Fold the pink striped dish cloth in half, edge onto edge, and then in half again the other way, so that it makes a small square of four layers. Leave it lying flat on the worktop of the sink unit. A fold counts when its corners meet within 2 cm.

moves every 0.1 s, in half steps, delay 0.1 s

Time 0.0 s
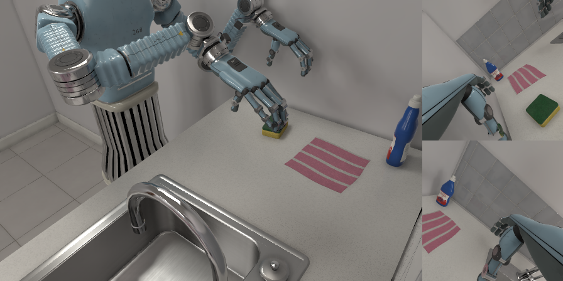C538 R520616425500600500578500437108t516523626i525655627m507655627r489656622l472656603e424578410 L555629517500600500422500563108t516477626i525345627m506345627r489344622l472344603e488639570

hold
Li499500500m500502500
Li497500500m499522502r500512503l500503502
Li494500500m498556491r499547501l502530515
Li493500500m500572471r500579477l507571508
Lm502558455r501574450l509586472
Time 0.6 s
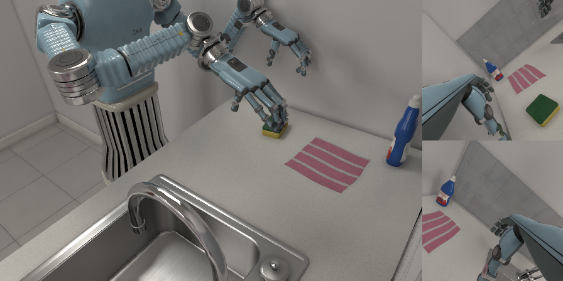C538 R520616425500600500578500437108t516523626i525655627m507655627r489656622l472656603e424578410 L555629517500600500422500563088t516477626i519345627m505401617r488395621l475380618e488639570

Li497500500r501541453l504558448
Lr501512474l502521455
Lt500500499m500503495r501502493l500503479
Lt500501499r501501497l501501494
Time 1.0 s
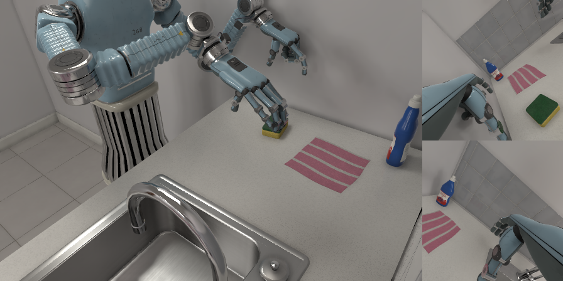C538 R520616425500600500578500437108t516523626i525655627m507655627r489656622l472656603e424578410 L555629517500600500422500563073t516477627i516345627m507430583r490436574l479439566e488639570

Lt500501500l501500497
Lt500503499
Ri499500500m500498500
Ri497500500m499478502r500488503l500497502
Ri494500500m498444491r499453501l502470515 Lt500501500
Ri493500500m500428471r500421477l507429508
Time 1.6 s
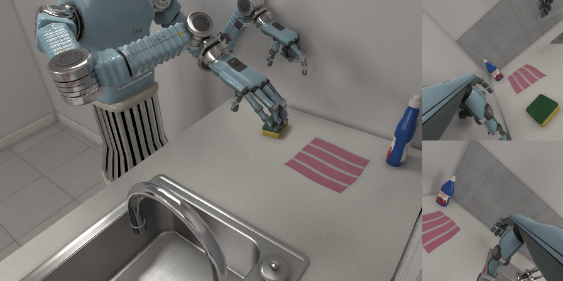C538 R520616425500600500578500437108t516523626i523655627m506640629r489648624l472653605e424578410 L555629517500600500422500563071t516476627i516345627m507431582r490437572l479439563e488639570

Rm502442455r501426450l509414472
Ri497500500r502459453l504442448
Rr501488478l502478459
Rm500497495r501499496l500498480
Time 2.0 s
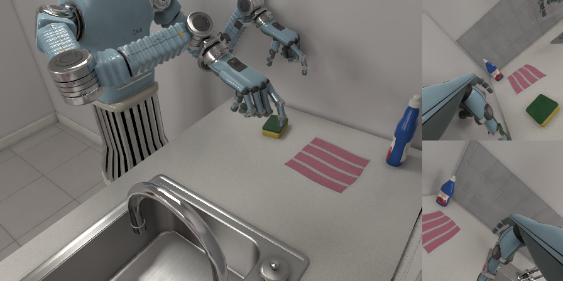C538 R520616425500600500578500437074t516522626i516655627m507571585r490565577l479561575e424578410 L555629517500600500422500563073t516477627i516345627m507431582r490437572l479439563e488639570

Rr501499497l501499493
Rr500500496l501501496
Rt500501500i500498500r500499496l501500497 Lt500499500i500502500
R507508504501500498500t500508501i500488500 L500504487t500492501i500512500
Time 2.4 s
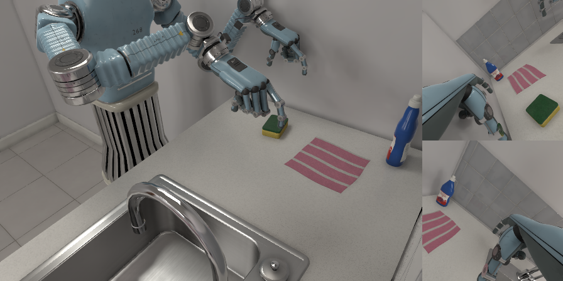C538 R520616425500600500578500437072t516523626i516655627m507569582r490563574l479561564e424578410 L555629517500600500422500563073t516477627i516345627m507431582r490437572l479439563e488639570

R518518509504502496500t500510502i500488500 L503510468500502500500t500490502i500512500
R530530512505502494500t500511500i500488500l501500500 L506516452497502501500t500490500i500512500
R538536514505502494500t500512500i500488500 L510522440497502501500t500488500i500512500
R543542517508502493500t500510500i500488500 L512526432498504499500t500489499i500512500
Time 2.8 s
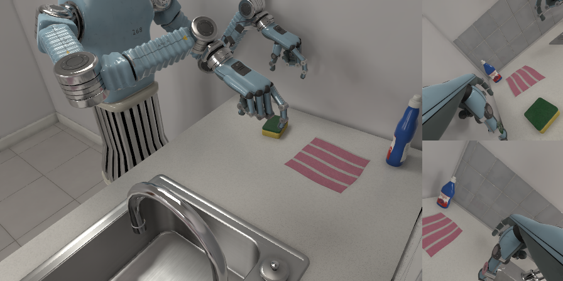C538 R525621427503600503577500436053t516535628i516641627m507569582r490563572l479561562e428583413 L556632509499600499423500564054t516466628i516359627m507431582r490437572l479439563e489640565

R547546519509504491500t500506500i500488500 L516528428498504499500t500493500i500512500
R547548519510504489500t500504498i500488500 L520532428497504501500i500512500
R547548519508502488500t500504498i500488500 L526534430i500512500
R547546517508502488500t500508500i500488500 L531536433496502500500t500497498i500512500
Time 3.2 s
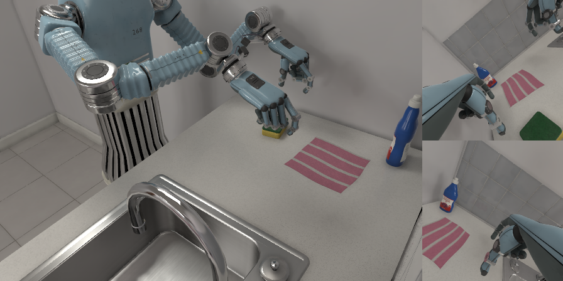C538 R536631431509599510576499435038t516542628i516624627m507569582r490563572l479561562e434591419 L560638493498600498425500566039t516459628i516376627m507431582r490437572l479439563e490640556

R549546518508504488500t500512500i500495500e527528531 L535536435496504500500t500492500i500505500
R547548517510504489500t500512500i500495500 L539536439t500488500i500505500
R548548515509504491500t500512499i500497500 L545536442496502498500t500488500i500503500
R549548513507504490500t499512499 L549536446496504498500t500488499
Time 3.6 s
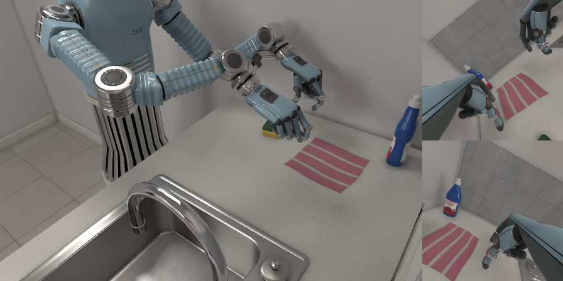C538 R547642435517597517574499433021t517554628i516615627m507569582r490563572l479561562e441597427 L568646478497600497426500568025t517449628i516385627m507431582r490437572l479439563e494637547

R547548512508504488500t499501500i500497500m500499498r500500498l501500499 L555536452496504500500t499488499
R546546507508502488500t499505499i500499500m500499500r500500499l501500500 L559534458496502500500t499499500i500503500m500501499r500500499l501500499
R543542504507502490500t499502500i500498500m500499499 L555528465496502498500t499501500m501501496r500500496l501500496
R537536498506504492500i500498500m501499496r500500497l500500498 L549520473t499499500i500501500m500501500r500500499l501500500
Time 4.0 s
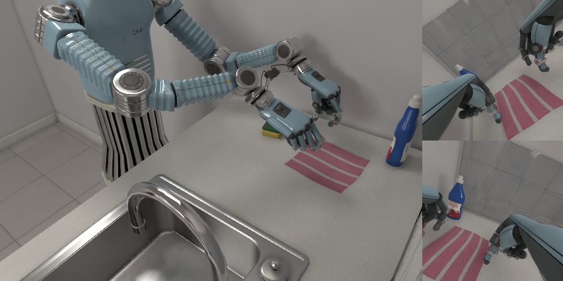C538 R559653438524594523572498431013t517562627i516612627m507569582r491563572l480561562e446603436 L582655467497600495429501570015t517441627i516388627m507431581r490437570l479439562e500630539

R530528495505504494500i500499500m500499500r500501500l500500501 L543514481496500498500t499496500i500501500m500501497r500500498l501500499
R516518495503502495500t499502500i500499500m501499497r500500498l501500499 L528508489m500501496r500500497l501500498
R506506496t499502499i500502500m501500500r500500501l501500502 L513504497t499496499i500498500m501500500r500500502l501500501
L502500501t499501500i500498500
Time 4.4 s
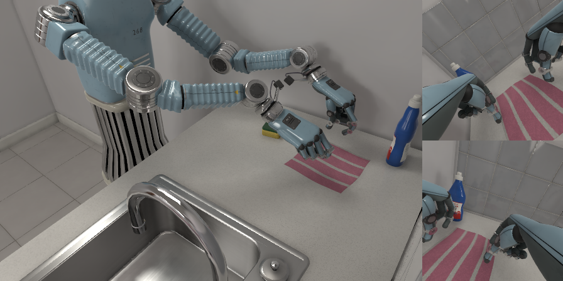C538 R564658437528593525571498430011t517563627i516611627m507569581r491563571l479561561e449604442 L588658464497600493429502570012t517438628i516389627m506431581r491437568l479439560e503626536

Lt499500500i500501500m501501499r500500501l501500501
Rt499501500m500499500 L499500502500500500500i500499500m500501500r500500501l501500501
R500506500e497518505 L500506500t499498500i501502500m500500498r500500499l501500499
R499520502e491556518 L500520500m500501496r499500497l500500497e504518504
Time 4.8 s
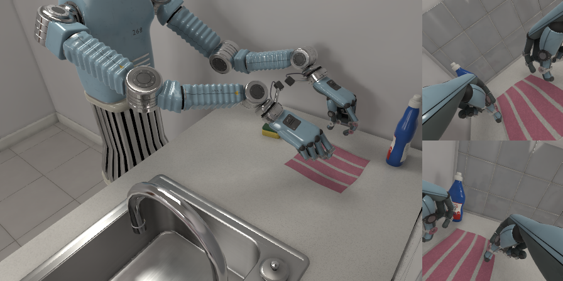C538 R564658437528593524571497430011t517564627i516613627m507570582r491563572l480561563e449606443 L588658464497600493429503570012t517438628i516388627m507431581r491437571l480440562e503626536

R497538501e490586529 L500536500i500502500l501500496e508534511
R499546497e493592532 L499546502m501501496r500500496l501500497e509542513
R501542498e495584533 L499542502m501501496r500500497l501500497e509542513
R500528500e497570532 L500526500t499498499i500497500m500500501r500500503l500500502e510534512
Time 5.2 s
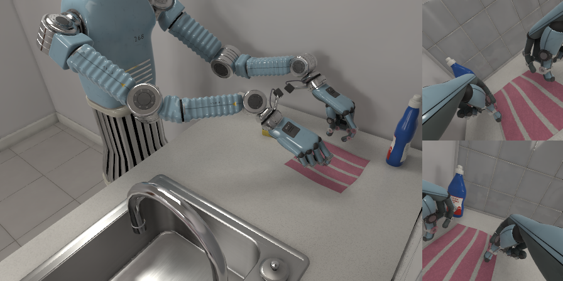C538 R564666437528593525571498430011t517564627i516613627m507570582r491563572l480561563e448624449 L588667464497600493429502570010t518437628i516390627m507431580r491438567l479439558e505634538

Re498546530 L498508499r500500503l500500502e509516509
R498500499
Lr500499502l501500502
hold
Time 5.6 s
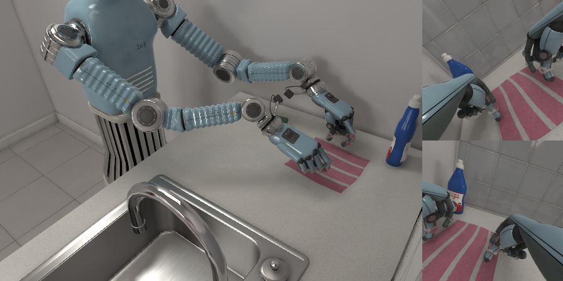C538 R564669437528593525571497430011t517564627i516613627m507570582r491563572l480561563e448630453 L588668464497600493429503570011t517436627i517387627m506431581r491438569l479439560e506637540

Ll501500502
R500502500 L500502500
R508514493 L508514493500502500500
R516526486503500499500e520472501 L517528484
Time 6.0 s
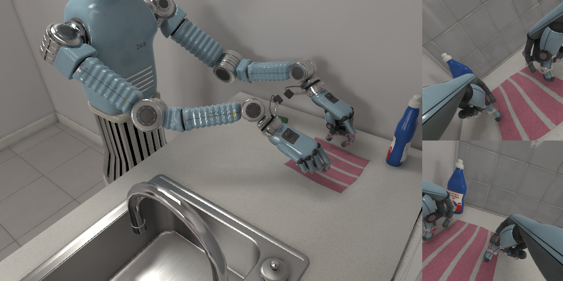C538 R564669436528593524571497430011t517564627i516613627m507570582r491563572l480561563e448629453 L588669464497600493429503570010t517436627i517387627m506431581r491437571l479439562e506636539

R513526487m500499500e519474498 L516528486
R505518489e512484499 L508520493
R501514498e506490501 L501514498
R500510500e504494500 L498512499
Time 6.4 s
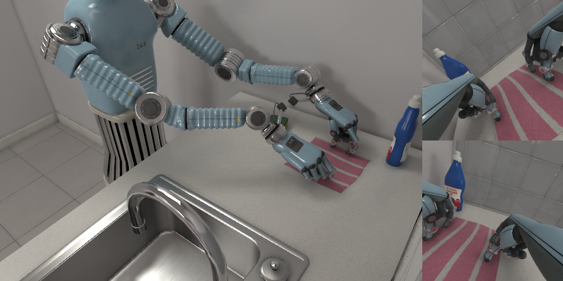C538 R567674434528592526571498430011t517564627i516613627m507570582r491563572l480561563e451624453 L591674461497600493430503571010t517436627i517387627m506431581r491437571l479439562e507633536

R499510497e503498499 Lt499500500
Re500502500
Rt498502499 Lt499499500
R500510500 L499512502t499499500
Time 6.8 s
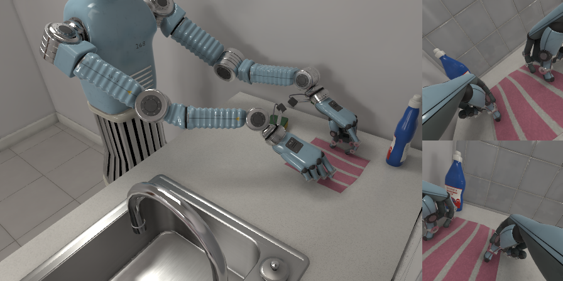C538 R567675434529592526571497430010t517564627i516613627m507570582r491563572l480561563e451624453 L591674461497600493429503571011t517436627i517387627m506431581r491437571l479439562e507633535

Li499500500
hold
R498510499499500502500t498500500i500501501
R498508499 L499510502t499499500
R499506497 L500508500
Rt498500500
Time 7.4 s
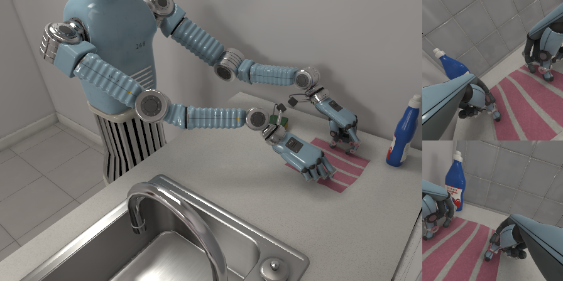C538 R567675434529592525571497430009t517565627i516613627m507570582r491563572l480561563e451624453 L591674461497600493430503571010t516436627i516387627m506431581r491437571l479439562e507633535

Rt497500500 Lt498498499
Rt498504500i499496501 L499508502t499495499i501505500
Rt499511499i500488500 Lt499489500i501512500
Rt500509500 Lt500488500
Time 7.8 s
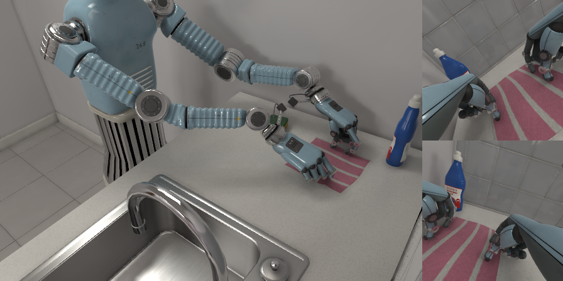C538 R567674434529592525571497430004t516569627i516609628m507570582r491563572l480561563e451624453 L591674461497600493429503571004t516432627i516392627m506431581r491437571l479439562e507633535

Rt500505500i501494500 Lt500496500i500503500m501501499
Rt499502499i500495500 Lt500496499i501506499m501501496r499500496l501500497
Rt499501499i500496500 Lt500494496i502509498
Li501509498m500501496r500500496l501500496
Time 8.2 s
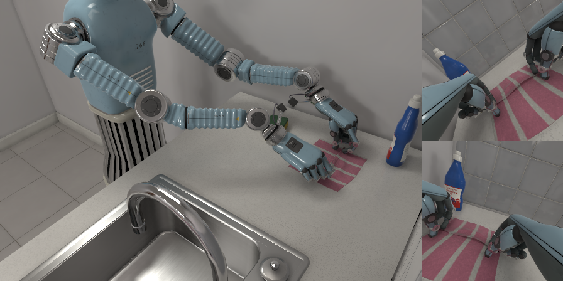C538 R567674434528593525571497430000t518575627i517603628m507568582r491563572l480561563e451624453 L591674461497600493430503571000t519422626i518399626m507433582r490437568l479439560e507633535

Rt498501500i500499500 Lt498495498i501509499m501501496r500500496l501500496
Rt498505499i500495499m500501498r500500498l501500498 L500504500i500505500m501501496r500500496
Rt498508498i501491498m500499496r500499496l501500496 Lm501501496r500500496l501500497
R500508500t499509497i502490497 Lt497498500i500503500r499500496l500500497
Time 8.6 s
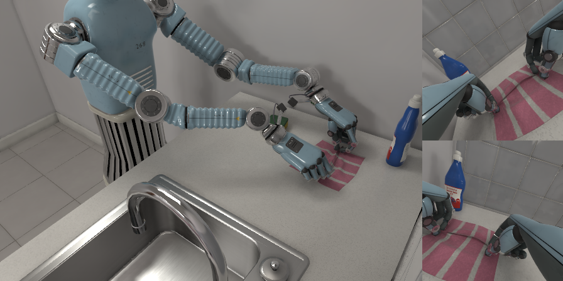C538 R567674434528593525571498430000t518577626i517601627m507569581r491562570l480561561e451624453 L591674461497600493429503571000t520419625i518403626m507434580r491438564l479439556e507633535

R500506500m501499496r500500496l501500497 L498504499t497499500i500502500r499500496l500500497
R502504501i500496499m501499496r499500496l501500497 L498502499l500500497
R502502501t498504499i500498500m501499496r499500496l500500497 Lt497497499i500504499m501501495r500499498l500499498
Rt498502500i500500501r499500496l500500497 Lt498495498i501507498r500498498
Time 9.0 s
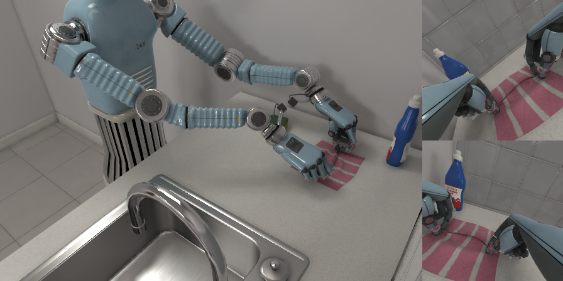C538 R567675434528593525571498430000t519580626i518596626m507571580r491561565l479561556e452624453 L591674461497600493429503571000t519420626i518403627m507433579r491438560l478438552e507634535

Rt498503499m500499496r500500496l500500497 Ll501499499
Rt498505498i500496499l500500497 Lt497495498i501507498
R499502502t499508497i501492498m500499496r500501497l500501497 Lr499498499l501500499
R500494500t498508497 L498494499
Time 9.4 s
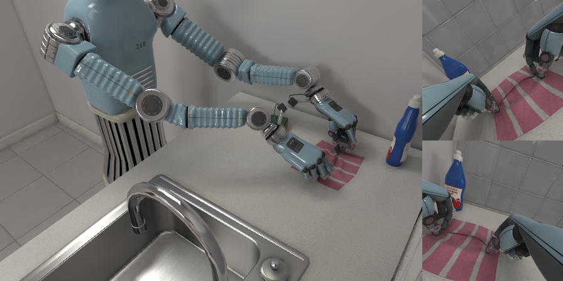C538 R567675434528593525571498430000t518581626i518597626m507572579r491561561l478562553e452624453 L591674461497600493429503571000t519419626i518403627m507433579r491436559l479437552e507634535

R498482499m500499496r499501498e496498487 L498482499l500500499
R498464499t499506498i501494499r499502498l501500499e495496479 L500466500
R498454499t498505498m501499496 L499456502r500500499
R499466502t498503499i500497500 L499466502
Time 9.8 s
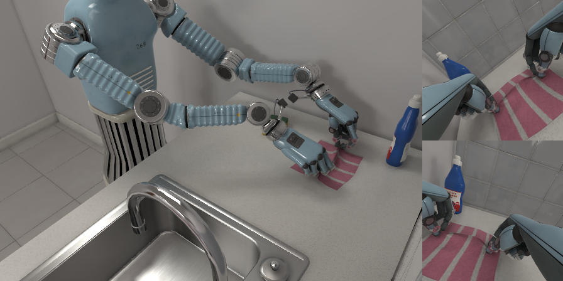C538 R567668434528593525571498430000t518581626i518597627m506573578r490563559l478562551e451623450 L591668461497600493429503571000t519419626i518403627m507433579r490435558l478437551e508633536

Rm501499496r500502499
Rm500499496
Rr500501500
Rm500499496
hold
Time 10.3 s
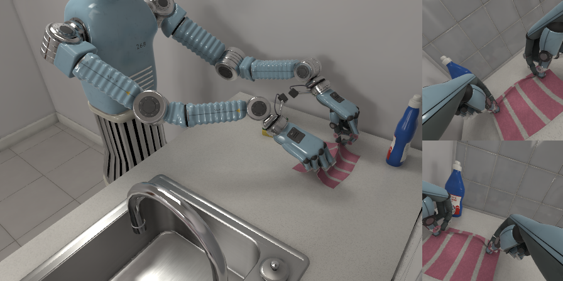C538 R567666434528593525571498430000t518581626i518597627m506574577r491564558l479562551e451623450 L591666461497600493429503571000t519419626i518403627m507433579r490435557l478437551e508633536

R500502500 L500502500
R500518500m500499496 L500516500
R500534500 L498532499
R498536499 L498536499
R499528502t499504499i500496499m501499496 L500528500
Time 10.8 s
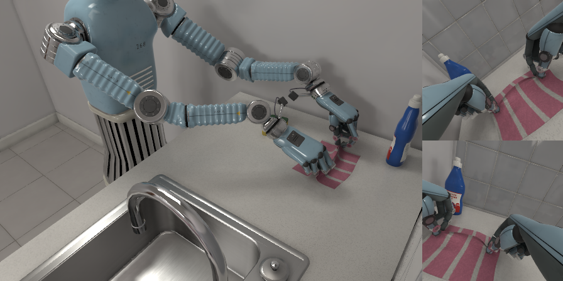C538 R567672434528593525571498430000t518581626i518597627m506574576r491564558l479562551e451624452 L591671461497600493430502571000t519419626i518403627m507433579r490435557l478437551e507633536

R499518502i500497499 L500518500
R500510500m500499497 L499512502m501501497
R498506499t498500500i500500499m500498499r500500502l501500502 Lt497498499i500503499r500500502l501500502
Rt498494501i499506500m500496503r500500505l501500504 Lt497503501i499496500m501500500r500501505l502503505
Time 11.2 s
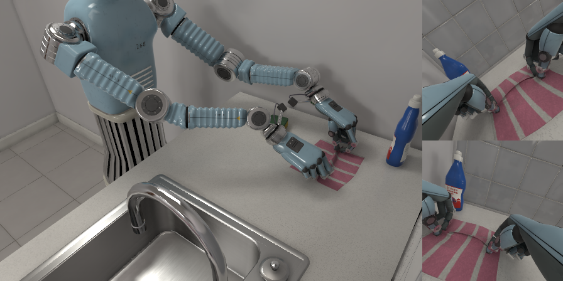C538 R567675434528593525571497430000t518581626i518597627m507575575r491564558l479562551e452624453 L591674461497600493429503571000t519419626i518403627m507433579r490435557l478437551e507634536

Rt498491502i498511501m500495506r499500508l501500507 L500506500t497509502i499490501m500499502r500500508l502502510
Rt498488502r500499506l501499505 Lt497508502i499489501r500501506l501501505
Rt497490501i499506500r500500503l500500503 Lt497508501i499493500m500499501l501500503
Rt497492501m501498503r500500503l500500502 Lt497507501r500500503l501500502
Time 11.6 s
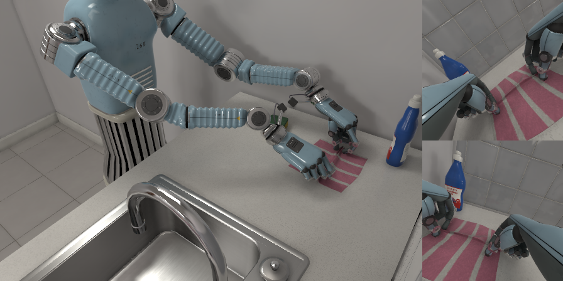C538 R567674434528592525571497430002t518571628i516608628m506571579r491564566l479561558e452623453 L591674460497600493430503571000t519424627i517391627m506432581r491437566l479440559e507634535

Rt497494500m501499501l501500502 Lt497506500m501499501
Rt497495500m501499501r500500503l501500502 Lt497505500r500500503l501500502
Rt497498500m500499501r500500502l501500502 Lr500500503l501499502
Rt496497500r500500502 L499508502t498500499
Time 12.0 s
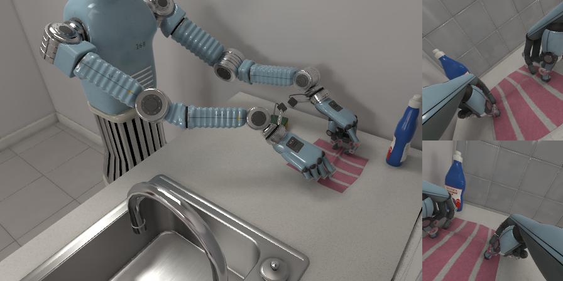C538 R567674434528592525571497430004t517569628i516609627m507569581r491564569l479561561e452623453 L591674460497600493429503571000t517428626i516391627m507431581r491436569l480440561e507634535

Rt497501499m500500501r500500502 Lt499498499r500500502
Rt498506498r500499502l501499501 Lt499499500r500501502
Rt499508497 Lt499500500
Rt498508498 L499506502
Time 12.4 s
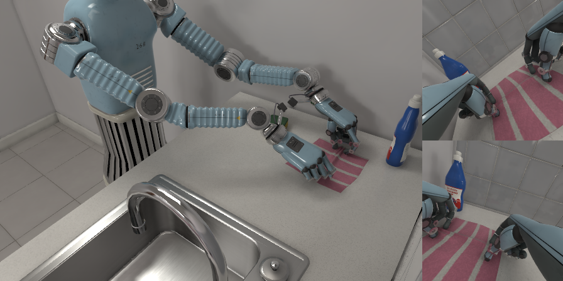C538 R567674434528592525571498430005t516568627i516609627m507571582r491563571l479561562e452624453 L591674461497600493429503571000t516427626i516391627m507431581r491437571l480439563e507634535

hold
hold
Rt498502500
Lt500501500i500501501
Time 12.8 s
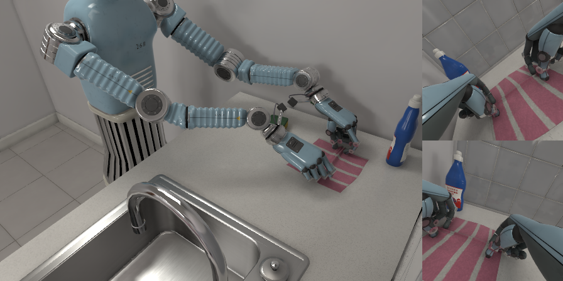C538 R567675434528593525571497430000t517573626i516609627m507570582r491563572l479560563e452624453 L591674461497600493429503571000t516427625i516391627m507431581r491437572l480439563e507634535

Rt498500501
Rt497498501i500500501
Rt496496501
Rt496498500
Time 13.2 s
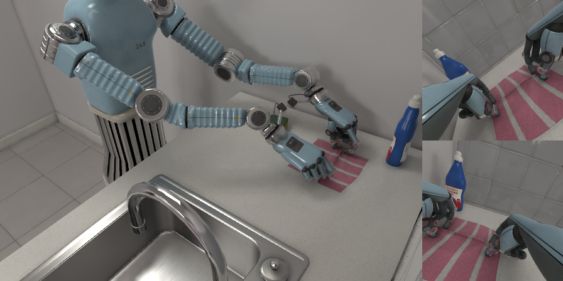C538 R567674434528592525571497430000t517575627i516609628m507568582r491563572l479560563e452624453 L591674461497600493429503571000t516428625i516391628m507431581r491437572l480439563e507634535

Rt497500499
Rt497503499
Rt497502499 Lt500499500i500501500
Ri500500499
Rt497499499
Rt496499499
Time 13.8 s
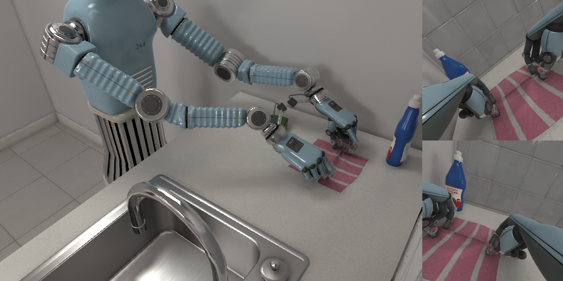C538 R567674434528593525571498430000t518577626i516609627m507568582r491563572l479560563e452624453 L591674461497600493429503571000t517427626i516391627m507431581r491437572l480439563e507634536

Rt496497499
Rt496495501
Rt495492501 Lt500501500
Rt496496501i500500501
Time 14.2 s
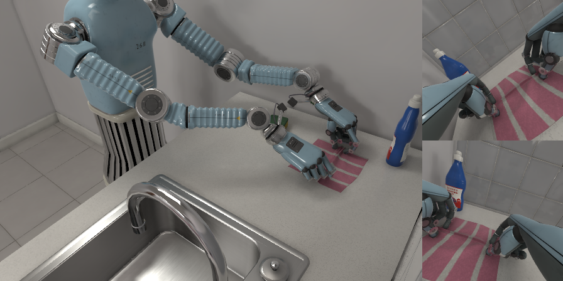C538 R567674434528592525571497430000t516574625i516609628m507569581r491563572l479560563e452624453 L591674461497600493429503571000t517427625i516392627m507431581r491437572l480439563e507634536

Rt496494501
Rt498500500 Lt500499500
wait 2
Rt499501500 Lt500501500i500499500
Rt499497501
Rt499495501
Rt499496500 Lt500500501
Rt499498500
hold
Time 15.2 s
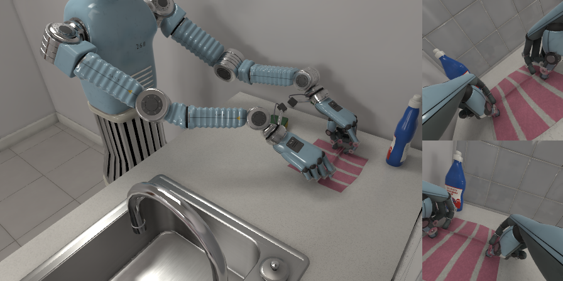C538 R567674434528593525571497430000t516573625i517609628m507569581r491563572l479560563e452623453 L591674461497600493429503571000t517427626i516391627m507431582r491437572l480439563e507634535

hold
Lt499505500
Ri499499500 Lt500499499
Ri499499499 Lt499504500
Rt500500501 Lt499503501i500501500
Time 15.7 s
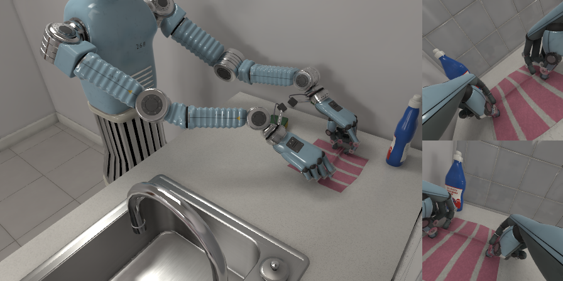C538 R567674434528593525571497430000t516573625i516608627m507569581r491563572l479560563e452624453 L591674461497600493429503571001t516429626i516391627m507431581r491437572l480439563e507634535

Rt500499501
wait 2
Rt499499500i500500501 L499508502
Lt500502500
Rt499500500
hold
L499506502
R501500498 L500500500t500502501
R501494498t500501500i501502500 L502494501t500501500i500498500
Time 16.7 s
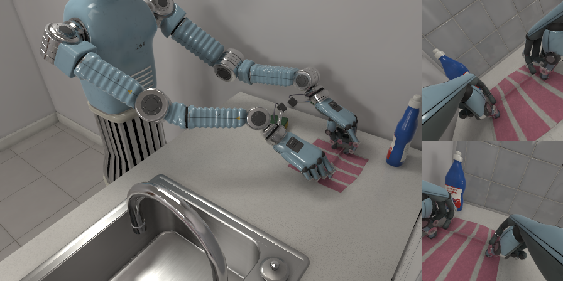C538 R567674434528593525571498430000t517573626i516609628m507569582r491563572l479560563e452623453 L591674461497600493429503571003t516430626i516391627m507431581r491437572l480439563e507634535

R501492498t500493499i500508500 L502492501t501505498i500492500
Rt500491501i500507500 Lt501506499i500493500
Rt500491502 Lt500506501
R500500500t499494502 Lt499502503
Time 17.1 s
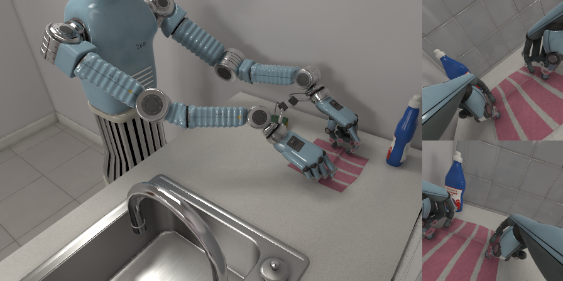C538 R567673434528593525571498430009t516566627i516616628m507569582r491563572l479560563e452623452 L591673461497600493429503571011t517436625i516385627m507431582r491437572l480439563e507633536

Rt499495500 Lt500501500
Rt500504498 Lt500498498
Rt500503499
Rt500503499
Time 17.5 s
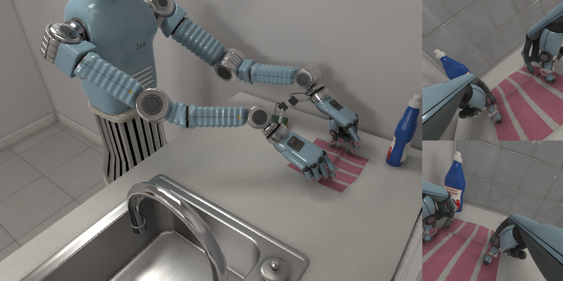C538 R567673434528593525571498430016t516560628i516616628m507571582r491563572l479560563e452623453 L591673461497600493429503571016t517440628i516384627m507430582r491437572l480439563e507633535

hold
hold
R500502500 L500502500
R501506498 L501506498
R501508498e505488498 L501508498
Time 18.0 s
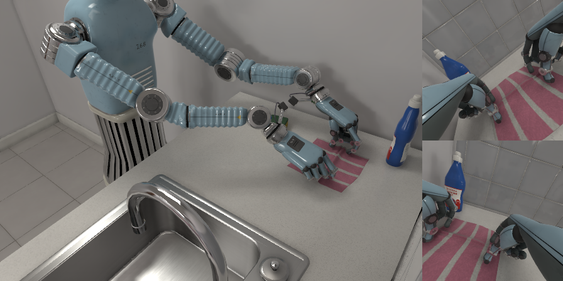C538 R567674434528593525571498430016t517561627i516616628m507571582r491563572l479560563e452623453 L591674461497600493429503571016t517439627i516384627m507430582r491437572l480439563e507633535

R501508498e505488498 L500508500
R499508497t499501500i500498500m500498499e503496499 L500508500t499498500
Rt499503499i500495499m500498497r500500497l501500498 L500508500
Rt499505500i501493499m500499496r500499496l501500496
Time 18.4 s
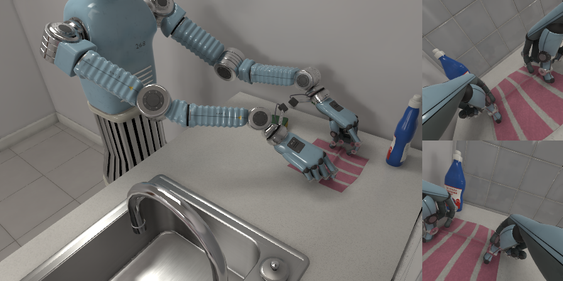C538 R568674434528592525571497430016t517561627i516615628m507570582r491563572l479560563e453621452 L592674460497600493429503571016t517439627i516384627m507430582r491437572l480439563e508633535

Ri501494499m500499496 Lt498497499
Rt499505500m500499496r500500496l501500496
Rt498498500i499506501m500499501r499500503l500500502 Lt498496499
Rt498497499i499507501r499500503l500500502
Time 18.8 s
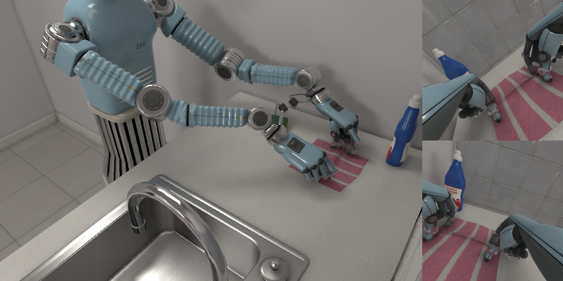C538 R568675434528592526571498430008t518565627i517609627m506570580r491562567l480560558e453621452 L592674460497600493429503571014t517438627i516384627m507430582r491437572l480439563e508633535

Rt498496499l501499503
R498506499i500503500r500501502l501500502 Lt498499500
hold
Rt499507501i501488500 Lt499492501i500512500
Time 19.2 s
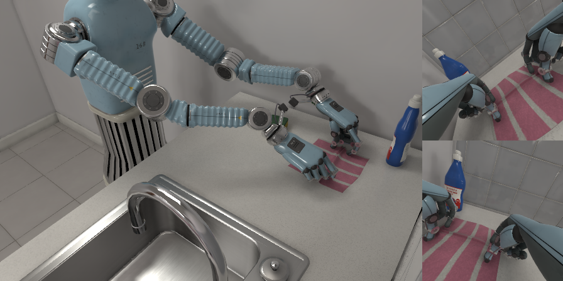C538 R568674434528592525571497430013t517563627i516615627m506570581r491562571l479560562e453621452 L592674460497600493429503571013t517437627i516384627m507430582r491437572l480439563e508633535

Rt499512499i500488500 Lt499488499
Rt499510499i500488500 Lt500491499i501512500
Ri500496500 Li500505500
Ri500496500 Lt499497499i501505500
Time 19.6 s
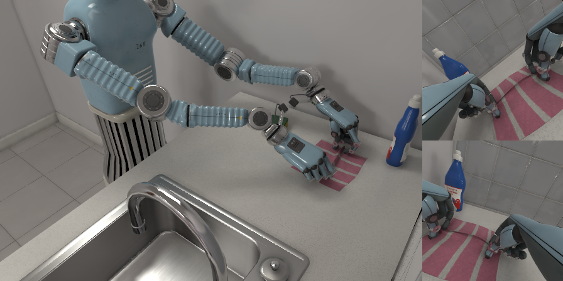C538 R568675434528593525571497430000t517572627i517605627m507570581r491563572l479560562e453621452 L592674460497600493429503571000t517428627i517396627m507430582r491437572l480439563e508633535

R498506499i500496500 Li500503500
hold
Rt499502500
Rt499501501i500499500 Lt498500500
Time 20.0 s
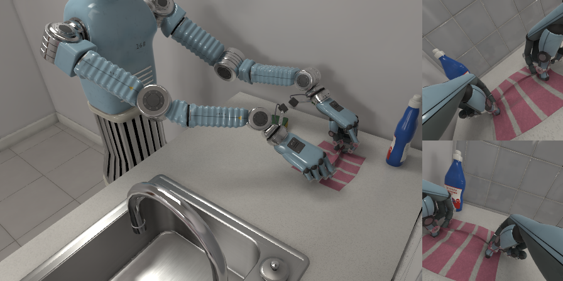C538 R568675434528593525571497430000t517573627i517604627m507569581r491563572l479560562e453621452 L592674460497600493429503571000t518424626i517399627m507432582r491437572l480439563e508633535

Ri500496499m501500499r500500499l501500499 Lt498496499i500504499m500499498r500500498l500500499
Rt499503500i502488498m501499496r500500496l501500497 Lt498493498i501508498m500501496r500501496l501500496
Rt499508496i502486498l501500496 Lt498492498i501509498m500501496
Rm500499496r500500496l501500496 L500506500m500501496r500500496l501500496
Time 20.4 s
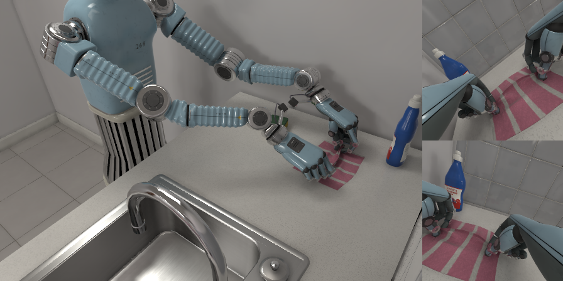C538 R568674434528593525571498430000t519578627i518595626m507567581r491562569l480560560e453621452 L592674460497600493429503571000t518421626i518403626m507430581r491438569l480439559e508633535

R501504498r500500496l501500496 L498504499t498496499m500501496r499500496l501500497
R500502500t498505498m501499496r500500496 L498504499t499495498m500501496r499500496l500500497
R500502500t497503500i500496500m501499496r499500496l500500497 Lt499494498i501506499m500501496r499500496l500500497
Rt497502500i500498500r499500496l500500497 Lr500500496l500500497
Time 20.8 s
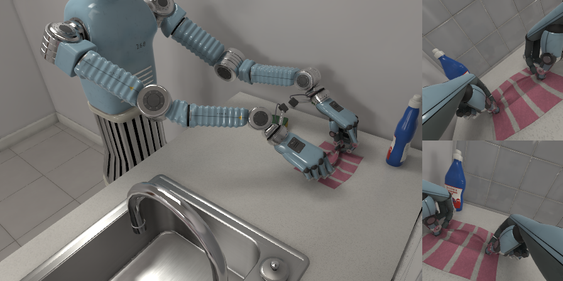C538 R568675434528593525571498430000t519578626i518595626m507566581r491562564l479561556e453621452 L592674460497600493429503571000t518420626i518403626m507429580r491438564l479439556e507633535

Ri500499500l500501497 Lm501501496r500500496l500500497
Rt498504498i501496499r500501498 Lt498492497i501508498m501501496l500499497
Rt498507498i501493498r500502499 Lr499499498
R500498500t498507497i501492497r500502498l500501499 L498498499r499498498l500499498
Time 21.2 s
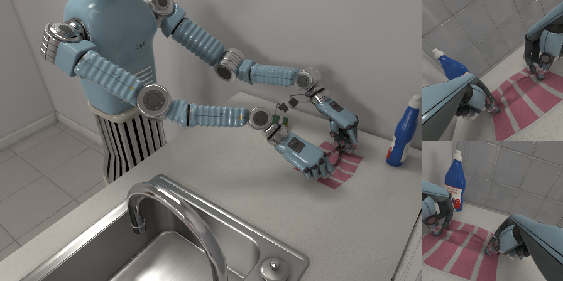C538 R568674434528593525571498430000t519578626i518595627m507566580r491563561l479562553e453621452 L591674460497600493429503571000t518420626i518403626m507428579r490438560l478438552e507633535

R500488500l500501498 L498488499m500501496
R498472499t498505497i501493498m501499496r499501498 L499474502r500498499
R498456499t497503499i500497500r499501498 L499458502r500498499
R499460502m501499496 L500460500m500501496
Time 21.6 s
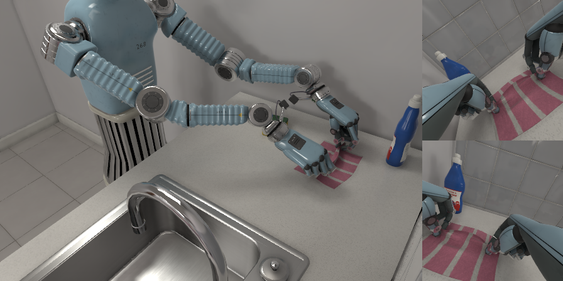C538 R568669434528593525571498430000t519578626i518595627m507566580r490564559l478563551e452621450 L591669460497600493429503571000t518419626i518403626m507427578r490436558l478438551e508632536

R500480500t497503499i500498500 L500480500i501509498
Rr500501500
hold
R499498502 L498498499
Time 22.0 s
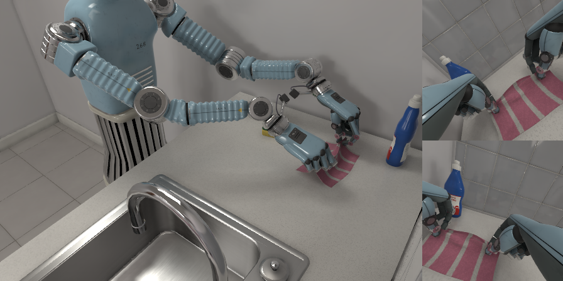C538 R568667434528593525571498430000t519578626i518595627m507566580r490564558l478563551e452621449 L592667460497600493429503571000t518419626i518403626m506427578r490436558l478438551e509632536

hold
Rl501499500
L498498499
hold
hold
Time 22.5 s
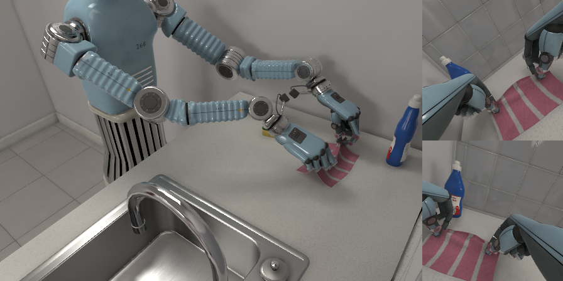C538 R568666434528593525571498430000t519578626i518595627m507566580r490565558l478562551e452621449 L591666460497600493429503571000t518419626i518403626m506427578r490436558l478438551e509632536

hold
R500520500 L498518499
R500538500 L498536499
R498538499 L500536500
R498526499 L501526503
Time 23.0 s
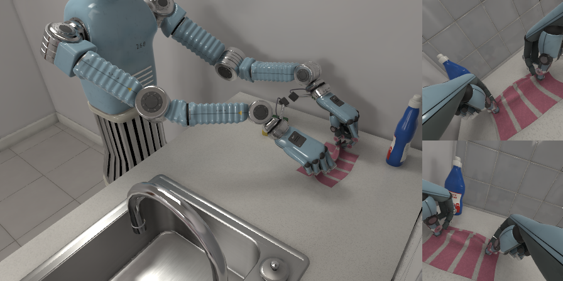C538 R568672434528593525571498430000t519578626i518595627m507566580r490565558l478562551e452621452 L591671460497600493429503571000t518419626i518403626m506427578r490436558l478438551e508633535

R497516501 L499518502
R500510500m501499497 L498512499i501508498
Rt497497500i499504500m501500497r500500502l501500502 Lt498500500i500501500m500502498r500500502l501500502
Rt497488502i498517501m500502500r500497506l501499507 Lt499509502i499487501m501503500r500501505l501501503
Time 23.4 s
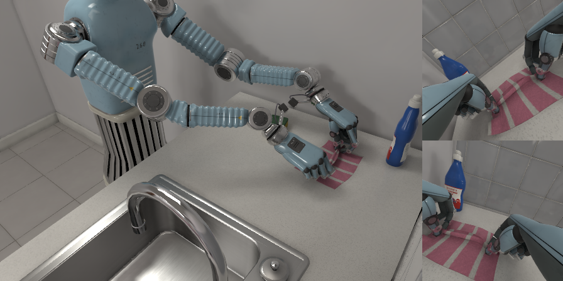C538 R568674434528593525571497430000t519578626i518595627m507566580r490565558l478562551e453621453 L591674460497600493429503571000t518419626i518403626m506427578r490436558l478438551e507633535

Rt497483502i498523501r500499511l501499509 Lt498523502i498477501m501504503r500501511l502501510
Rt497483502i499521500m501502500l501499507 L499506502t498523501i498478500r500501507l501501506
Rt497483500i500513499m501502501r500501506l501500505 Lt498518499
Rt498489498i500505499m500501501 Lt498510498i500496500r500500503l501500502
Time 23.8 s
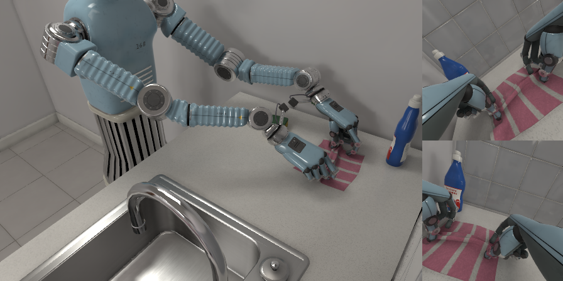C538 R568674434528592525571497430011t518565627i516619628m507568580r491563569l479561561e453621453 L591674460497600493430503571019t517441628i516381627m507430581r491437567l479439559e507633535

Rt499494498i500501500r500500502 Lt498506498l501500502
R497508501t499499498 Lm500501500l501500502
Rt500502499i500499500 Lr500500502l501500502
Rt499498500
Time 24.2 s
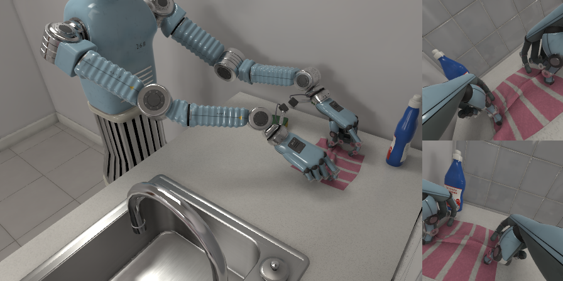C538 R568675434528593525571497430020t516559625i516622627m507569581r491563571l479561563e453621453 L591674460497600493429503571022t517443628i516379628m507430581r491437570l479439561e507633535

Rt500498502
Rt500499502 Lt497506498
Rt500502501i500498501
Rt501504500i500499500
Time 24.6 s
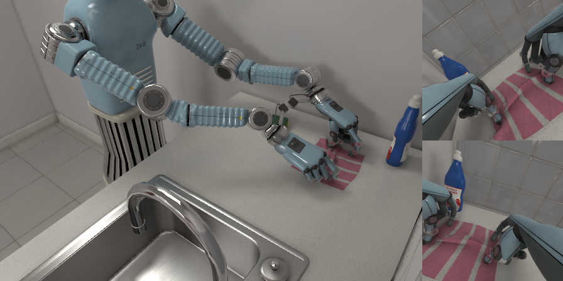C538 R568674434528593525571497430019t517559626i516621627m507569581r491563571l479561563e453621453 L591674460497600493429503571022t517443627i516379628m507430581r491437571l480439563e507633535

Rt500503499
Rt500500499i500501500
Rt500501500
Rt499497501 Lt497507498
Rt500501500
Rt500501500
Rt499500500
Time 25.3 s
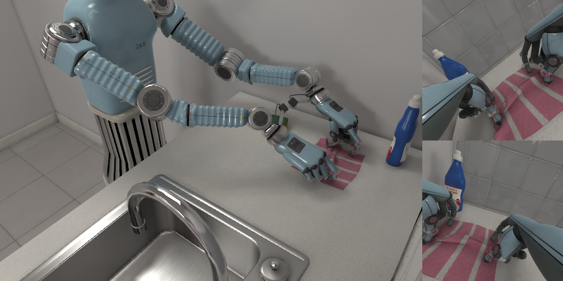C538 R568675434528593525571497430016t517562625i516621627m507569581r491563571l479561563e453621453 L591674460497600493429503571022t516443627i516379628m507430581r491437571l480439563e507633535

Rt500500499
hold
Rt500501500
Rt500498502i500500501
Rt499496503
Rt499494499i500499500
Rt500502497
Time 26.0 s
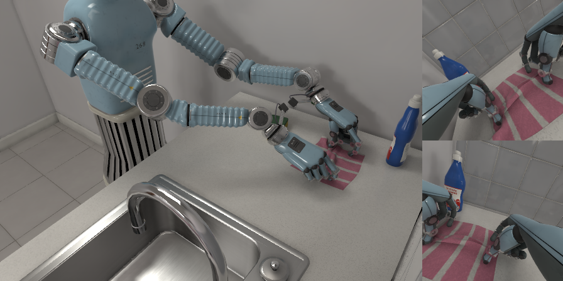C538 R568674434528593525571498430020t517559628i516621628m507569582r491563571l479561563e453621453 L591674460497600493429503571022t516443627i516379628m507430581r491437571l480439563e507633535

Rt499501497
R498504499 L499506502
R498494499t498495499 L499496502t497507499
R498484499t498492500 L501486503
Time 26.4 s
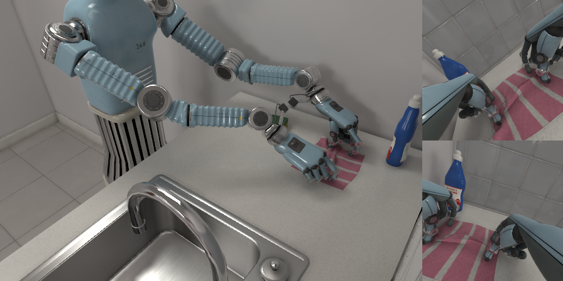C538 R568674434528593525571498430014t517564627i516621627m507569581r491563571l479561563e453621452 L591673460497600493429502571024t516445628i516379628m507430581r491437571l480439563e507633535

R499484502 L499486502
Rt499494501 Lt500499500
Lt500498500
Rt499507499i500494500 L500500500t500494500i500506500
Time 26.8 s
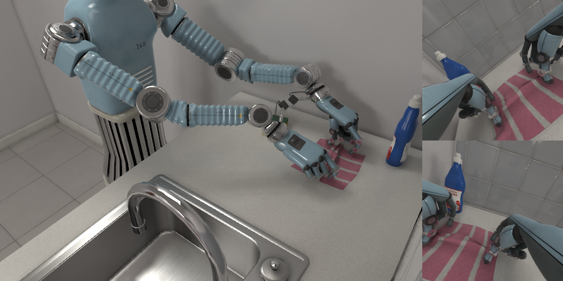C538 R568672434528593525571498430019t517559628i516621627m507568582r491563571l479561563e452622452 L591672460497600493429503571024t516445628i516379628m507431581r491437571l480439563e508633535

Rt499511501i500488500 Lt500488499i500512500
Rt499511500i500488500 Lt500489499i500512500
R498500499t499507500i500496500 Lt499490500i500506500
Rt499501498i501496499m501500497r500500498l501500498 Lt499490499i500506500
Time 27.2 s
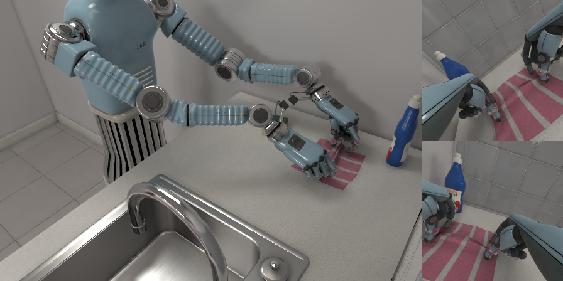C538 R568672434528593525571498430002t518570628i516609628m507569582r491563571l479561563e452622452 L591672460497600493429503571008t517435627i516390628m507430581r491437571l480439563e508633535

Rt498500500i500496500m501500500r499500500l501500500 Lt499495501i501506499
Rt499502498 Lt499497499i501509499m500502497r500500497l500500498
Rt499502500i500499500m500500499r499500500l501500500 Lt498499501i500502500m500501500r499500500l501500500
Rt498502499i500499500m500501500r500500501l501500500 Lt499498500i500501500r500500501
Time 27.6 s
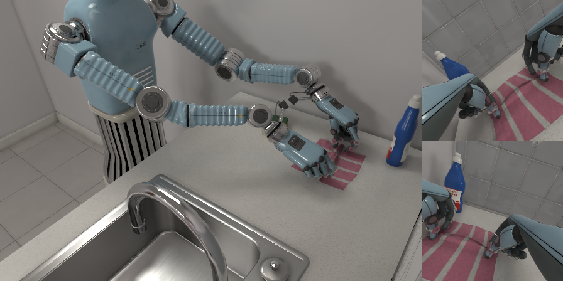C538 R568672434528593525571498430000t518571627i516607627m507569582r490563571l479561563e452622451 L591672460497600493429503571000t518430628i517396627m507431581r491437570l479439562e508633535

Rt498501500i500498499m500500498r500500499l501500499 Lt499496499i501504499m500500498r500500499l501500499
Rt499499500i500497500m500499496r500500497l501500497 Lt498500498i499500500m500499500r500500501l500500501
Rr500500496 Lt498502499i499499500
Rt499498501i500500501m500501500r500500502l501500501 Lt498502500
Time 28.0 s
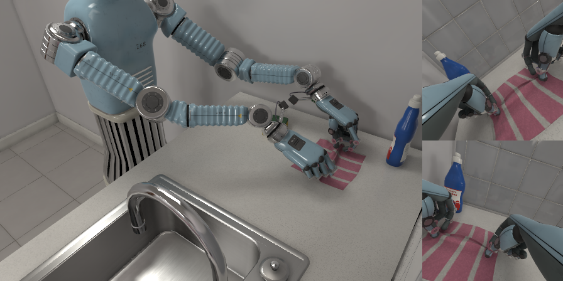C538 R568672434528593525571498430000t518573627i517604627m506567581r491563568l479561560e452622451 L591672460497600493429503571000t518426626i516395627m507432581r491437571l479440563e508633535

Rt498499499r500500503 Ll501500500
Rt498499500
hold
Rt499500500 Lt499500499
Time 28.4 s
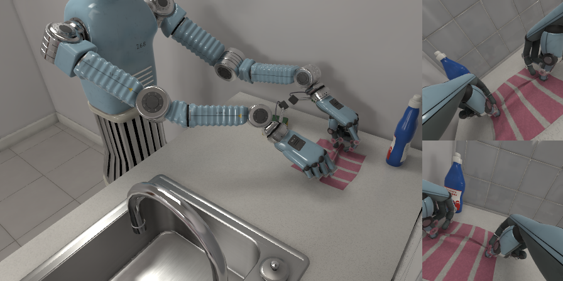C538 R568672434528593525571498430000t517572627i517606628m507569581r491563571l479560563e452622451 L591672460497600493429503571000t517427627i516394627m507431581r491437572l480440563e508633535

hold
hold
Lt499501500
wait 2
L502500501
hold
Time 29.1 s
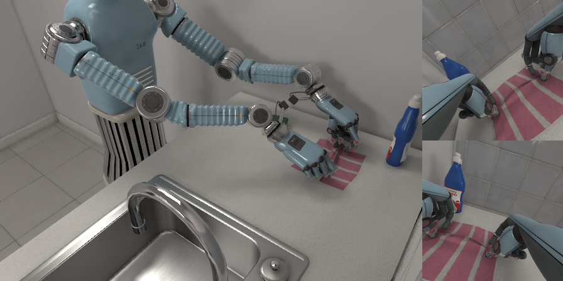C538 R568672434528593525571498430000t517572627i517606628m507569581r491563571l479560563e452622452 L591672460497600493429503571000t517428626i516394627m507431581r491437572l480440563e508633535

hold
hold
R502498501502496501500t499499499i499501499 L500498504502496501500t500502500i500498500
R504498500502490501500t499498501i499505500 L503498508502490501500t500502502i500495500
Rt499493501i499508500 L501500507t500508501i500492500
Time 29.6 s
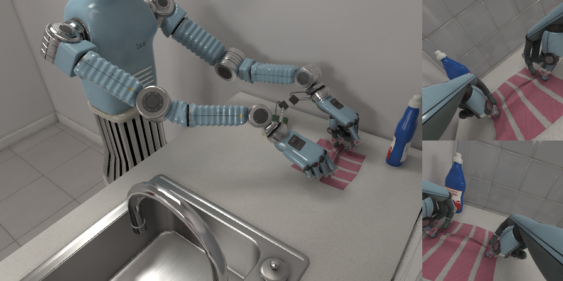C538 R568672434527593527573498431000t517572626i516607627m507569581r491563571l479560563e453621451 L592672461497600494428502569000t517428626i516393627m507431581r491437572l480440563e508633535

Rt500493500i500506500 Lt499509501
Rt500495500 Lt500506500
Rt500499500 Lt500504500
Rt500498499 Lt500499498
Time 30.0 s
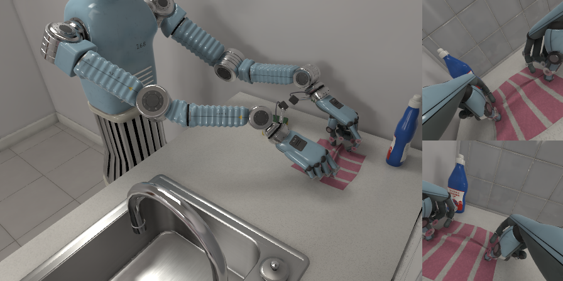C538 R568672434527593527574498433012t516563629i516614628m507569582r491563571l479560563e453620451 L592672462497600494426502568014t516439629i516386627m507431582r491437572l480440563e507633536

Rt500501498 Lt500497498
hold
hold
hold
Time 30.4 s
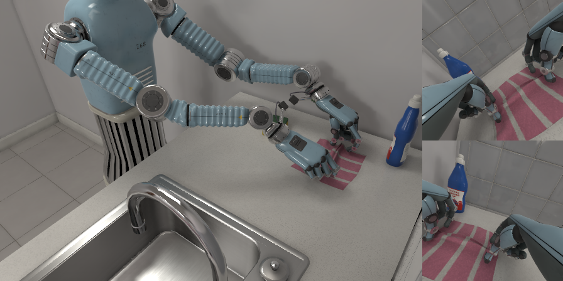C538 R568672434527593527574498433013t517562627i516614628m506570582r491563571l479560563e453620451 L592672461497600494426502568013t517438627i516386627m506430582r491437572l480440563e507633536

R498502499
R498508499 L498506499
R499514502 L498514499
R499512502 L498516499
R500508500t499495500i500507500 L500510500t499506500i500493500
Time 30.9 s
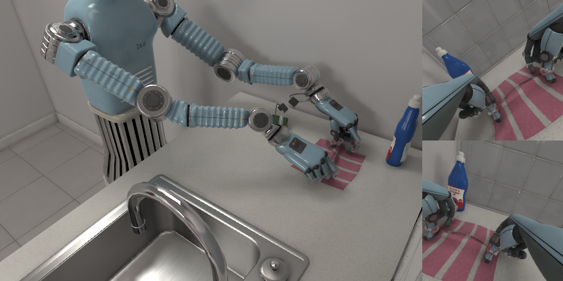C538 R568674434527593527574498433013t517562627i516614627m506570582r491563571l479560563e453621452 L592674461497600494426502568013t517438627i516386627m506430582r491437572l480440563e507634535

Rt499488501i500515500 Lt499516500i500484500
Rt499487501i500516500 Lt499518500
Rt499489500i500513499 L499508502t499517500i500491500
Rt499492499i500504499 Lt499512499
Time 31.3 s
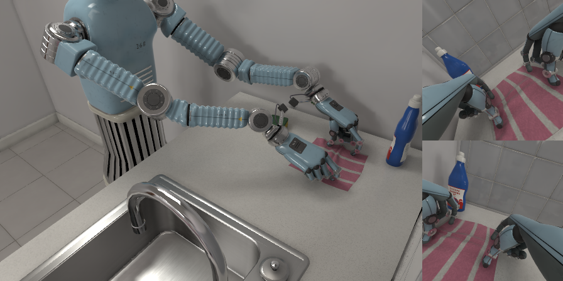C538 R568674434527592527574498433032t517551628i516630627m506569582r491563571l479560563e453620452 L592674461497600494426502568036t516454628i516371627m506431582r491437572l480440563e507633535

Rt499497499i500499500
Rt499504500i500493501m501499498r500500499l501500499 Lt500503500
R498506499t500508500i501489501m501499496r500500496l501500496 Lt500501500
Rt500510500i501488500 Lt500499500
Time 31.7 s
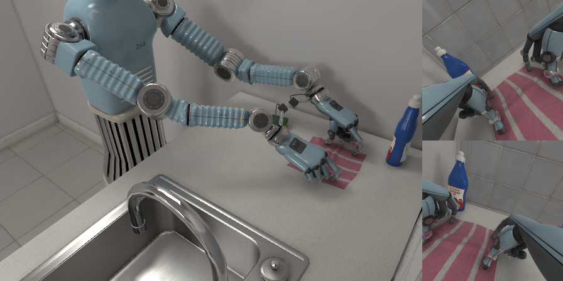C538 R568674434527592527574499433029t517552628i517625627m507569581r491563570l479560561e453620452 L592674461497600494426502568043t516459627i516370627m507431582r491437572l480440563e507633535

Rt499509500m500499496r500500496l501500496 Lt500497500
Rt499507500i500495500m500499496r500500496l501500497 Lt500496500
Rt499506499m500499496l501500497 Lt500495500
Rt499504499m500499496r499500496l500500497 Lt500495500
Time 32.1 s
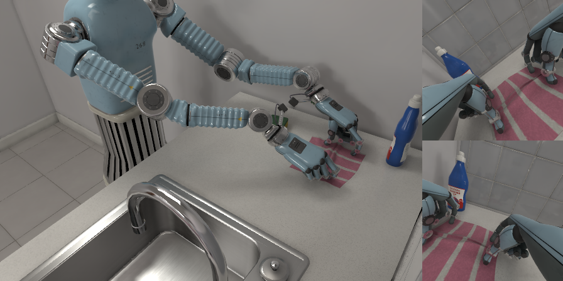C538 R568674434527592527574499433017t518560628i517617627m507570579r491562565l480561557e453620452 L592674462496600494426501568039t516456628i516370627m507431582r491437572l480440563e507633535

R501506498i499500500m500499496l500501497 Lt500496500
Rt498502500i499499500m501499496r499501499l500501499 Lt500497500
Rr500501502l501500501
Rm501499498r500501503l501499503 Lt500498500
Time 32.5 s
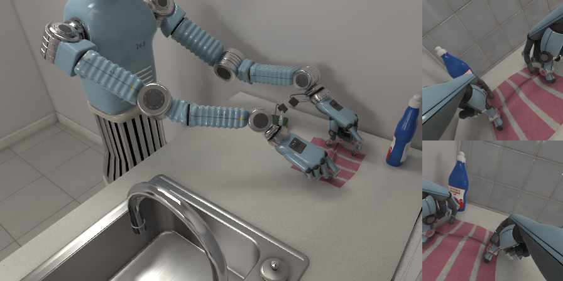C538 R568675434527592527574498433013t518563627i516616627m507569577r491563563l479562555e453620453 L592674462496600494426501568036t516452628i516370627m507431582r491437572l480440563e507633535

Rm501499499r500501504l501499503
Ri500500501m501499500l501500503
Rm501499501r500500503 L500506500
R498498499m500499501l501500502 L500500500t499499500
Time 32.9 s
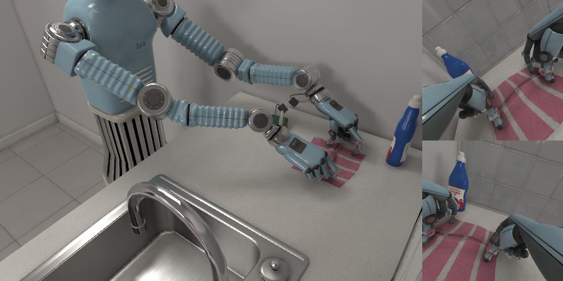C538 R568674434527592527574498433013t518563628i517616627m507569577r491563567l479561559e453620453 L592674462496600494426501568035t516452628i516370627m507431582r491437572l480440563e507633535

R498492499500500500500t498499499i500501500m500500502r500500503l501500502 L497494501498500499500i500501500
R497490501m500501503l501500503 L492492507t500497500i500504500m501501498r500500499l500500499
R495490506r499500503 L487492513t500499500i500501500m501500500r500500499
Rm501500502 L488494510t500497500i500503500m500501499
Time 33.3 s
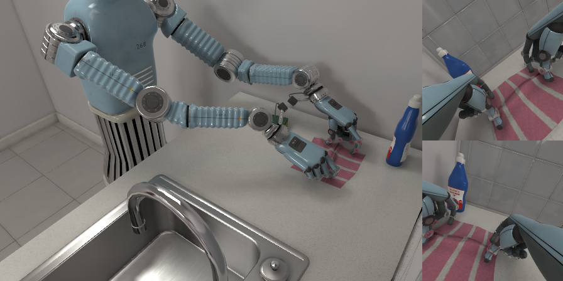C538 R568673435527592527574498433013t517563627i517617627m506570580r491563570l479561562e452622451 L590673463497600493427502568032t516450628i516372627m507431582r491437571l479440562e506635537

Rt499499500 Lt499500500i500499500m500501500r500500501l501500500
Rm501499502 Lr500500501
L500500500t500494500i500506500
Lt500488499i500512500
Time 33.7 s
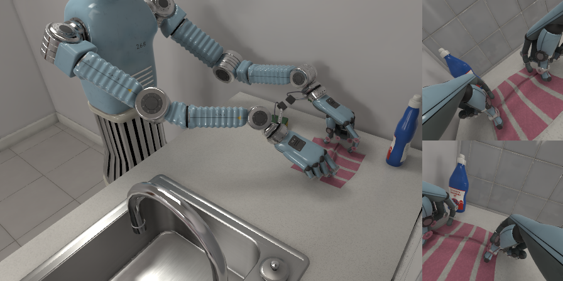C538 R568673435527592527574498433014t518563627i517617627m507569581r490563571l479561562e452622451 L590673463497600493426502568031t516449628i516373627m507431582r491437572l480440563e506636538

Lt500488499i500512500
Lt499489499i500505500
Lt499495499i500505500
Lt499500500i500501500
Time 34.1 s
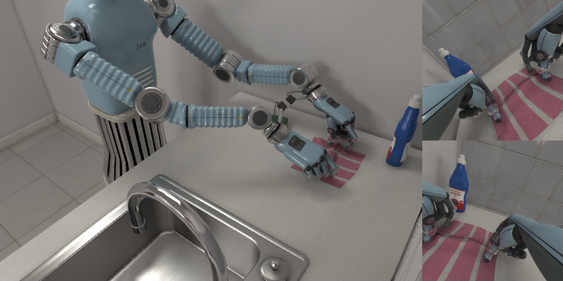C538 R568673435527592527574498433014t518562627i517617627m507569581r490563571l479561562e452622451 L590673463497600493426502568013t517437627i516386627m507431582r491437572l480440563e506636538

Lt499499500i500503500m500501498r500500498l500500499
Lt499497500m500501500r499500500l501500500
Lt499497500i500503500m500501498r500500499l501500499
Lm500501496r500500497l501500497
Lr500500496
Lt499501500m501500500r500500501l500500501
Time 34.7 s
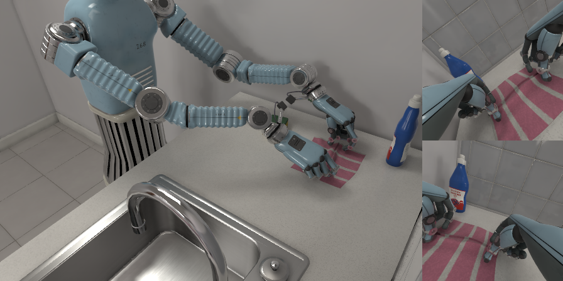C538 R568673435527592527574498433014t518562627i517617627m507569581r490563571l479561562e452622451 L590673463497600493426502568009t517436627i516389627m506431580r491437568l480440560e506636538

Lt499500500i500502500m501501498r500500501l500500501
Lt499501500i500501500m500500501r500499503l500500503
Lt498500500i500502500m500500498r500499499l501500499
Lm500501496r499500497l501499497
Lt499499500m501501496l501500496
Lt499498499i500497500m501500501r500500502l500500502
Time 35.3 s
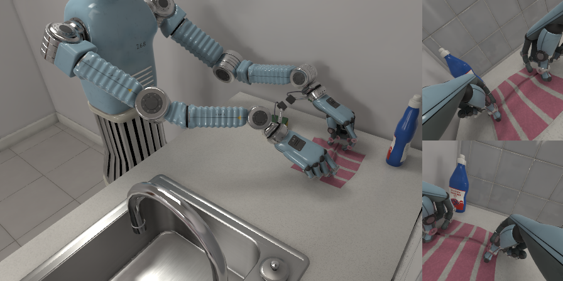C538 R568673435527592527574498433014t518562627i517617627m507569581r490563571l479561562e452622451 L590673463497600493426502568008t517436627i516391627m506432580r490437568l479439559e506636538

Li500497500r500500503
Ll501500502
Lr500500501l501500501
Ll501500501
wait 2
Rt499505499i500495500 Lt499502500i500498500m499500500
hold
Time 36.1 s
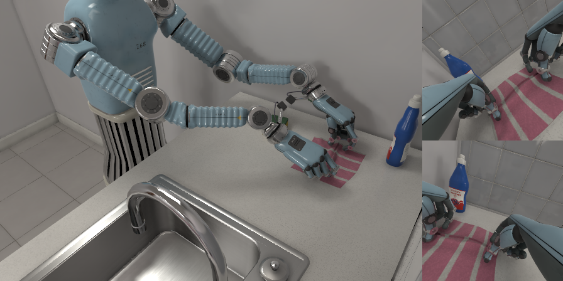C538 R568673435527592527574498433013t518563627i517616627m507569581r490563571l479561562e452622451 L590673463497600493426502568009t517435627i516388627m507431581r491437571l480440563e506636538

Ri500495500
Ri500499500m500499500
Rt498502500i500497500m500499497r500500497l501500498
Rt499501500i500499500m499500500r500501500l501500500
R500502500t499502500i500498500m499499498r500500498l501500498 L498502499t499500500m501501500
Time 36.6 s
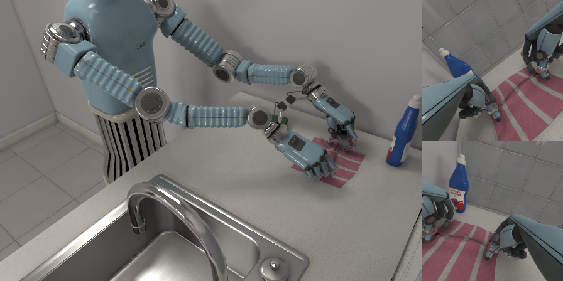C538 R568673435527592527574498433005t517567627i517610627m507569580r490563570l479561561e452622451 L590673463497600493426502568011t517436627i516386627m506430581r491437571l480440563e506636538

R500508500t500501500m500500501r500500502l501500501 L499508497
R500512500 L499512497
R498510499m500500502 L500508500
R498506499t499500500 L499506502
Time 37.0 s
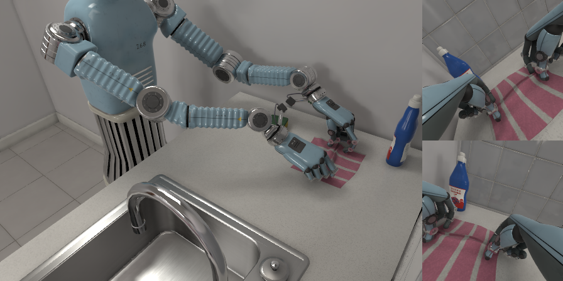C538 R568674435527592527574498433005t518568627i517609627m507570581r491563572l479561562e452622452 L590674463497600493427502568011t517436627i516386627m507431581r491437571l480440563e506636538

Ri499500500m500499501
hold
Rt499502501i500496500 Lt499495500i500506500
R498506499t499506499i500495500 Lt499488500i500512500
Rt499506499 Li501512500
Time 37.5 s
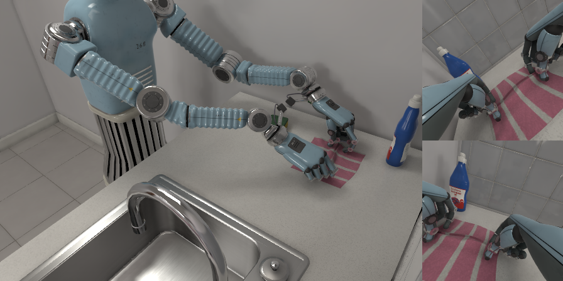C538 R568675435527592527574498433001t517571627i516607627m506569581r491563572l479561562e452622452 L590674463497600493426502568000t518429627i516393627m507431581r491437571l480440563e506636538

Ri500495500 L500506500t499495499i500505500
Lt498499499i500505500
hold
Ri501495501
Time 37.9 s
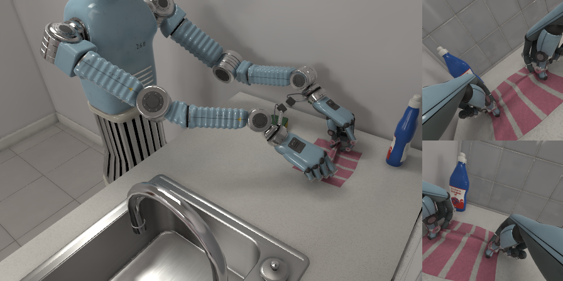C538 R568675435527592527574497433000t517572626i516606627m507569581r491563572l479561562e453622452 L590674463497600493426503568000t518426627i517397627m507432582r491437571l480440563e506636537

Rt499498502
Rt499497501 L497506501500500500500t498498500i500501500
Rt499499501i500498500 Lt498496499i501504499m500498498r500500499l500500499
Rt498503498i500495498m501501497r500500497l501500498 Lt498494498i501507498m500500496r500500496l501500496
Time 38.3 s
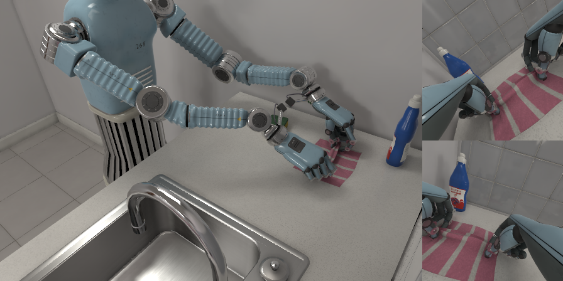C538 R568674435527592527574498433000t518572628i517603628m506567582r491563572l479561562e452622452 L590674463497600493426503568000t519422626i517398627m507432582r491437571l479440562e506636538

Rt499510496i502487497m501499496r500499496l501500496 Lt498493498i501509498
Rm501499496 Lm501501496r500500496l501500496
R501504498m501499496r500500496l501500496 L500504500m501501496r500500496l501500497
R500502500t498504499m501499496r500500496l501500497 L498502499m501501496r499500496l501500497
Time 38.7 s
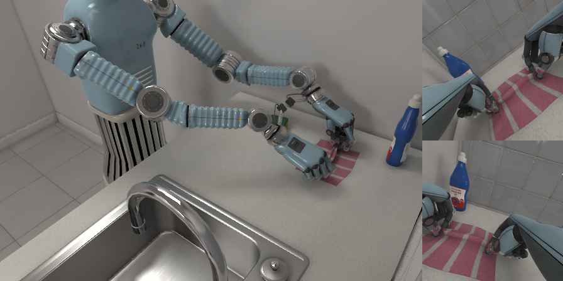C538 R568675435527592527574498433000t519578625i519595626m507567581r491562567l480561558e453621452 L590674463497600493426503568000t519419626i518402626m507432581r491438566l480439557e506636538

Rt498506499i500494499r500500496l501500497 Lt498493498i501508499r499500496l500500497
Rt498506498r499500496l500500497 Lr499500496l500500497
R500496500i501493498m501499496r499500496l500500497 L500498500t498492497i501508498m500501496r500500496l500500497
R500488500t498506498r499500496l500500497 L500488500i501509498m500501496l500499497
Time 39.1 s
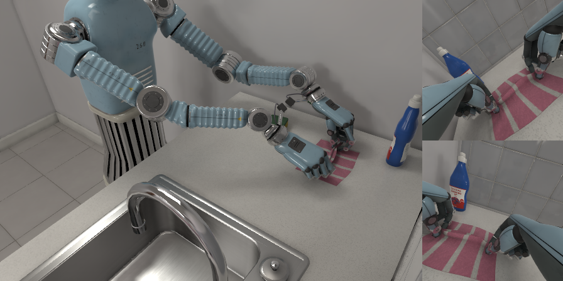C538 R568674435527592527574498433000t519579626i518595626m507568580r491561562l479561554e453622452 L590674463497600493426502568000t518419626i518402627m507431580r491438561l479439554e506636538

R499472497t498505498i501494499r500501497l500501497 L500472500r500499498
R498456499t498503499i500497500 L498456499t499492497r499498498l500499498
R499458502t498502499i500498500r500502499l500501498 L498460499
Rr499502499l501500499 L500480500
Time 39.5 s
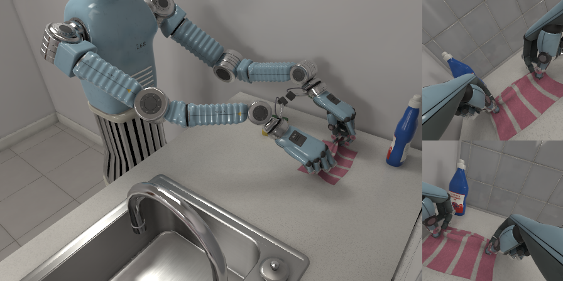C538 R568667435527592527574498433000t519578626i518595627m507568580r491562559l478562551e451621449 L590667463497600493426503568000t518419626i517402627m507431580r490437559l478438551e507635538

R500496500r499502499 Lr500498499
Rl501500500
hold
hold
R487478496496500496500e481510475 L496476489497500496500
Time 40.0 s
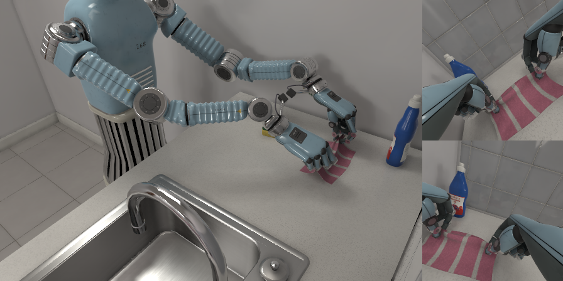C538 R568666435527592527574498433000t519578626i518595627m507568580r490564558l478562551e451621449 L590667463497600493426503568000t518419626i517402627m507431580r490435558l478438551e507635538

R473456487493502492500e464520455 L490454475493500492500
R462448472492502489500 L474446462492502489500
R457450461490500488500t498503499i500496499 L461450456490502488500
R453458452488500487500t498504499 L453458450488502487500
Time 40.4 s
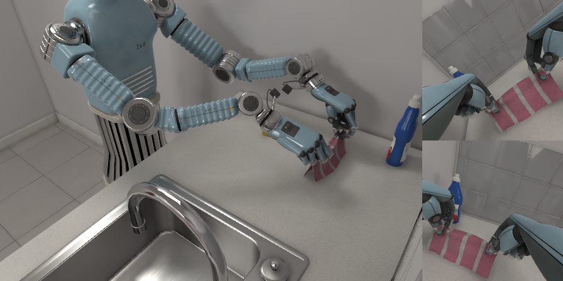C538 R561656429534592520573488433000t519578626i518595627m507568580r490564558l478562551e442626439 L585656455504599487428512568000t518419626i517402627m507431580r490435558l478438551e505637537

R447468445488502487500t498505498i501494498r500501499 L447468445488502487500
R445480439490502488500t498506498m500499496 L446480442488502487500
R445488439489502490500t498507497i501493497 L447486440488502487500
R447492445489502490500i501493498e439516465 L450492444489502490500
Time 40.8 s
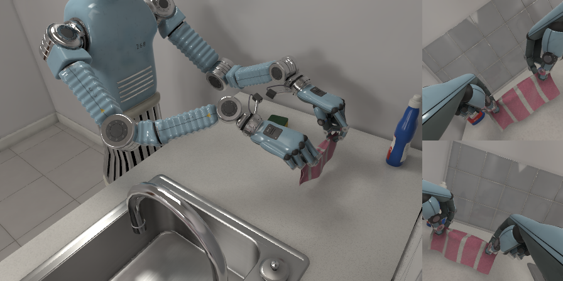C538 R550651416542590512570476433000t519579626i518595627m506568580r491564558l478563551e429632430 L574650442514597478430525567000t518419626i517402627m507431580r490435558l478438551e498642532

R454498453490500488500m501499496 L456500454489500490500
R470514476486500484500t498505498i501494498 L471514477485500486500e465530507
R484530501483500480500t498506498i501493498 L484530501482502482500e471534537
R486536520488500487500 L484536519487502487500e472532542
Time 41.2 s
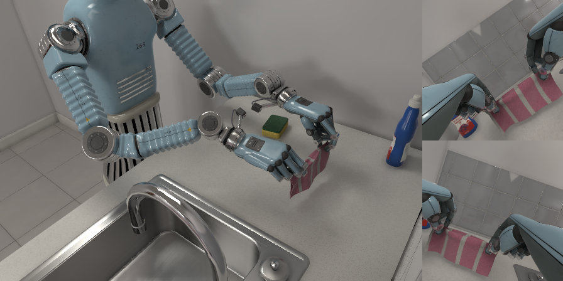C538 R543653409553585502566461436000t519579626i518595626m507568580r491564558l478563551e418638429 L568653435523592468434539564000t518419626i517402627m507431580r490435558l478438551e490649533

R478536527496500496500 L476536526e471528535
R462532535t498505498i501494498l500500499 L463532533e466530537
R454530544t498502499i500497499 L454528544e458534544
R449528553502500501500 L447528552502500501500e454532548
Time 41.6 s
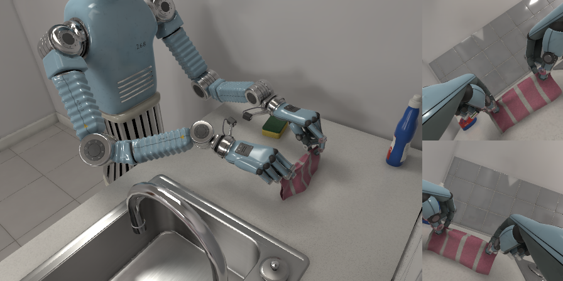C538 R536660417554584501565458437000t519579626i518595627m507569580r491564558l478563551e411647434 L560660443526590465435543563000t518419626i517402627m507431580r490435558l478438551e482656542

R446528554503500504500t498503499l501500500 L447530552503500504500e455528549
R449530548504500506500t498504498i501495499 L449532548505500507500e459522547
R454534544505500507500t498505498 L453532546508500506500e462518544
R460532540506500505500t498506498i501493498 L460530540506500505500
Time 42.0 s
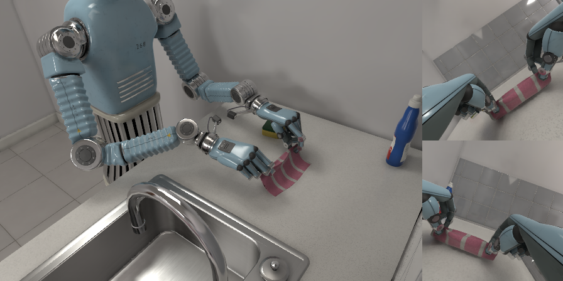C538 R524667428552586503567462436000t519579626i519595627m507568579r491564558l478563551e401653439 L549667454523592469434538564000t518419626i517402627m507431580r490435558l478438551e472661552

R465528534504500504500t498505498i500494498 L465528534504500504500
R475520523503500504500t498504499i500496499m501499496 L475522523504500504500
R484514514503500504500t498501499i500498500 L486516515
R494508508 L494508508501500503500
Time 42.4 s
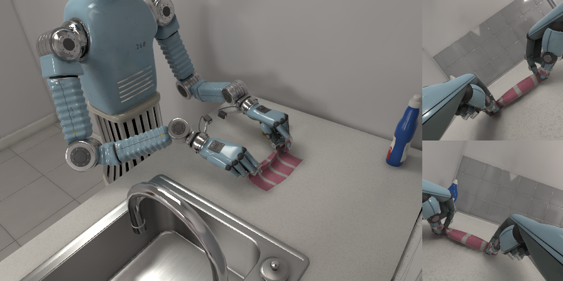C538 R518672434549587505567465435000t519578626i518595627m507569579r491564558l478563551e396656443 L543672460521593471433535565000t518419626i517402627m507431580r490435558l478438551e467663557

Rr499500501
Rl501500501
Rm500499496
Rt498503499m500499497l500500501 Lm500501497
R497500501t498500500i500504500r500500502l501500502 L497500501t498498499i500502499r500500502l501500502
R494500504t497490502i498514501m501500500r500500505l502498507 L496500504t498509501i499490500m500501500r500501505l501500504
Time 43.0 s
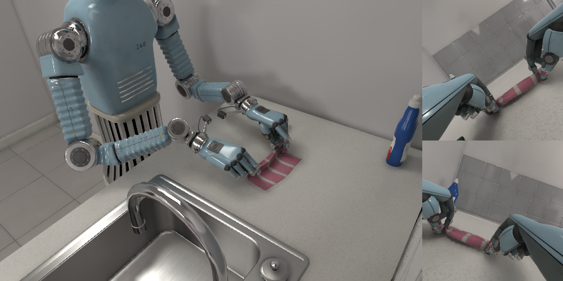C538 R518672434549587505568466435000t519578626i518595627m506568579r490564559l478563552e396656443 L543672460520594471432534565000t518419626i517402627m507431580r491435558l478438551e467663558

R492500507t497484502i498521500m501501502r500499507l502497507 L493498505t498515501i499482500m500500502r500503510l502503508
R492498507i498517500l501499507 L492498507t498516502i499482501r500501510l501501509
R491500509502500501500t499491500m500501502l501500505 L490500511502500501500t498514501
R488502510503500504500t500496499i500503500r500500503l501500502e495496493 L489502513504500502500t499507501r500500503
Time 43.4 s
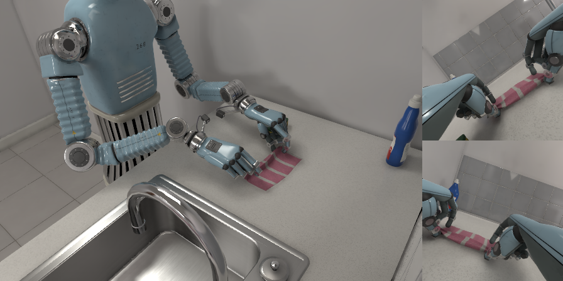C538 R516672436549587506568466435012t516564628i516616627m507569581r490563566l479560561e394656444 L541672462520594471432534565010t517434627i516383628m507431582r491437569l479440561e465663559

R487502512504500504500t500496498l501500502e495496493 L487502512504500504500t500505500r500500502l501500502
R487502512t500501496r500500503 L487504512504500504500t500505497l501500501
R487500512503500504500t500504495r500500503l501501501 L487502512504500504500t501496495
R487494512503498504500t499500499 L487496512503500504500t500496496
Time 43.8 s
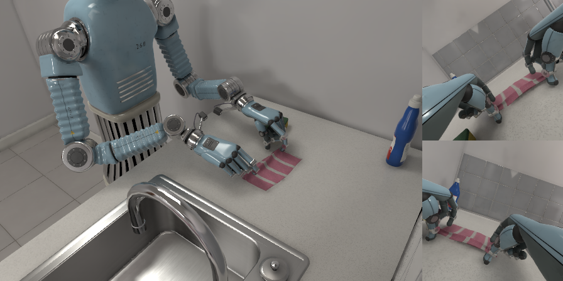C538 R514672438547588508568469434012t518565627i516617627m507570582r490563569l479560563e393656443 L539672464517595474432531566016t517439627i516383628m506430582r491437571l479439563e464663561

R487490512503498504500t498493501r500500502 L487490512503500504500t499502499
R487482512504500504500 L487482512504500504500t498509501
R492464507507502508500t499494501 L492464507507500508500
R498452504508498511500 L496452503511500510500t498507501
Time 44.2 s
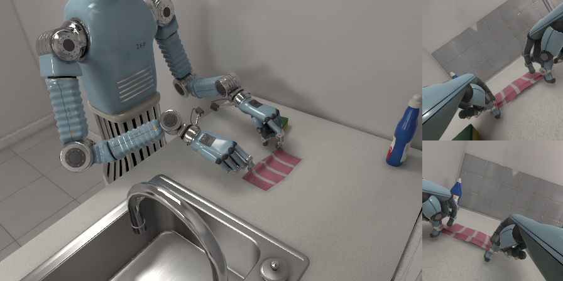C538 R511669441544589511570474433013t517563627i516617627m507569582r490563571l479561563e393655442 L536669467514596477430526567011t518434627i516383628m507431582r491437571l479439563e466663561

R504462500502486510500t499498500 L499452502511490510500
R510478498492476507500 L498458504512480508500
R514486498487470503500 L496460509512476508500e523492458
R519490498486468502500 L495464515512474508500e533488470
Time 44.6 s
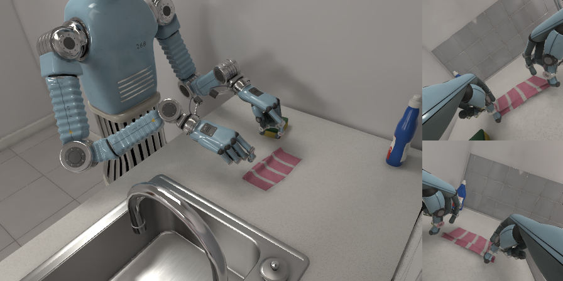C538 R512662441536592514579477443015t517561627i516617627m507569582r490563571l479561563e396649433 L535659468509599486423516561015t517438627i516383628m506432582r491437571l479439563e471661552

R521492497485468504500 L494470526513472506500e528490471
R521496497485466504500 L491478531511472505500e524490478
R521496497487466504500 L491486527509478504500e523490489
R521498497487466504500 L496492521507484504500e521490495
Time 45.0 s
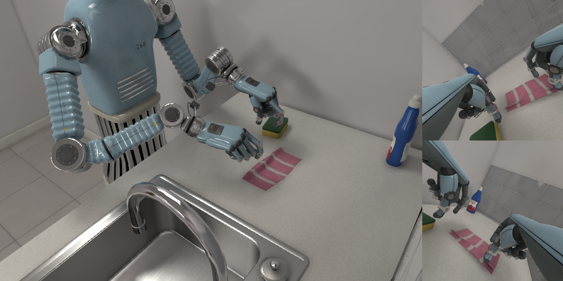C538 R517661441530595511591475468015t517561627i516617627m507569582r490563571l479561563e398639421 L533653474506600495411508545015t517439627i516383628m506432582r491437571l479439563e477659548

R521498497485466504500 L499498511
R521500497485468504500m500500499 L498500504502498501500
R521500497487468503500t500499500
R522500500487466503500e534422463
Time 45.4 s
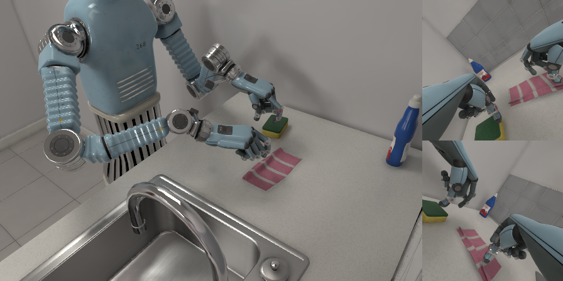C538 R521661440525597507597476494015t517561627i516617627m507569582r490563571l479561563e403625413 L533653476505600498409506541015t517439627i516383628m506432582r491437571l479439563e478659548

R522502500485466504500
R521504499485468504500
R520504501487468504500t499499500
R520504505488468505500
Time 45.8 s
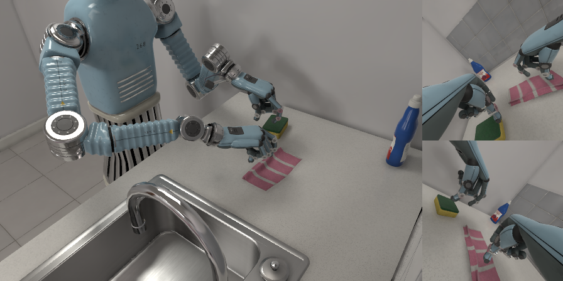C538 R526662440521598502595479522015t518561627i516617627m507569582r490563571l479561563e413606407 L533653476505600498409506541015t517439627i516383628m506432582r491437571l479439563e478658548

R516504508491474504500e585362509
R513502500492484503500e587362528
R508500493492488503500e586378547
R506500492492488503500e569412550
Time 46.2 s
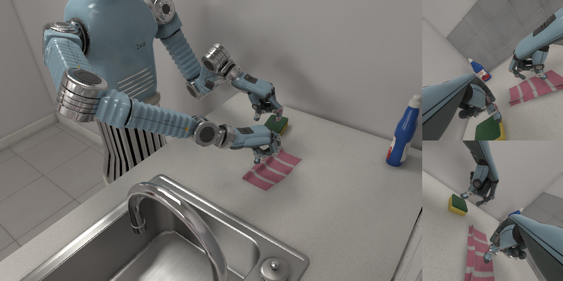C538 R530663440519598499590483540015t517561627i516617627m507569582r490563571l479561563e431578412 L533653477505600498409506541015t517439627i516383628m506432582r491437571l479439563e478658548

R507502495492484503500
R513508500489476504500
R516510504486470506500e553490546
R515512505484470505500e539506538 Le504504496
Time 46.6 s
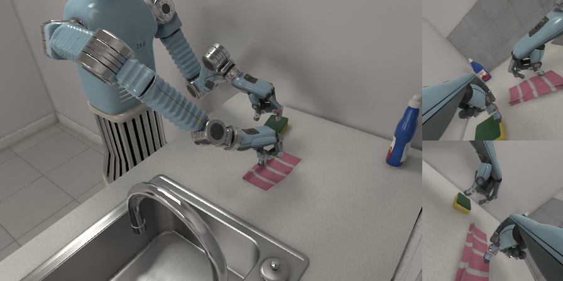C538 R532663439518598495583488554015t517561627i516617627m507569582r490563571l479561563e443571423 L533653476505600498409506541015t517439627i516383628m506432582r491437571l479439563e478659548

R511512505487472504500e532516529
R508510506489476504500e523520521
R504510506492482503500
hold
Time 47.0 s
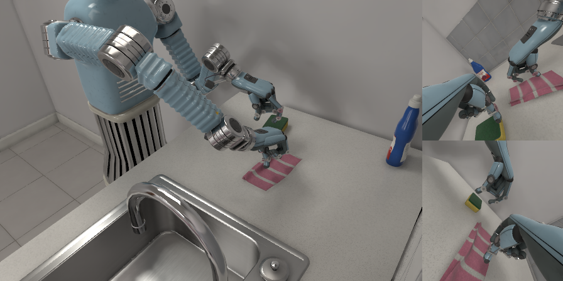C538 R534666440517598489570496571015t517561627i516617627m507569582r490563571l479561563e449575428 L533653476505600498409506541015t517439627i516383628m506432582r491437571l479439563e478658548

hold
hold
hold
R507522508
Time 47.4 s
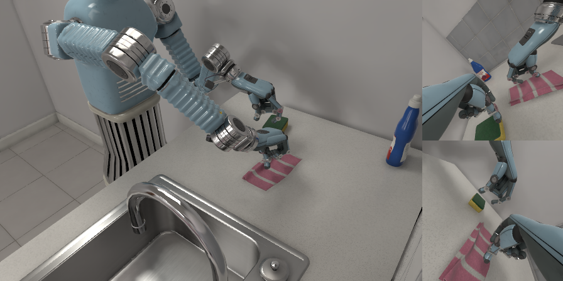C538 R535666440517598488569497572015t517561627i516617627m507569582r490563571l479561563e449575428 L533653476505600498409506541015t517439627i516383628m506432582r491437571l479439563e478658548

R512540517e504546500
R508536515 Lt500501500
R502522505
R501512503
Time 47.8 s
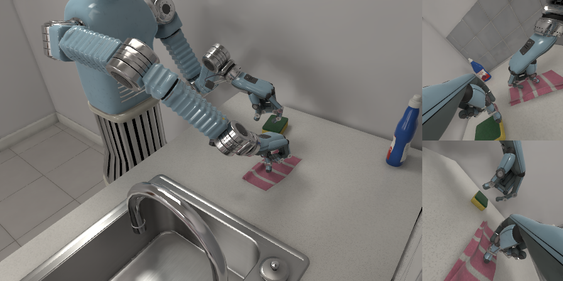C538 R536673443516598488569497572015t517561627i516617627m507569582r490563571l479561563e450582429 L533653476505600498409506541015t517439627i516383628m506431582r491437571l479439563e478658548

R499510502e495516493
Lt499500500
R498504499t499500500
hold
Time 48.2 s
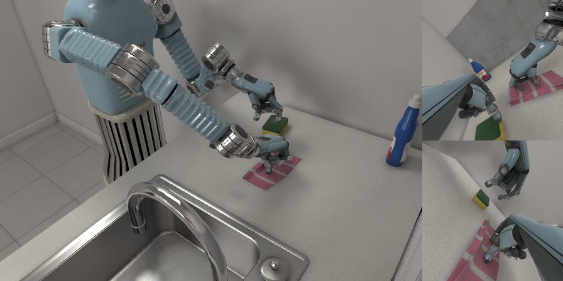C538 R537674443517598488569497572015t517561627i516617627m507569582r490563571l479561563e449584428 L533653476505600498409506541015t517439627i516383628m506431582r491437571l479439563e478658548

Rt499505499i500495500
hold
Rt499505499i500495500
Rl501500499
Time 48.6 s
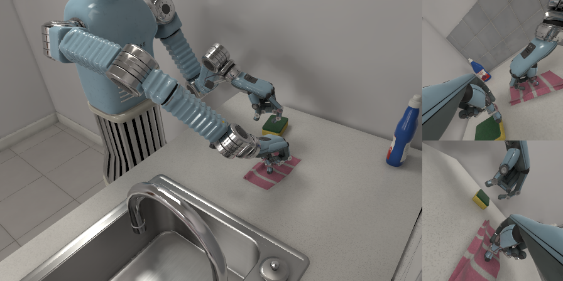C538 R537674443517598488569497572008t517566626i516613627m507569581r490563571l479561563e449584428 L533653476505600498409506541015t517439627i516383628m506431582r491437571l479439563e478658548

Rt500505499i501493499m500499497r500500497l501500497
Rt500507499i501490498m501499496r500500496l501500496
Ri501493499
Rm500499496r500500496l501500496
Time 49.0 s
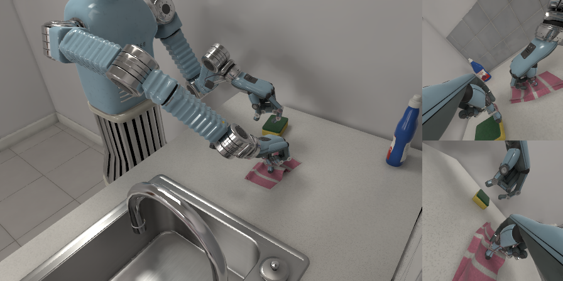C538 R537674443517598488569497572000t517571626i517604626m507570580r491563568l479561560e449584428 L533653476505600498409506541015t517439627i516383628m506431582r491437571l479439563e478658548

Rt499503502i500500501m500499496r500500496
Rt499502501l501500497
Rt499500500i499501501r499501497l500501497
R499506502500500500500t498497499m501499496r499501499l500500499
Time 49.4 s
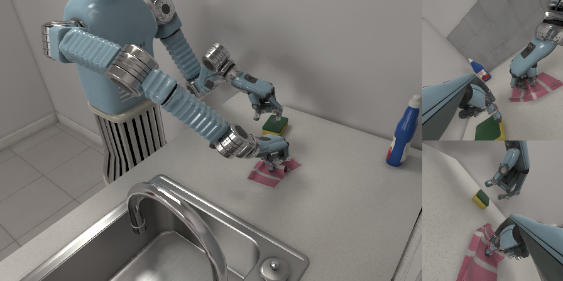C538 R537674443517598488569497572000t519576627i517605627m506567580r491563564l479561556e449584428 L533653476505600498409506541015t517439627i516383628m506431582r491437571l479439563e478658548

R499504502t498500499i500497500m501500497r499500501l501500501
Rt498501500m501501498r500500503l501499503
Rm501502499r500500504l501500503
Ri500499500m501502500l501500503
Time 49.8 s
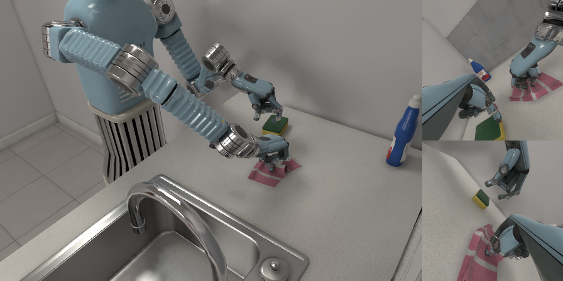C538 R537674443517598488569497572000t518576626i517603627m506568577r491563566l479561558e449584428 L533653476505600498409506541015t517439627i516383628m506431582r491437571l479439563e478658548

Rm501501501r500500503
Rt498503499i500496500r500500501
Rt498505498i501493499m501500498r500500498l501500498
Rt499508497i502490498m501499496r500500496l501500497
Ri501491498l501500497
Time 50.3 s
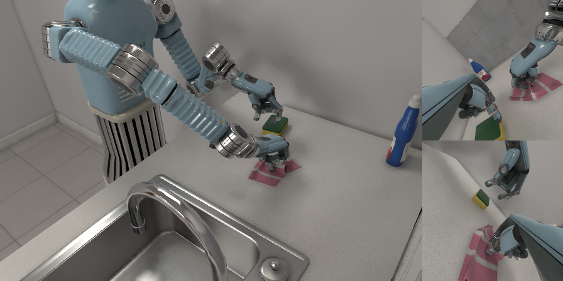C538 R537674443517598488569497572000t519579625i518599626m507569577r491563566l479561558e449584428 L533653477505600498409506541015t517439627i516383628m506431582r491437571l479439563e478659548

Rm500499496r500500496l501500497
R500500500t498504499r499500496l501500497
Rt498506499i501494499m500499496l500500497
Rr499500496l500500497
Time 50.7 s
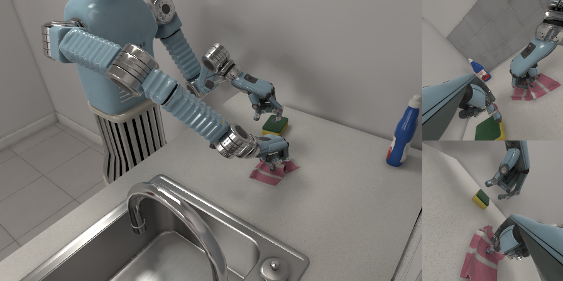C538 R537674443517598488569497572000t518580626i518597627m507570575r491563562l479561554e449584428 L533653477505600498409506541015t517439627i516383628m506431582r491437571l479439563e478658548

R497494501t498504499i500496499m501499496l500500497
R498484499t499507497i501493498m501499496r500501498l500501497
R500470500t499506498i501495499m501499496r500502498
R500458500t498503499i500497500
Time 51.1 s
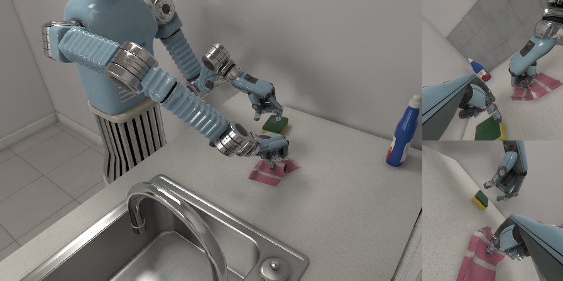C538 R537671443517598488569497572000t518580626i518597627m507572573r490563558l478562551e448581427 L533653476505600498409506541015t517439627i516383628m506431582r491437571l479439563e478658548

R500466500
R500484500i500496499l501500500
Rt498504498m500498497r499501501
hold
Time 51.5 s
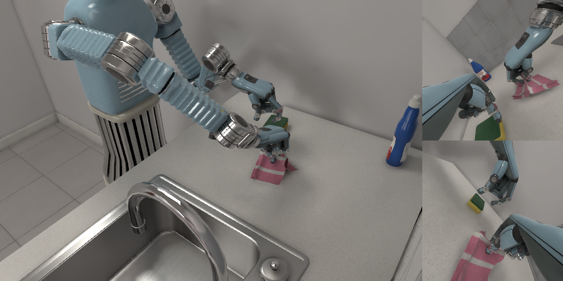C538 R537666443517598488569497572000t518580626i517597627m507573573r490564558l478562551e448577427 L533653476505600498409506541015t517439627i516383628m506431582r491437571l479439563e478658548

R497500501
R497492501505500494500l501500500
R500478500513500487500
R500466500521500481500
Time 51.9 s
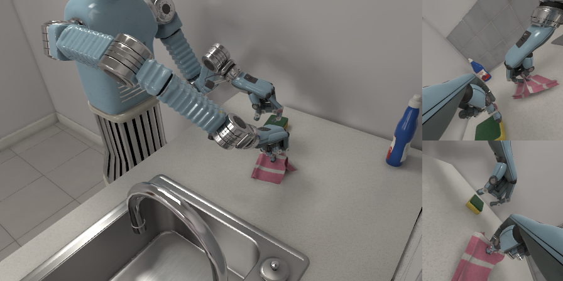C538 R537664443521597493569490572000t518580626i517597627m507572572r490565559l478562551e445578424 L533653477505600498409506541015t517439627i516383628m506431582r491437571l479439563e478658548

R499462502525500477500
R504460504526500475500t499505499i501495499
R508462506526500475500t499506498i501494499m500499497r500500499
R513466511529500474500t499507498i501493499
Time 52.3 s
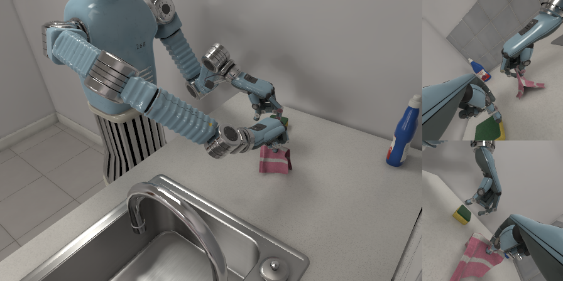C538 R538655445539592511565465567000t518580626i518597627m507573572r490565558l478562551e438585417 L533653476505600498409506541015t517439627i516383628m506431582r491437571l479439563e478658548

R516472517529500474500t499508497i501492498
R519482521526500475500t499509497i502491497
R520492523522500478500i502490497
R514498516516500486500
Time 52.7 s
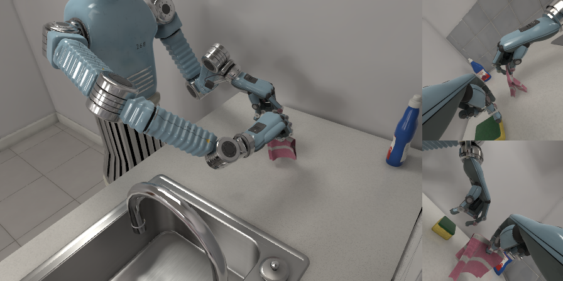C538 R543650450555579527556441558000t518580626i518597627m506574571r490564558l478562551e437598418 L533653476505600498409506541015t517439627i516383628m506431582r491437571l479439563e478658548

Ri501490497m501498498l500500499
Rt499507497i501492498
Rt498505499i500495499
R499500502i500496499l501500500
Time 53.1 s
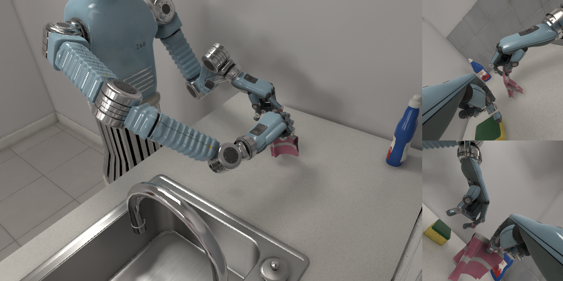C538 R544650450556577530555438557000t518580626i518597627m507573571r490564558l478562551e438600420 L533653476505600498409506541015t517439627i516383628m506431582r491437571l479439563e478658548

Rm500498498
Rr500500501l501500501
hold
Rm501497499
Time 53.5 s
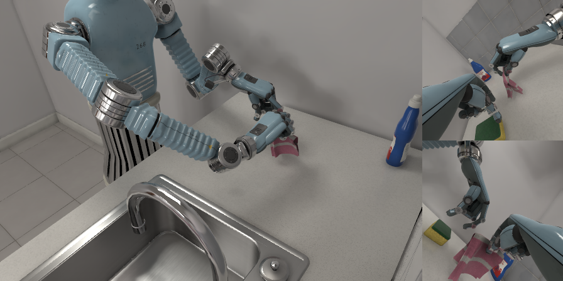C538 R544650451556577530555438557000t518580626i518597627m506573571r490564558l478562552e438600419 L533653476505600498409506541015t517439627i516383628m506431582r491437571l479439563e478658548

hold
hold
hold
hold
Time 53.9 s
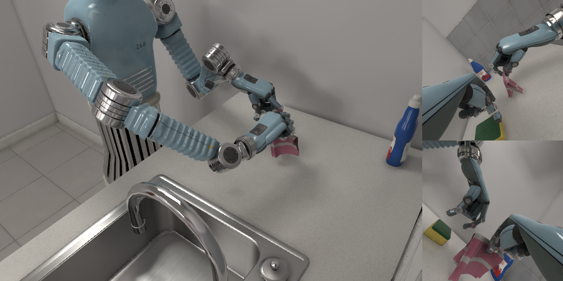C538 R544650451556577530555438557000t518580626i518597627m507573571r490564559l478562552e438600419 L533653476505600498409506541015t517439627i516383628m506431582r491437571l479439563e478658548

hold
hold
hold
hold
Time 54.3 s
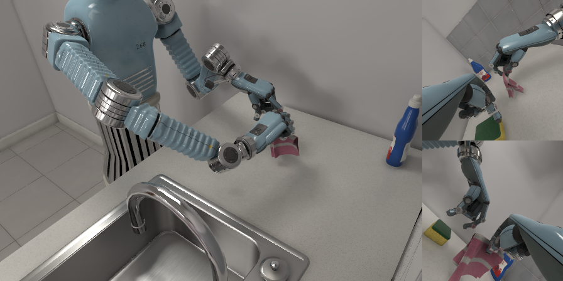C538 R544650451556577530555438557000t518580626i518597627m507573571r490564559l478562552e438600419 L533653476505600498409506541015t517439627i516383628m506431582r491437571l479439563e478658548

hold
hold
hold
R492518494510500489500
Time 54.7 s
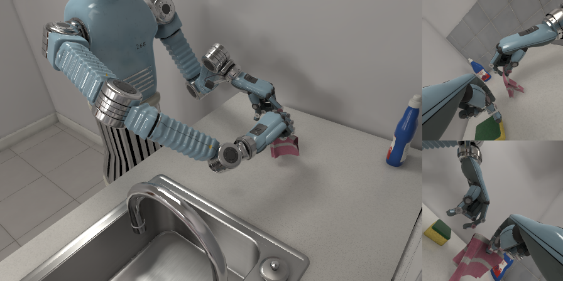C538 R544650451556577530555438557000t518580626i518597627m507573571r490564559l478562552e438600419 L533653476505600498409506541015t517439627i516383628m506431582r491437571l479439563e478658548

R484534483518500482500
R471534472513502487500i501495498
R464526464t499506498i501493498m500498498r500501499l501500499
R457524456499500502500t499507497
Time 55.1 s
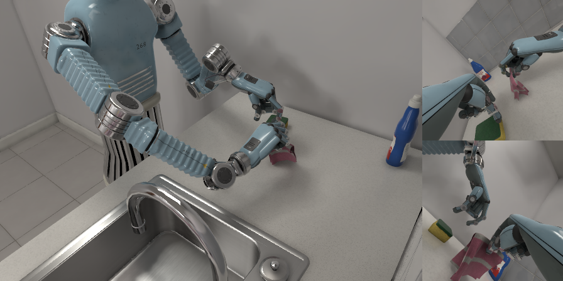C538 R539656445563569536549429550000t518580626i518597627m507573571r490564559l478562552e435611421 L533653476505600498409506541015t517439627i516383628m506431582r491437571l479439563e478658548

R453528452495500506500t498505498i500496499
R451532451487500512500i501495499
R453534452484498514500
R456530454482498518500t499506498i501494498e482466478
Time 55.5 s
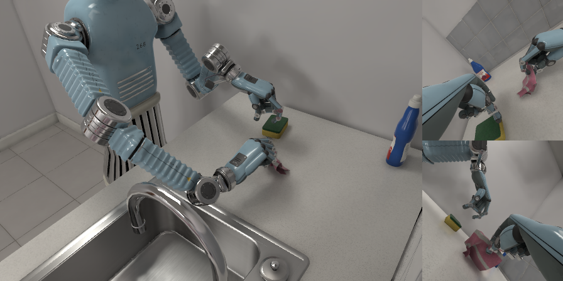C538 R527665433556577529555439557000t518580626i518597627m506573571r490565558l479562551e429610416 L533653476505600498409506541015t517439627i516383628m506431582r491437571l479439563e478658548

R461530458478500522500t498505499i500495499
R466524465478500522500t499506498i501494498
R470522471478500522500i501493498
R478518478479500519500t499509497i501491498
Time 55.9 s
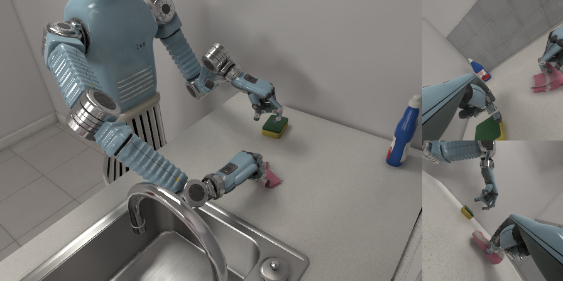C538 R520670425544588516563457565000t518580626i518597627m506573571r490565558l479562551e425600411 L533653476505600498409506541015t517439627i516383628m506431582r491437571l479439563e478658548

R485512486485500513500i501490497
R492504494492500507500i501491498
Rt499506498i501495499m501498498
hold
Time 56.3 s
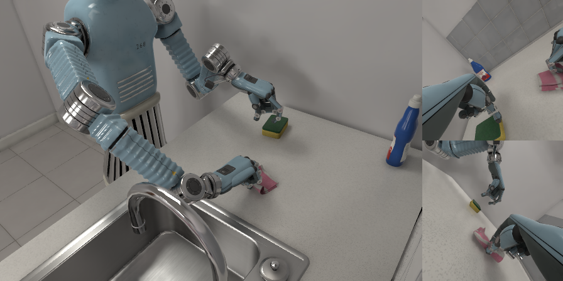C538 R517672423538592510565466567000t518580626i518597627m507573571r490565558l479562551e425596410 L533653476505600498409506541015t517439627i516383628m506431582r491437571l479439563e478658548

Rm501497499
hold
R500500500r499500501
R498496499504506500500l501500501
R494490495509518500500
R489486490512524499500
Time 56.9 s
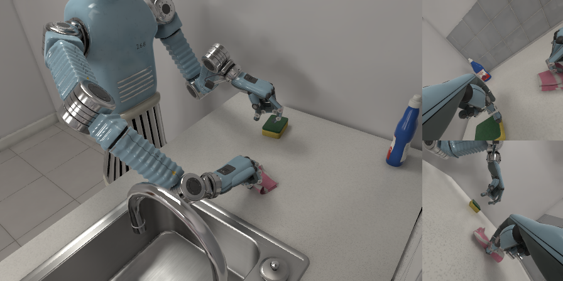C538 R517671423539592510568464564000t518580626i518597627m507573571r490565559l479562552e422596408 L533653476505600498409506541015t517439627i516383628m506431582r491437571l479439563e478658548

R486486488513526500500
R485490486514526503500t498507497i500493498r500500499l500500499
R484498483512526504500i501492498m500498498
R482508482509522504500t498508497i501491498
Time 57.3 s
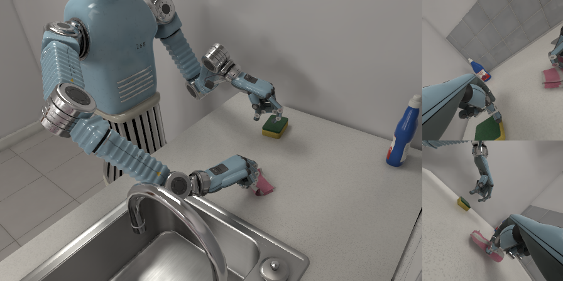C538 R514669420540591512580460545000t518580626i517597627m507573571r490565558l478562552e412595404 L533653476505600498409506541015t517439627i516383628m506431582r491437571l479439563e478658548

R482512482504516506500t499506498i501495499
R484512483500510509500t499506498
R486512484497504510500m501498498
R490508488496502507500
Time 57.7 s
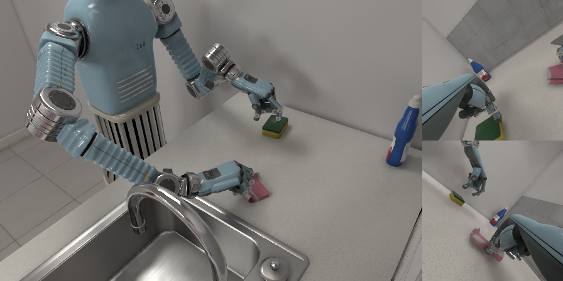C538 R510672415535593509587464535000t518580626i518597627m507573570r490565558l478562551e408595403 L533653476505600498409506541015t517439627i516383628m506431582r491437571l479439563e478658548

Rl501500500
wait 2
Rm500497499r500500501
hold
R499500502
hold
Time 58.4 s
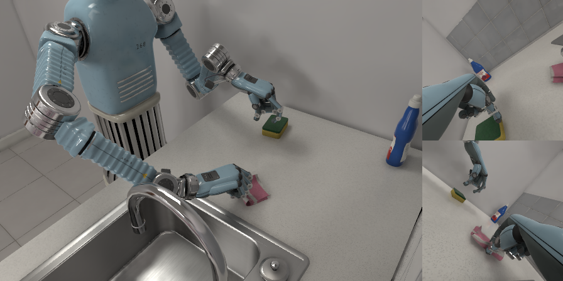C538 R509672415534594508587466535000t518580626i518597627m506572571r490564559l478562551e408594403 L533653476505600498409506541015t517439627i516383628m506431582r491437571l479439563e478658548

R499500502
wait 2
R498498499t498506498m501498499
R495498497t498500500i499501500m501498500r500500502l501500502
R490500497t498491501i499512500m501497506r500496506l501499504e503490499
R488500496t498485501i498519500m500495510r500499507l501499506e501494498
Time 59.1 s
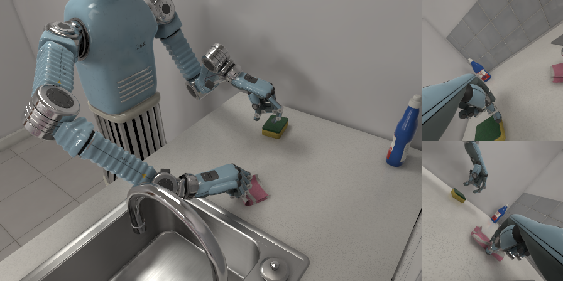C538 R508672414534594508587466535000t518579627i518598628m507573571r490564560l478562553e407593403 L533653476505600498409506541015t517439627i516383628m506431582r491437571l479439563e478658548

R488500496499500502500i499517500m500496509r500500505
R487500496498500504500t498492499m500498508r500500503
R485500495500500504500t498494499r500500503l501500502
R484500492500500504500t498494499l501500502
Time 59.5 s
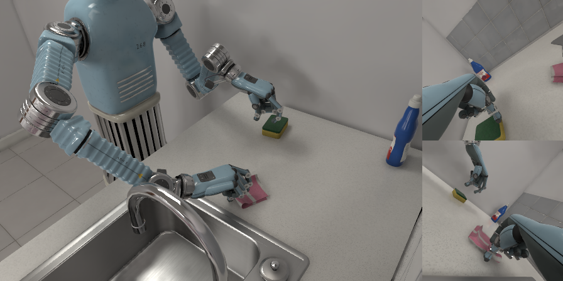C538 R506672413532594508588467535013t517563627i516616628m506569580r491562567l479561558e406592402 L533653476505600498409506541015t517439627i516383628m506431582r491437571l479439563e478658548

R484498492498500504500t498496499r500500503l501500502
R485494495497500505500t498498500r500500503l501500502 L499498497t499507500i500494499
R484488496t499499500l501500502 L494498486500502500500t499509501i500492500
R485482495497498505500t499500500r500501502l501500502 L487498469500506500500
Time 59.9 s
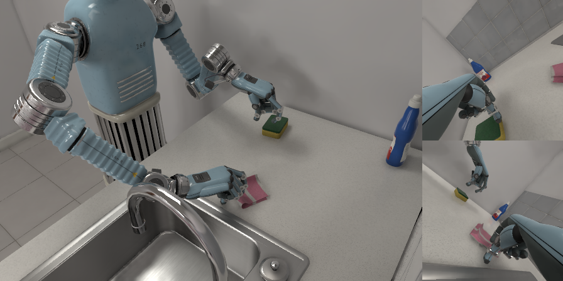C538 R502672412529596506589471535016t517561627i516617628m506569581r491562571l479561561e403588402 L533653476505600498409506541019t517441627i516379627m506431582r491437571l479439563e478658547

R489466495496498509500 L479496456500508500500i500497500
R491452496496500513500t499494501i500506500 L476496450500508500500e514490471
R466446492496506512500t499490501i500511500 L476494445500508500500e526484475
R436448486498510508500t499491500i500509500 L475496443500508500500e532478476
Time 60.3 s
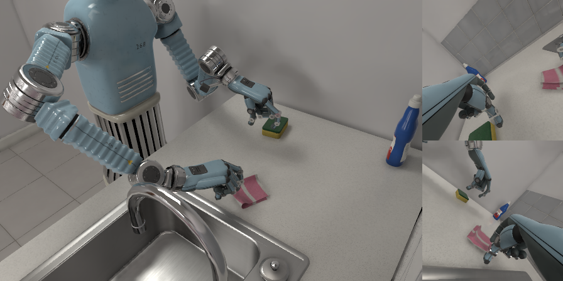C538 R499663410522598503591478536020t517558628i516620628m506569581r491563572l479561562e400576401 L528652466505600498411505546027t516447628i516375627m506431582r491437571l479439563e481656541

R414452484499510506500 L470494440500510500500e521480470
R406458487499512506500 L470494440499510502500e521480468
R403464492499512506500 L474494445499510502500e523478471
R403470497499512506500 L479496452500508500500e516482472
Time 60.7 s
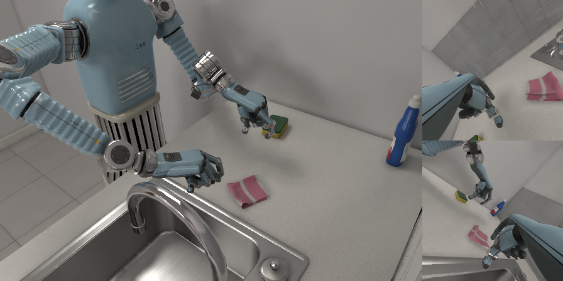C538 R477652407517599500595484526029t516552628i516627628m507569582r491563572l479561562e379565403 L521651451504600498415505553028t516447628i516375627m506431582r491437571l479439563e486651534

R416476498500510504500 L482496460498506499500e505488476
R436484499501506503500e433488522 L485496468497506501500e508490484
R467494499 L493498483e511492492
R491500500
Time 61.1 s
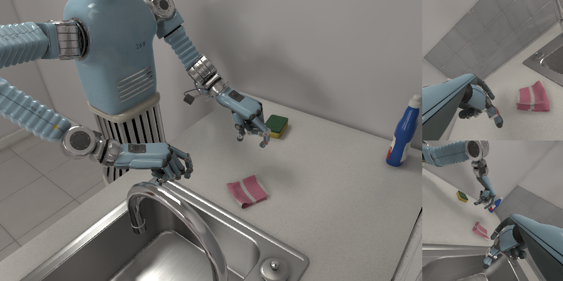C538 R462649406515599498597485521029t516552628i516627628m507569582r491563572l480561562e364561408 L518650444504600497417505556028t516447628i516375627m506431582r491437571l479439563e488649530

R502500501499500502500 L502500501500500500500
hold
hold
hold
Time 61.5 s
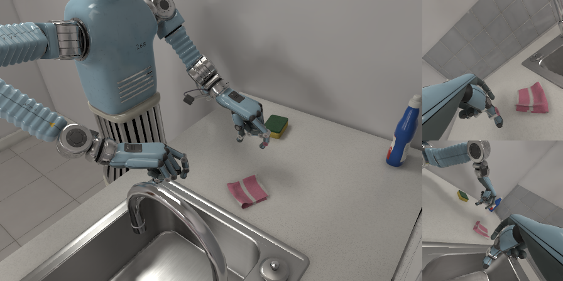C538 R463649406515599498597486521029t516552628i516627628m507569582r491563572l480561562e365561408 L518650444504600497417505556028t516447628i516375627m506431582r491437571l479439563e489649530

L499500502
L498504499500506500500
L497512492502516501500
L496518487502524501500
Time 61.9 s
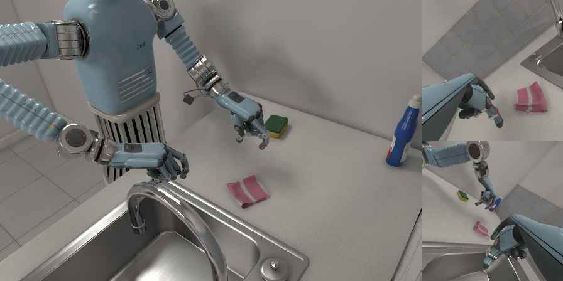C538 R462649406515599498597486521029t516552628i516627628m507569582r491563572l480561562e365561408 L518652443504600498421504561028t516447628i516375627m506431582r491437571l479439563e489649531

L495524484501530503500
L493526483501534503500
L494528486501536503500
L496530487502536501500
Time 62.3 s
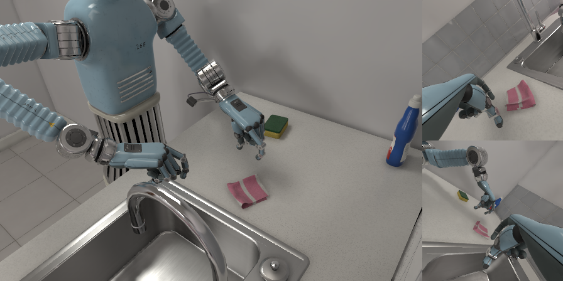C538 R462649406515599498597486521029t516552628i516627628m507569582r491563572l480561562e365561408 L516659439502600499441502581028t516447628i516375627m506431582r491437571l479439563e492649536

L496530489502536501500
L496532494501536503500
L497530496501534503500
L500528500501524503500
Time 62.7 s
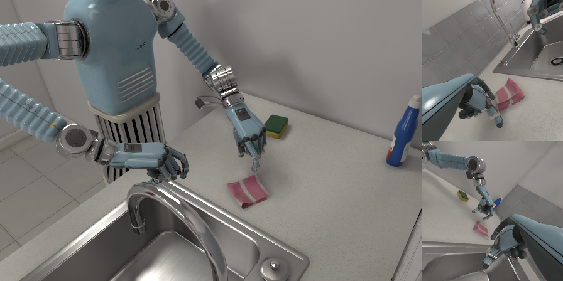C538 R462649406515599498597486521029t516552628i516627628m507569582r491563572l480561562e365561408 L515665437501600500461500592028t516447628i516375627m506431582r491437571l479439563e496647542

L498528504
L496530507
L496526509
L498522508
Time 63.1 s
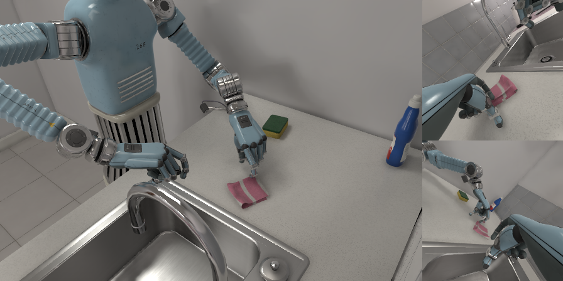C538 R462649406515599498597486521029t516552628i516627628m507569582r491563572l480561562e365561408 L515671438500600500465500594028t516447628i516375627m506431582r491437571l479439563e495648545

L499518506500502500500
L498514504
L499508502
L499506502
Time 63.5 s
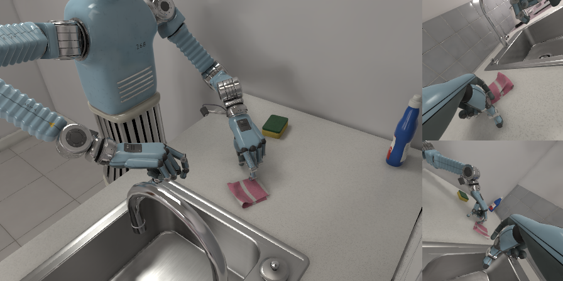C538 R462649406515599498597486521029t516552628i516627628m507569582r491563572l480561562e365561408 L515673439500600500466500594028t516447628i516375627m506431582r491437571l479439563e494649547

hold
L499500502
L499488502
L498474495
L497460483
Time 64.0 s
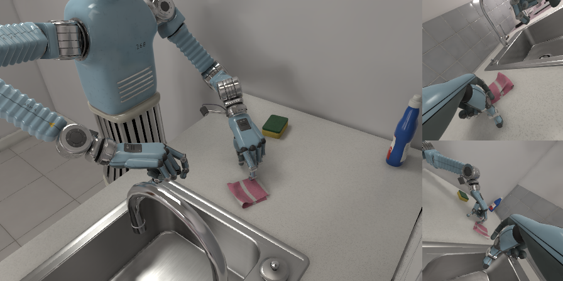C538 R463649406515599498597486521029t516552628i516627628m507569582r491563572l480561562e365561408 L515672439500600500466500594028t516447628i516375627m506431582r491437571l479439563e495649546

L495458466
L490466448
L486478437
L485490432
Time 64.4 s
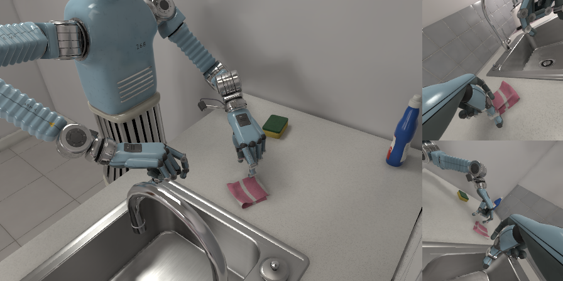C538 R463649406515599498597486521029t516552628i516627628m507569582r491563572l480561562e365561408 L513664430500600501466499594028t516447628i516375627m506431582r491437571l479439563e496645534

L483502440
L483514454
L487514471
L493508487
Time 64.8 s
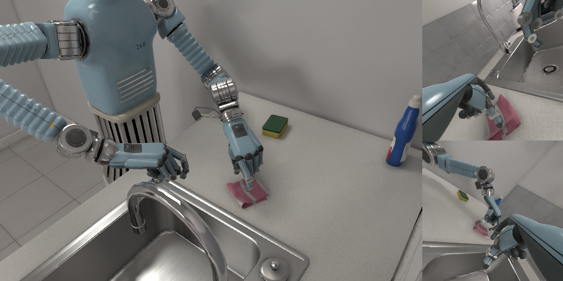C538 R462649406515599498597486521029t516552628i516627628m507569582r491563572l480561562e365561408 L509666418500600501466499594028t516447628i516375627m506431582r491437571l479439563e494643525

hold
hold
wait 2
L501500503
hold
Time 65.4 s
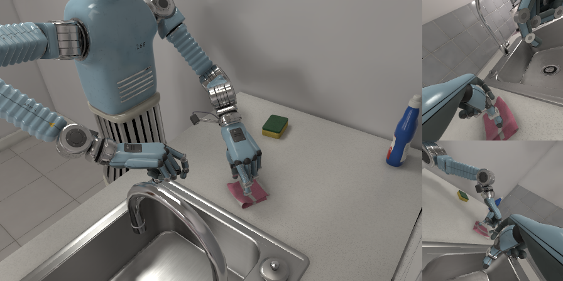C538 R463649406515599498597486521029t516552628i516627628m507569582r491563572l480561562e365561408 L509666417500600500466500594028t516447628i516375627m506431582r491437571l479439563e493643525

L501500503
hold
hold
hold
L498512499504500502500
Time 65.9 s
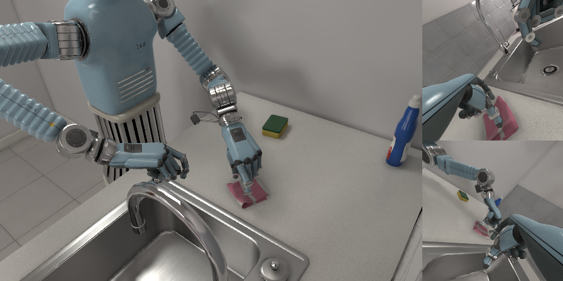C538 R463649406515599498597486521029t516552628i516627628m507569582r491563572l480561562e365561408 L509666418500600500466500594028t516447628i516375627m506431582r491437571l479439563e493643525

L495524497508500502500
L491526496
L489520495502500501500
L488516496e500500500
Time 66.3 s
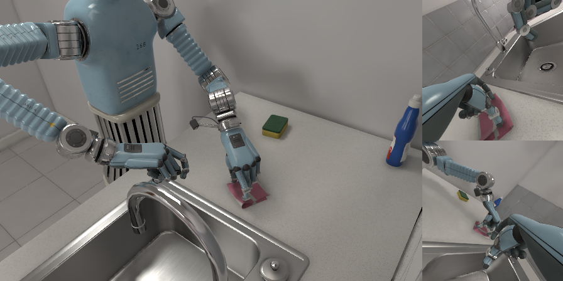C538 R462649406515599498597486521029t516552628i516627628m507569582r491563572l480561562e365561408 L508671417499600504466495594028t516447628i516375627m506431582r491437571l479439563e492643523

L487512498e505496503
L490510497e505494503
L490508497e506494501
L494508499e504498500
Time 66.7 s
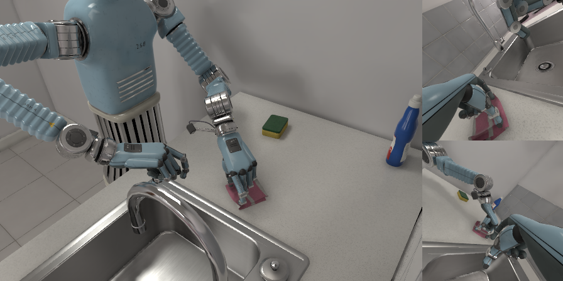C538 R463649406515599498597486521029t516552628i516627628m507569582r491563572l480561562e365561407 L505673416499600504466496594028t516447628i516375627m506431582r491437571l479439563e493642524

L497510501
hold
L499506502
L499496502t500500499
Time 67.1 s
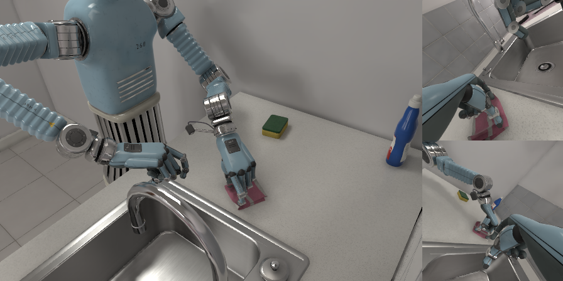C538 R462649406515599498597486521029t516552628i516627628m507569582r491563572l480561562e365561408 L505673416499600503466496594028t516447628i516375627m506431582r491437571l479439563e493642524

L499480502502498501500i500500501
L503454508500488500500
L505436516496476498500
L512436530495470497500
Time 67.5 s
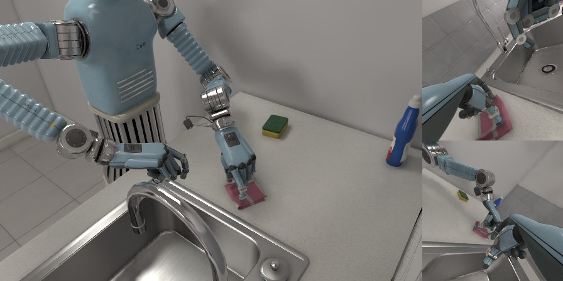C538 R462649406515599498597486521029t516552628i516627628m507569582r491563572l480561562e365561408 L506665418499600502457497590027t517446628i516375628m506431582r491437571l479439563e494642523

L517442546497470496500
L524452559497470496500
L527464567497468496500e491518522
L529474572497468496500
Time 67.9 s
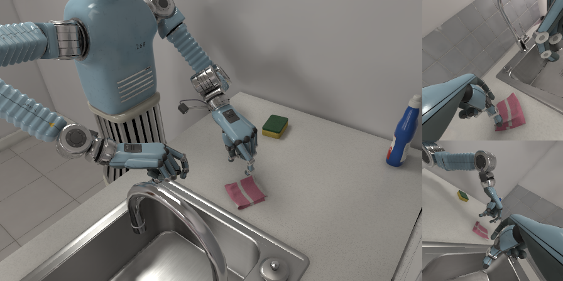C538 R463649406515599498597486521029t516552628i516627628m507569582r491563572l480561562e365561408 L510654430501600499438502578027t517446628i516375628m506431582r491437571l479439563e493644527

L530480571497470496500
L527488563497474496500
L518494549498480499500
L511498528500488500500
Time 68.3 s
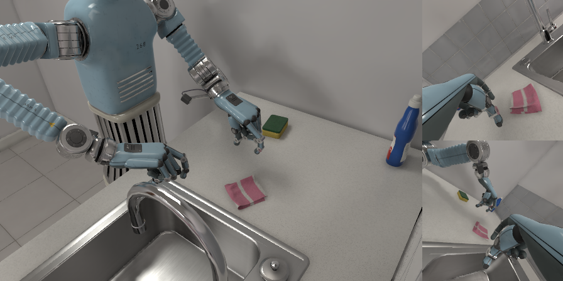C538 R463649406515599498597486521029t516552628i516627628m507569582r491563572l480561562e365561408 L516651443504600496423505564027t517446628i516375628m506431582r491437571l479439563e491648533

hold
hold
L500498500501500498500
hold
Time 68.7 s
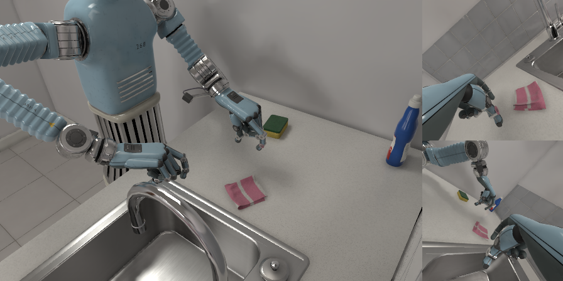C538 R463649406515599498597486521029t516552628i516627628m507569582r491563572l480561562e365561408 L516651444504600497422505563027t517446628i516375628m506431582r491437571l479439563e491648533

hold
L503506486502508501500t499507500i500495500
L506512470502518501500t500515500i500483500
L508514462501522503500t500515500i500483500
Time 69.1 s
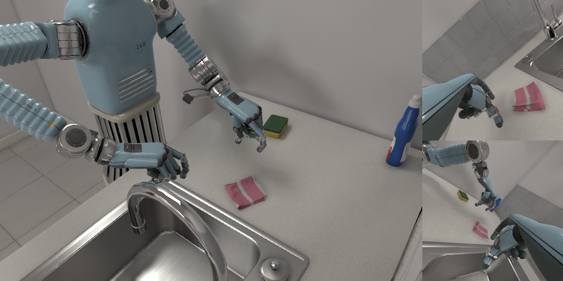C538 R462649406515599498597486521029t516552628i516627628m507569582r491563572l480561562e365561408 L517652440504600498427504568036t516452628i516368628m506431582r491437571l479439563e493647533

L506516461501524503500t500513499
L506520461502524501500
L508524462502526501500
L507530463501526503500
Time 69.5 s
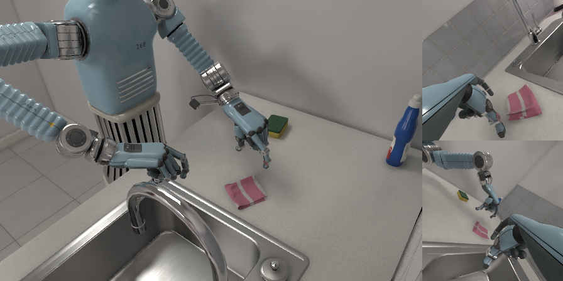C538 R462649406515599498597486521029t516552628i516627628m507569582r491563572l480561562e365561408 L518657431502600500441502580054t516465627i516357628m507431582r491437571l479439563e495644531

L506532465501526503500
L504536469503526504500
L504540475502526501500
L504540484501524503500
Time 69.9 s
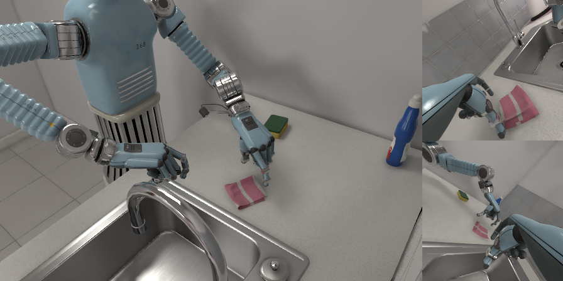C538 R462649406515599498597486521029t516552628i516627628m507569582r491563572l480561562e365561408 L520665424500600502458499591054t516465627i516357628m507431582r491437571l479439563e498641530

L503538490501520503500
L500532496500518500500
L501524498500514500500
L500512500
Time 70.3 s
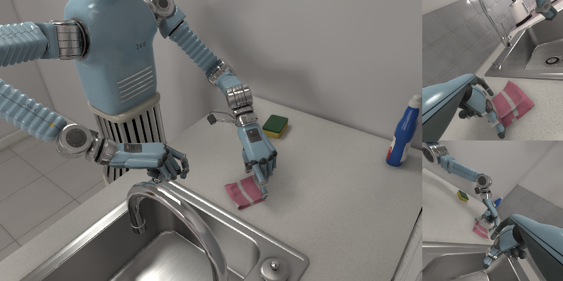C538 R462649406515599498597486521029t516552628i516627628m507569582r491563572l480561562e365561408 L520672423500600503470497595054t516465627i516357628m507431582r491437571l479439563e499641531

hold
hold
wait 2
L500506500
L500510500498500499500
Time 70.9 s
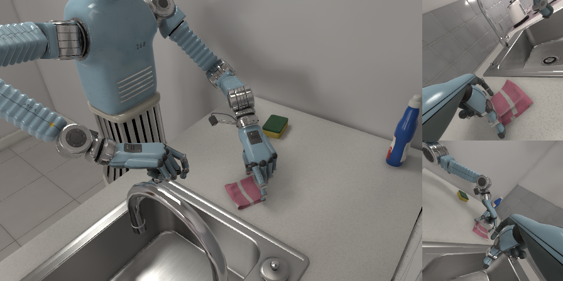C538 R463649406515599498597486521029t516552628i516627628m507569582r491563572l480561562e365561408 L520672423500600503471497596054t516465627i516357628m507431582r491437571l479439563e499641531

L500510500
L502508501
Lt500502500
L501506503t500499500i500503501m500500498r500500499l501500499
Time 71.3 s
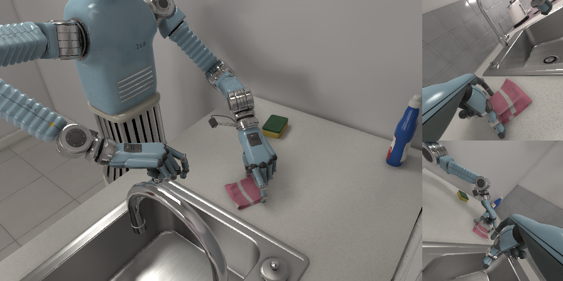C538 R462649406515599498597486521029t516552628i516627628m507569582r491563572l480561562e365561408 L520674423500600501471499596054t516465627i516357628m507431582r491437571l479439563e498641531

Lt500497500i500506501m501501496r500501496l501500496
Lt500496501i500508502m501501496
L501504503502500501500t500493501i501513501m500501496r499500496l501500496
Lt500493501i501513501m500501496r499500496l501500497
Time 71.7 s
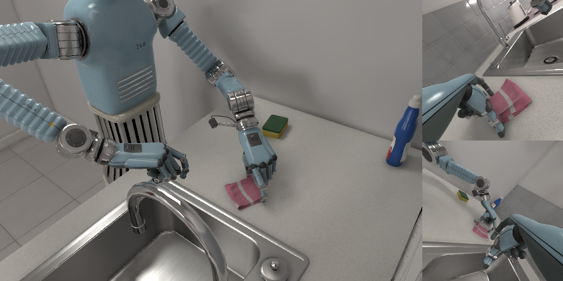C538 R462649406515599498597486521029t516552628i516627628m507569582r491563572l480561562e365561408 L520674422500600501471499596050t517462628i516360628m507432578r491438568l480439559e498642531

Lt500494501m500501496l501500497
Lt499492500i500509500m500501496r500500496l500500497
Lt499495500i500506500m500501496r500500496l500500497
Li500503500m500501496r500500496l500500497
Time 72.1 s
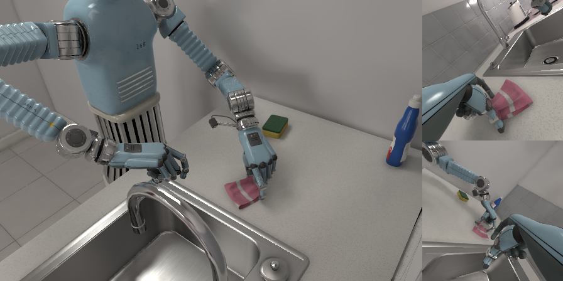C538 R462649406515599498597486521029t516552628i516627628m507569582r491563572l480561562e365561408 L520674422500600501471499596036t516454628i516372628m507432574r491438563l479439555e498642531

Lt500497500i500502500m500500496r499499497l501499497
Li500501500r499498499l501499499
Lt500499500m501500499r499498501l501500501
Lt499499500m501501502r500499504l501501503
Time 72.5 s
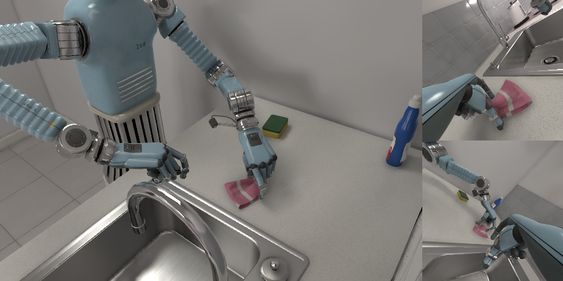C538 R462649406515599498597486521029t516552628i516627628m507569582r491563572l480561562e365561408 L520674422500600501471499596033t517451628i516372627m507431571r490437560l479438553e498642531

Lm500501503r500500504l501501504
Lt499500500i500501500m500501504r500500504l501501504
L501502503m500501505r500500504l501500503
L501498503l501500503
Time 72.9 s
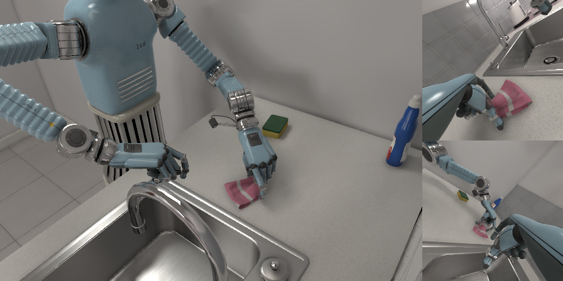C538 R462649406515599498597486521029t516552628i516627628m507569582r491563572l480561562e365561408 L520674423500600501471499596034t517452628i516372627m507431574r491437566l479439558e498642531

L501492503i500500501m500500505r500500503
L500486500
L500478500m500500504l501500501
L502472501i500500499r500500501
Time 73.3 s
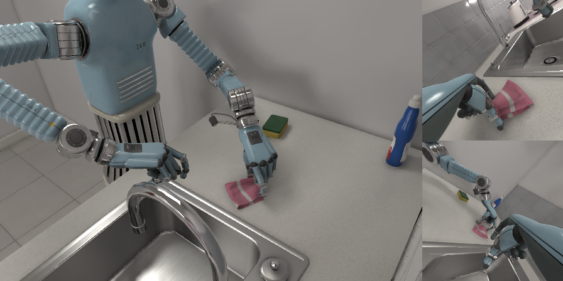C538 R463649406515599498597486521029t516552628i516627628m507569582r491563572l480561562e365561408 L520671423500600502471498596034t517452628i516372628m507431577r491437569l479439560e499641531

L505462503t499506499i500492499m500499503r500500503l501500502
L510454503
L513456504i500494500
L513462504m500501502
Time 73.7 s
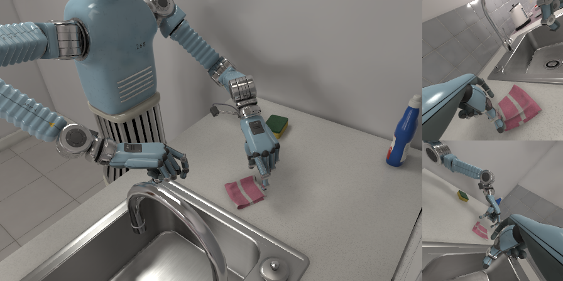C538 R462649406515599498597486521029t516552628i516627628m507569582r491563572l480561562e365561408 L522662423500600502471498596044t516457628i516365627m507430579r491437571l480439562e502637530

L510474503
hold
hold
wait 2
L486502520
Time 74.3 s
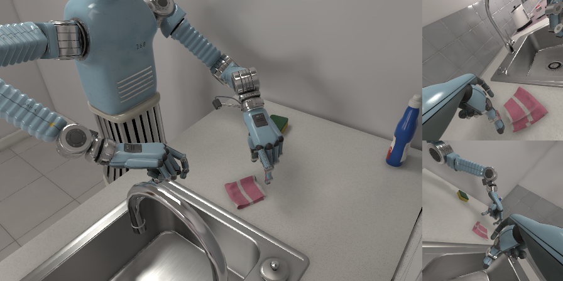C538 R462649406515599498597486521029t516552628i516627628m507569582r491563572l480561562e365561408 L523659424500600502471498596044t516458627i516364627m507431581r491437571l480439562e504636530

L473504540
L467510553502500501500
L469516554
L475526546
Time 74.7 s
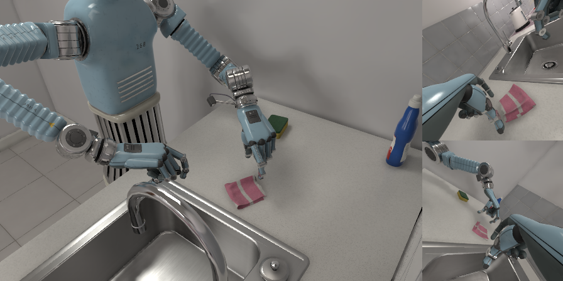C538 R463649406515599498597486521029t516552628i516627628m507569582r491563572l480561562e365561408 L518661432500600502471498596044t516458627i516364627m507431581r491437571l480439562e502641539

L482530536
L488530523
L495530515
L497528510
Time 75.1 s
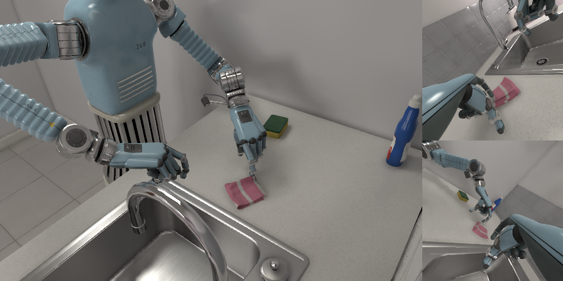C538 R463649406515599498597486521029t516552628i516627628m507569582r491563572l480561562e365561408 L514667439500600502471498596044t516458627i516364627m507431581r491437571l480439562e499645546

L498522508
L500514500
L504508493
L503506490
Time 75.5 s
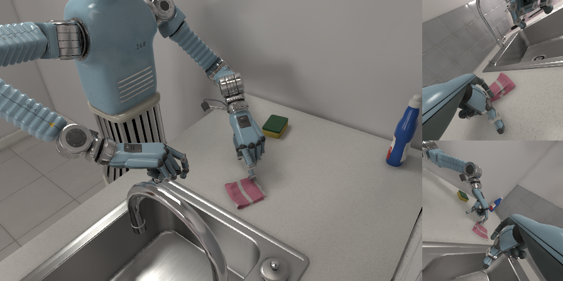C538 R463649406515599498597486521029t516552628i516627628m507569582r491563572l480561562e365561408 L514671440499600502471497596044t516458627i516364627m507431581r491437571l480439562e498646546

L502508492
L502510496
L501510498
L500508500
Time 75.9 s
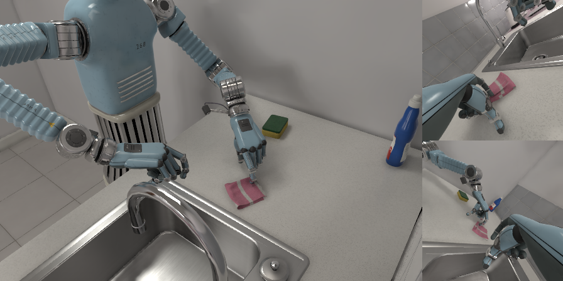C538 R462649406515599498597486521029t516552628i516627628m507569582r491563572l480561562e365561408 L515673438499600502471497596044t516458627i516364627m507431581r491437571l480439562e497646546

L500504500
L500494500
L499482502502498501500
L499464502500488500500
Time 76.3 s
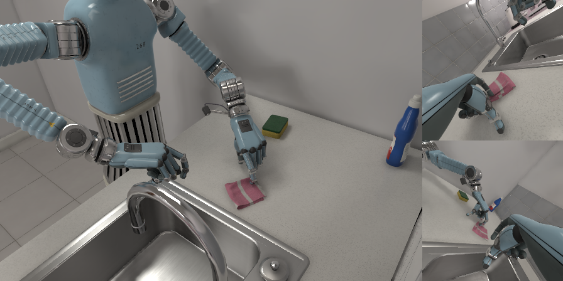C538 R463649406515599498597486521029t516552628i516627628m507569582r491563572l480561562e365561408 L515672438499600502471498596044t516458627i516364627m507431581r491437571l480439562e498646545

L500450504496476498500
L500442509495470497500
L502442514496468496500
L503444521496466496500
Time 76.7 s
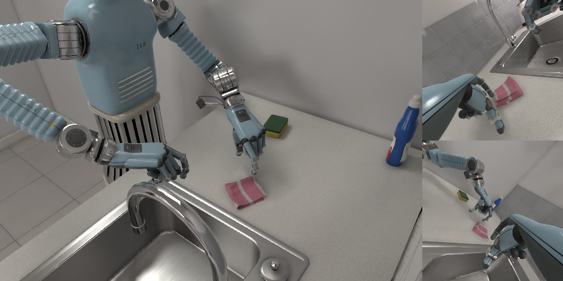C538 R462649406515599498597486521029t516552628i516627628m507569582r491563572l480561562e365561408 L515662439501600499454501589044t516458627i516364627m507431581r491437571l480439562e496647542

L502448528496468498500
L502458532496472498500
L504470529497476496500
L502484519499486497500e503498499
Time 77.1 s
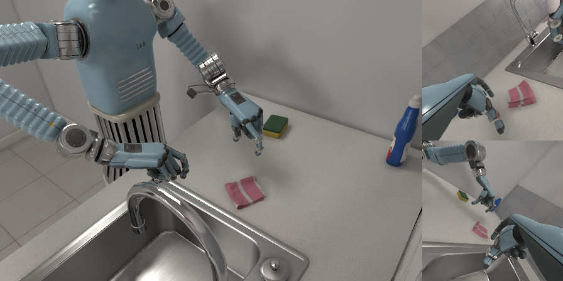C538 R462649406515599498597486521029t516552628i516627628m507569582r491563572l480561562e365561408 L516651445503600496435505576044t516458627i516364627m507431581r491437571l480439562e494648540

L499494506500496500500
hold
hold
hold
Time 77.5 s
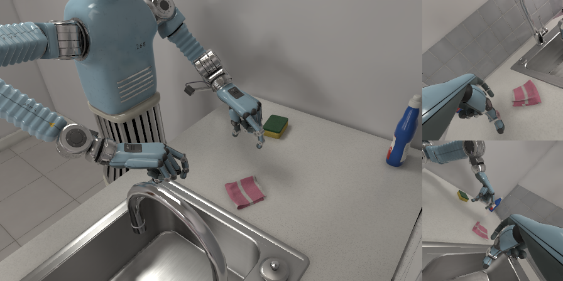C538 R463649406515599498597486521029t516552628i516627628m507569582r491563572l480561562e365561408 L516650447504600496432505573044t516458627i516364627m507431581r491437571l480439562e495647540

Lt500503500i501497500m500499505r499500501
Lt500504502i503491501m499487525r499500512l501502507
Lt500512501i506486501m498459543r497476542l501494534
Lt500515499i507485500m500433541r496434552l497459554
Lt500514498m501436520r497418535l490416537
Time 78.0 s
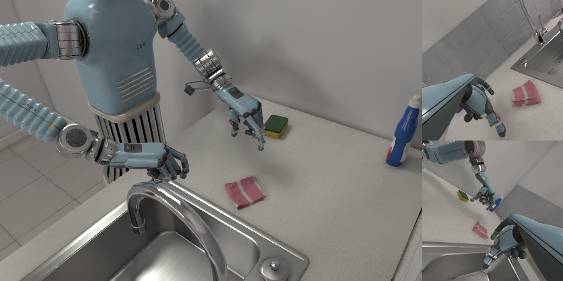C538 R463649406515599498597486521029t516552628i516627628m507569582r491563572l480561562e365561408 L516650447504600496432505573081t516468629i522350628m505392626r488413616l480431600e495647540

Lt500511497i503495499r500440509l491415505
Lm501481498r502474497
Lt500503499m500488498r502485496l500482488
Ll501494495
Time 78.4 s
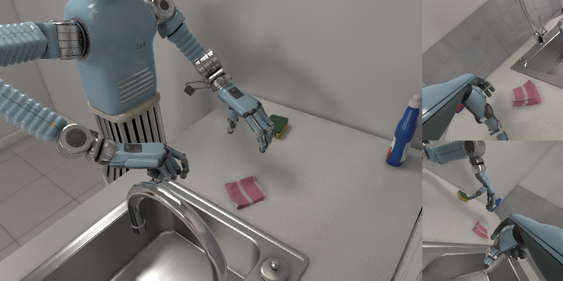C538 R463649406515599498597486521029t516552628i516627628m507569582r491563572l480561562e365561408 L516650447504600496432505573108t516479626i525345628m506349629r488351624l471347606e495647540

hold
hold
Lt500499500r500499500
L496504498501506503500
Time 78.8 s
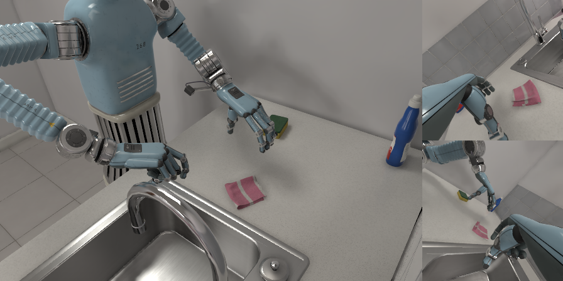C538 R463649406515599498597486521029t516552628i516627628m507569582r491563572l480561562e365561408 L516650447504600496432505573108t516478626i525345628m506345628r489344622l472344603e495647540

L489510495502514505500
L487518491501522507500
L485522490500528509500
L485526490499528511500
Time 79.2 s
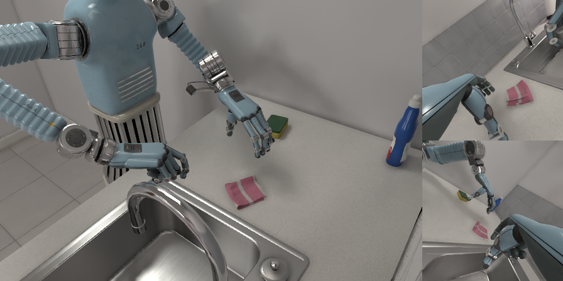C538 R462649406515599498597486521029t516552628i516627628m507569582r491563572l480561562e365561408 L513654445498600497444501583108t516477626i525345628m506345628r489344623l472344603e496647543

L487528491499528511500
L488530492501528512500
L491530496501528512500
L495528497499528511500
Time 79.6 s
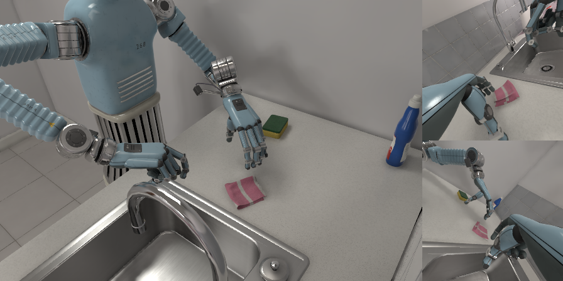C538 R462649406515599498597486521029t516552628i516627628m507569582r491563572l480561562e365561408 L510660443489599499464497593108t516477626i525345628m506345628r489344623l472344603e497646547

L499528497500524509500
L502528501499516506500
L499532506498508504500
L497530510
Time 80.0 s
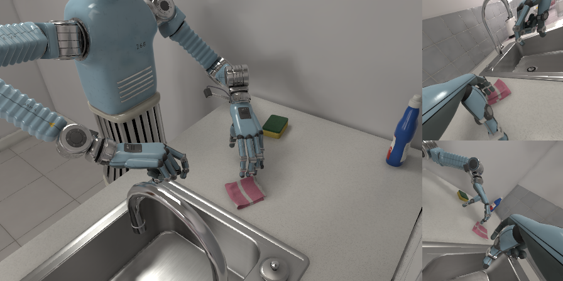C538 R463649406515599498597486521029t516552628i516627628m507569582r491563572l480561562e365561408 L509667443484599501477495597108t516477626i525345628m506345628r489344623l472344603e498646549

L497524510
L498518504
L500512496
L502510492
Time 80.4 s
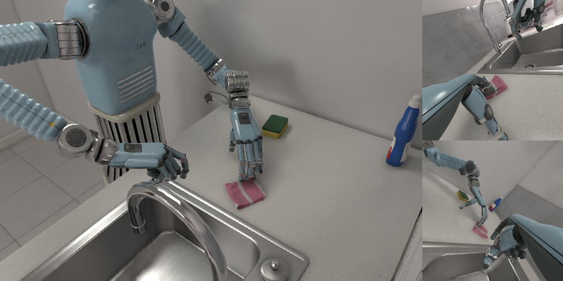C538 R463649406515599498597486521029t516552628i516627628m507569582r491563572l480561562e365561408 L509671444484599501477496597108t516477626i525345628m506345628r489344623l472344603e497647551

L502510492
L500508496
L501508498
L500508500
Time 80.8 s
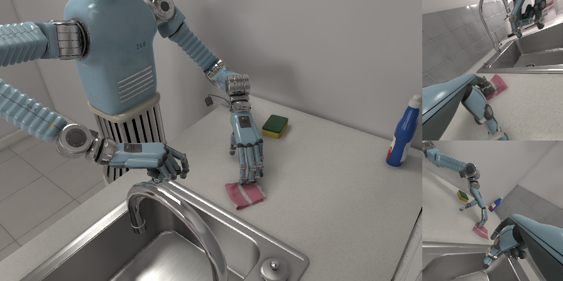C538 R462649406515599498597486521029t516552628i516627628m507569582r491563572l480561562e365561408 L509673443484599500477496597108t516477626i525345627m506345627r489344623l472344603e496648550

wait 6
Lm500499500
hold
hold
hold
Lm500500501
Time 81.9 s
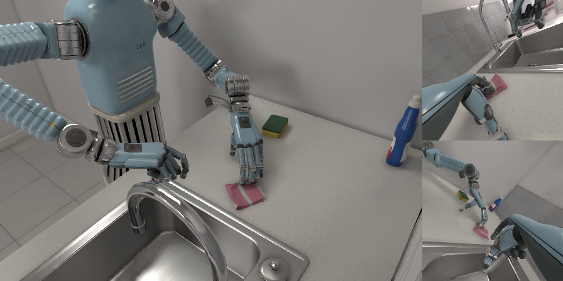C538 R462649406515599498597486521029t516552628i516627628m507569582r491563572l480561562e365561408 L509673442484599499477497597108t516477626i525345627m507344627r489344623l472344603e496648550

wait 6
L499500502
L499488502
L500470500503494499500
L501454503501484494500
L502444505499476488500
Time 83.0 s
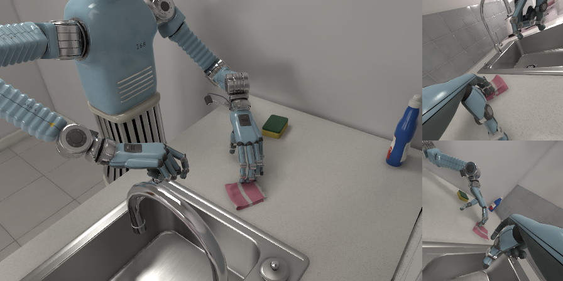C538 R463649406515599498597486521029t516552628i516627628m507569582r491563572l480561562e365561408 L509669443485599500473496596108t516477626i525345627m507344628r489344623l472344603e497647549

L505442512498472486500
L510442516498470486500
L513446522500470487500
L518454527499472488500
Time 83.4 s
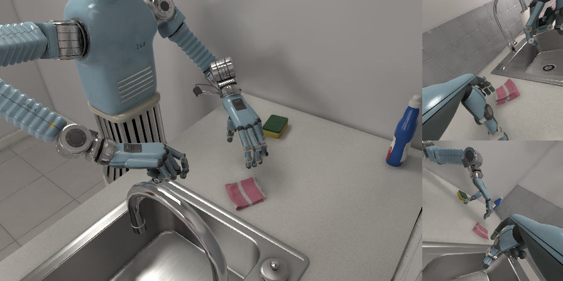C538 R463649406515599498597486521029t516552628i516627628m507569582r491563572l480561562e365561408 L511656445496600496453501588108t516477626i525345627m507344628r489344623l472344603e496647546

L520464528499476488500
L514478521501484494500
L506490510502494496500
hold
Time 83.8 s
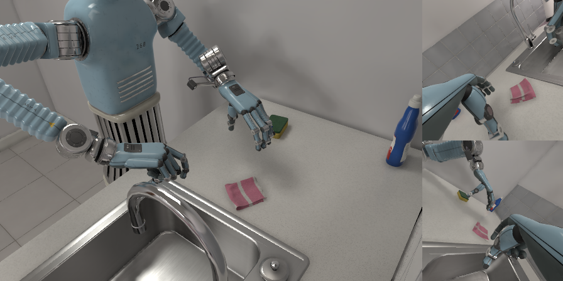C538 R463649406515599498597486521029t516552628i516627628m507569582r491563572l480561562e365561408 L515649450503600496440505580108t516477626i525345627m507344628r489344623l472344603e496647546

hold
hold
hold
hold
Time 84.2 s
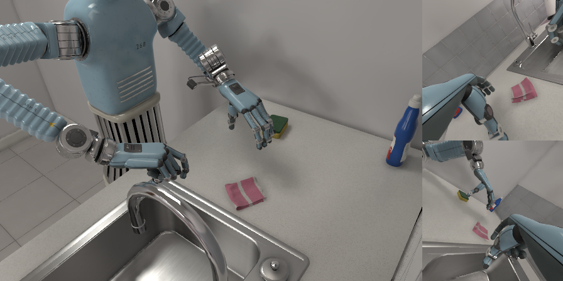C538 R463649406515599498597486521029t516552628i516627628m507569582r491563572l480561562e365561408 L515649450504600496440505580108t516477626i525345627m507344628r489344623l472344603e496647546

L500500500
hold
hold
hold
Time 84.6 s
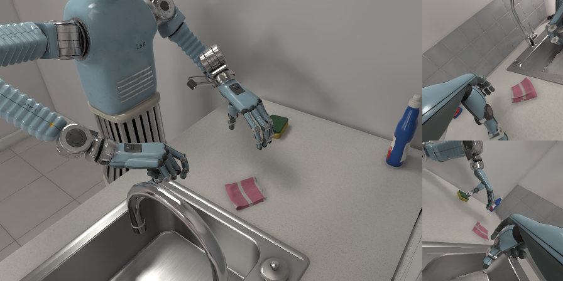C538 R463649406515599498597486521029t516552628i516627628m507569582r491563572l480561562e365561408 L515649450504600496440505580108t516477626i525345627m507344628r489344623l472344603e496647546

done
